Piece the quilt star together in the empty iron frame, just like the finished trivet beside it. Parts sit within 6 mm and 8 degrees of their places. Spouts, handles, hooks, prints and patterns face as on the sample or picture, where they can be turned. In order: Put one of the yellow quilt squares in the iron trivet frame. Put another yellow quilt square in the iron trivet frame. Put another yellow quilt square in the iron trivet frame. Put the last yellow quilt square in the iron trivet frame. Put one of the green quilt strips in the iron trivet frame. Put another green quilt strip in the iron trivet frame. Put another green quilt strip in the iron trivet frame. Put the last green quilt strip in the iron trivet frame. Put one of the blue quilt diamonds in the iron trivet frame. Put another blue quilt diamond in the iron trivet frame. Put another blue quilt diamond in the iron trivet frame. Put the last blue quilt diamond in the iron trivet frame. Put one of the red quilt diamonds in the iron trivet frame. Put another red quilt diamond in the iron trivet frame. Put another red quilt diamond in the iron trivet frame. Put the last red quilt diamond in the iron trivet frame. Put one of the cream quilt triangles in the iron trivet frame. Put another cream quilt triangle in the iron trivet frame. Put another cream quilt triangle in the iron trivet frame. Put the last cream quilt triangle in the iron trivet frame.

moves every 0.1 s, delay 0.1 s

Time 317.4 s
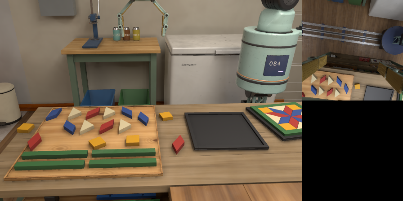C526 R490558550500600500600500506176e570390575

hold
B500497503
B500490510
B500479520
B499468530
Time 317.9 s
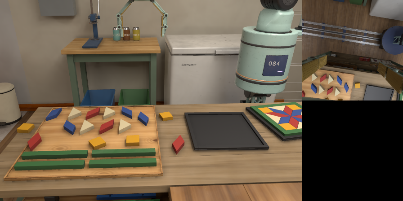C526 R488558546500600500600500508176e569390573

B498458539
B497450546
B495443552
B492439557
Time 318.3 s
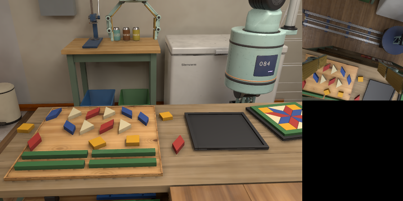C526 R479558524500600500598500520176e557390562

B489436559
B486436560
B484437560
B482441558
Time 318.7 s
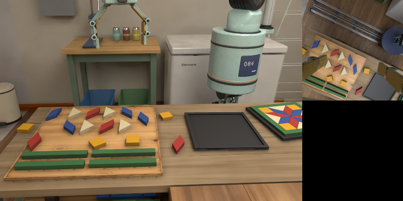C526 R469558494500600501593500537176e539390545

B480447553
B480453547
B482461540
B485470532
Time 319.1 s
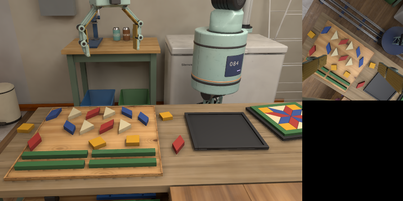C526 R465558471500600501586500551176e526390531

B489479522
B494489512
hold
hold
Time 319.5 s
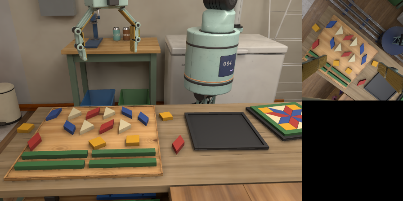C526 R464558463500600501583500556176e520390525

hold
hold
hold
R495505499500498500460
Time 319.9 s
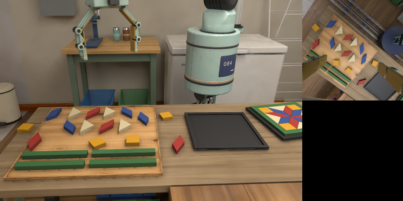C526 R464558464500600500583500556176e521390526

R490511499500496500460
R482520498500493500460
R475527497500491500460
R468534496500490500460
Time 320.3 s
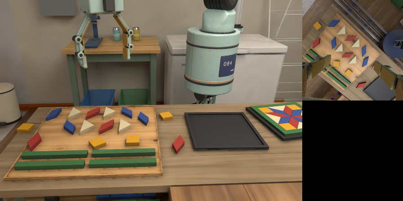C526 R457565463500600500577499564140e514397522

R464537496500490500460
R463536495499491501460
R463536495499491502460
R463535496499490502460
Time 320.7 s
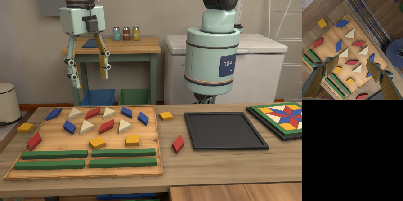C526 R442581460502600501567498574091e499412516

R463533495498490502465
R463531495498490502500
R463529495499490502500
R462527495499491502500
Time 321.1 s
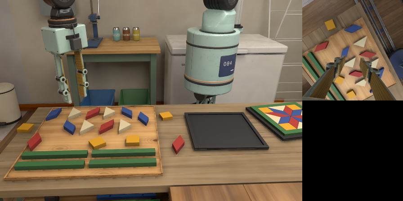C526 R428593458502600501556498583056e490423513

R462524496499491502500
R463521495498490502500
R463519495498490502500
R462516496499490502500
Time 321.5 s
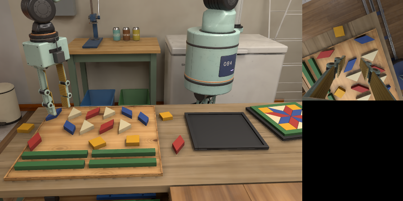C526 R412604456502600501544498590056e479439511

R462512495499490503500
R462510494499491503500
R463508495499491502500
R465507496499490502500
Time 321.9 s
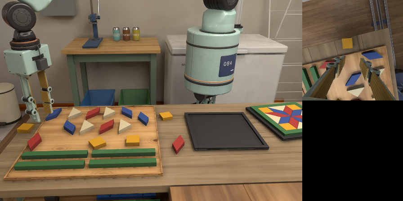C526 R394609453502600501528499596056e469456511

R469506496499490502500
R475506496499491502500
R481508497499492502500
R488508499499494502500
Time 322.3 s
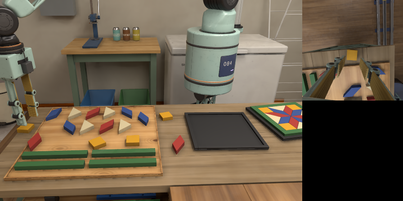C526 R384612452501600501516499599056e465465511

R493506499499496501500
R497504499499498501500
R499503499
hold
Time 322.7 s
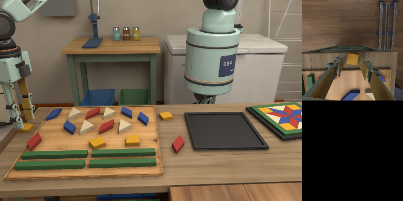C526 R381614451501600500511500599056e463470511

hold
R500501500
hold
hold
R500504501
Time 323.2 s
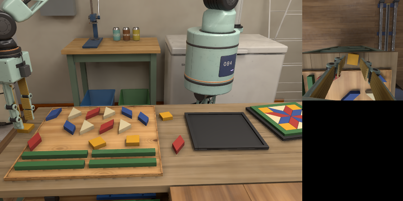C526 R381614451500600500511500599056e463470511

R499509501
R499512500
R500511500
R500507500
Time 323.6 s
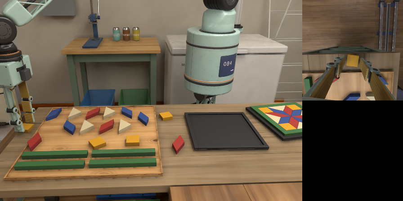C526 R381618451500600500511500599056e463472511

R500505500
hold
R500501500500500500482
hold
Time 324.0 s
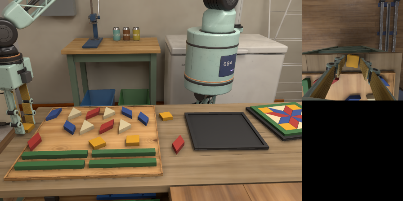C526 R381620451500600500511500599056e462474510

R500500500
hold
hold
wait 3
R500491500
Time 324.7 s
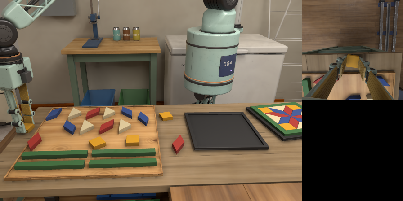C526 R381620451500600500511500599043e462474510

R501482500
R506477500
R513479501
R526483502501499500500
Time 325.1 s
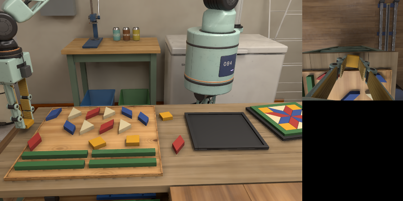C526 R382613451500600499511501599043e465465511

R537487503
R547493503501499499500
R552495504501499498500
R554498504501499498500
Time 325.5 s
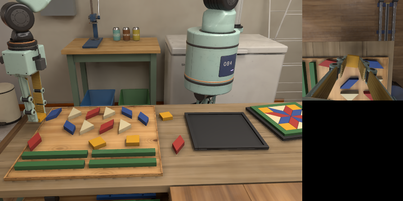C526 R397608453498600499510501600043e472451511

R554499504501499498500
R554500504
R554499504501498498500
R554500503
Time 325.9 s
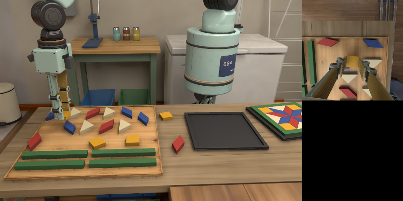C526 R420608455498600499508501600043e482437509

R554500504
R554500504502499497500
R553500504
R554501503501498498500
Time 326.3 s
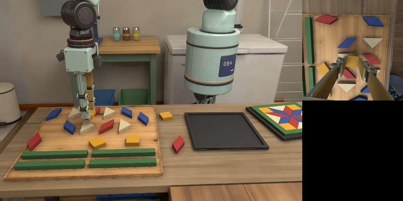C526 R443608458498600499506501600043e493427506

R554500504
R554499504
R553500503501499498500
R553500503
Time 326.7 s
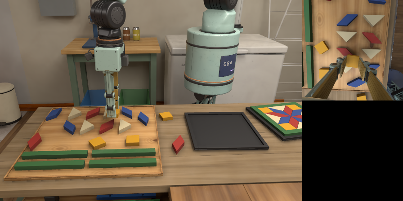C526 R467608460498600499505501600043e505419503

R553501503501499498500
R554500504501498498500
R554500504
R554500504500499498500
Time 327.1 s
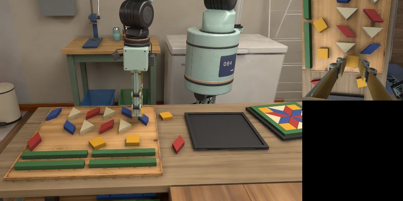C526 R490608462498600500503501600043e517414499

R553500504500499498500
R553500504
R553501503501499498500
R554501503501498498500
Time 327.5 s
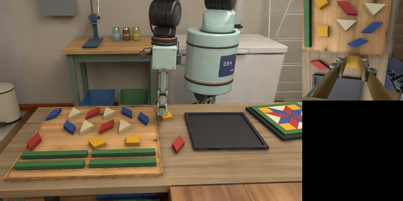C526 R513608464498600499501501600043e530410494

R553501503
R549503503
R544505503501499498500
R535506502
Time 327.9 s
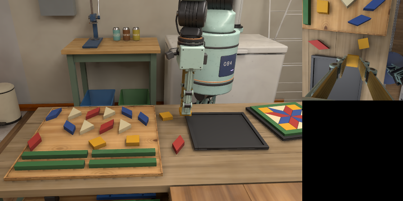C526 R538608467499600499499501600043e548408488

R527507501500499499500
R517507500500499499500
R510506500
R504504500
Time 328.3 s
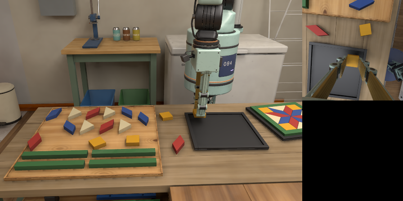C526 R548611468499600500498500600043e553410485

R502502500
hold
hold
hold
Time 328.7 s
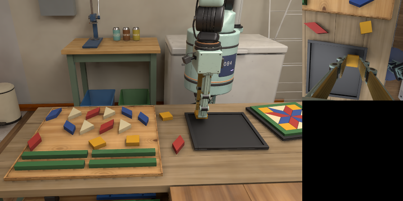C526 R549612468500600500498500600043e554410484

R500502499
R500504499
R500506499
R500508500
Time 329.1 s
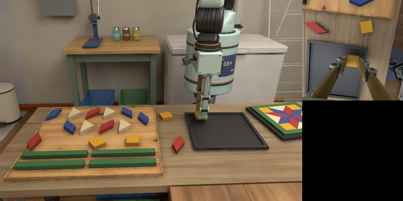C526 R549613467500600500498500600043e554411483

R500508500
R500507500
R500504500
R500503500
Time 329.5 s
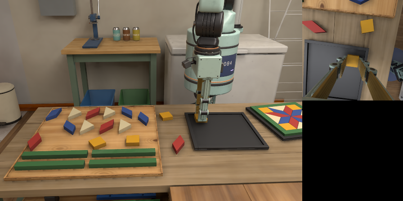C526 R549616467500600500498500600043e553414481

hold
hold
R500501500500500500510
R500501500500500500507
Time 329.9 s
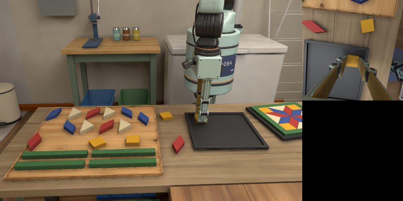C526 R549617467500600500498500600043e553415480

hold
hold
R500497500
R500491500
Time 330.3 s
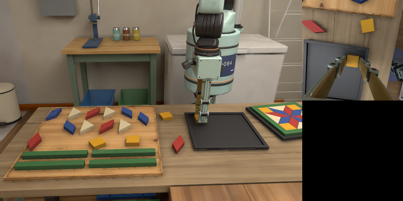C526 R549617467500600500498500600050e553415480

R497487501500499500500
R490486503500497500500
R477489506500495500506
R462492510500492500500
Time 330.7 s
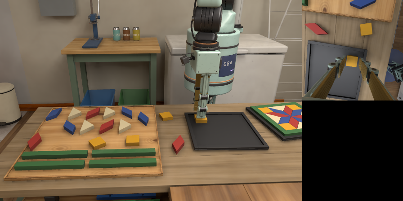C526 R546612468500600500495500600050e552411484

R452497512500490500500
R448500514500489500500
R453503512500489500500
R462506510500490501500
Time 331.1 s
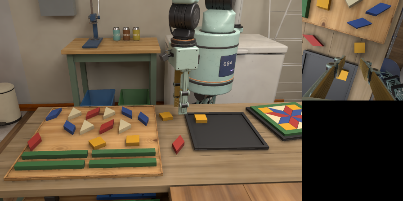C526 R524611473501600499477501597056e533410493

R474508507501491501500
R484508505501494501500
R490506502500497501500
R496504501
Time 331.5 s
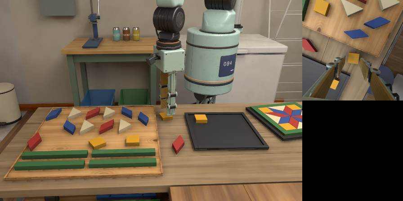C526 R516614475501600500469500595056e526413494

R499502501500499501500
hold
hold
hold
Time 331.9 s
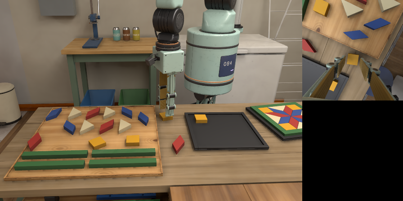C526 R515614476500600500467500594056e526413493

hold
R499504500
R499509500
R500512500
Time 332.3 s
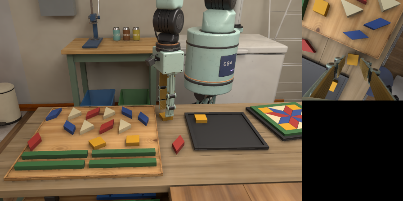C526 R515615476500600500467500595056e525414493

R500511500
R500507500
R500504500
hold
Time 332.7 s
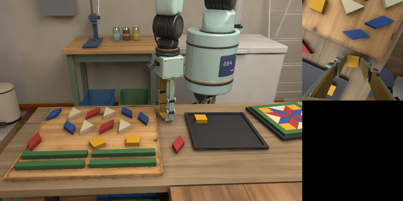C526 R515620476500600500467500595056e524418490

hold
hold
R500500500500500500482
hold
hold
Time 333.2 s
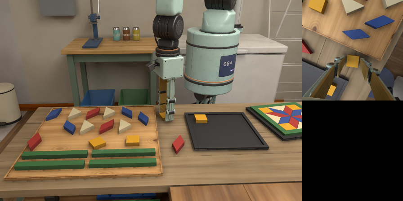C526 R515620476500600500467500595053e524418490

hold
hold
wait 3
R500491500
R501483500
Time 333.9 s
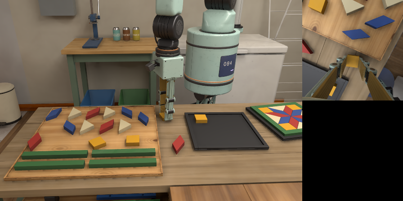C526 R515620476500600500467500595043e524418490

R506478500500501500500
R512480498500502500500
R523484497500503500500
R533488495500504500500
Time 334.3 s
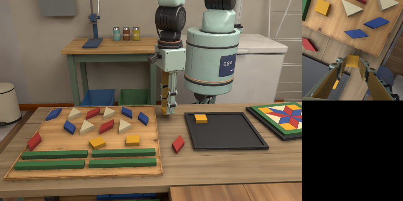C526 R518612475500600500469500595043e528411494

R542493494501505500500
R546495493501505499500
R548499494500506499500
R549501495500506499500
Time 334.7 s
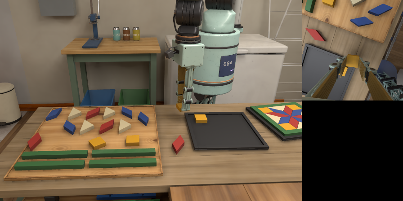C526 R535608473499600500476500597043e543407491

R549500494500505499500
R548500493501505499500
R547500493501506499500
R547500493501506500500
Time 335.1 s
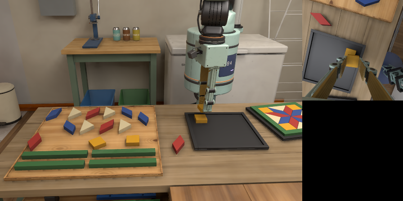C526 R556608471500600499483500599043e560406486

R545501493500505500500
R540503493500505500500
R531504494500506500500
R523504494501505500500
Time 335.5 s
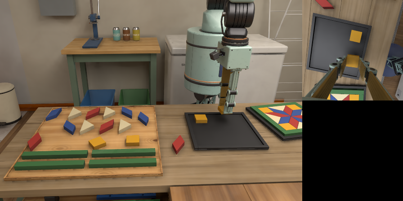C526 R575609470500600499491501600043e577407482

R515504495501504500500
R509504496
R504502497
R501501498499501500500
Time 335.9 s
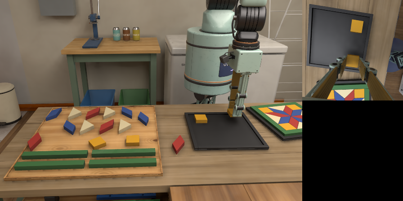C526 R583612469500600501497499600043e583410479

hold
hold
hold
hold
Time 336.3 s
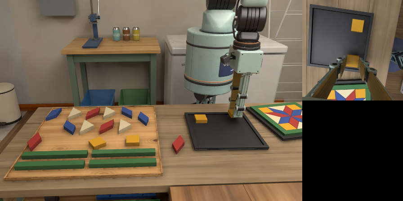C526 R583612468500600500498500600043e584410479

R500502500
R500504500
R500507500
R500509500
R500510500
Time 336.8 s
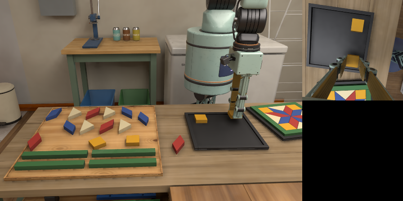C526 R583614468500600500498500600043e584411478

R500509500
R500506500
R500503500
R500501500
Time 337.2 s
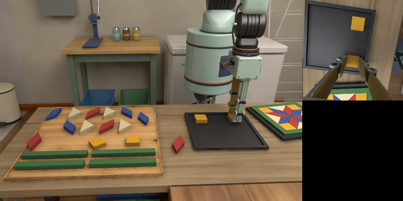C526 R583617468500600500498500600043e584415475

hold
hold
R500500500500499500510
R500500500500499500507
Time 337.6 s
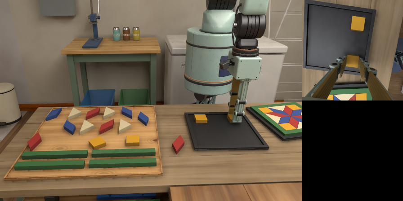C526 R583618468500600500498500600043e583415475

R500500500500500500500
hold
R500497500
R500491500
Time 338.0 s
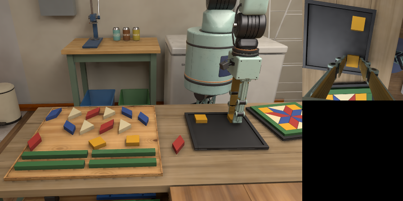C526 R583618468500600500497500600050e583415475

R497486499
R492485498500499500500
R481487494500497500506
R469490490501495500500
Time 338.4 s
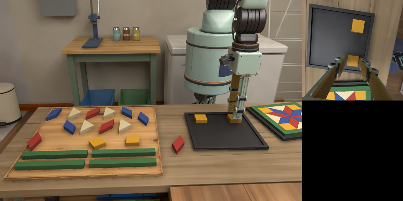C526 R582613468500600499497501600050e582410479

R459493487501494500500
R452496485500494500500
R448498483500494500500
R447499483500493500500
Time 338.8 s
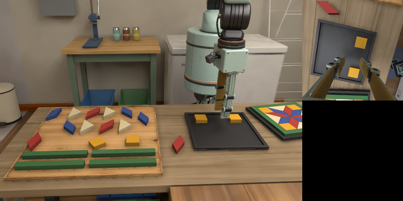C526 R565609462500600500488500599056e569408482

R447499484499493501500
R447500484499493502500
R448501484499494502500
R447501484500494502500
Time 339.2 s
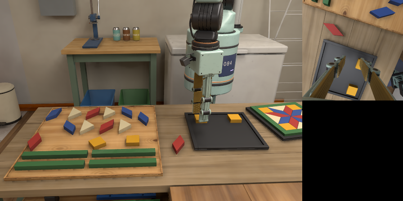C526 R543609454502600500478500598056e551411484

R447500485500494502500
R448501484499493502500
R448501484499493502500
R447501483499493502500
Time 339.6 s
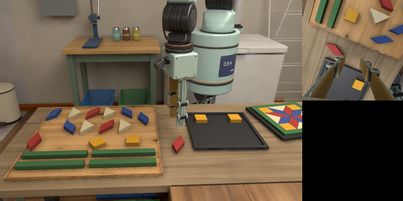C526 R518609446502600501468500595056e534416487

R447501483499494502500
R448500484499494502500
R448500484499494502500
R448501483499493502500
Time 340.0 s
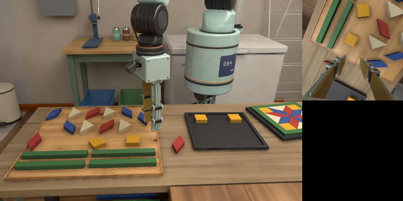C526 R498609439502600501460500592056e524421488

R448501483499493502500
R448502483499494502500
R450502484499494502500
R453503485499493502500
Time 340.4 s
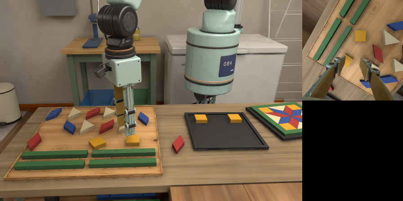C526 R476609432502600501451500587056e513429488

R461504487499493502500
R469505490498494502500
R479506493498496503500
R488505496499497502500
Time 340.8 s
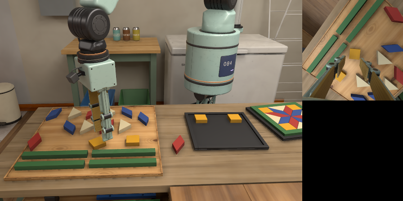C526 R457611426502600501442501581056e503439488

R494503497
R497503499
hold
hold
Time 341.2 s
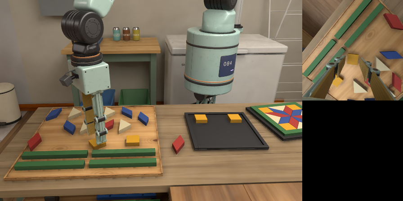C526 R455612424501600500440500580056e502441488

hold
hold
R500505500
R500509500
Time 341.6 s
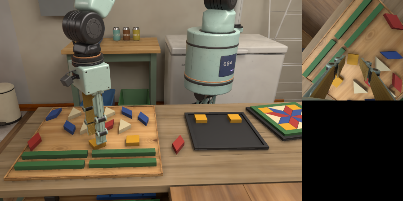C526 R455612424500600500440500580056e503440488

R500512500
R500511500
R500508500
R500504500
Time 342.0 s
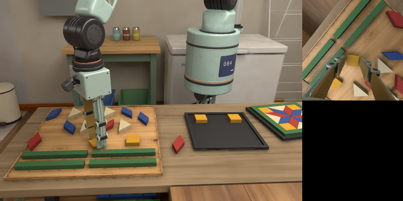C526 R455617424501600500440500580056e501444486

R500501500
R500500500500500500482
hold
hold
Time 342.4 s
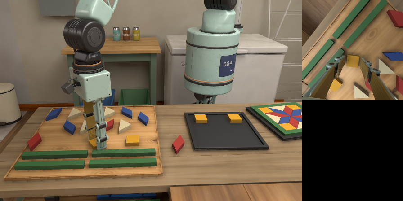C526 R455618424500600500440500580054e501444486

hold
hold
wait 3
R500493500
R501485500
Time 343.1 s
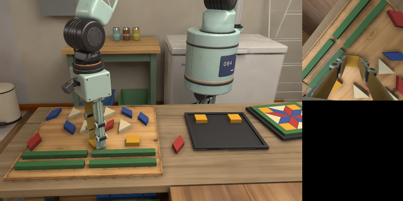C526 R455617425501600500440500580043e501444486

R506481500500501500500
R512483501500502500500
R525487502501505500500
R536489502501507500500
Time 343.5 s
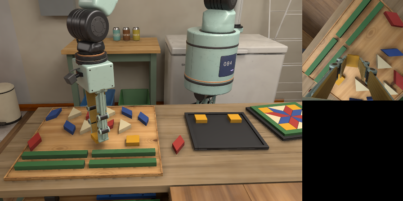C526 R458610425500600499442500582043e504438488

R546493503501508500500
R550496504501508499500
R552498504501508499500
R552500503501509499500
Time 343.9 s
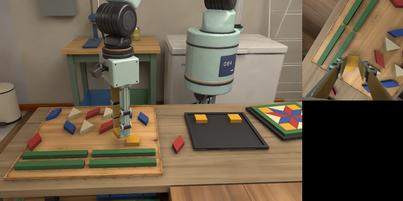C526 R479608427499600499453500588043e515429487

R552500504501509498500
R552500504500508498500
R552500503500508498500
R552500503501509498500
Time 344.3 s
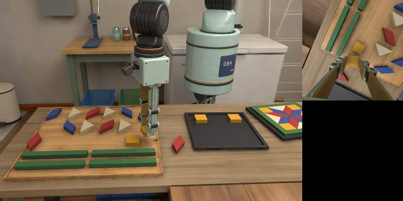C526 R501607429499600499465500594043e528422484

R552500504501509498500
R552499504501508499500
R552501504500508499500
R551502504501508498500
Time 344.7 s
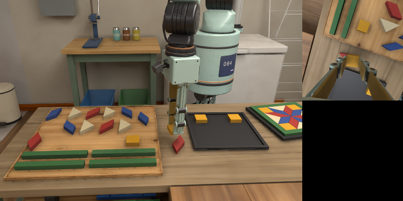C526 R524607431499600500477500597043e542418482

R547502503500508498500
R543503502500508498500
R535505502500508498500
R526507502501508498500
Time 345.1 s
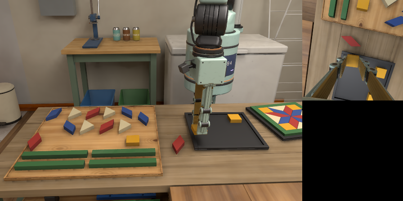C526 R544609433499600499490500599043e555416479

R516507501501506499500
R509506500500503499500
R504503500
R502502500500501499500
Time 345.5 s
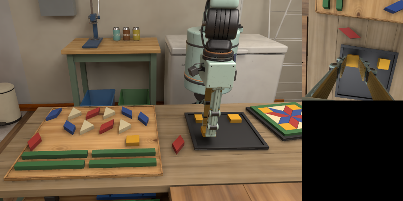C526 R550612434500600500497500600043e560417476

hold
R500500500500500500500
hold
hold
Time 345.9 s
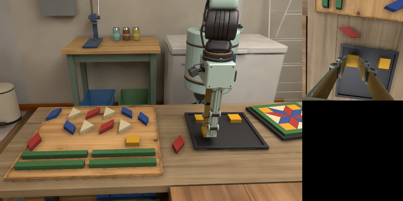C526 R550612434500600500497500600043e560418476

R500503500
R500505500
R500508499
R500509500
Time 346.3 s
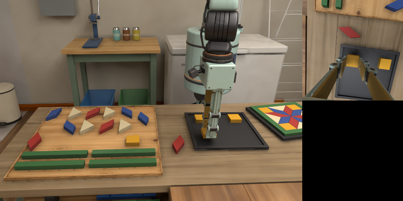C526 R550614434500600500497500600043e560419475

R500510500
R500508500
R500505500
R500503500
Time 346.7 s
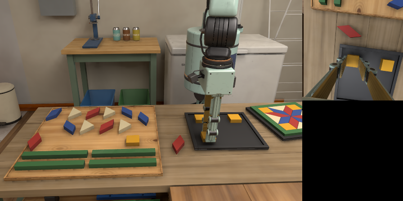C526 R550617434500600500497500600043e559422473

R500502500
hold
hold
R500500500500500500510
R500500500500500500507
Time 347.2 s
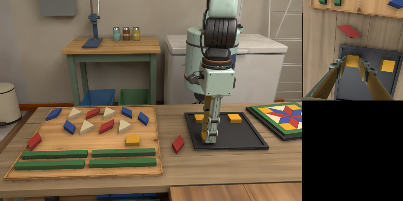C526 R550618434500600500497500600043e559422473

hold
hold
R500497500
R500491500
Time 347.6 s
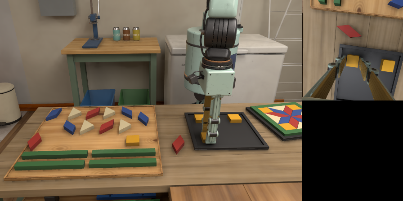C526 R550618434500600500498500600050e559422473

R497486500
R491484499
R480487499500500500506
R467491498
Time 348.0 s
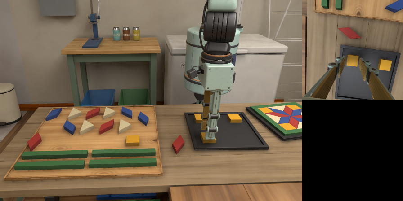C526 R548612433500600500497500600050e557417477

R456494497
R449496497501499500500
R445498497
R444500498
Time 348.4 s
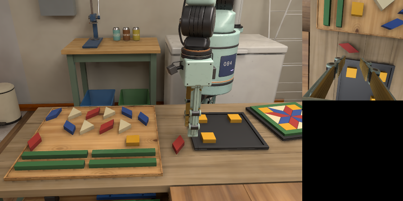C526 R531609432501600500497500600056e547418480

R445501498
R445501497
R447501497499499502500
R450502498
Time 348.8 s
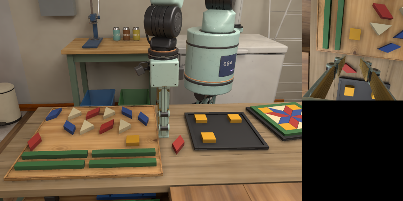C526 R507609430502600501496499600056e532422483

R458504498
R467505498
R478505498
R487505500
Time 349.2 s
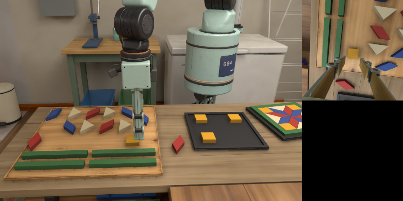C526 R487611429501600500495500600056e519428485

R493504499
hold
R499501500
hold
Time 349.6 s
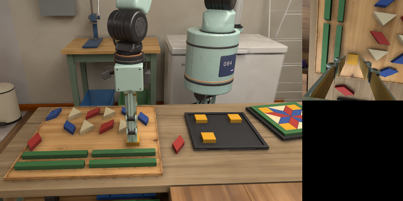C526 R485612429500600500495500600056e518429485

hold
R501500500500499500500
hold
hold
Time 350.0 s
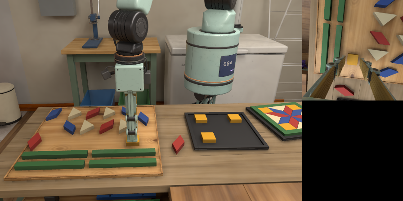C526 R485612429500600500495500600056e518429484

R500504499
R500509499
R500512500
R500511501
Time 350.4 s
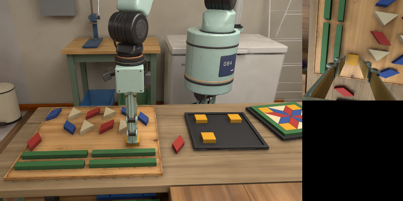C526 R485614428500600500495500600056e518431484

R500508500
R500505500
hold
R500500500500500500482
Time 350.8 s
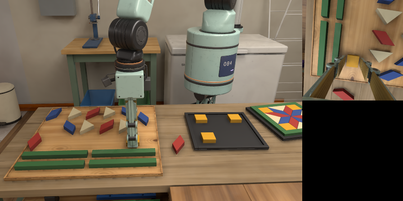C526 R485618429500600500495500600056e517433482

hold
hold
hold
hold
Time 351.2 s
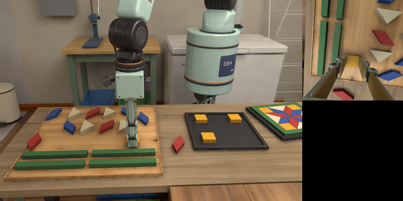C526 R485618429500600500495500600044e517433482

hold
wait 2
R500493500
R501485500
R506481501
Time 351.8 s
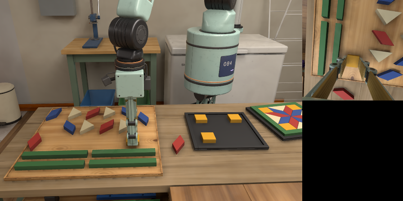C526 R485616429500600500495500600043e517433483

R513483501
R526487500
R538490501
R547495501501501500500
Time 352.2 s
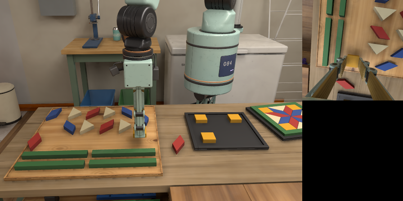C526 R495609429500600499495500600043e526424484

R552496502
R554498503
R554500502
R554500502
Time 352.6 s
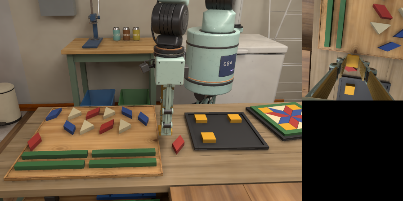C526 R515608431498600500496500600043e537420482

R554500502
R554500502500501498500
R554500502
R554500502
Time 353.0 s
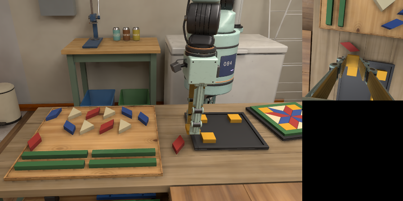C526 R542608432499600500497500600043e556415479

R554500502
R554501502
R553502502
R550503502
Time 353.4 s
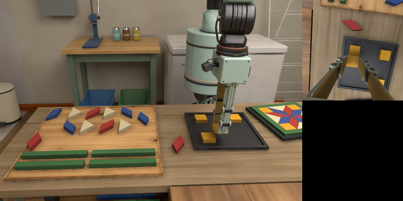C526 R562608433499600500497500600043e568414477

R544504501500501499500
R535505501
R527506501
R517507501
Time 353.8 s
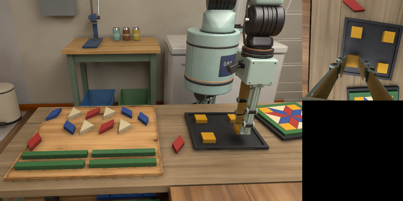C526 R580610434498600500497500600043e582414476

R510506500
R505504500
R502502500
R500501500500500499500
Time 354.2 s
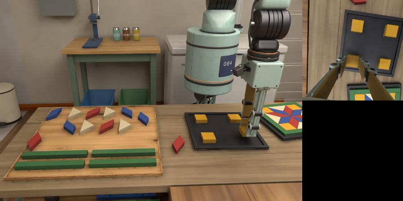C526 R584612435499600500497500600043e586416474

hold
hold
hold
R500502499
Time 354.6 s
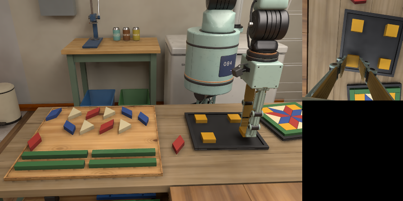C526 R584612435500600500497500600043e585416474

R500504499
R500507500
R500509500
R500510500
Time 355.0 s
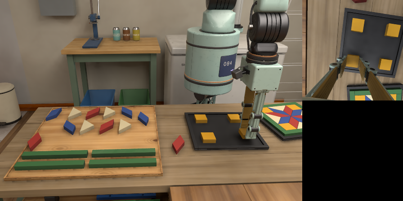C526 R584614434500600500497500600043e585418473

R500509500
R500506500
R500503500
hold
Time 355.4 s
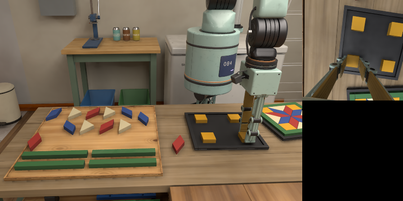C526 R584618434500600500497500600043e585421471

R500500501
hold
hold
R500500500500500500510
R500500500500500500507
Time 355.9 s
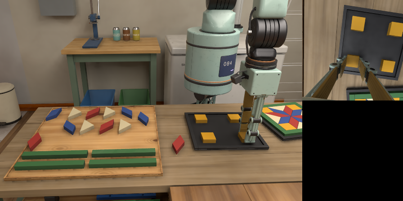C526 R584618435500600500497500600043e585421470

hold
hold
R500499500
R500494500
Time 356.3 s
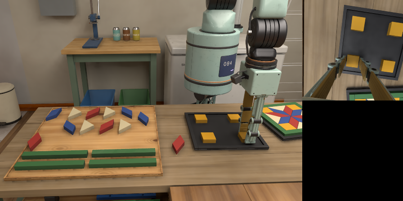C526 R584618435500600500497500600050e585421470

R499488499
R495485498
R488485496500500500483
R475488492
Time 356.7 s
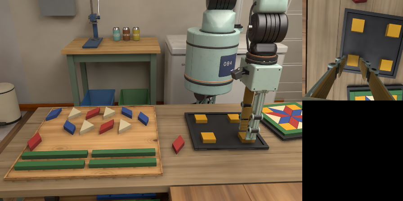C526 R583613434500600500497500600050e585417473

R464491489
R455496486
R451498484
R448499484
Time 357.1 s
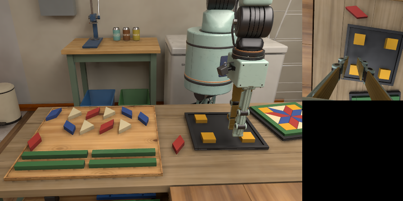C526 R569609429501600500497500600033e574416475

R448500484500499501500
R448500484
R449501484
R449500484
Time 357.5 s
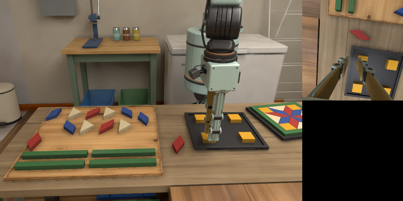C526 R547609422501600501496499600033e559420475

R449500484
R449500484
R448501484
R448500484
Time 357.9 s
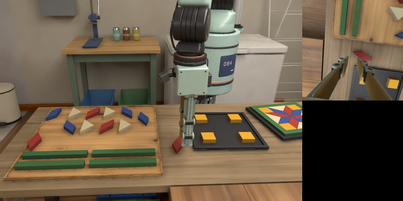C526 R525609414502600501496499600033e545426475

R449501484499499502500
R449501484
R449502484
R452503485
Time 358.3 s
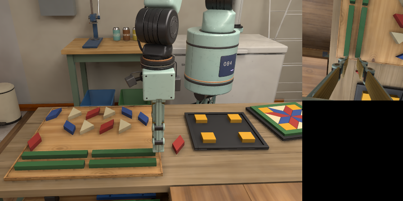C526 R500609406501600501495499600033e529436474

R457504486
R466505489
R475506492
R485505494
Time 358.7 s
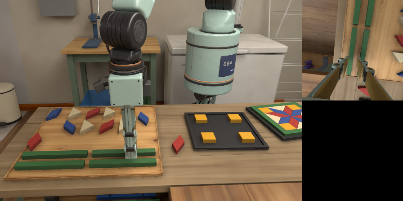C526 R484610401501600501495499600033e522442474

R491504496
R496504499499499501500
hold
R500500500
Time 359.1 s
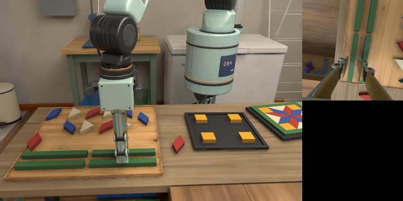C526 R479612399501600501495499600033e520446473

hold
hold
hold
R500505500
R500509500
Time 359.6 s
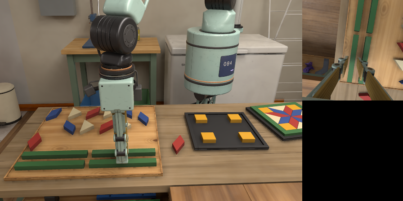C526 R479612399500600500494500600033e520446473

R500511500
R500509500
R500506500
R500504500
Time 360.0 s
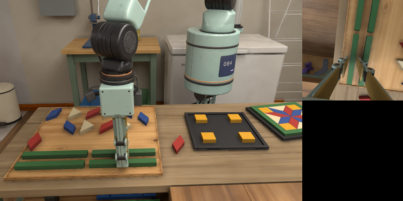C526 R479616399500600500494500600033e519448472

hold
R500501500500500500482
R500500500
hold
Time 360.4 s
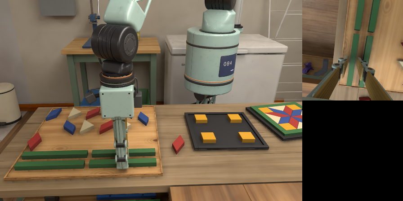C526 R479617399500600500494500600032e519449472

hold
hold
hold
R500493500
R501485500
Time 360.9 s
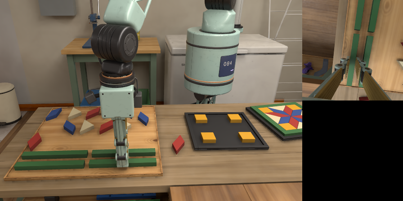C526 R479617399500600500494500600020e519448472

R506481502
R513482504
R525487507
R537490510501501500500
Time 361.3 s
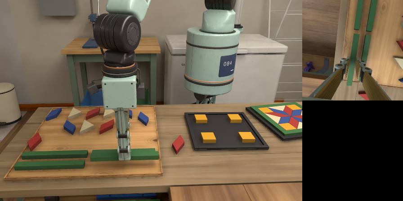C526 R482611400500600499494501600020e521443474

R546494513
R551496515
R553498515
R553499515
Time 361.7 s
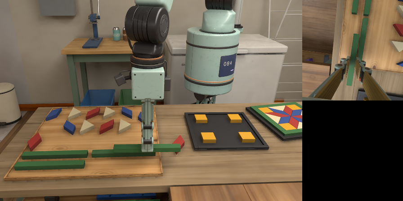C526 R500608406499600499495501600020e532432475

R553500515
R553499515501501498500
R553500515
R553500515
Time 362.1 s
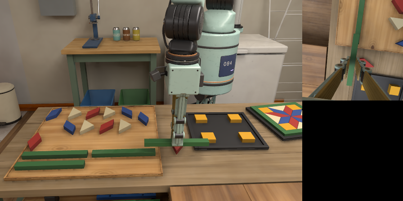C526 R523607413499600499496501600020e546424475

R553501515
R552501515
R549502514501501499500
R544504512
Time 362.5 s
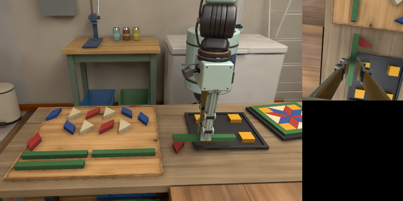C526 R546608420499600499496501600020e560419475

R535506510
R526506508
R516506505
R509506503
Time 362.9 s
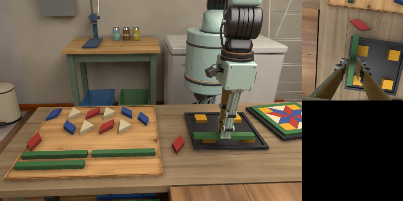C526 R562610425499600500497500600020e570418474

R504504501
R502502500
R501501500
hold
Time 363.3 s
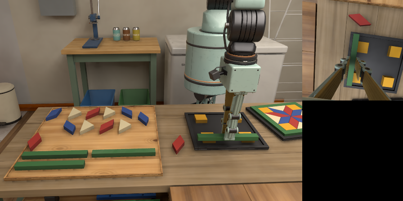C526 R564612426500600500497500600020e571419473

hold
hold
R500501500
R500504500
R500508500
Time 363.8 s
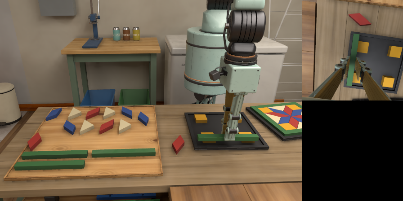C526 R564612426500600500497500600020e571420472

R500510500
R500509500
R500508500
R500506500
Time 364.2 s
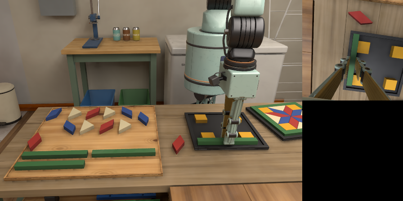C526 R564616426500600500497500600020e571422471

R500504500
hold
hold
R500500500500500500510
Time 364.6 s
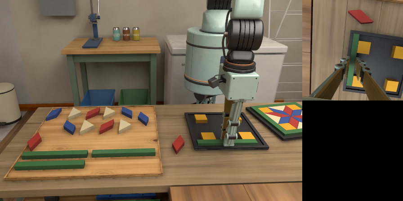C526 R564617426500600500497500600020e571424470

R500500500500500500506
hold
hold
R500499500
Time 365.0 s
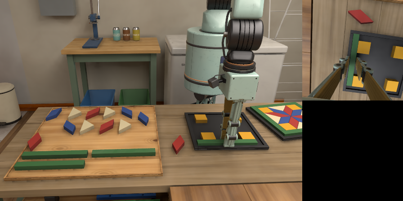C526 R564617426500600500497500600026e571424470

R500494500
R499488500
R495485499
R487486498500500500507
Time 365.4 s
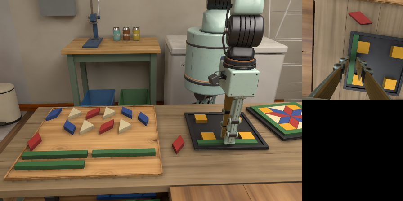C526 R564614426500600500497500600026e571421471

R474489496
R463492495
R454496493
R449497493
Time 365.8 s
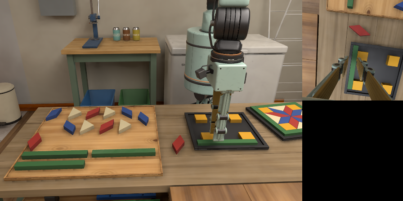C526 R552610424500600500497500600033e564419474

R446499492500499501500
R446500492
R447500493
R447500493
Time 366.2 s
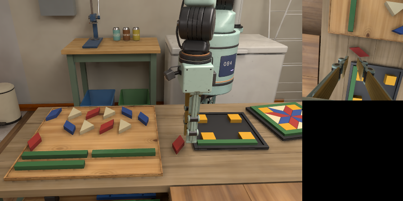C526 R529609420501600500496500600033e549422476

R447500492
R447501492
R447501492499499501500
R447502493
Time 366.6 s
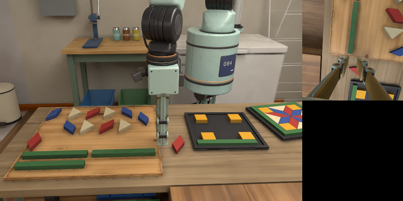C526 R506609416501600501496499600033e535427477

R450502493
R456503494
R466505495
R474505496
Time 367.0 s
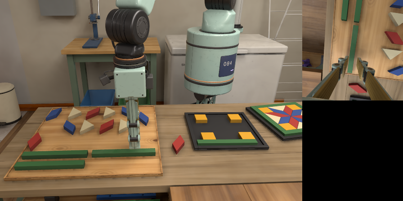C526 R484611412502600500495500600033e520436479

R484505497
R490505498500499502500
R495503499
hold
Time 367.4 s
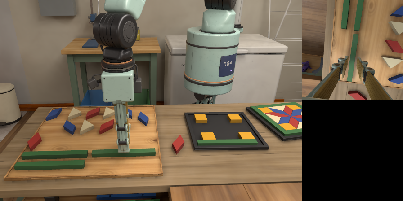C526 R479612412501600501495499600033e517439479

R500501500
hold
hold
hold
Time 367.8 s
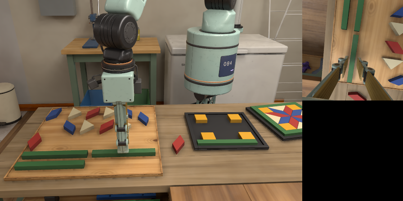C526 R479613412500600500495500600033e518439478

R500504500
R500508500
R500511500
R500510500
R500507500
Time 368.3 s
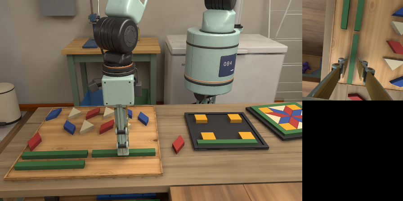C526 R479615412500600501495499600033e517441477

hold
R500500500
R500500500499500500481
hold
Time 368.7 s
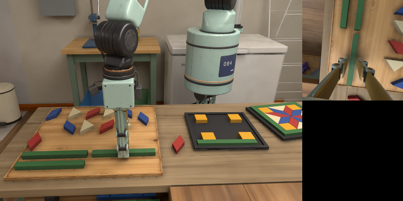C526 R479617412500600501495500600033e517442477

hold
hold
hold
hold
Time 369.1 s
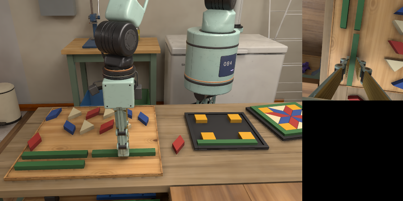C526 R479617412500600500495500600020e517442477

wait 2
R500493500
R501485500
R505481503
R511483507
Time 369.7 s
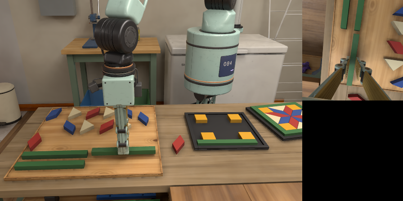C526 R479613412500600499495501600020e518438479

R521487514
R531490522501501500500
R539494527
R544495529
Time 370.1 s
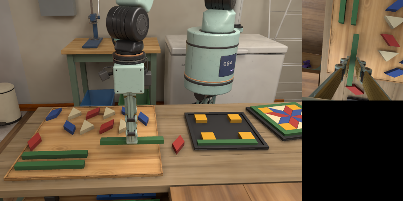C526 R489608419499600498495502600020e525427482

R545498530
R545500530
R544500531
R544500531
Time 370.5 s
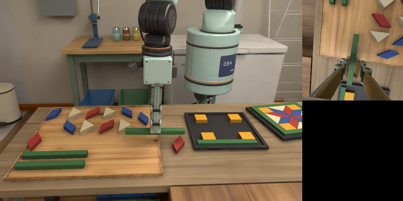C526 R506607431499600498496502600021e532420484

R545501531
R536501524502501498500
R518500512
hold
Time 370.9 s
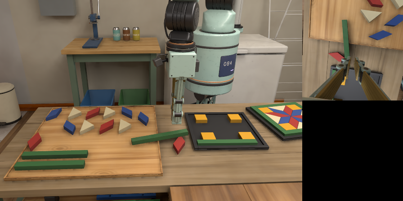C526 R524607444499600498496501600014e542413486

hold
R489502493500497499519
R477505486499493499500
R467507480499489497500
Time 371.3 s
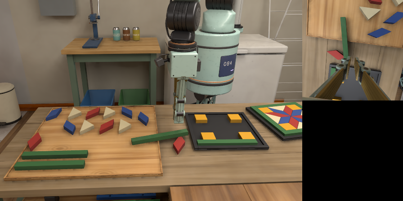C526 R522608443500600499493501600015e539415485

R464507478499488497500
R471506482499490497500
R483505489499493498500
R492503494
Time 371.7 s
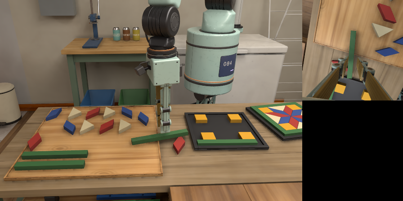C526 R510610435505600500479501598033e530421484

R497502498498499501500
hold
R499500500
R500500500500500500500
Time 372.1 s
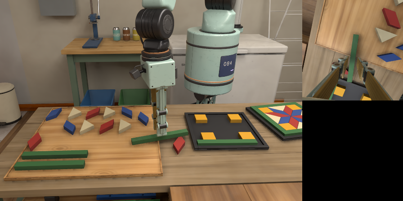C526 R508611433505600498476503597033e529423484

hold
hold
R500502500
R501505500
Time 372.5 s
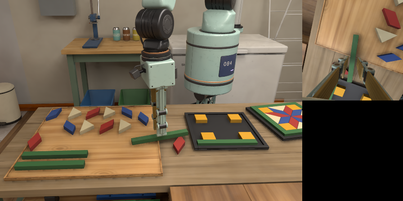C526 R507611433505600499476503597033e528423484

R501507500501500500500
R501507500
R500506499
R500505499
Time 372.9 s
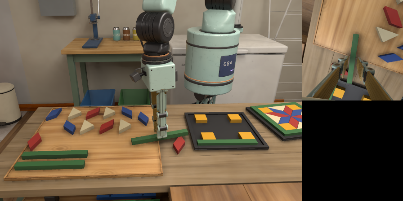C526 R508614433505600500476502597034e528425482

R500503500
R500502500
R500501500
R500501500500500500481
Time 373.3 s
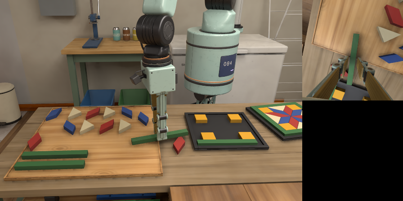C526 R508616433505600499476502597033e528426482

hold
hold
hold
hold
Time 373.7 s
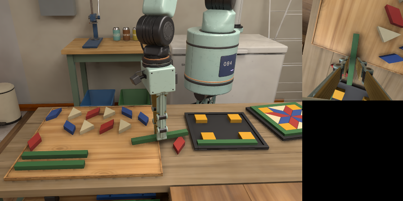C526 R508616433505600499476502597021e528426481

hold
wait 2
R500493500
R501487500
R505483503500500501500
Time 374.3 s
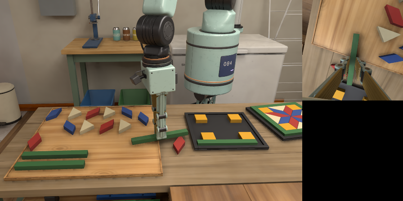C526 R508614433505600499476502597020e529424483

R511485507500501501500
R521488515501503501500
R530491521501503501500
R539495526501503500500
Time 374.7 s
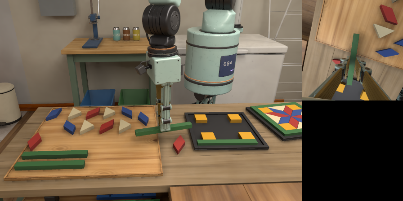C526 R513609437504600499478502597020e533418485

R543497528501504500500
R544498530502504500500
R544499530502504500500
R545500530502504499500
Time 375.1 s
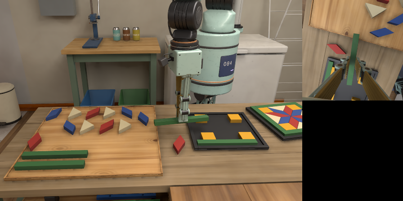C526 R530607449501600498483502599020e543411487

R545501529502504499500
R544500530502504499500
R543501529502503500500
R540503527501503500500
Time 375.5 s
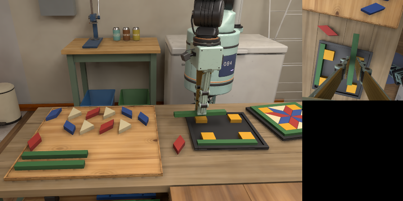C526 R549607462500600499489501599020e556407486

R537504524502504500500
R528505520502504499500
R521505514502503499500
R513505508501502499500
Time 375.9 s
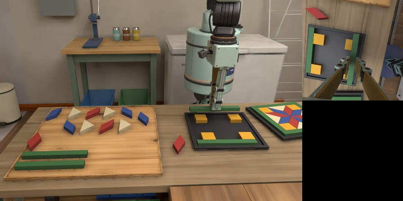C526 R565609474500600499495501600020e567407484

R508505505501502499500
R504503501
R502502500
hold
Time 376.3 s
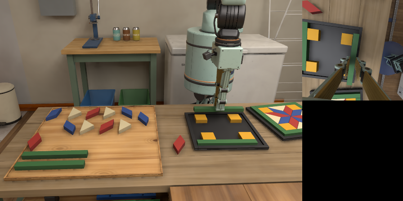C526 R569611476500600500498500600020e570408482

hold
hold
R500502500
R500504500
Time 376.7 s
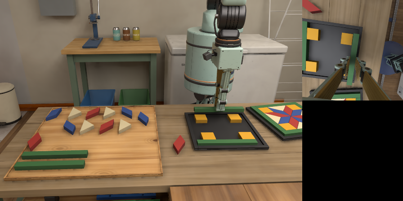C526 R569611476500600500498500600020e570409482

R500507500
R500509500
R500510500
R500509500
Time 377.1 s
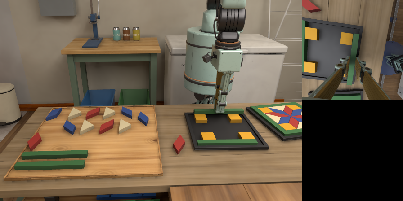C526 R569614476500600500498500600020e569411479

R500506500
R500503500
R500501500
hold
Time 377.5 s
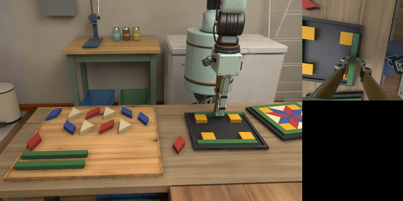C526 R569617476500600500498500600020e569414477

hold
R500500500500500500510
R500500500500500500506
hold
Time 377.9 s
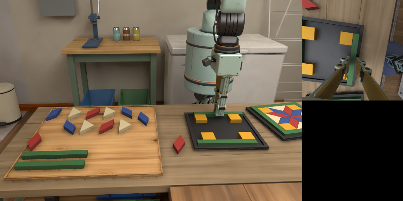C526 R569617476500600500498500600021e569414477

hold
R500497500
R500492500
R497487499
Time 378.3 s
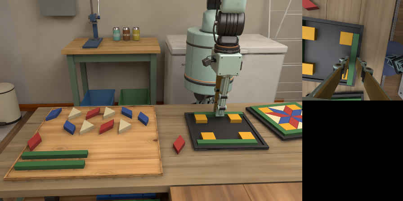C526 R569617476500600500498500600026e569414477

R492486496
R482488492500500500507
R470491487
R460494483
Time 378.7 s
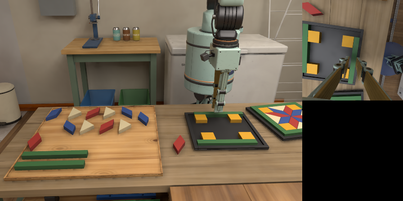C526 R565611474500600500497500600026e567409482

R454496479
R451498477
R449499478
R449500478499499501500
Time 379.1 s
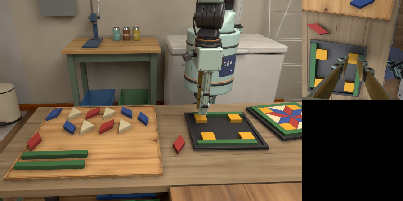C526 R547609466501600501498499600033e552408486

R449500478
R450500479
R450501479
R450501478
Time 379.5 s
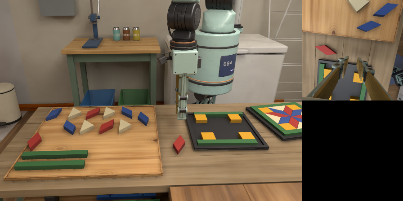C526 R523609454502600501497499600033e535413488

R449501478
R449501478
R450501478
R450500478
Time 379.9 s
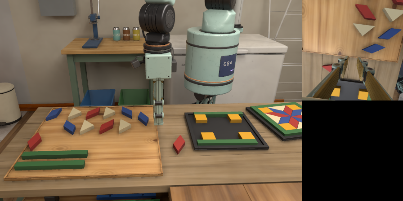C526 R501609444502600501497499600033e524419489

R450501478499499502500
R450501478
R450501478
R450501478
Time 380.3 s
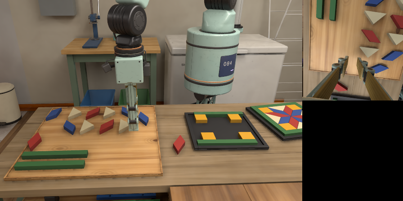C526 R482609436502600501496499600033e516426489

R450501478
R450501477
R451501477
R450502478
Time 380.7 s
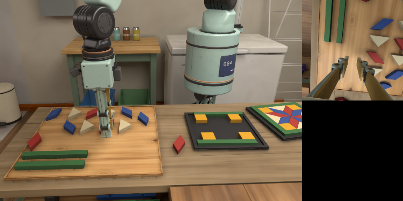C526 R458609424502600501496499600033e503440488

R450502478
R452503479
R456504479498499503500
R463505482
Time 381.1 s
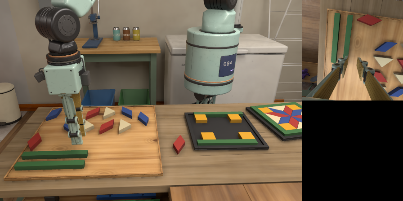C526 R440609416502600501496499600033e496451486

R471506487
R479506490
R488506493
R494505496
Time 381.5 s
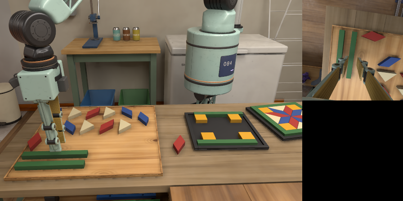C526 R427611410501600501495499600033e490463485

R498503499499500501500
R499502499
hold
hold
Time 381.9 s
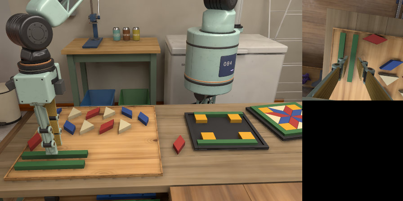C526 R425612409501600500495500600033e489465485

hold
hold
R500504500
R500508501
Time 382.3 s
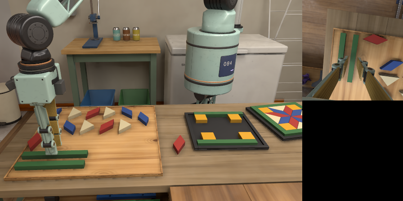C526 R425613409500600500495500600033e489465485

R500511501
R500510500
R500506499
R500504500
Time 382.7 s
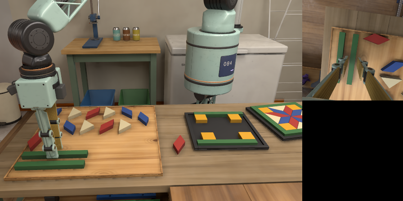C526 R425616409500600500495500600033e489468484

hold
R500501500500500500481
hold
hold
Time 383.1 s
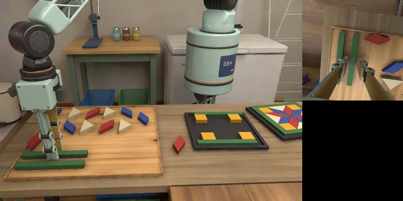C526 R425617409500600500495500600029e489468484

hold
hold
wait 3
R500493500
R501485501
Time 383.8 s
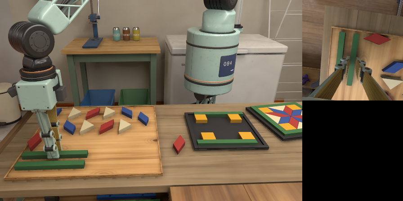C526 R425617409500600500495500600020e489468484

R506480502500503500500
R513482504501506500500
R525486509501510500500
R536489512501515500500
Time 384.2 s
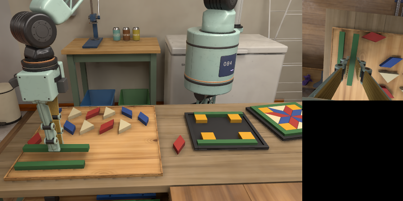C526 R427611410500600499499501600020e491461485

R545493516501518499500
R550496518501518499500
R552498519501518498500
R552498519502518498500
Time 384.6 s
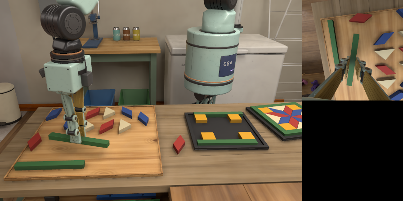C526 R445608417498600499524502597020e501444487

R551500519502518497500
R552500518502518498500
R552500518501518498500
R552500518501518498500
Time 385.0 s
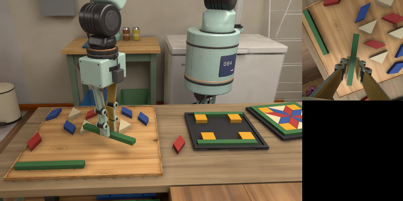C526 R471607426498600499553502585020e514428488

R551500519502518498500
R552500519502518498500
R552500518501518498500
R552500518501518498500
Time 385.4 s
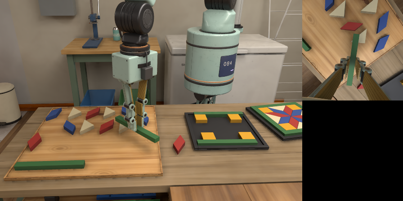C526 R490607434498600499572502570020e523422488

R551500518501518498500
R551501519502518498500
R552501518501518498500
R551501517501518498500
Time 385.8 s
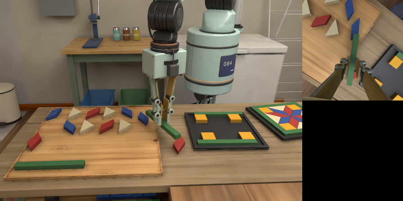C526 R512607442498600499588502548020e535415487

R548502517501518498500
R543504516501518498500
R534506512501517498500
R525507509501515498500
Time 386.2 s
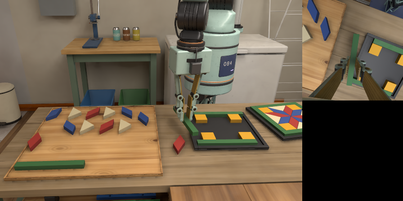C526 R533608450498600499598502522020e547411485

R516507506501512498500
R509506503501508499500
R504504500
R502502500500501499500
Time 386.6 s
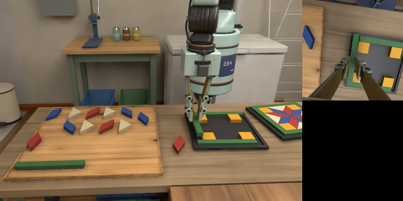C526 R541611453499600500600501503020e551412483

hold
hold
hold
R499502499
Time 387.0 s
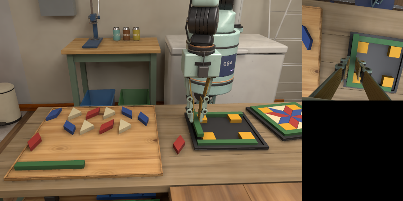C526 R542612454500600500600500503020e551413482

R500504498
R500508499
R500510500
R500510500
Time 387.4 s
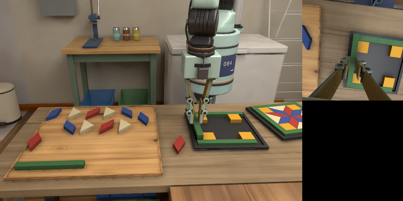C526 R541613453500600500600500503020e550414481

R500508500
R500506500
R500504500
hold
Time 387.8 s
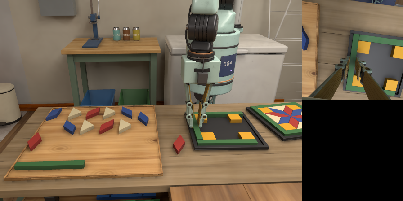C526 R541617453500600500600500503020e550418479

hold
R500501500500500500510
R500501500500500500506
hold
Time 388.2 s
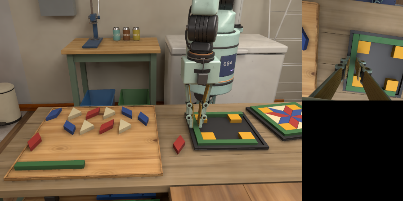C526 R541617453500600500600500503021e550418479

hold
R500496500
R500490501
R497486499500502500500
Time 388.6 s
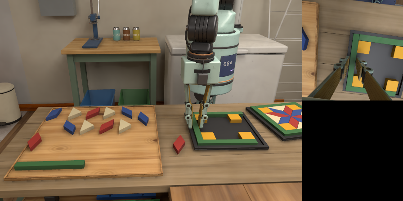C526 R541617453500600500600500503026e550418479

R491485496500504500500
R481488491500508500507
R470491486500513500500
R460494481500516500500
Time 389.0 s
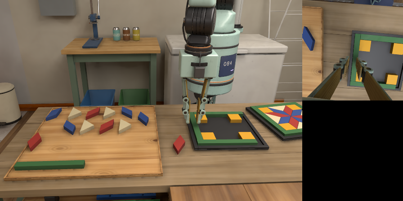C526 R537611451500600500600500496026e548413483

R452496478500517500500
R449498477500517500500
R448500476500518501500
R448500476500518502500
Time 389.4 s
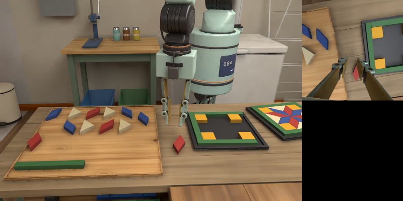C526 R518609442501600500596499471033e537417485

R448500476499517502500
R448501476499517502500
R448501476499518502500
R448501476499518502500
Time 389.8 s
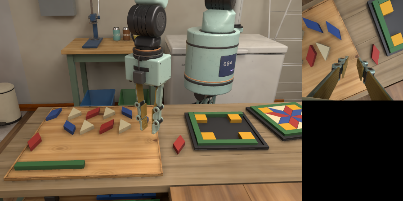C526 R493609429501600501583500444033e522427484

R449501476498517502500
R448500476498517502500
R448501476499518502500
R448501476499518502500
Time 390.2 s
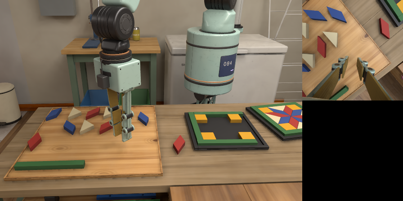C526 R474609420502600501568500427033e514435484

R449502475499517502500
R448501475498517502500
R448502475498518502500
R450502477498518503500
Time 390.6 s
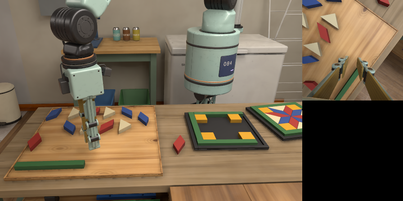C526 R452609409502600502546501411033e503449482

R454504478498517503500
R462505481498516502500
R470507485499516502500
R479508489499513502500
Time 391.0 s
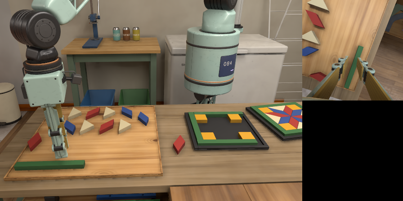C526 R432610400502600501521501402033e494467480

R487506492498509502500
R493504496498506502500
R497503497
hold
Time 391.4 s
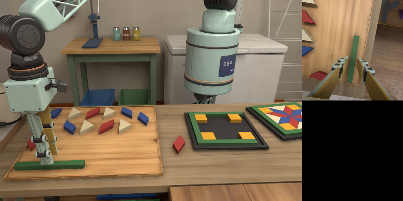C526 R426612397501600501506500400033e491476479

hold
hold
hold
hold
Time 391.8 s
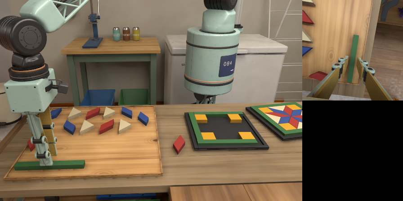C526 R426612396500600500506500400033e491476479

R500504500
R499508500
R499511499
R500510499
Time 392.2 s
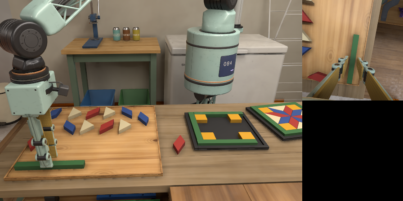C526 R425615396500600500506500400033e491477479

R501507500
R500504501
hold
hold
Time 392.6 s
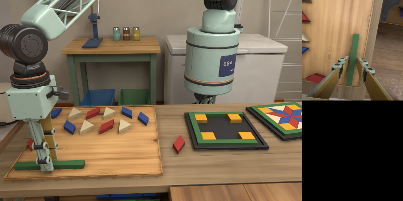C526 R425617396500600500506500400033e491479478

R500500500500500500482
hold
hold
hold
hold
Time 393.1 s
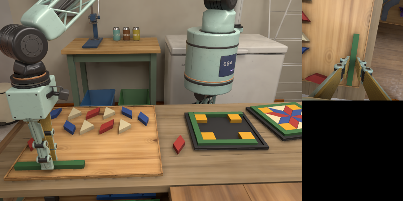C526 R425617396500600500506500400021e491479479

hold
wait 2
R501493500
R501486500
R506480501500498500500
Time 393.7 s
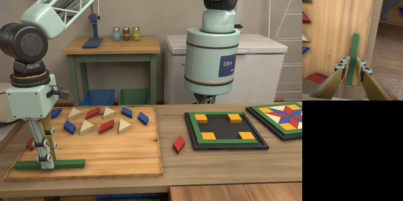C526 R425616396500600500506500400020e491478479

R513482504501496500500
R526485508501492500500
R537490510501489500500
R547493513501488500500
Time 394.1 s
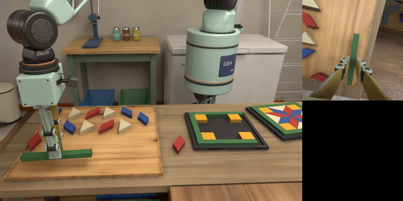C526 R433609399499600499515499401020e495467480

R551495515501487499500
R554497516502487498500
R553499516502487498500
R554501516502487498500
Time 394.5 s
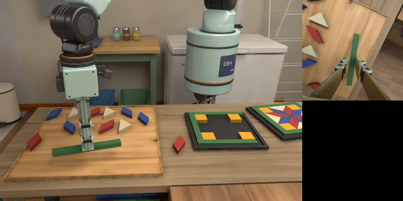C526 R455607405498600499533499406020e506448481

R553500516502487498500
R553499515502487498500
R553499515502487498500
R554500515502487498500
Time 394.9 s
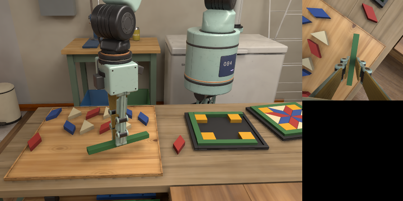C526 R478607413498600499551500414020e517435481

R553500515502487498500
R553500516502487498500
R553500515501487498500
R553501515501487499500
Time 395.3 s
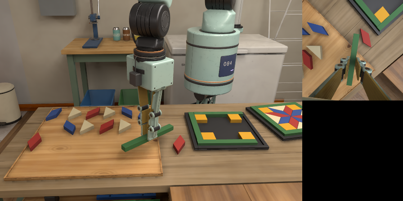C526 R504607421499600499569500427020e533424481

R553500515501487499500
R554499515501487498500
R553500515501487498500
R553500515502487498500
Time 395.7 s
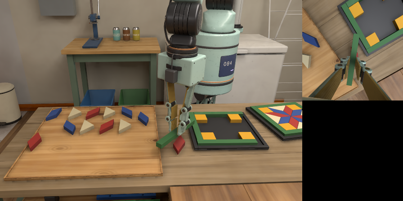C526 R525607427499600499580500440020e543419480

R553500515502487498500
R553500515501487498500
R553501514501487499500
R554501515501487499500
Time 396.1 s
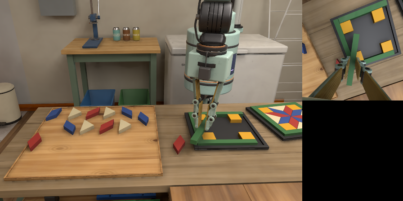C526 R547607435499600499591501458020e557414480

R554500515501487499500
R553500515501487498500
R553501514501487498500
R549503514501487498500
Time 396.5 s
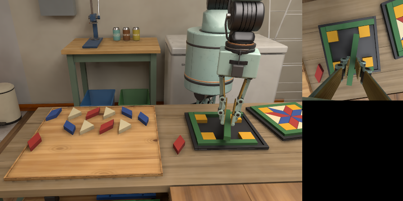C526 R571607442499600499597501476020e574411479

R544504512501487498500
R536506510501488498500
R527507507501489499500
R517507504500492499500
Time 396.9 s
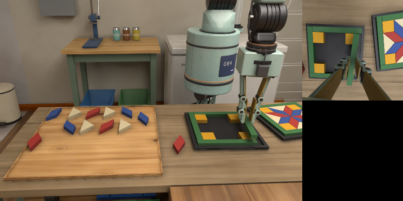C526 R588609448499600500600501495020e588410478

R510506502500494499500
R504504501
R502502500
hold
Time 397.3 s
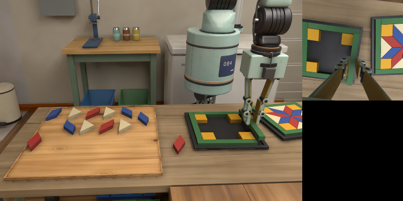C526 R592611449500600500600500502020e592412477

R500500499
R500500499
hold
hold
R500502500
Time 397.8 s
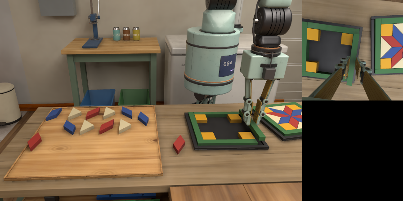C526 R592611449500600500600500502020e592412477

R500504501
R500507500
R500509500
R500510500
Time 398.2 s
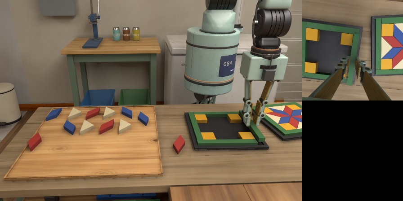C526 R592613449500600500600500502020e592414476

R500509500
R500506500
R500503500
hold
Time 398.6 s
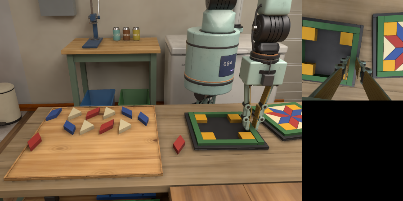C526 R592617449500600500600500502020e592417473

hold
R500500500500500500510
R500500500500500500506
hold
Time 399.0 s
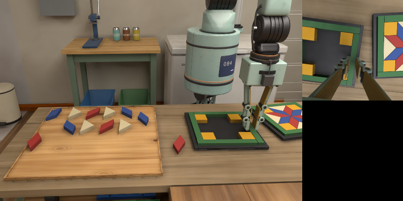C526 R592617449500600500600500502020e592417473

hold
R500497500
R500491500
R497487501500499500500
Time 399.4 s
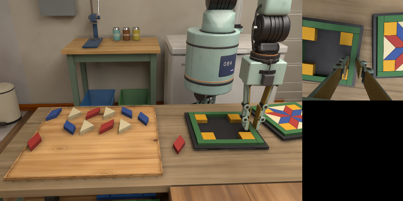C526 R592615449500600500600500502026e592416474

R491486502500498500500
R480488504500496500516
R468491506501494500500
R457494509501493500500
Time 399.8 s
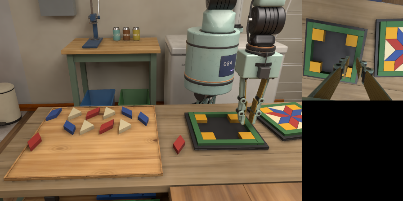C526 R586610450500600499600500507027e588412477

R450497510500493500500
R447498511500493500500
R446499511500492501500
R446500511501492501500
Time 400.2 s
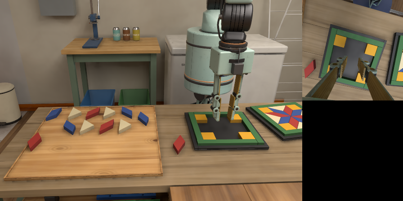C526 R564609454501600500598499518042e571410480

R445500511501492501500
R445500511500492501500
R446500512500492502500
R446500512500492502500
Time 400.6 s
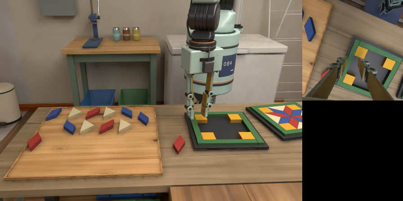C526 R538609459502600500595499531042e547410486

R446501510501492502500
R445501511501492502500
R446501511500492502500
R447501511500492502500
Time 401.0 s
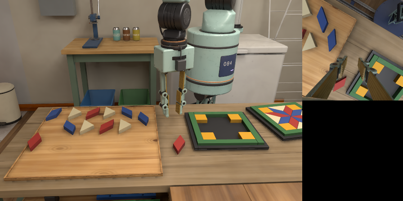C526 R518609462502600500591499541042e534411491

R451502510500492502500
R459504508500493502500
R468505507501493502500
R477505504501494502500
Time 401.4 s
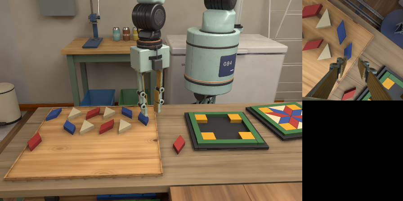C526 R498610466502600500586499551042e519414497

R487505502500496502500
R493504501500498502500
R497502501
hold
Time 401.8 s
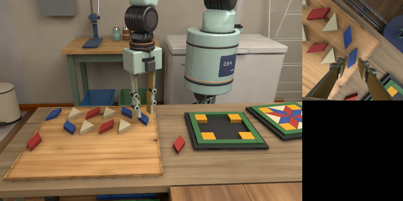C526 R492612467501600500583499556042e515416498

hold
hold
R500505499
R500509500
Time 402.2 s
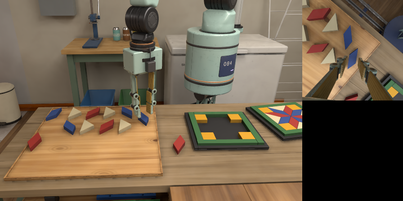C526 R492612467500600500583500556042e515416498

R500512500
R500511500
R500508500
R500504500
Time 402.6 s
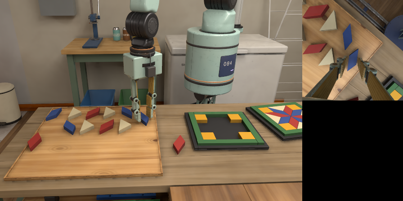C526 R492617467500600500583500556042e513420496

hold
R500500500500499500482
hold
R500500500500500500500
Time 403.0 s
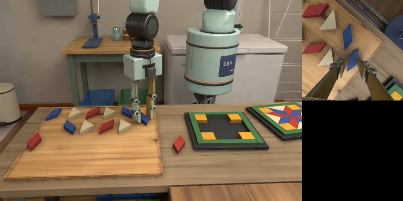C526 R492618467500600500583500556042e513420495

hold
hold
hold
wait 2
R500493500
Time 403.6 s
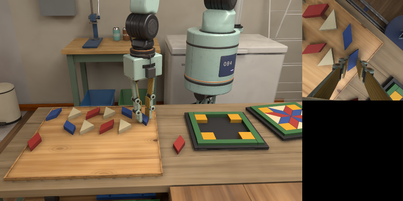C526 R492618467500600500583500556030e513421495

R501485500
R505481500
R512483499500499500500
R523487497500497500500
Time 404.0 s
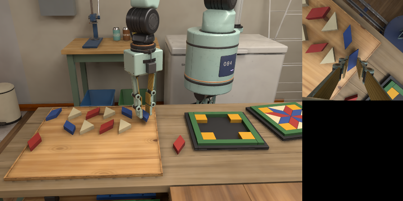C526 R493613467500600500583500556030e515416497

R534491497501496500500
R543495495501497500500
R548496495501497499500
R549498495500496499500
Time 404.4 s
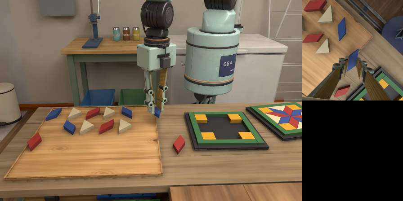C526 R507608466499600500580501560030e526411496

R549500496500496498500
R549500496500496498500
R549500495500496498500
R549501495500496498500
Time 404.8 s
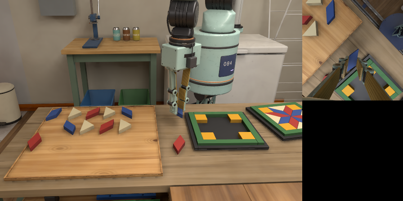C526 R528608464498600500577501564030e541409490

R548501495500496498500
R545503496500496499500
R541504496500496499500
R532506497500497498500
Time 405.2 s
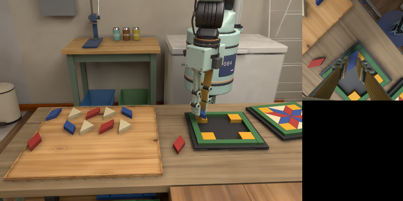C526 R549608463499600500573501569030e556408485

R524507498501497498500
R516506499500498499500
R509505499500498499500
R504504500
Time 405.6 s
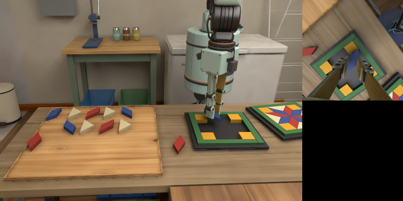C526 R560611462499600500570500572030e565410481

hold
R501501500
hold
hold
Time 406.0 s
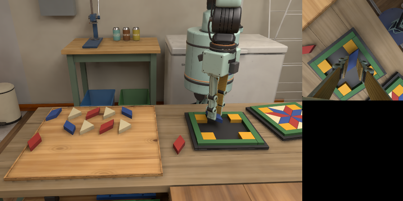C526 R561612462500600500569500572030e565411480

R500502500
R500504500
R500508500
R500509500
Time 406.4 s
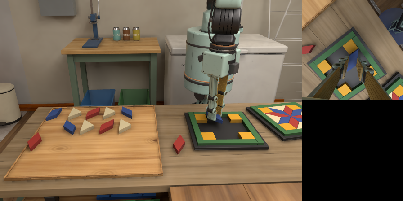C526 R561613462500600500569500572030e565413479

R500510500
R500508500
R500506500
R500503500
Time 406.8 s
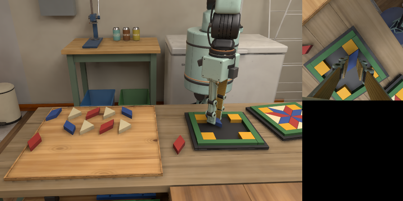C526 R561617462500600500569500573030e564415477

R500501500
hold
hold
R500500500500500500510
R500501500500500500507
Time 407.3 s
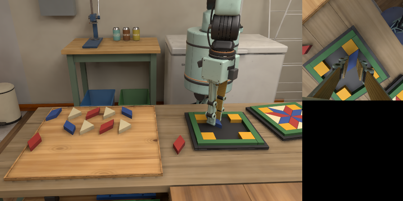C526 R561618462500600500569500572030e564416476

hold
hold
hold
hold
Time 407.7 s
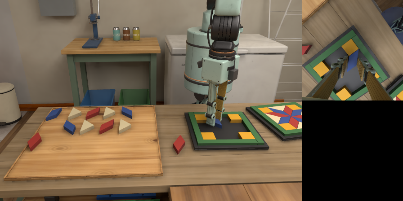C526 R561618462500600500569500572037e564416476

R500496500
R500490500
R497485501
R491485502
R480487504500500500506
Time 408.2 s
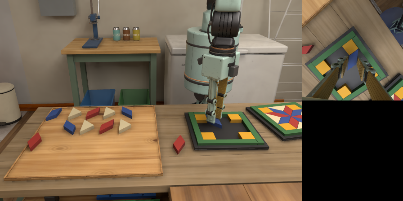C526 R560613462500600500569500573037e563412480

R468490508
R457494511
R450496512
R447498512
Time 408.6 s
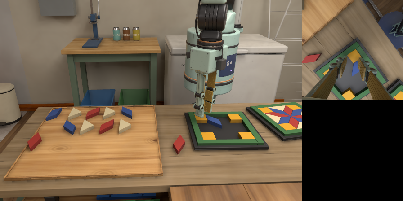C526 R548610465501600500569500573043e554409485

R446499513500499501500
R446500513
R446500513
R446500514
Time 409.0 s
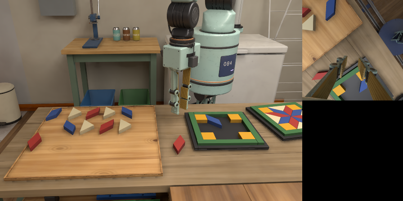C526 R525609469501600499568500573043e535409492

R445500514
R445501514501499502500
R445501513
R448502512
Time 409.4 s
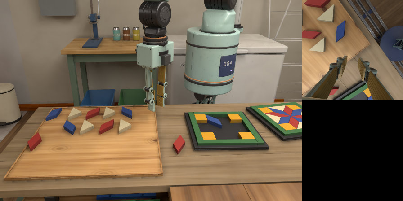C526 R502609475502600499568499574043e518411501

R452503512
R459504510
R467504508
R477505505
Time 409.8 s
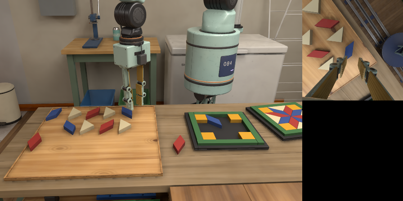C526 R481610479502600500567499574043e505414508

R486506503500499502500
R493504501
R497502501
hold
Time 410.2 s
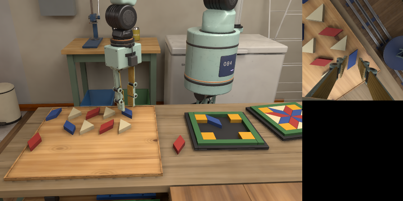C526 R474612481501600500567500575043e501416509

hold
hold
R500505499
R500509499
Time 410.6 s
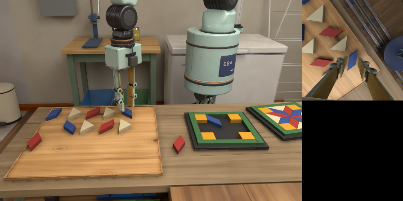C526 R474612481500600500567500575043e501416509

R500512499
R500511500
R500508500
R500504500
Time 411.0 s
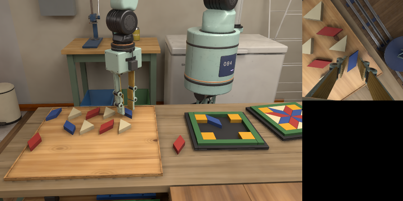C526 R474617480500600500567500575043e499420507

hold
R500500500500500500482
hold
hold
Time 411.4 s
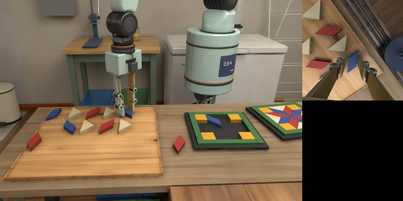C526 R474618480500600500567500574041e499421507

hold
hold
hold
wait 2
R500493500
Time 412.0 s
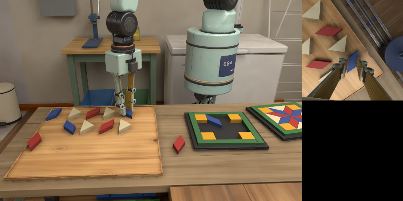C526 R474618480500600500567500574030e499421507

R501485500
R506481498
R512484495
R522487490
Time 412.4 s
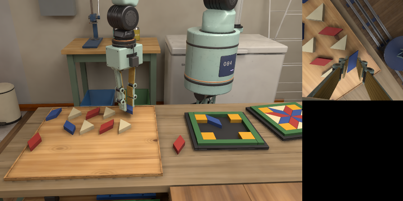C526 R475612480500600499567501574030e501416509

R532490486
R541494481501501500500
R546497480
R548499479
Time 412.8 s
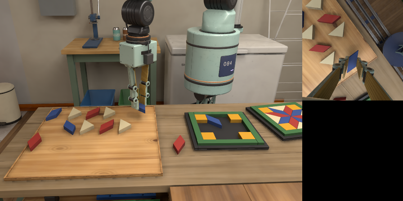C526 R493608473498600501568501574030e516411502

R548500480499500498500
R547500480
R547500480
R548500479
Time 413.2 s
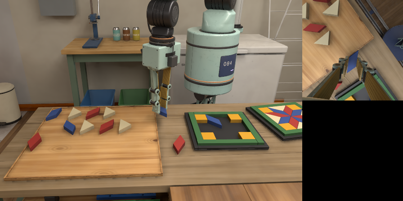C526 R511608465499600500568501574030e527410496

R548500479
R547501479
R547501479500501499500
R547500479
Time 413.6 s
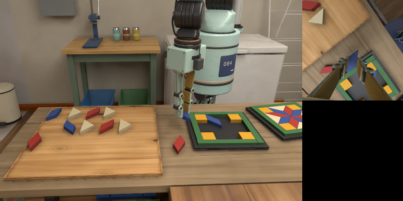C526 R532608457499600500568501573030e543410488

R548500479
R547501480499500498500
R547502480
R544503481
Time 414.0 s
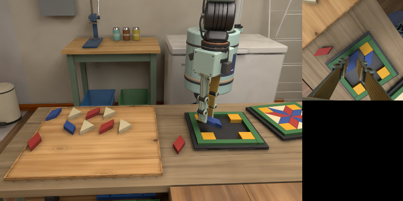C526 R552608448498600501569501573030e560410482

R540504483
R531506486
R524507489499501498500
R515507493
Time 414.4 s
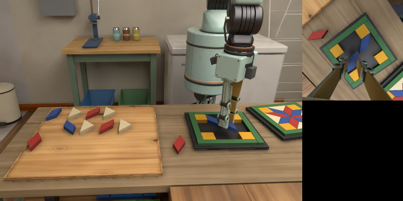C526 R568610442498600501569501573030e573412478

R508505496
R503504498
R502503499
hold
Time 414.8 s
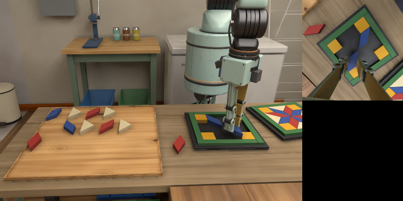C526 R572612440500600500569500572030e576415476

hold
hold
R500501500
R500504501
R500507500
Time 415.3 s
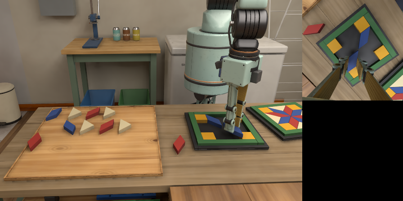C526 R572613440500600500569500572030e576415475

R500509500
R500508500
R500507500
R500505500
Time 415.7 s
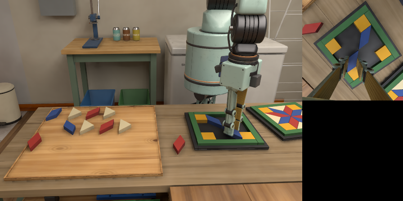C526 R572616440500600500569500572030e576418473

R500504500
hold
hold
R500501500501499500510
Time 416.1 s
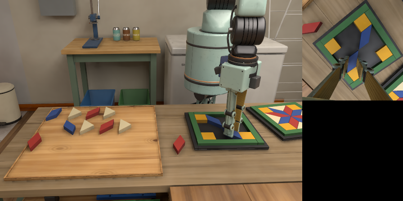C526 R572617440500600499569500572030e575419472

R500501500501499500506
hold
hold
R500496500
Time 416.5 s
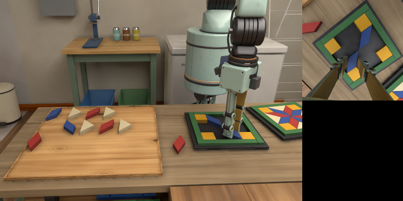C526 R572617440500600500569500573036e575419472

R500491500
R496487501
R491486501
R480487501500500500506
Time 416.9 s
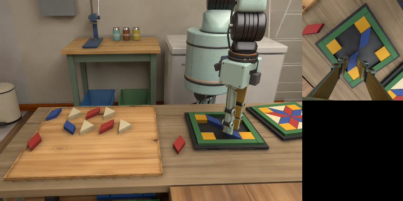C526 R570613441500600500569500573036e574415475

R467490502
R456495504
R449497505
R446498505
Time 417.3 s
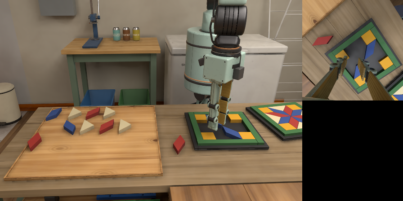C526 R553610442501600500568499573042e561413479

R445499505500500501500
R445500505
R445500505
R445500506
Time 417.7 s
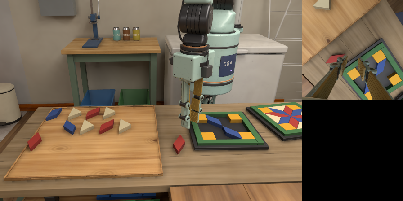C526 R532609443502600500568499573042e548414482

R445500505
R444501505
R444501505500499502500
R445500505
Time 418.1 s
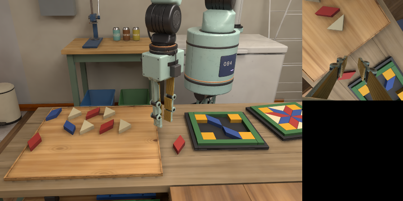C526 R505609445502600500568499573042e527418488

R446500505
R445500505
R444500505
R445500505
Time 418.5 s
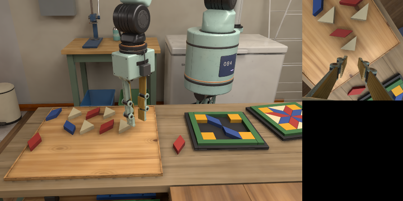C526 R484609446502600500568499574042e517421493

R445501504
R445501504
R445500505
R445500505
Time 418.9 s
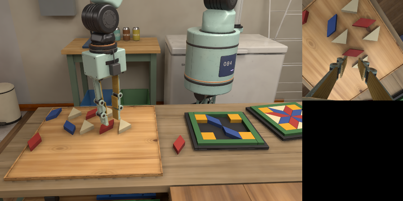C526 R460609448502600500568499574042e503426498

R445501505500499502500
R447502504
R451503504
R458504503
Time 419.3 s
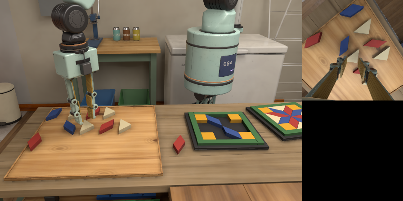C526 R437609450502600501567498574042e491434502

R468505502
R478506501
R487505501
R493504500
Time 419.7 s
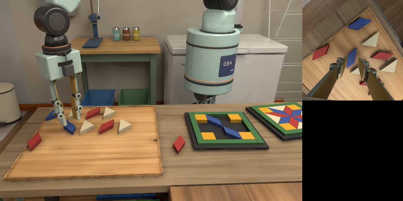C526 R423612450501600500567499574042e483442505

hold
R499501499
hold
hold
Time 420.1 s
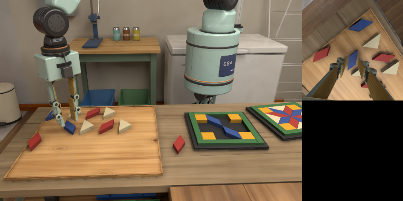C526 R423612450500600500567500574042e482442505

hold
R501505500
R501510500
R500512500
R500510500
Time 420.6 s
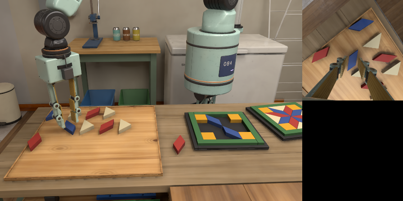C526 R423615450500600500567500574042e482443504

R500508500
R500505500
hold
R500500500500500500482
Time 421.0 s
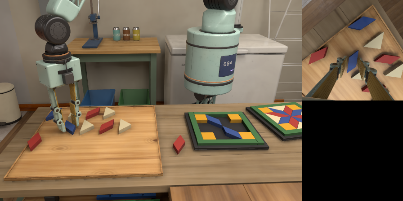C526 R423618450500600500567500574042e481446503

hold
hold
hold
hold
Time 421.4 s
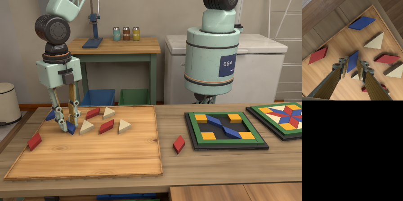C526 R423618450500600500567500574030e481446503

hold
R500492500
R501485500
R506481500500502500500
R513484500500506500500
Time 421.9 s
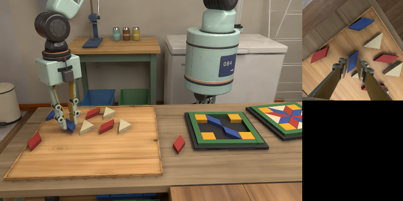C526 R423615450500600500567500574030e482443504

R526486499500510500500
R537490498500514499500
R546494497501516499500
R552497497501516499500
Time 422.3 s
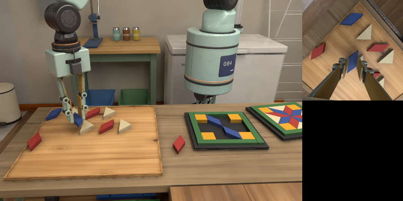C526 R433609450499600499577502564030e489434504

R554498496501517499500
R554499497501517498500
R553500497501516498500
R553501497500516498500
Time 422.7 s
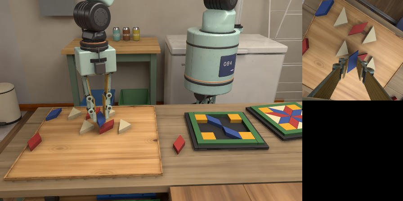C526 R459608449498600500592502539030e504424499

R553500496500517498500
R553500497500517498500
R554500497501517498500
R553499497501516498500
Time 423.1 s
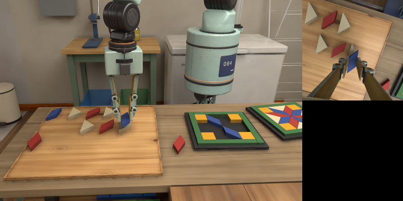C526 R479608448498600499598502518030e514420495

R553500497501516498500
R553501496500517498500
R554500496500517498500
R554500497500516498500
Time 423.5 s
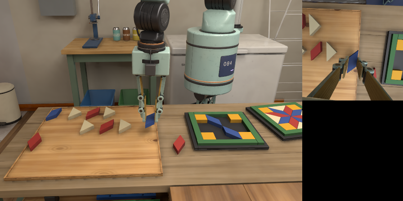C526 R502608448498600500600502492030e527416490

R553500497500516498500
R553500497500517498500
R554501496500517498500
R553502496500516499500
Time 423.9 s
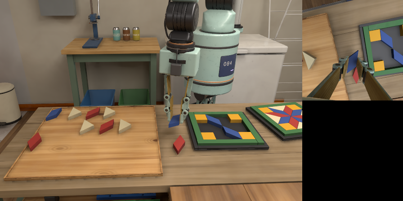C526 R526608447499600500594501467030e542413486

R549503497500516499500
R544503497500516498500
R535505498500515498500
R527507498500514498500
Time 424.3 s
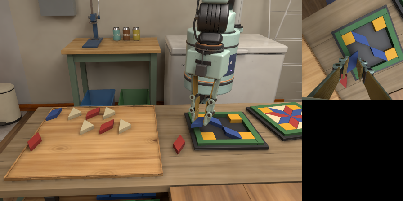C526 R549609446498600500582501443030e560412480

R517507498500511498500
R510505498500507498500
R504503499500504499500
R502502500
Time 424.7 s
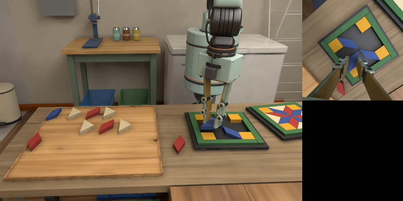C526 R556612446500600500573500432030e563414478

hold
R500501500
hold
hold
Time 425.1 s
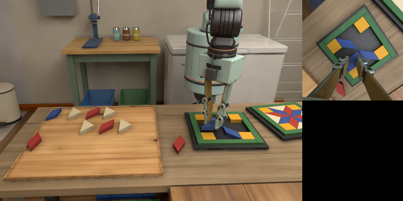C526 R556612446500600500572500431030e563414478

R500501500
R500504500
R500508500
R500510500
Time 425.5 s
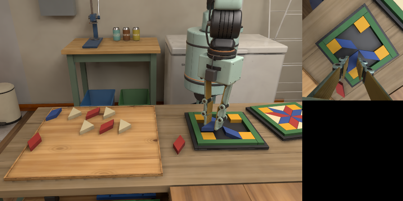C526 R556613446500600500572500431030e563415477

R500509500
R500508500
R500506500
R500504500
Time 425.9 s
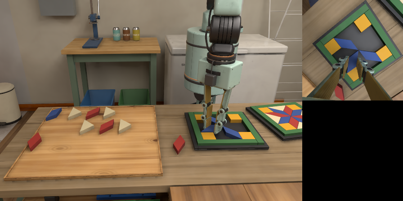C526 R556618445500600500572500431030e562419475

hold
hold
R500500500500500500510
R500500500500500500507
hold
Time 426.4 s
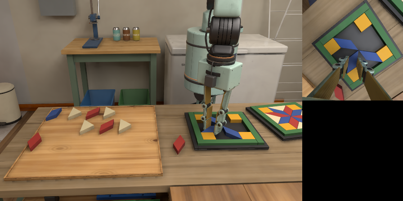C526 R556618446500600500572500431030e562419474

hold
hold
hold
R500497500
R500491500
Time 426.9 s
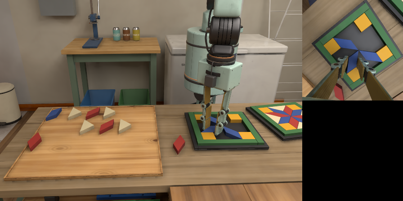C526 R556618446500600500572500431037e562419474

R497486501500499500500
R491484502
R480486504500497500506
R468490507500495500500
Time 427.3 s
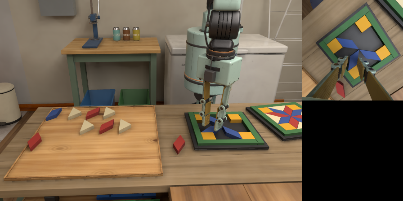C526 R554613446500600500573500432037e562415478

R458494509500494500500
R451496510500493500500
R447497511500493500500
R446499511501494501500
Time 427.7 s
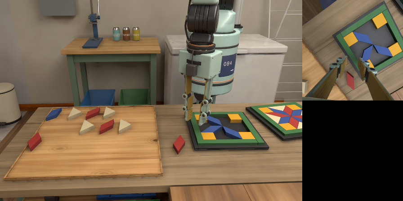C526 R537609449501600499579499438043e549412484

R446500512501494501500
R447500511500493502500
R446500512500493502500
R447500511500493502500
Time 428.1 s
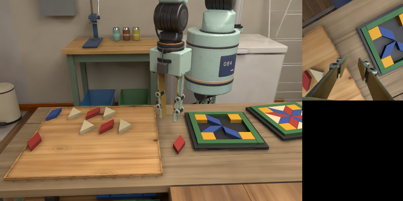C526 R514609454501600500585499447043e532414490

R446501511501493502500
R447501512501494502500
R447501512500494502500
R446500511500493502500
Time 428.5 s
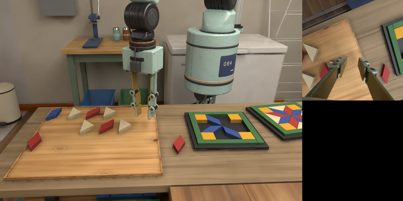C526 R491609458501600500590499456043e516416496

R446499511500493502500
R447500511500494502500
R447501512500494502500
R446501511500493502500
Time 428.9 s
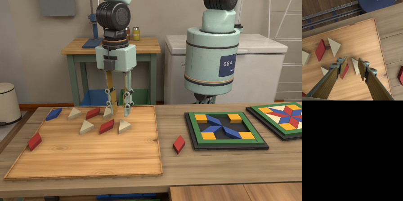C526 R468609462501600500594499465043e503420504

R446500511500493502500
R447500511500494502500
R447501511500494502500
R446501511500493502500
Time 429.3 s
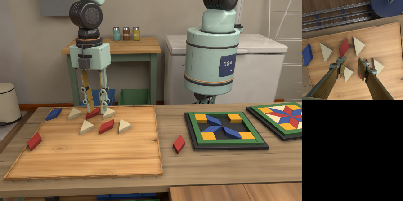C526 R441609467501600500597499476043e487427512

R446500511500493502500
R447501511500494502500
R450502511500494502500
R452503510500493502500
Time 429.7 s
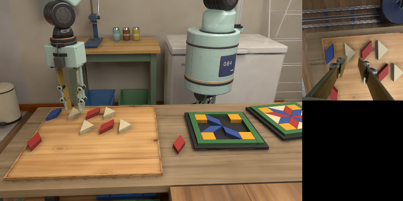C526 R421609471502600500599498485043e479433517

R460504508500493502500
R469505506500494502500
R479506504500495502500
R487505502500497502500
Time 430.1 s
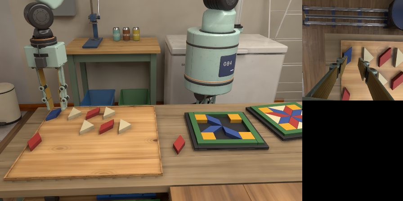C526 R403611474502600500600498495043e470442521

R493503500500498502500
R497502500
hold
hold
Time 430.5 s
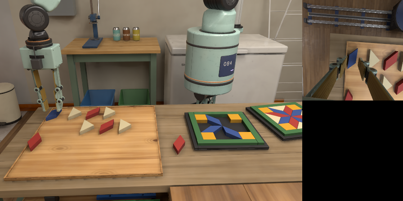C526 R399612475501600500600499498043e468444521

hold
R500505499
R500510499
R500512500
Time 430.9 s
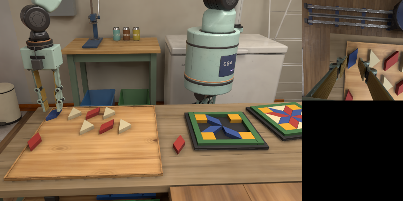C526 R399613475500600500600500498043e468445521

R500510500
R500507500
R500504500
R500501500
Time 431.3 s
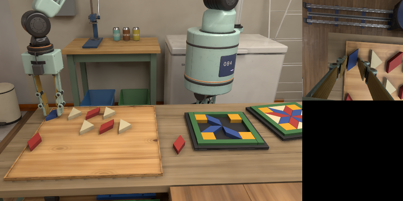C526 R399617475500600500600500498043e467448520

R499500500500500500482
hold
R500500500
hold
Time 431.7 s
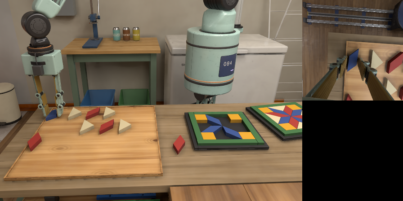C526 R399618475500600500600500498043e467448520

hold
hold
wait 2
R500493500
R501485500
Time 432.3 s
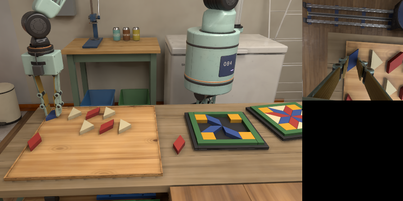C526 R399618475500600500600500498030e467448520

R506481499500501500500
R514483498500502500500
R528487496500504500500
R539489495500506500500
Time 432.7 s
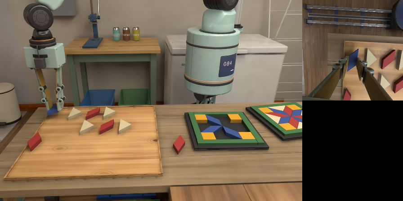C526 R403610474499600500600501496030e470442521

R549494494501506499500
R555496493501506498500
R556498493501506498500
R557499493501506498500
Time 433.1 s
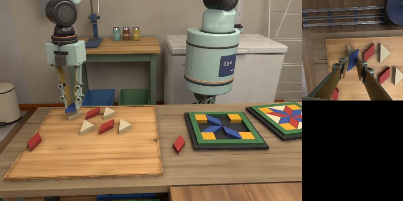C526 R428608472498600500599502486030e484428516

R557500493501506498500
R557501493500506498500
R556500493500506498500
R556500493500506497500
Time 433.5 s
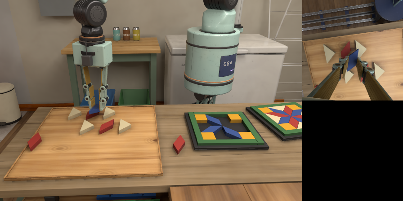C526 R450608470498600499597502477030e493422512

R556500492501506497500
R557501493501506498500
R557501492500507498500
R557499493500507498500
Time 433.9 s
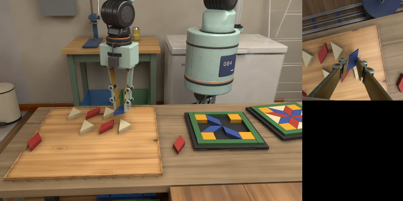C526 R477608467498600500594502467030e509415503

R556500493500506498500
R556501493500506498500
R557500493500506498500
R557500492500506498500
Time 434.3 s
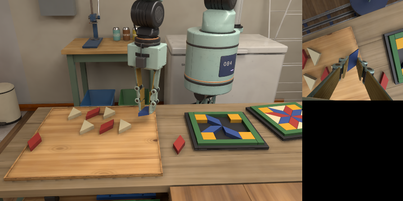C526 R502608464498600500591501458030e523411497

R556500492501506498500
R556501492501506498500
R557500493500506498500
R557500492500506498500
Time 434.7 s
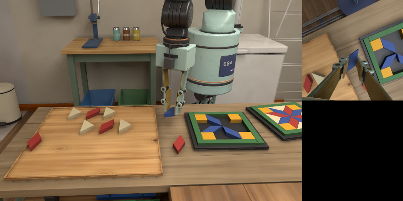C526 R523608462498600500587502451030e536410491

R557500492500506498500
R557501492500506498500
R557501493500506498500
R555501492500506498500
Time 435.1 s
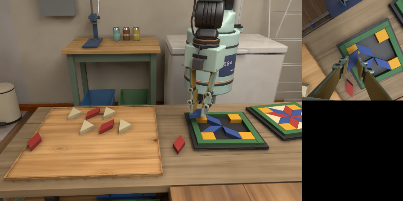C526 R551608459499600500581501442030e559408484

R552503493500506498500
R547504494500506499500
R538505494500506499500
R529506495500506498500
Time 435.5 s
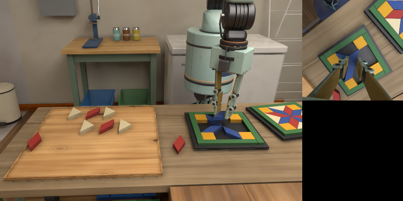C526 R570609458498600500576501435030e572409481

R518507496500504498500
R511506497500502499500
R505504498
R502503499499501499500
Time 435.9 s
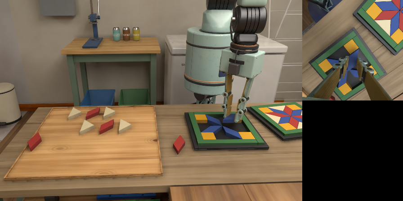C526 R577611456499600501573501431030e579411478

hold
hold
hold
R500502500
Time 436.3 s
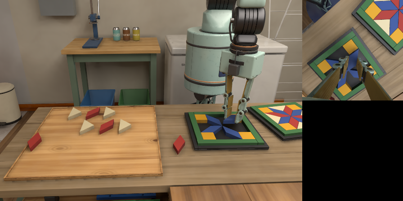C526 R577612456500600500572499431030e579411478

R500504500
R500507500
R499509500
R500510500
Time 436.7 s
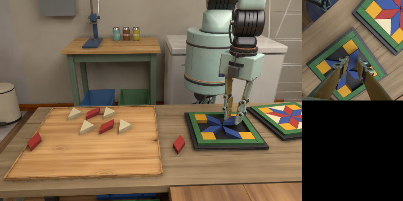C526 R577615456500600500572500431030e579414476

R500509500
R500506500
R500503500
R500501500
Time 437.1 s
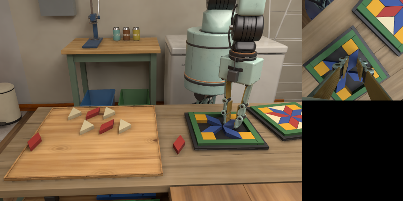C526 R577618456500600500572500431030e579416474

hold
hold
R500500500500500501510
R500500501500500501506
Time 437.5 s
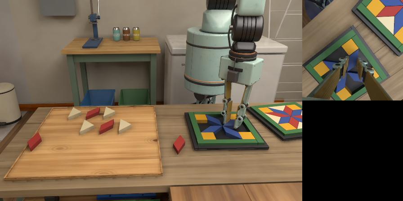C526 R577618456500600500572500431030e579416474

hold
R500500500500500500500
R500497499
R500491499
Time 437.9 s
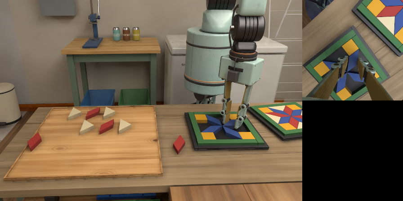C526 R577618456500600500572500431036e579416474

R497486499
R493485497500499500500
R484487491500497500506
R473490485500496500500
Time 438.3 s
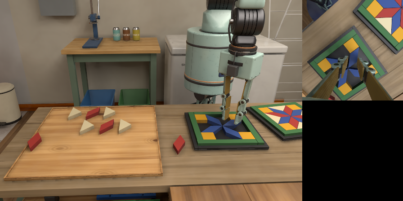C526 R575612455500600500573500432036e578412477

R464493481501495500500
R458496478501495500500
R455498476500495500500
R454500475499494501500
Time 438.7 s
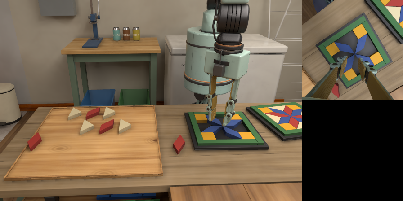C526 R559609446501600501578500437042e567411480

R455501475499494501500
R455501476499495501500
R456502477499495502500
R459504479499495502500
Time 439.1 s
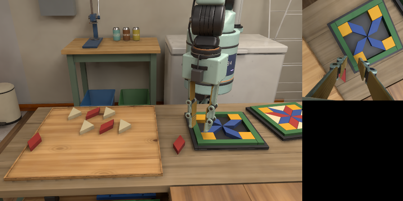C526 R540609435502600501583499444042e554416479

R466506481499495502500
R473508485499495502500
R482508490499496502500
R489508494498497501500
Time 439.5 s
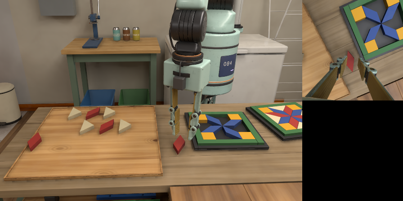C526 R527612427501600501587500451042e545422477

R494506497
R498504499499499501500
R500501500
R500501500
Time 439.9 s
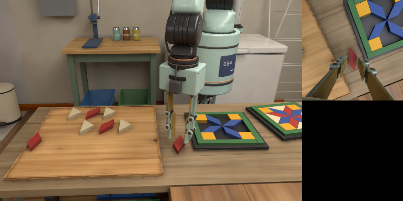C526 R524614426501600500588499453042e542424476

hold
hold
R500503500
R500507500
R500510500
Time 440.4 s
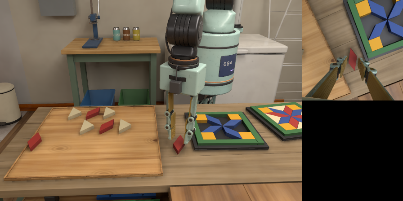C526 R524615426500600500588500453042e543425476

R500509500
R500506500
R500503500
hold
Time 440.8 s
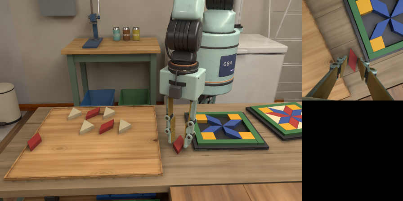C526 R524619426500600500588500453042e542428474

R500500500500500500482
hold
hold
hold
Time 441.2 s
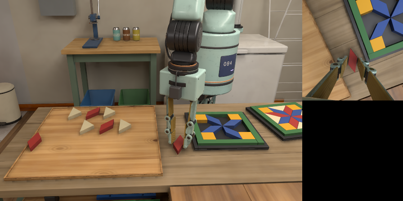C526 R524619426500600500588500453035e542428474

hold
hold
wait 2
R500491500
R501482500
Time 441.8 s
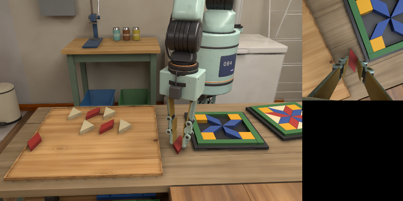C526 R524618426500600500588500453030e542428474

R506477502500501500500
R512480504500503500500
R524484508501505500500
R535488511501506500500
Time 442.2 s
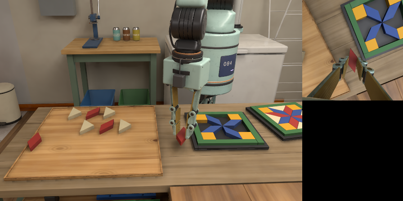C526 R528609428500600499587500450030e545421478

R543493514501507500500
R547497516501508500500
R546501516501508499500
R541504514501508498500
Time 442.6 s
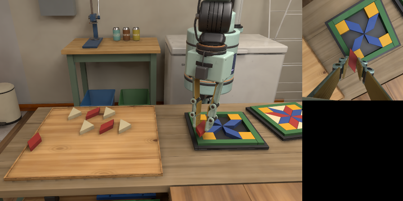C526 R549607435498600499580501439030e561413479

R532505511501507498500
R524506508501506498500
R516506505501505498500
R509506503500503499500
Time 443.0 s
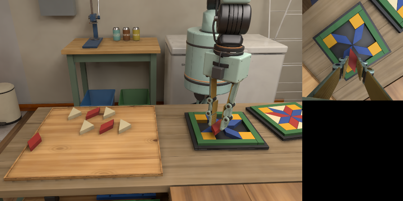C526 R560609439499600500574501433030e567413478

R504504502500502499500
hold
R500501500
hold
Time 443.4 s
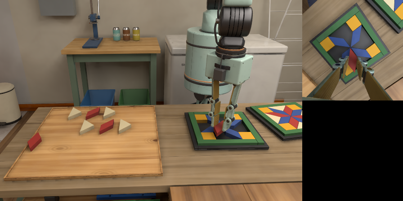C526 R561610440500600500572500431030e568414477

hold
hold
R500501500
R500503500
R500506500
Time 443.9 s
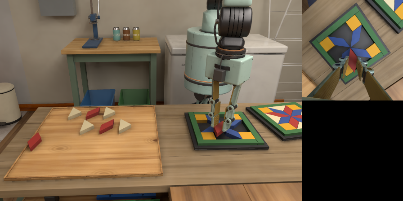C526 R561611440500600500572500431030e568414477

R500508500
R500507499
R500506499
R500504500
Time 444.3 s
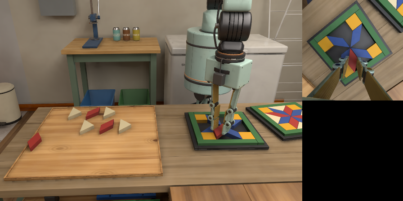C526 R561614439500600500572500431030e567417475

R500503500
hold
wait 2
R500500500500500500510
R500500500500500500504
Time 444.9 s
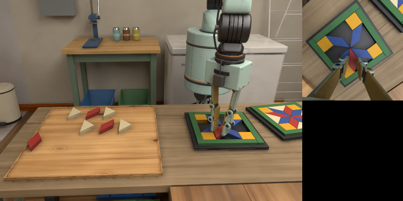C526 R561615439500600500572500431030e567418474

R500499500
R500495500
R499492501
R494490501
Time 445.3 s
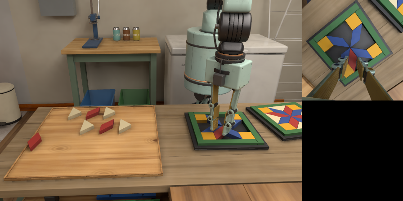C526 R561614439500600500572500431034e567417475

R487490502500500500508
R473492504
R461495506
R451497506
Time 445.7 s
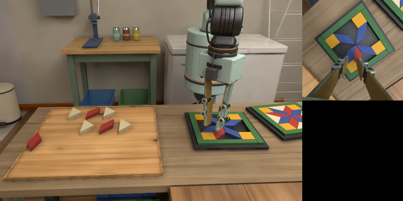C526 R553610440500600500572500431038e563414478

R446498507
R444499508500499501500
R444500508
R444500509
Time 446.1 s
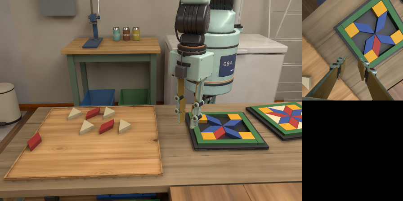C526 R530609443501600500573499432042e546414483

R444500508
R444500508
R444500508
R443500508500499502500
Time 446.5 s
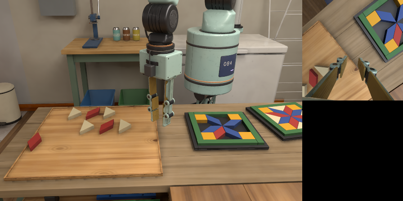C526 R502609446501600500573499432042e526417490

R444500508
R444501508
R445502508
R448502507
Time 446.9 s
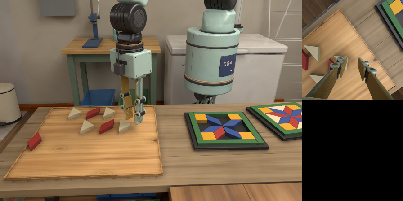C526 R481609449502600500574499433042e514420494

R453502506
R463504505500499502500
R472506503
R482505502
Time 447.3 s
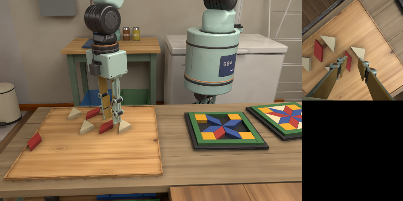C526 R462611451502600500574499433042e503425499

R490504501
R495503500
hold
hold
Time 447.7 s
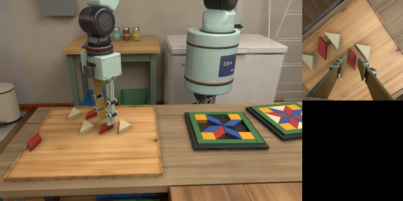C526 R458612452501600500574499433042e500428499

hold
R500504500
R500508500
R500510500
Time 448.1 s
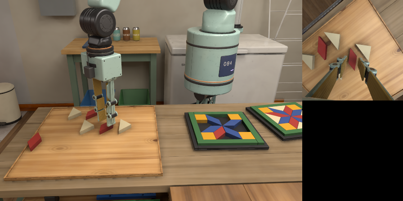C526 R458613452500600500574500433042e500428499

R500508500
R500505500
R500503500
hold
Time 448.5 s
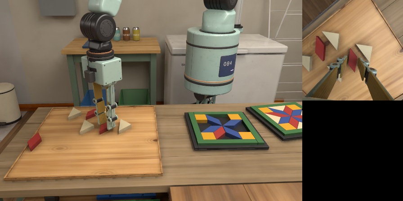C526 R458616452500600500574500433042e499431498

R500501500500500500483
R500500500
hold
hold
hold
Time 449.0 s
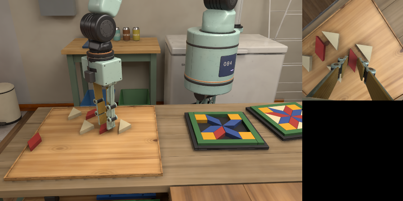C526 R458617452500600500574500433031e498431498

hold
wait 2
R500493500
R501485500
R506481501
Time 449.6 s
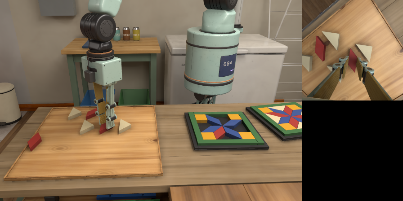C526 R458616452500600500574500433030e499430498

R513483501
R527487501
R539490502
R549493503
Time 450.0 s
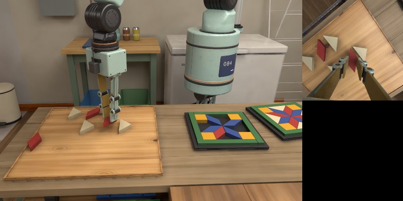C526 R464608452500600499574500433030e504423500

R553496504501501499500
R555498504
R556500504
R556500504
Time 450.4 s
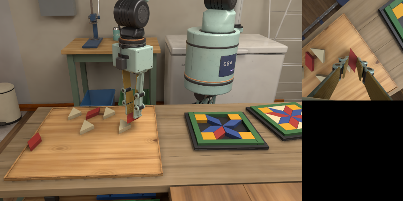C526 R486606454498600499574501432030e517415497

R555500504
R555500504
R555500504
R556501504501501498500
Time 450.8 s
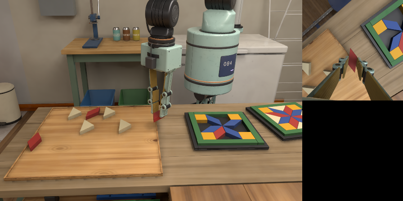C526 R511606456498600499574501432030e531411493

R556501504
R555500504
R555500504
R555501504
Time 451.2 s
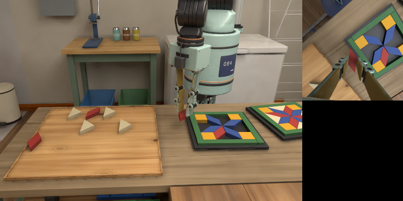C526 R535606459498600500573501432030e547408488

R555502504
R551503503
R546504503
R537506503500501498500
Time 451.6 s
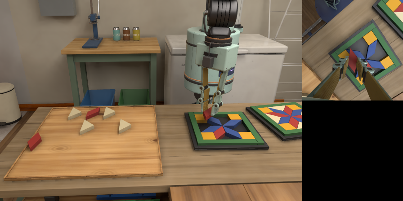C526 R560607461499600500573501432030e568407483

R527507502
R517507501
R510505500
R505503499
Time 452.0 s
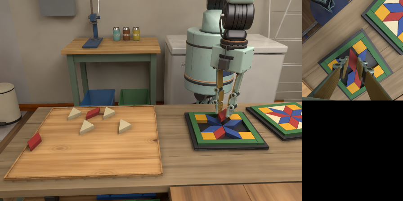C526 R571610462500600499573500431030e573409481

R502502499
hold
hold
hold
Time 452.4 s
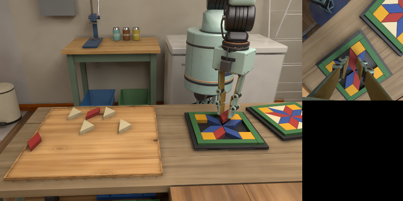C526 R572611462500600500572500431030e574409480

R500501500
R500503500
R500506500
R500508500
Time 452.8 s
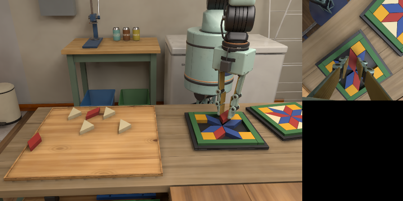C526 R572611462500600500572500431030e574410480

R500507500
R500506500
R500504500
R500503500
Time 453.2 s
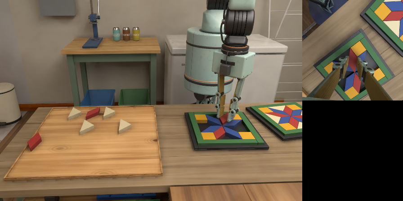C526 R572614462500600500572500431030e574413477

hold
hold
hold
R500500500500500500510
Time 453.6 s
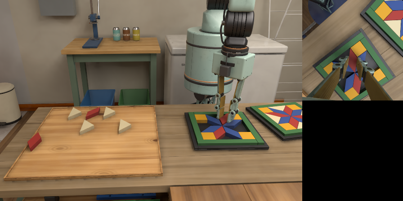C526 R572615462500600500572500431030e574413477

R500500500500500500504
R500497500
R500493500
R497490501
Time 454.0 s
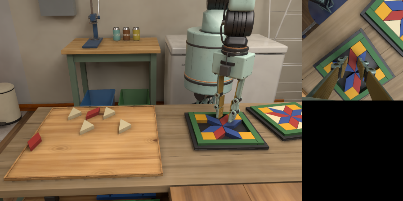C526 R572614462500600500572500431034e574412478

R492490501
R481492503501500500508
R469494505
R457495506
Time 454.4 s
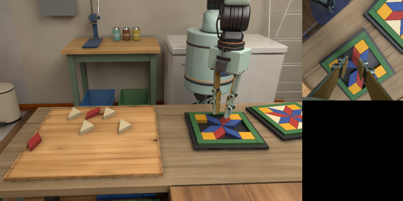C526 R566610463500600500573500431034e571409481

R451497506
R447499507500499501500
R446500508
R446499508
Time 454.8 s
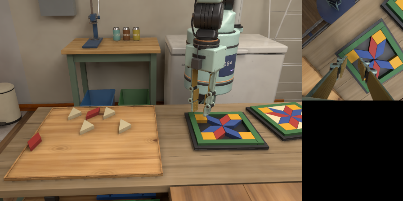C526 R545609466501600500573500432042e554409485

R446499507500500501500
R446500507
R446500508
R446500508
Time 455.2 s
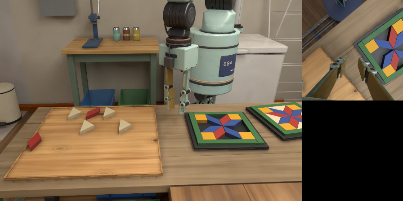C526 R522609468502600500573499432042e535409492

R446500508
R446501508
R446501508
R446500508500499502500
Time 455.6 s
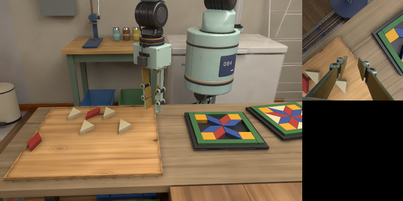C526 R499609471502600500573499432042e520411499

R446500508
R446500508
R446501507
R446501508
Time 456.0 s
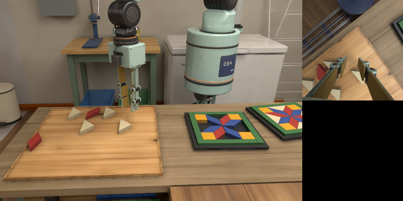C526 R475609474502600500574498433042e506415507

R447501508
R449501507
R453503506
R460504505500499502500
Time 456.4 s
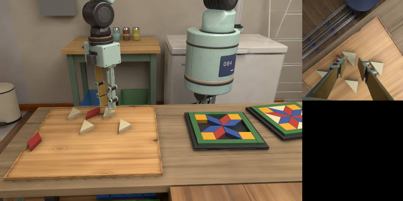C526 R453609477502600500574499433042e494420513

R468505504
R478505503
R487505502
R493503501
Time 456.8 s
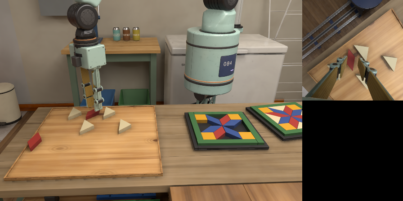C526 R441611478502600500575499433042e486425516

R497502500
hold
hold
R500504500
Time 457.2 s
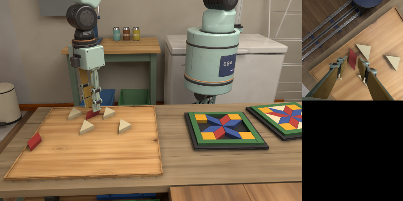C526 R439612478500600500574499433042e485426516

R500508500
R500510500
R500509500
R500506500
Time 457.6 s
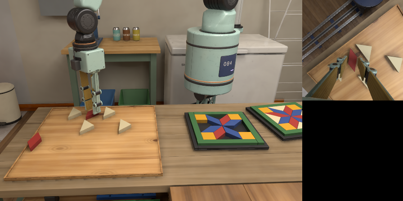C526 R439616478500600500575500433042e484428515

R500503500
hold
R500500500500500500482
hold
hold
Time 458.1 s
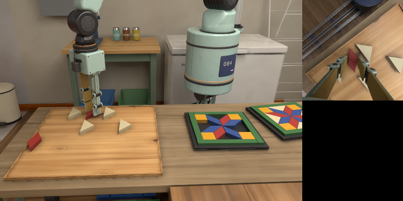C526 R439617478500600500574500433042e484429515

hold
hold
hold
R500493499
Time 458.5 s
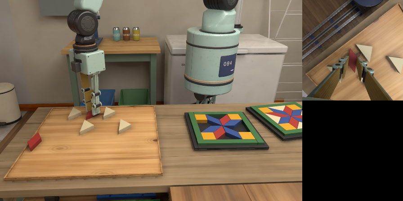C526 R439617478500600500574500433030e484429515

R501485499
R506481499500497500500
R512484498500494500500
R524487495501490500500
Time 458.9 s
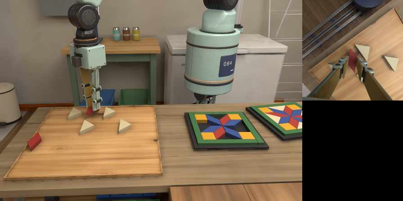C526 R441611478500600499576500436030e486425516

R535489493501486500500
R545494490501483500500
R549496490501482499500
R551499489500482498500
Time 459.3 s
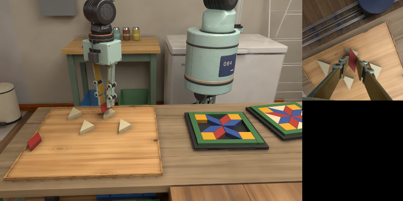C526 R457607475498600500589501454030e495418513

R551500489500483498500
R551500490500483498500
R551500490501483498500
R550500489500482498500
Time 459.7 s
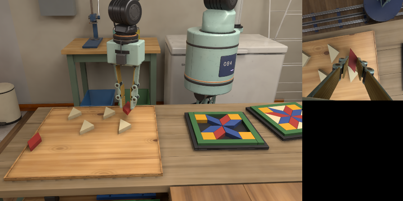C526 R479607471498600500598502479030e508413506

R550500489500482498500
R550500489500483498500
R551500490500483498500
R551501489500482499500
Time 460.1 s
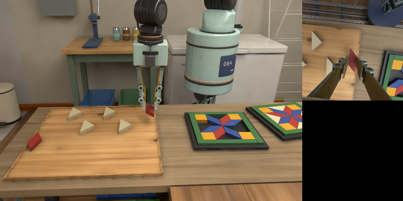C526 R501606466499600500600501505030e521410499

R551501489500482499500
R551500489500483498500
R550500489501483498500
R550500490500483498500
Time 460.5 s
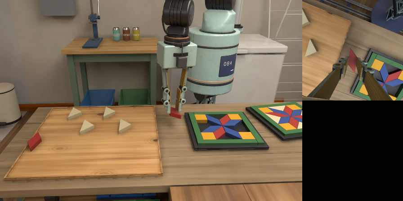C526 R524607462498600500595502531030e537409492

R550501489500482498500
R547502490500482498500
R542504491500483498500
R534506493500484499500
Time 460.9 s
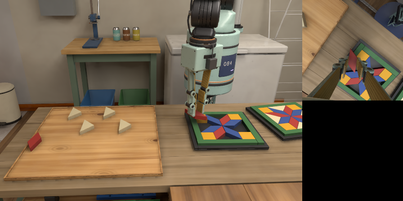C526 R545607458499600500583501556030e552408486

R525506494500485499500
R516507495500489498500
R509506498500493498500
R504504499499496499500
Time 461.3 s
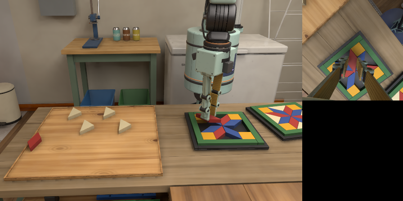C526 R554610457500600501571500571030e561410482

R502502499
hold
hold
hold
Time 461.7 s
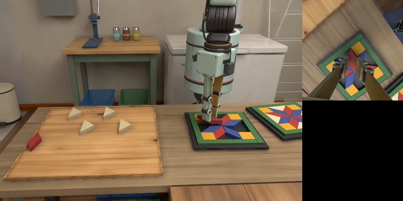C526 R555611456500600500569500572030e561411481

R500501500
R500503501
R500506500
R500507500
R500507500
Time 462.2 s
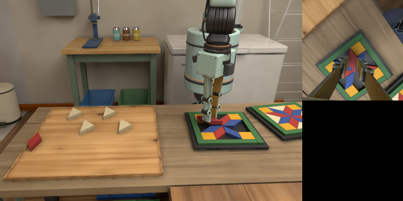C526 R555612456500600500569500572030e561412480

R500506500
R500504500
R500503500
hold
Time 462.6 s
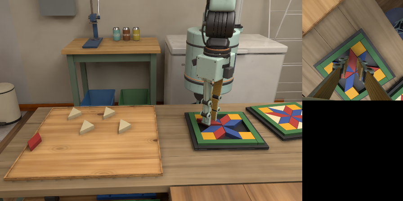C526 R555615456500600500569500572030e560414478

hold
hold
R500500500500500500510
R500500500500500500504
R500499500
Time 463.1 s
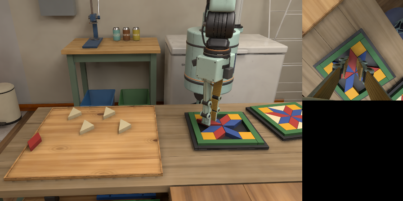C526 R555615456500600500569500572030e560415478

R500495500
R499492500
R494490499500501500500
R487490497501503500508
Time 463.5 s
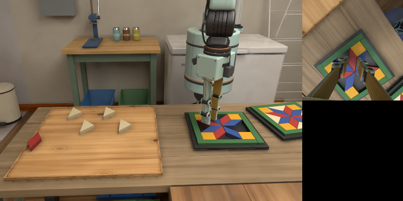C526 R555613456500600500569500572034e560412480

R475492495501505500500
R463494494500507500500
R454497493500509500500
R449498492500509500500
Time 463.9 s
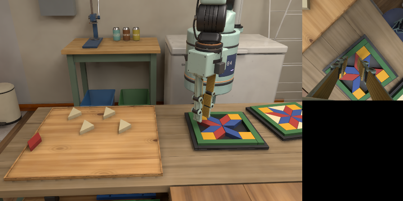C526 R545610454500600500574500567042e554411483

R447500491500509501500
R446500491500509501500
R446500491499509502500
R446500491499509502500
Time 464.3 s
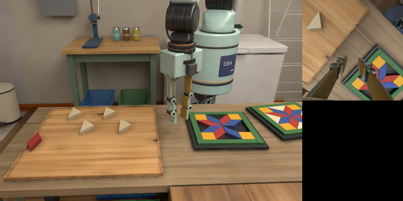C526 R520609449502600501584498555042e534415487

R447500491500509502500
R446500491500509502500
R447500491499509502500
R447500491499509502500
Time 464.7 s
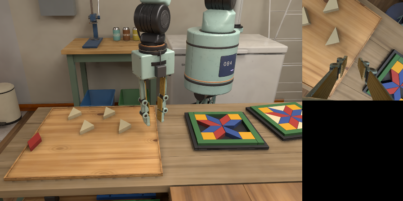C526 R499609446502600501589498545042e524418490

R447501491500509502500
R447501491500509502500
R447500491499509502500
R447500491499508502500
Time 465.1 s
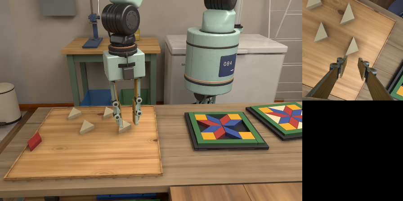C526 R474609441502600501595498530042e509427493

R446500491499508502500
R446501490499509502500
R447501490499509502500
R447501491499509503500
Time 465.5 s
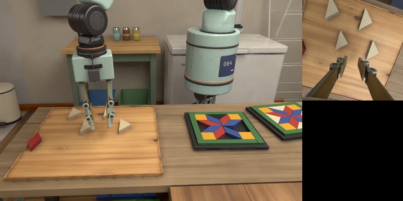C526 R454609437502600501598498519042e500434494

R447501491499509503500
R447501491499509502500
R447502490499509502500
R447502490499509502500
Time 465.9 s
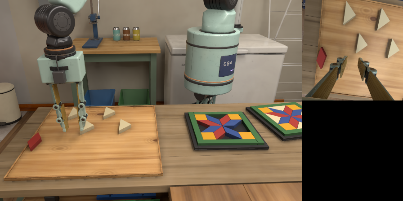C526 R431609433502600501600498506042e489445496

R451502491499509502500
R455504492499509502500
R465506493499508503500
R474506494499507503500
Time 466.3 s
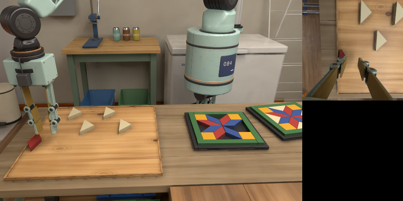C526 R409609429502600501600498492042e479461496

R483505496499506502500
R490505497499504502500
R496504498
hold
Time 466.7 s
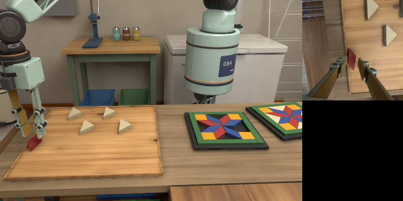C526 R401612427501600501599499483042e475469496

R500501500
hold
hold
hold
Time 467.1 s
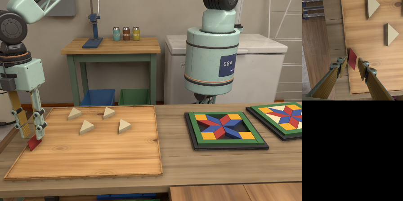C526 R401612427500600500599500483042e476469496

R500503499
R500507500
R500510500
R500509500
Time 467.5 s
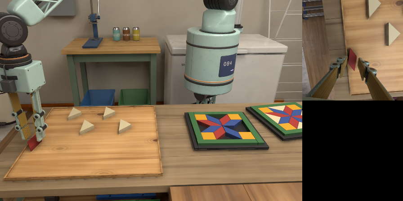C526 R401615427500600500599500483042e475471496

R500506500
hold
R500500500
R500500500500500500483
hold
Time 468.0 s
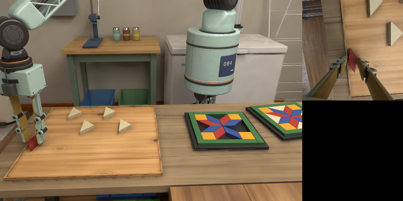C526 R401616427500600500599500483042e475472496

hold
hold
hold
hold
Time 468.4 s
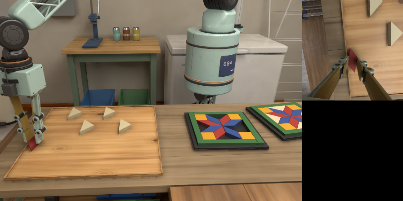C526 R401617427500600500599500483030e475472496

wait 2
R500493500
R501485500
R506480500500499500500
R514483501500498500500
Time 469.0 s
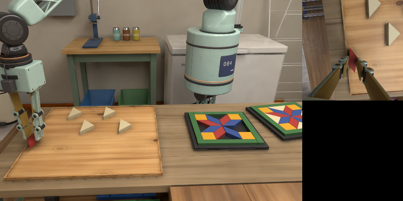C526 R401612427500600500599500483030e476469496

R527487502501495499500
R539489503501493499500
R549493504501492499500
R555496505501492499500
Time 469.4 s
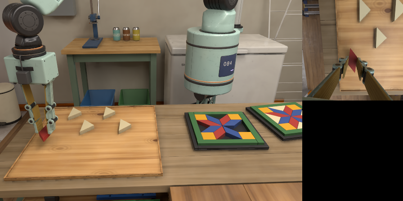C526 R417607428499600499600501493030e485452496

R557498505501492499500
R557499505501491498500
R557500505502491498500
R557500505502492498500
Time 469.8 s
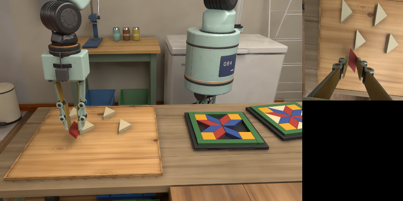C526 R439606431498600499600502504030e494440495

R556500505501492498500
R556500505501492498500
R557500504501492498500
R557500504502491498500
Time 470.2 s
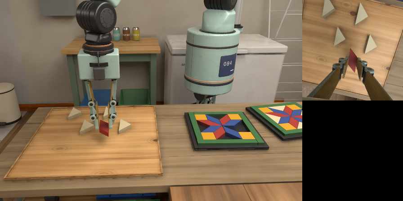C526 R463607433498600499599502516030e506430493

R557500505501491498500
R557501505501492498500
R556500504501492498500
R556500504501492498500
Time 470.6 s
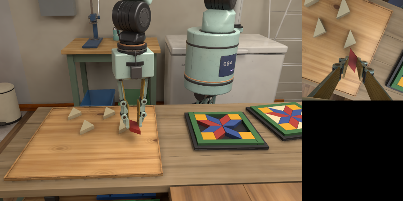C526 R491607436498600499595502530030e523420489

R557500504501492498500
R557500505501491498500
R556500504501491498500
R556500504501492498500
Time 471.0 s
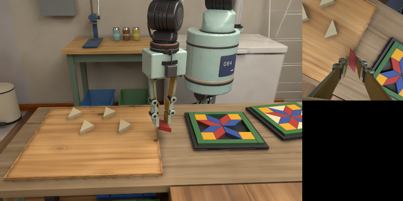C526 R512607439498600499591502541030e534416486

R557500505501492498500
R557501504501491498500
R557500504501491498500
R556500504500492498500
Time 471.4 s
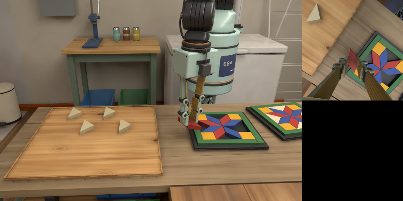C526 R537607441498600500585501552030e549413483

R556501504500492498500
R556502504501492498500
R553503503501492499500
R547504504500491499500
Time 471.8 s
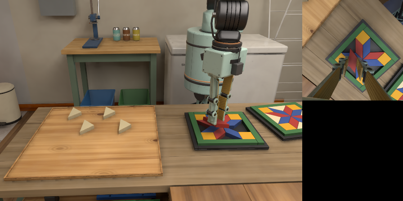C526 R561607444499600500578501562030e566410481

R538506503500492498500
R528507502501493498500
R518507500501495498500
R511506500500496498500
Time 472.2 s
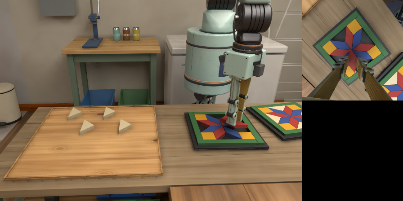C526 R576609446499600500571501571030e579411478

R505504500
R502502500
R500501499500500500500
hold
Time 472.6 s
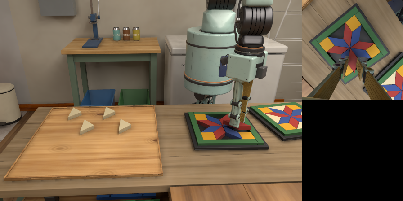C526 R578611446500600500569500572030e580412477

hold
hold
R501501500
R501503500
R500505499
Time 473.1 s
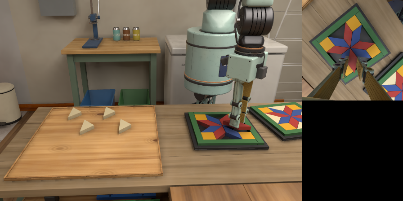C526 R578611446500600500569500572030e580413477

R500507499
R500507500
R500507500
R500505501
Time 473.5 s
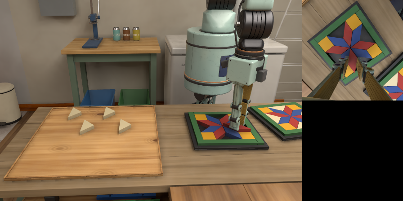C526 R578614445500600500569500572030e580415475

hold
hold
R500500500
hold
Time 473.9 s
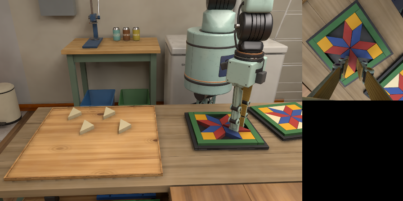C526 R578615446500600500569500572030e580416474

hold
R500500500500500500510
R500500500500500500504
R500499500
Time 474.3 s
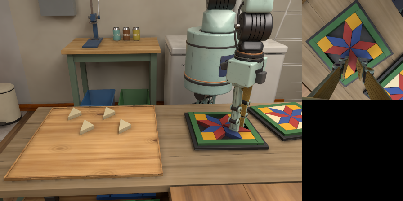C526 R578615446500600500569500572031e580416474

R500495500
R499492500
R494490501500501500500
R487491501500503500521
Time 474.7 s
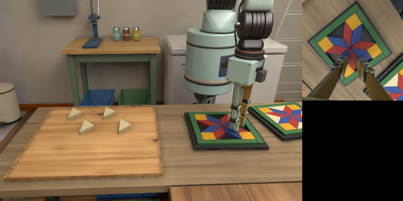C526 R578613446500600500569500572034e580413476

R473492502500507500500
R461494503500509500500
R451496504500510500500
R447498505500510500500
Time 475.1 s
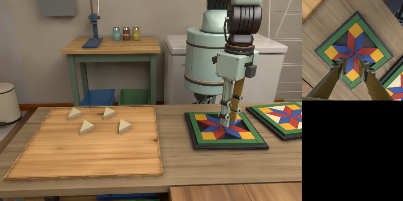C526 R567610446500600500575500566045e572412479

R444500505500511500500
R444500505500511501500
R444500505501511502500
R444500506501510502500
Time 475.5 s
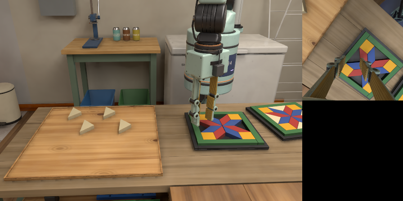C526 R541609448501600500586499552055e549413483

R444500505500510502500
R444500505500510502500
R445500506500511502500
R444501505500511502500
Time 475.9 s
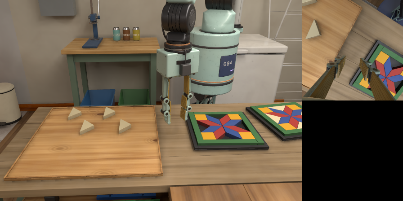C526 R520609449501600500592499540055e536414487

R444501505500510502500
R445501505500510502500
R448502505500511502500
R454503505500510502500
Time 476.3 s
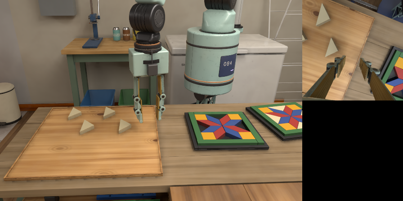C526 R493609451502600500597499522055e517418494

R463505503500509502500
R472505502500509502500
R482504501500507502500
R490504500500504502500
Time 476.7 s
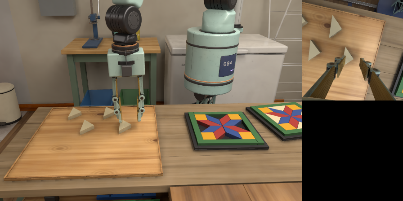C526 R478611452501600500600499508055e509422496

R496503500500502502500
R498502500500501501500
hold
hold
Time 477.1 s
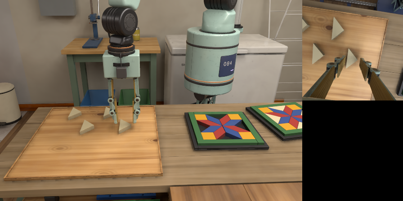C526 R476612452500600500600500505055e509423496

hold
R500504501
R500508501
R500510500
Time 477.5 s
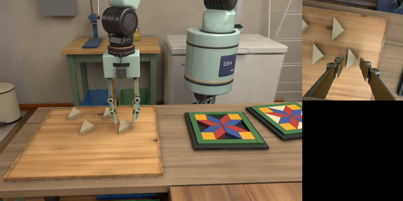C526 R476613453500600500600500505055e509423496

R500508500
R500505500
R500503500
hold
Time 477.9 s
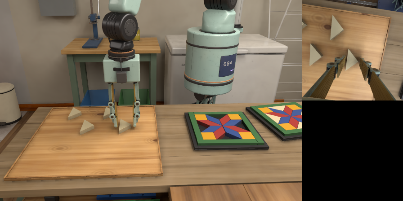C526 R476616453500600500600500506055e507426495

R500500500500500500482
R500500500
hold
hold
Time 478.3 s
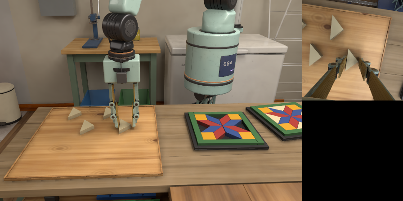C526 R476616453500600500600500506043e507426494

hold
hold
R500493500
R501486500
R506481500
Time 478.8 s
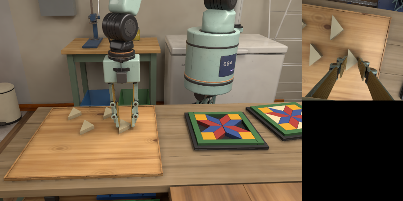C526 R476616453500600500600500505043e508425495

R513483499
R525486499
R537490498501501500500
R546494497
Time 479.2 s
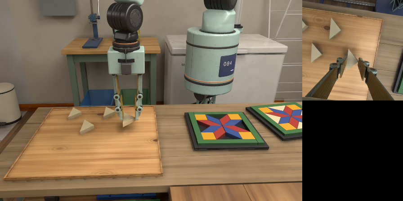C526 R481608453500600499600500505043e513419497

R551497497
R553498498
R553500497
R552500497500501498500
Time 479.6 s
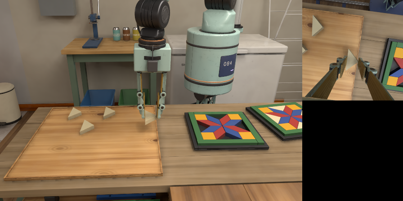C526 R503606452498600500600502504043e527413492

R552500497
R552500498
R552501498
R549503497
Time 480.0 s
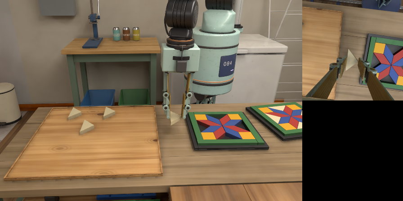C526 R526606451499600500600501504043e542411488

R544504498
R535506498501501498500
R526507499
R516507499
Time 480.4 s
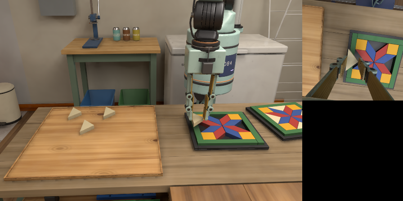C526 R545608451499600500600501503043e555410483

R509506499
R505504499
hold
R500500500499500500500
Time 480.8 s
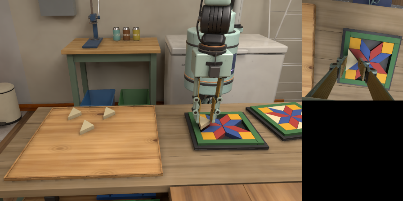C526 R550611451500600501600500503043e558412481

hold
R500500500
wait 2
R500501500
R500503500
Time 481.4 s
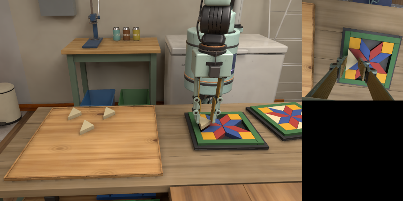C526 R550611451500600500600500503043e558412481

R500506499
R500507499
R500507500
R500506501
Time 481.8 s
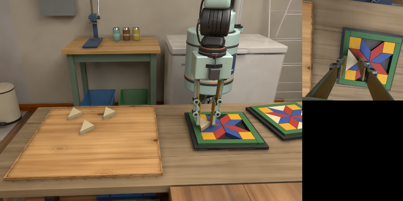C526 R550613450500600500600500503043e557414480

R500505500
R500503500
hold
hold
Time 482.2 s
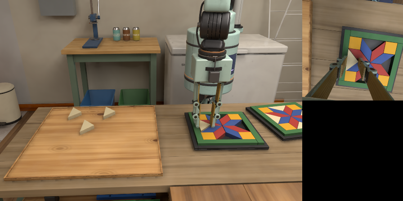C526 R550615450500600500600500503043e557416478

R500500500500500500510
R500500500500500500504
R500499500
R500496500
R499492500
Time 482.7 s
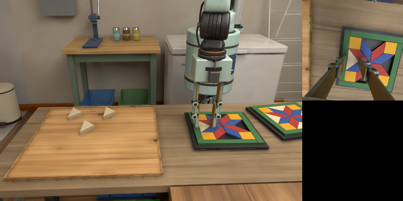C526 R550615450500600500600500503047e557416478

R495490502
R488490505501500500509
R476492508
R465494511500500500500
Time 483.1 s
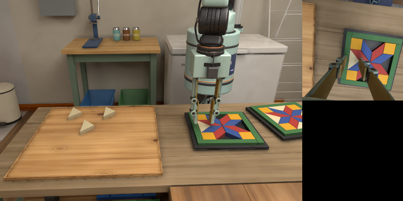C526 R547611451500600500600500503047e556413481

R456497515
R452498516
R449499516
R449500517500499501500
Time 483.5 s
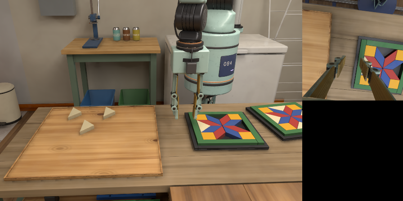C526 R530609457501600500600499503056e542411487

R450501518
R450500517
R449500517
R449500517
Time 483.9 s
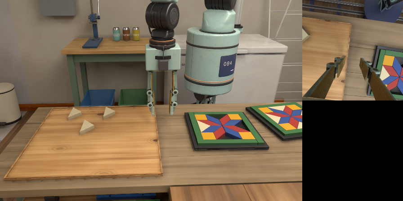C526 R508609463501600499600499504056e525412495

R450500517501499502500
R450500517
R450501517
R450501517
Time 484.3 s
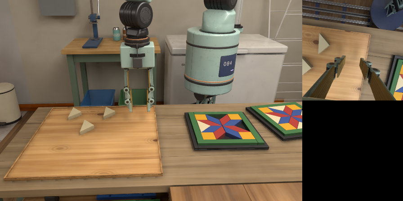C526 R486609470501600500600499505056e511414503

R453502516
R458503514
R466504511
R475505508
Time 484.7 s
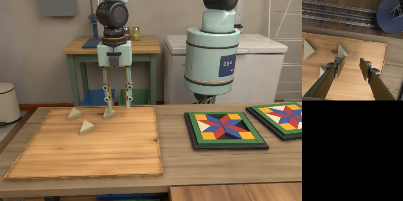C526 R465610477502600500600499505056e498417511

R485505505
R491505503500499501500
R495503501500499501500
hold
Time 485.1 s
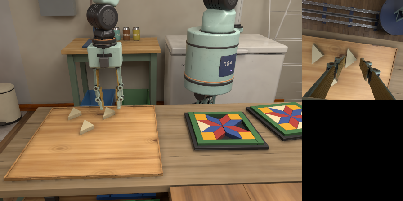C526 R457612479501600500600499505056e493420513

hold
hold
hold
R500504500
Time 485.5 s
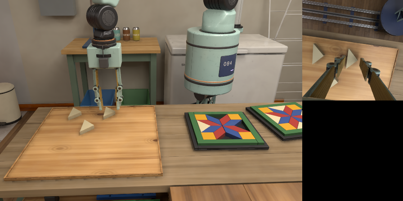C526 R457612479500600500600500506056e493420513

R500508500
R500510500
R500508500
R500506500
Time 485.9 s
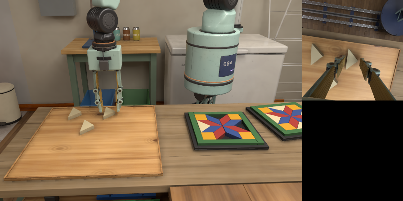C526 R457615479500600500600500506056e492422512

hold
R500501500
R500500500500500500482
hold
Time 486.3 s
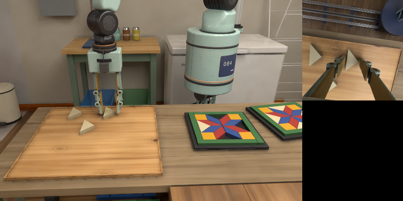C526 R457616479500600500600500506056e491424511

hold
hold
hold
hold
R500493500
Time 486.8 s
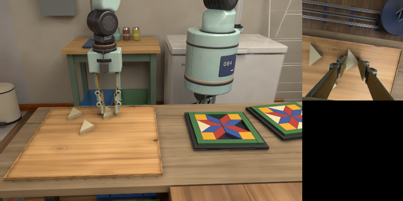C526 R457617479500600500600500506043e491424511

R501485500
R506481498500498500500
R512483495500494500500
R522487490501489500500
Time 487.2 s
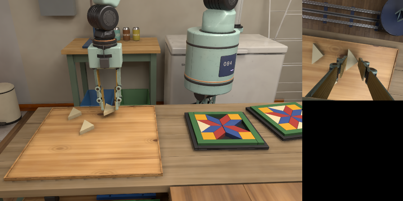C526 R458611479500600499600500507043e494420513

R533490486501485500500
R542494481501483500500
R546496479500483499500
R548499479500483499500
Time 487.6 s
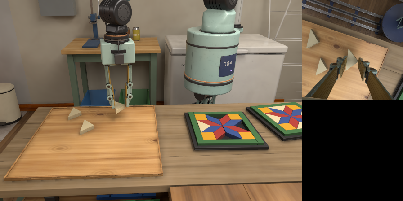C526 R471607473499600500596501527043e504414508

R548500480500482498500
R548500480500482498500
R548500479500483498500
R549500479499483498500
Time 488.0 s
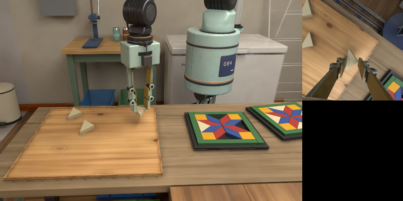C526 R492607465499600501586501551043e518412500

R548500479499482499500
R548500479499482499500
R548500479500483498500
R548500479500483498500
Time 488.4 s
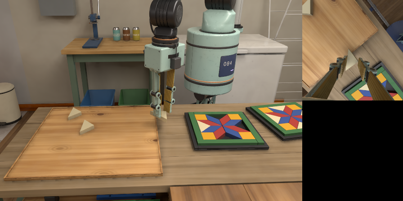C526 R513606456498600500569501572038e533411492

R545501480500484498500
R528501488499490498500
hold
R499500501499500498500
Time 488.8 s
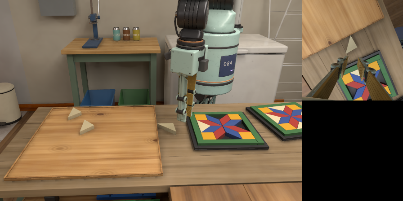C526 R531607449498600500551500586038e546411486

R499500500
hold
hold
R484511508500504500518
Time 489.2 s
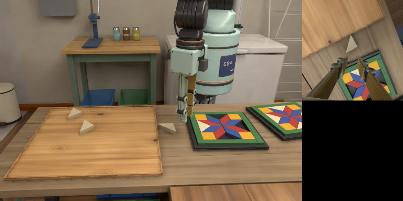C526 R531607449500600500552500586038e545411486

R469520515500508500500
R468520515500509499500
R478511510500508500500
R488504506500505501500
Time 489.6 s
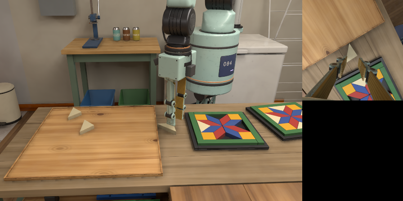C526 R521613453501600500559499581051e536416486

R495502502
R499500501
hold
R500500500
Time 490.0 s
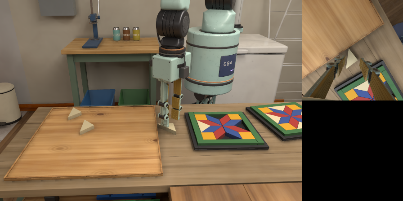C526 R518614455500600500563500578056e533417486

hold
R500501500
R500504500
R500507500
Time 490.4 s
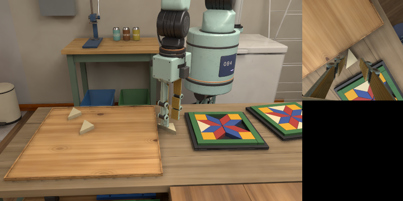C526 R518614455500600500563500578056e533417486

R500509500
R500509500
R500507500
hold
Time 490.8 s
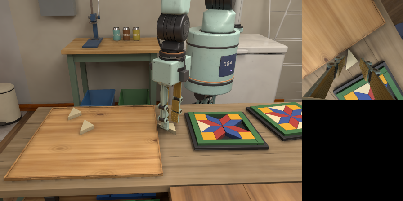C526 R518618455500600500563500578056e532420484

R500500500
R500500500500500500482
hold
hold
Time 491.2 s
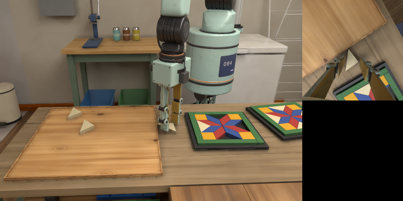C526 R518619455500600500563500578056e532421484

hold
hold
hold
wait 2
R500491500
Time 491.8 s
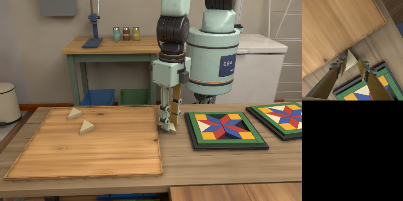C526 R518619455500600500563500578043e532420484

R501482500
R506478498500498500500
R512481494500494500500
R524484488501490500500
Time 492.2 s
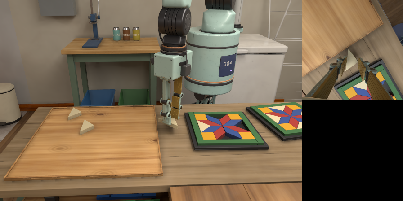C526 R520611454500600499561501579043e534415487

R535488484500486500500
R544493480500484500500
R548496479500483499500
R550499477500483499500
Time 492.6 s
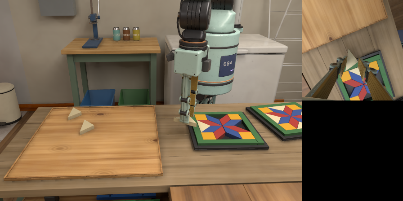C526 R536607447499600500543500590043e547411485

R550501477500484498500
R547503479499484498500
R542504482499483498500
R534505486499484498500
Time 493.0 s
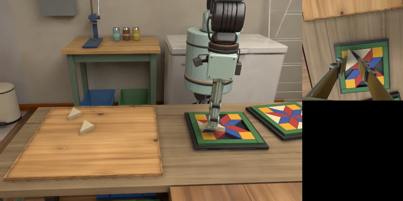C526 R559608438499600501515500599043e567413479

R525506489499486498500
R516507493499490498500
R509506496499493499500
R504504498
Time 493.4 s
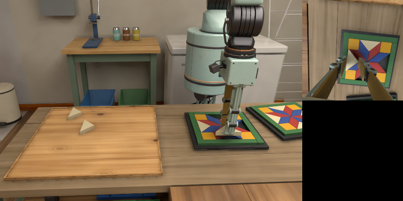C526 R566610434500600500500500600043e572415476

R501502499500499499500
R500501500
hold
hold
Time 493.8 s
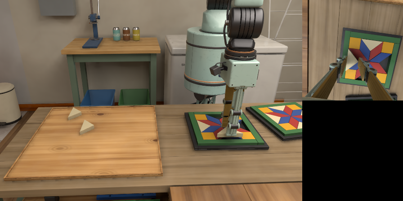C526 R567611434501600500498500600043e572416475

R500501499
R500503499
R500506499
R500507500
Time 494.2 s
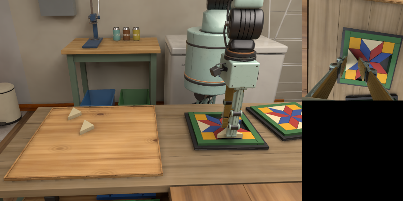C526 R567612434501600500498500600043e572416475

R500507500
R500506500
R500504500
R500502500
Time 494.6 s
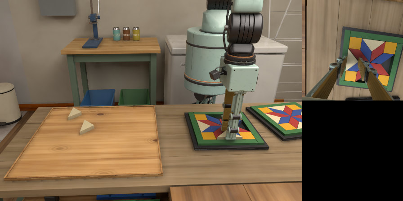C526 R567615434501600500498500600043e572419473

hold
hold
R500501500500500500510
R500500500500500500504
R500498500
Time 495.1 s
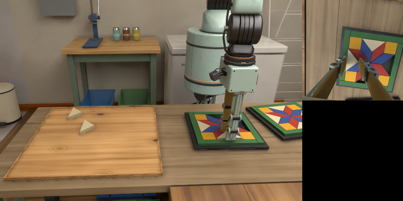C526 R567615434501600500498500600043e572419473

R500493500
R497491501500501500500
R491490502500503500500
R480491503500508500509
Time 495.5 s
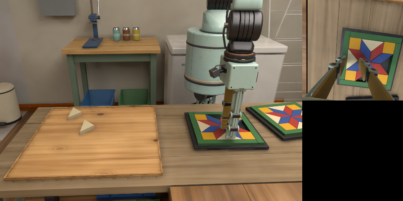C526 R565612434500600500500500600047e571416475

R467493505500513500500
R456496507500516500500
R449498508500517500500
R445499508500518501500
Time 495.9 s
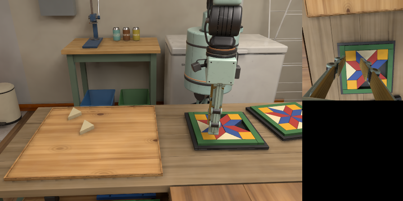C526 R548609436501600499522500598056e558415479

R444499509501518501500
R445500509501518501500
R444500509500518501500
R444500509500517502500
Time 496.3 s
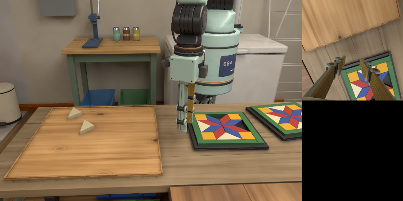C526 R527609439502600500545499589056e545416482

R444500509500517502500
R445500508500518502500
R445501509501518501500
R445500508501517502500
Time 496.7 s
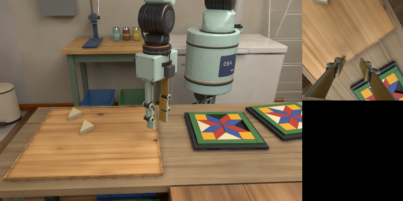C526 R503609442502600500567499574056e528418488

R444501509500517502500
R445500509500517502500
R444500509500518502500
R445501508500518502500
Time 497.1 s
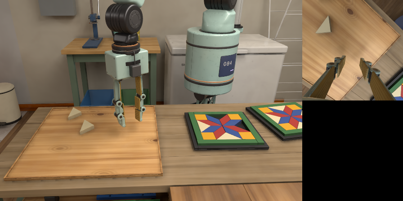C526 R478609446502600500584499555056e514422493

R445501508500517502500
R447502508500517502500
R451502507500518502500
R458504506500517502500
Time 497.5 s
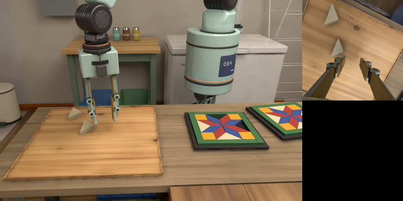C526 R452610449502600500596498527056e497429500

R468505504500515502500
R478505503500513502500
R487505502500509502500
R493503501500505502500
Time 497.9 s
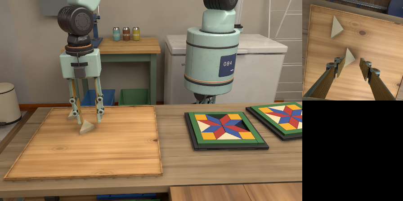C526 R442612451501600500600499508056e491434502

R497502501
R499501500500501501500
hold
hold
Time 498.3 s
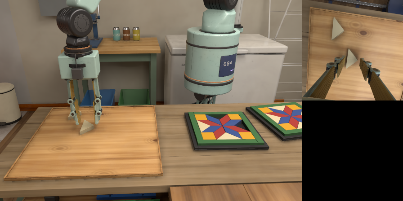C526 R441612451500600500600500505056e491434502

hold
R500503500
R500507500
R500509500
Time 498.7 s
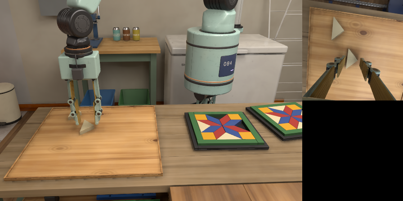C526 R441613451500600500600500506056e491434502

R500508500
R500506500
hold
R500501500
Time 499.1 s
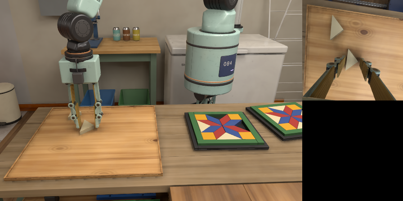C526 R441616451500600500600500506056e490437501

R500500500500500500482
hold
hold
hold
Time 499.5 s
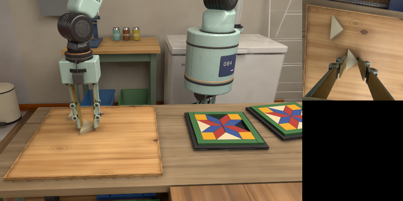C526 R441616451500600500600500506043e490437501

hold
hold
R500492500
R501485500
R506481501500503500500
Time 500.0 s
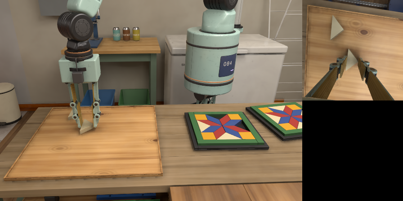C526 R441614451500600500600500506043e490436501

R513484502500506500500
R526486503500511500500
R539490504501515500500
R549494505501517499500
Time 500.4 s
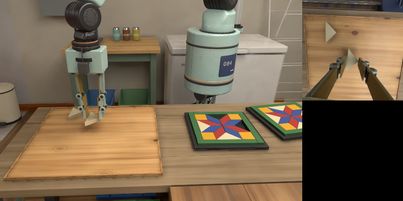C526 R449608452499600499600501493043e495428503

R554496506501518498500
R555498506501518498500
R556500507501518498500
R555500507501518498500
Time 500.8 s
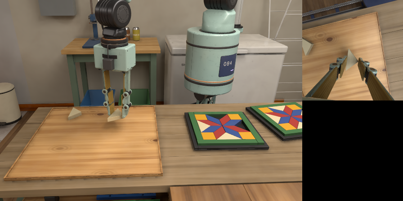C526 R472606455498600499594501466043e507419501

R555500506500518498500
R555500506501518498500
R555501506501518498500
R556500506501518498500
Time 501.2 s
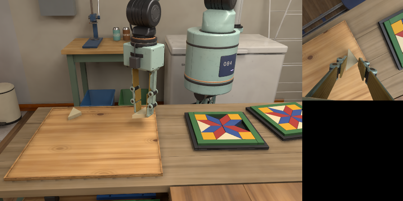C526 R499606459498600499579501439043e523412496

R556500506500518498500
R555500507500518498500
R555501507501518498500
R555500506501518498500
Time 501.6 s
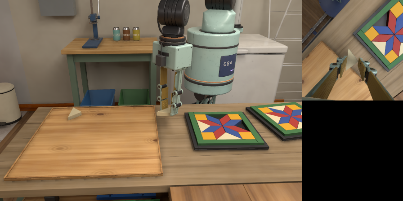C526 R520606462498600499562500422043e534409493

R555500506501518498500
R555501507501518498500
R555502506500518498500
R551503505500518498500
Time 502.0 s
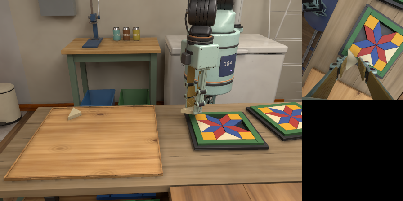C526 R544607465499600500538500407043e550406488

R546504505501518498500
R536506504501518499500
R527506502501515499500
R517506501500512499500
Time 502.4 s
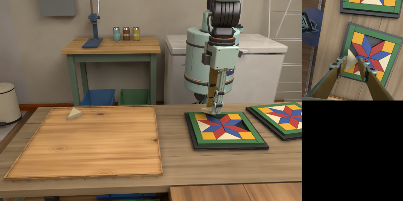C526 R562608468500600500513500401043e565407484

R510506500500508500500
R505504500500504500500
hold
hold
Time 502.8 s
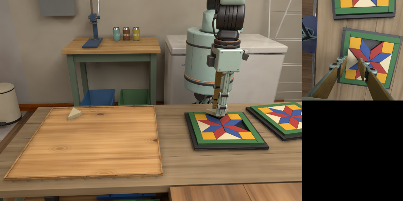C526 R566611468500600500502500400043e568409482

R500500499
hold
hold
R500501500
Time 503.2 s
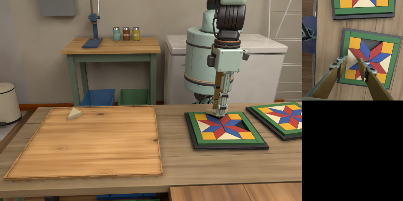C526 R566611468500600500503500400043e569409482

R500503500
R500506500
R500507501
R500507501
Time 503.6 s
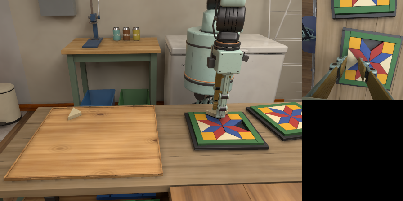C526 R566612468500600500503500400043e568410481

R500506500
R500505500
hold
R500501500
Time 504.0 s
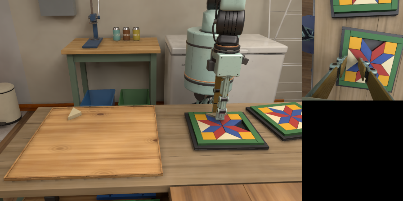C526 R566615468500600500503500400043e568413478

hold
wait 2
R500500500500500500510
R500500500500500500504
R500499500
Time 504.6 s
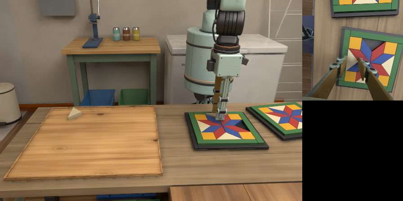C526 R566615468500600500503500400044e568413478

R500495500
R499492500
R494490501500502500500
R487490502501505500509
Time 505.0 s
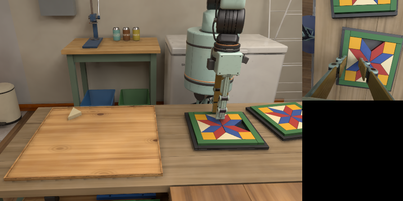C526 R566613468500600499503499400047e568411480

R474492502501509500500
R463495502500513500500
R453497504500515500500
R449498505500515500500
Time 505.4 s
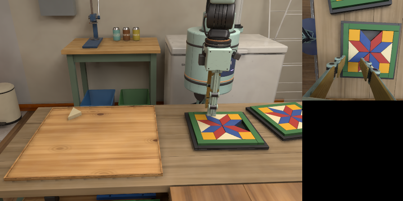C526 R553610469500600500487500401056e555408486

R447499505500515501500
R446500505500515501500
R446500505500515501500
R446500505500515501500
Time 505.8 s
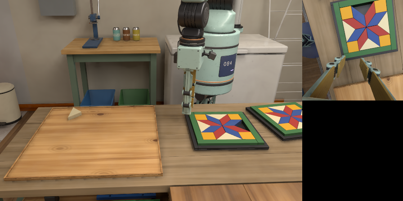C526 R533609470501600500467500405056e541408490

R446500505500515502500
R446500506500515502500
R446501505500515502500
R446501505501515502500
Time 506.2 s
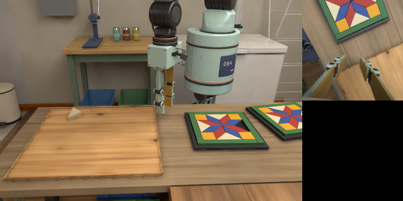C526 R510609472501600500447500415056e525410497

R446501505501515502500
R446500505500515502500
R446500505500514502500
R446500505500515502500
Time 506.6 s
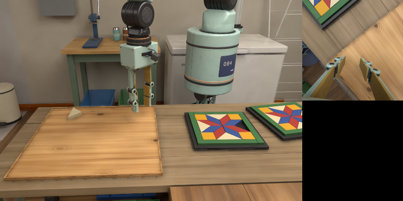C526 R487609473502600500429501430056e510413504

R447501504500515502500
R447501504500515502500
R447500504500515502500
R446500505500515502500
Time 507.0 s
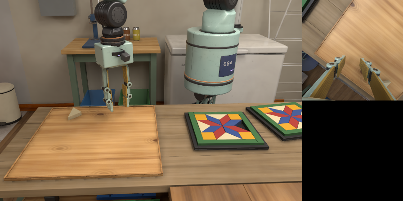C526 R464609474502600500415501447056e498418510

R447501505500515502500
R447502504500515502500
R451502504500515502500
R456503504500514502500
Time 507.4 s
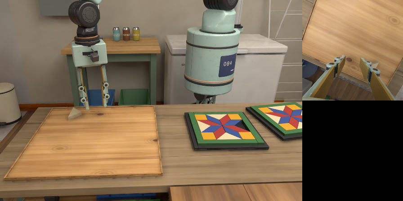C526 R438609476502600500404502471056e484426517

R465504502500513502500
R473506502500513503500
R483506501500510503500
R491504500500506502500
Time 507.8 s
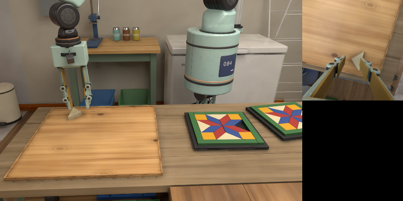C526 R424611477501600500400501491056e478432519

R495503499
R498502500500501501500
hold
hold
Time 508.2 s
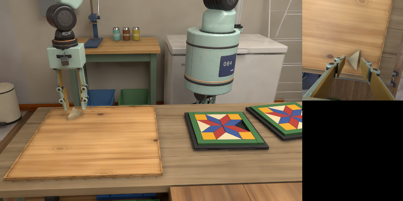C526 R422612477501600500400501494056e478433519

hold
R500504500
R500508500
R500510500
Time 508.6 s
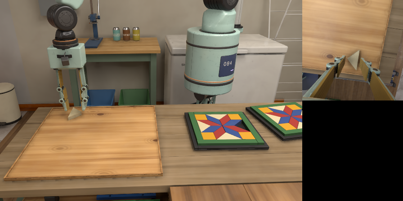C526 R422613477500600500400500495056e477434519

R500508500
R500505500
R500503500
hold
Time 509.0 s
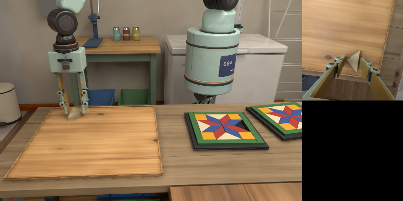C526 R422616477500600500400500495056e476435518

R500501500500500500482
hold
hold
hold
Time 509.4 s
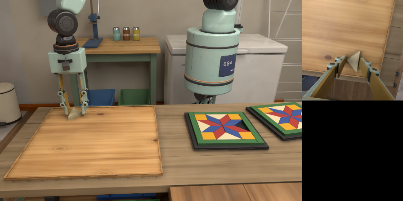C526 R422617477500600500400500495043e476435518

hold
hold
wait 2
R500492500
R501485500
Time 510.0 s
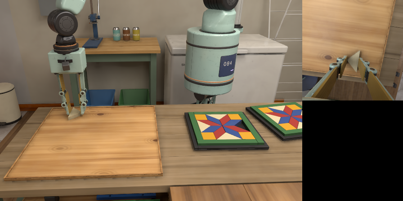C526 R422616477500600500400500495043e476435518

R504481499500497500500
R509483498500494500500
R518487497501489500500
R525490495501484500500
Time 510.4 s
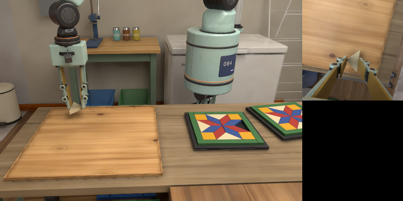C526 R425609477500600500401500488043e480430519

R531494493500482499500
R535496494500481499500
R536499494500481499500
R536499493501481499500
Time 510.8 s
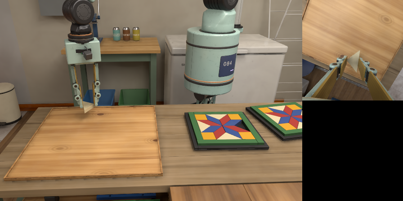C526 R439606475499600499408499461043e487423517

R536500493501481499500
R536500493500481498500
R536500493500481498500
R536500494500481498500
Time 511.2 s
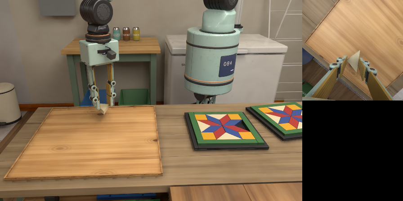C526 R456606472499600500425499434043e497418511

R537500493500481499500
R536500494500482499500
R536500493500482499500
R536500494501481499500
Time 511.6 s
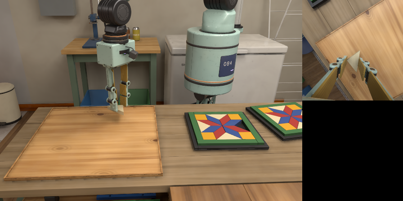C526 R470607469499600500444499417043e503415508

R536500493500481499500
R536500493500481499500
R536499494500481499500
R536500494500481499500
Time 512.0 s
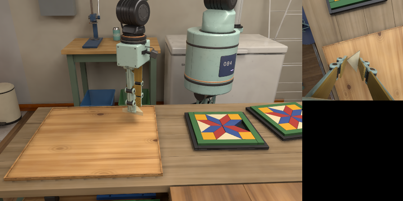C526 R486607467499600500470499405043e513413503

R536500494501482498500
R536500493501482498500
R537500493500481499500
R536500493500481499500
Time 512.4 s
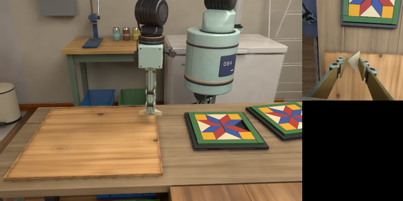C526 R502606464499600500498500400043e522411498

R536500494500481499500
R536500494500481498500
R536500493500481499500
R536500493500481499500
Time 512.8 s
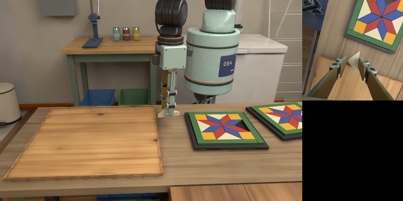C526 R520607462499600500531500405043e536409492

R536500493500482499500
R536499494500482499500
R536500494500481498500
R536500493500481498500
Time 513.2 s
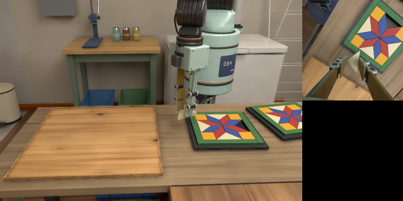C526 R535606459499600500556501417043e547408488

R536500493500481499500
R536500493500481499500
R536500494500481499500
R536500494500482499500
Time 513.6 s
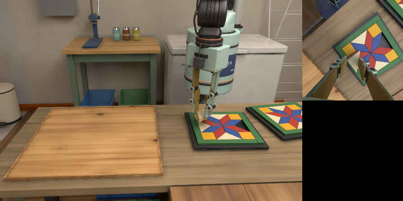C526 R549607457499600500575501434043e556408485

R537500493500482499500
R536500493500481499500
R536501493500481499500
R536501494500481499500
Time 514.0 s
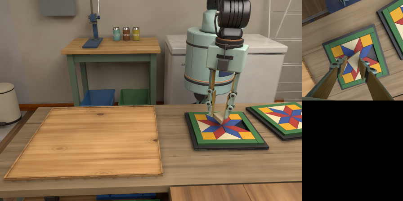C526 R565607454499600500591501458043e569407483

R533503494500481499500
R530504495500482498500
R524505496500483498500
R518506497500484499500
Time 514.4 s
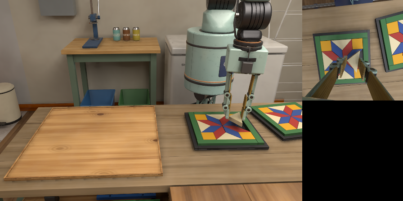C526 R579608452499600500599501485043e580408480

R512506497500488499500
R507506498500492499500
R503504500499496499500
hold
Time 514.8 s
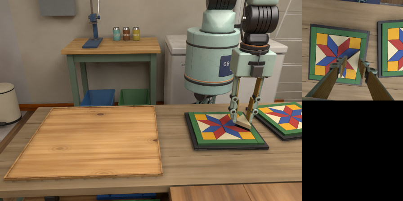C526 R583610451500600501600500502043e585411478

R500500500500500500500
hold
hold
hold
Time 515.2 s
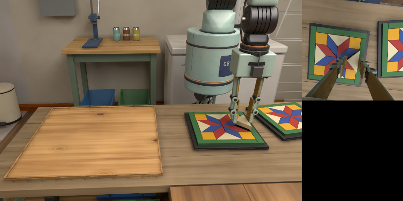C526 R584611451500600500600500502043e585411478

R500502500
R501503501
R501505500
R500507500
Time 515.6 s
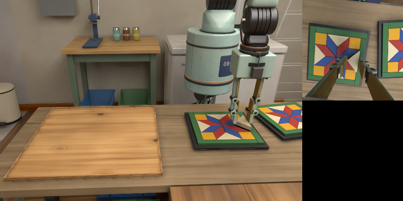C526 R584612451500600500600500502043e585412477

R500507500500499500500
R500506500
R500504500499500500500
R500503500
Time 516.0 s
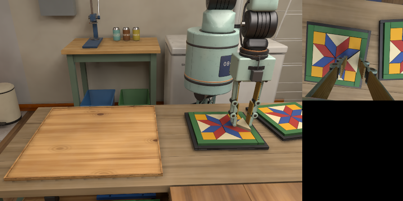C526 R584614451500600500600500503043e585414475

hold
hold
hold
R500500500500500500510
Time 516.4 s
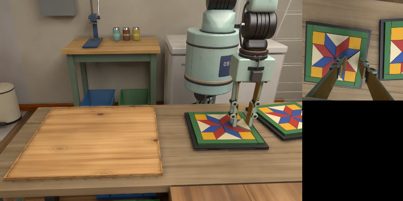C526 R584615451500600500600500503043e585415475

R500500500500500500504
R500498500
R500495500
R499489499
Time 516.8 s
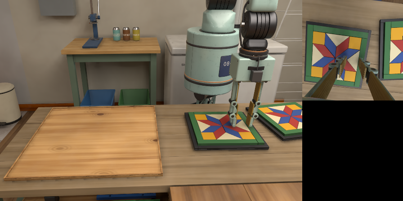C526 R584614451500600500600500503047e585414476

R497481498
R493473495501500500540
R488468491501500500540
R483467487500500500540
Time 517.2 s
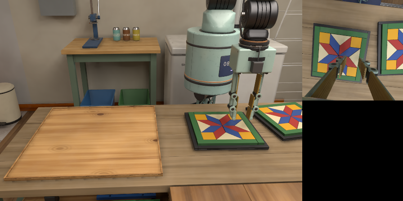C526 R582605450500600500600500503049e584408480

R479466486500500500540
R478469485501500500540
R479475484501500500540
R482481486500500501540
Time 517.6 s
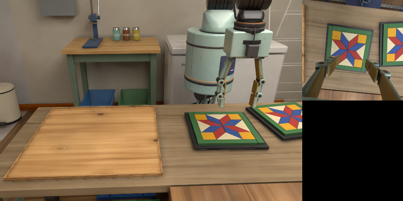C526 R573591443501600500600499503104e579399490

R485486488500500501540
R489490492500500501540
R493495495500500500536
R497498498
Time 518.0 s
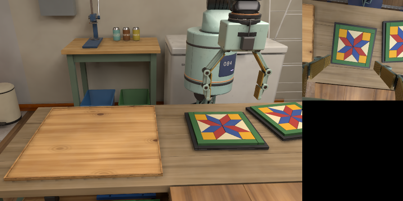C526 R567585439500600500600500503162e575396493

hold
hold
R500500500
hold
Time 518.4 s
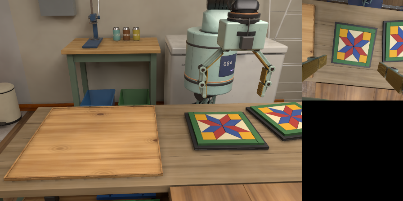C526 R567585439500600500600500503176e574396493

hold
hold
hold
hold
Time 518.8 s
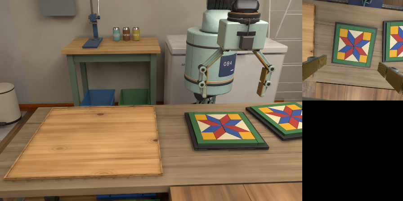C526 R567585438500600500600500503176e574396493

hold
hold
hold
hold
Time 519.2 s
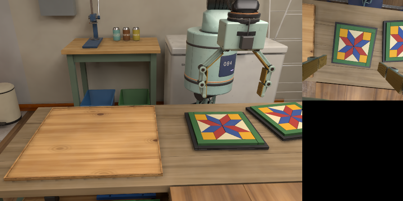C526 R567585438500600500600500503176e574396493

done
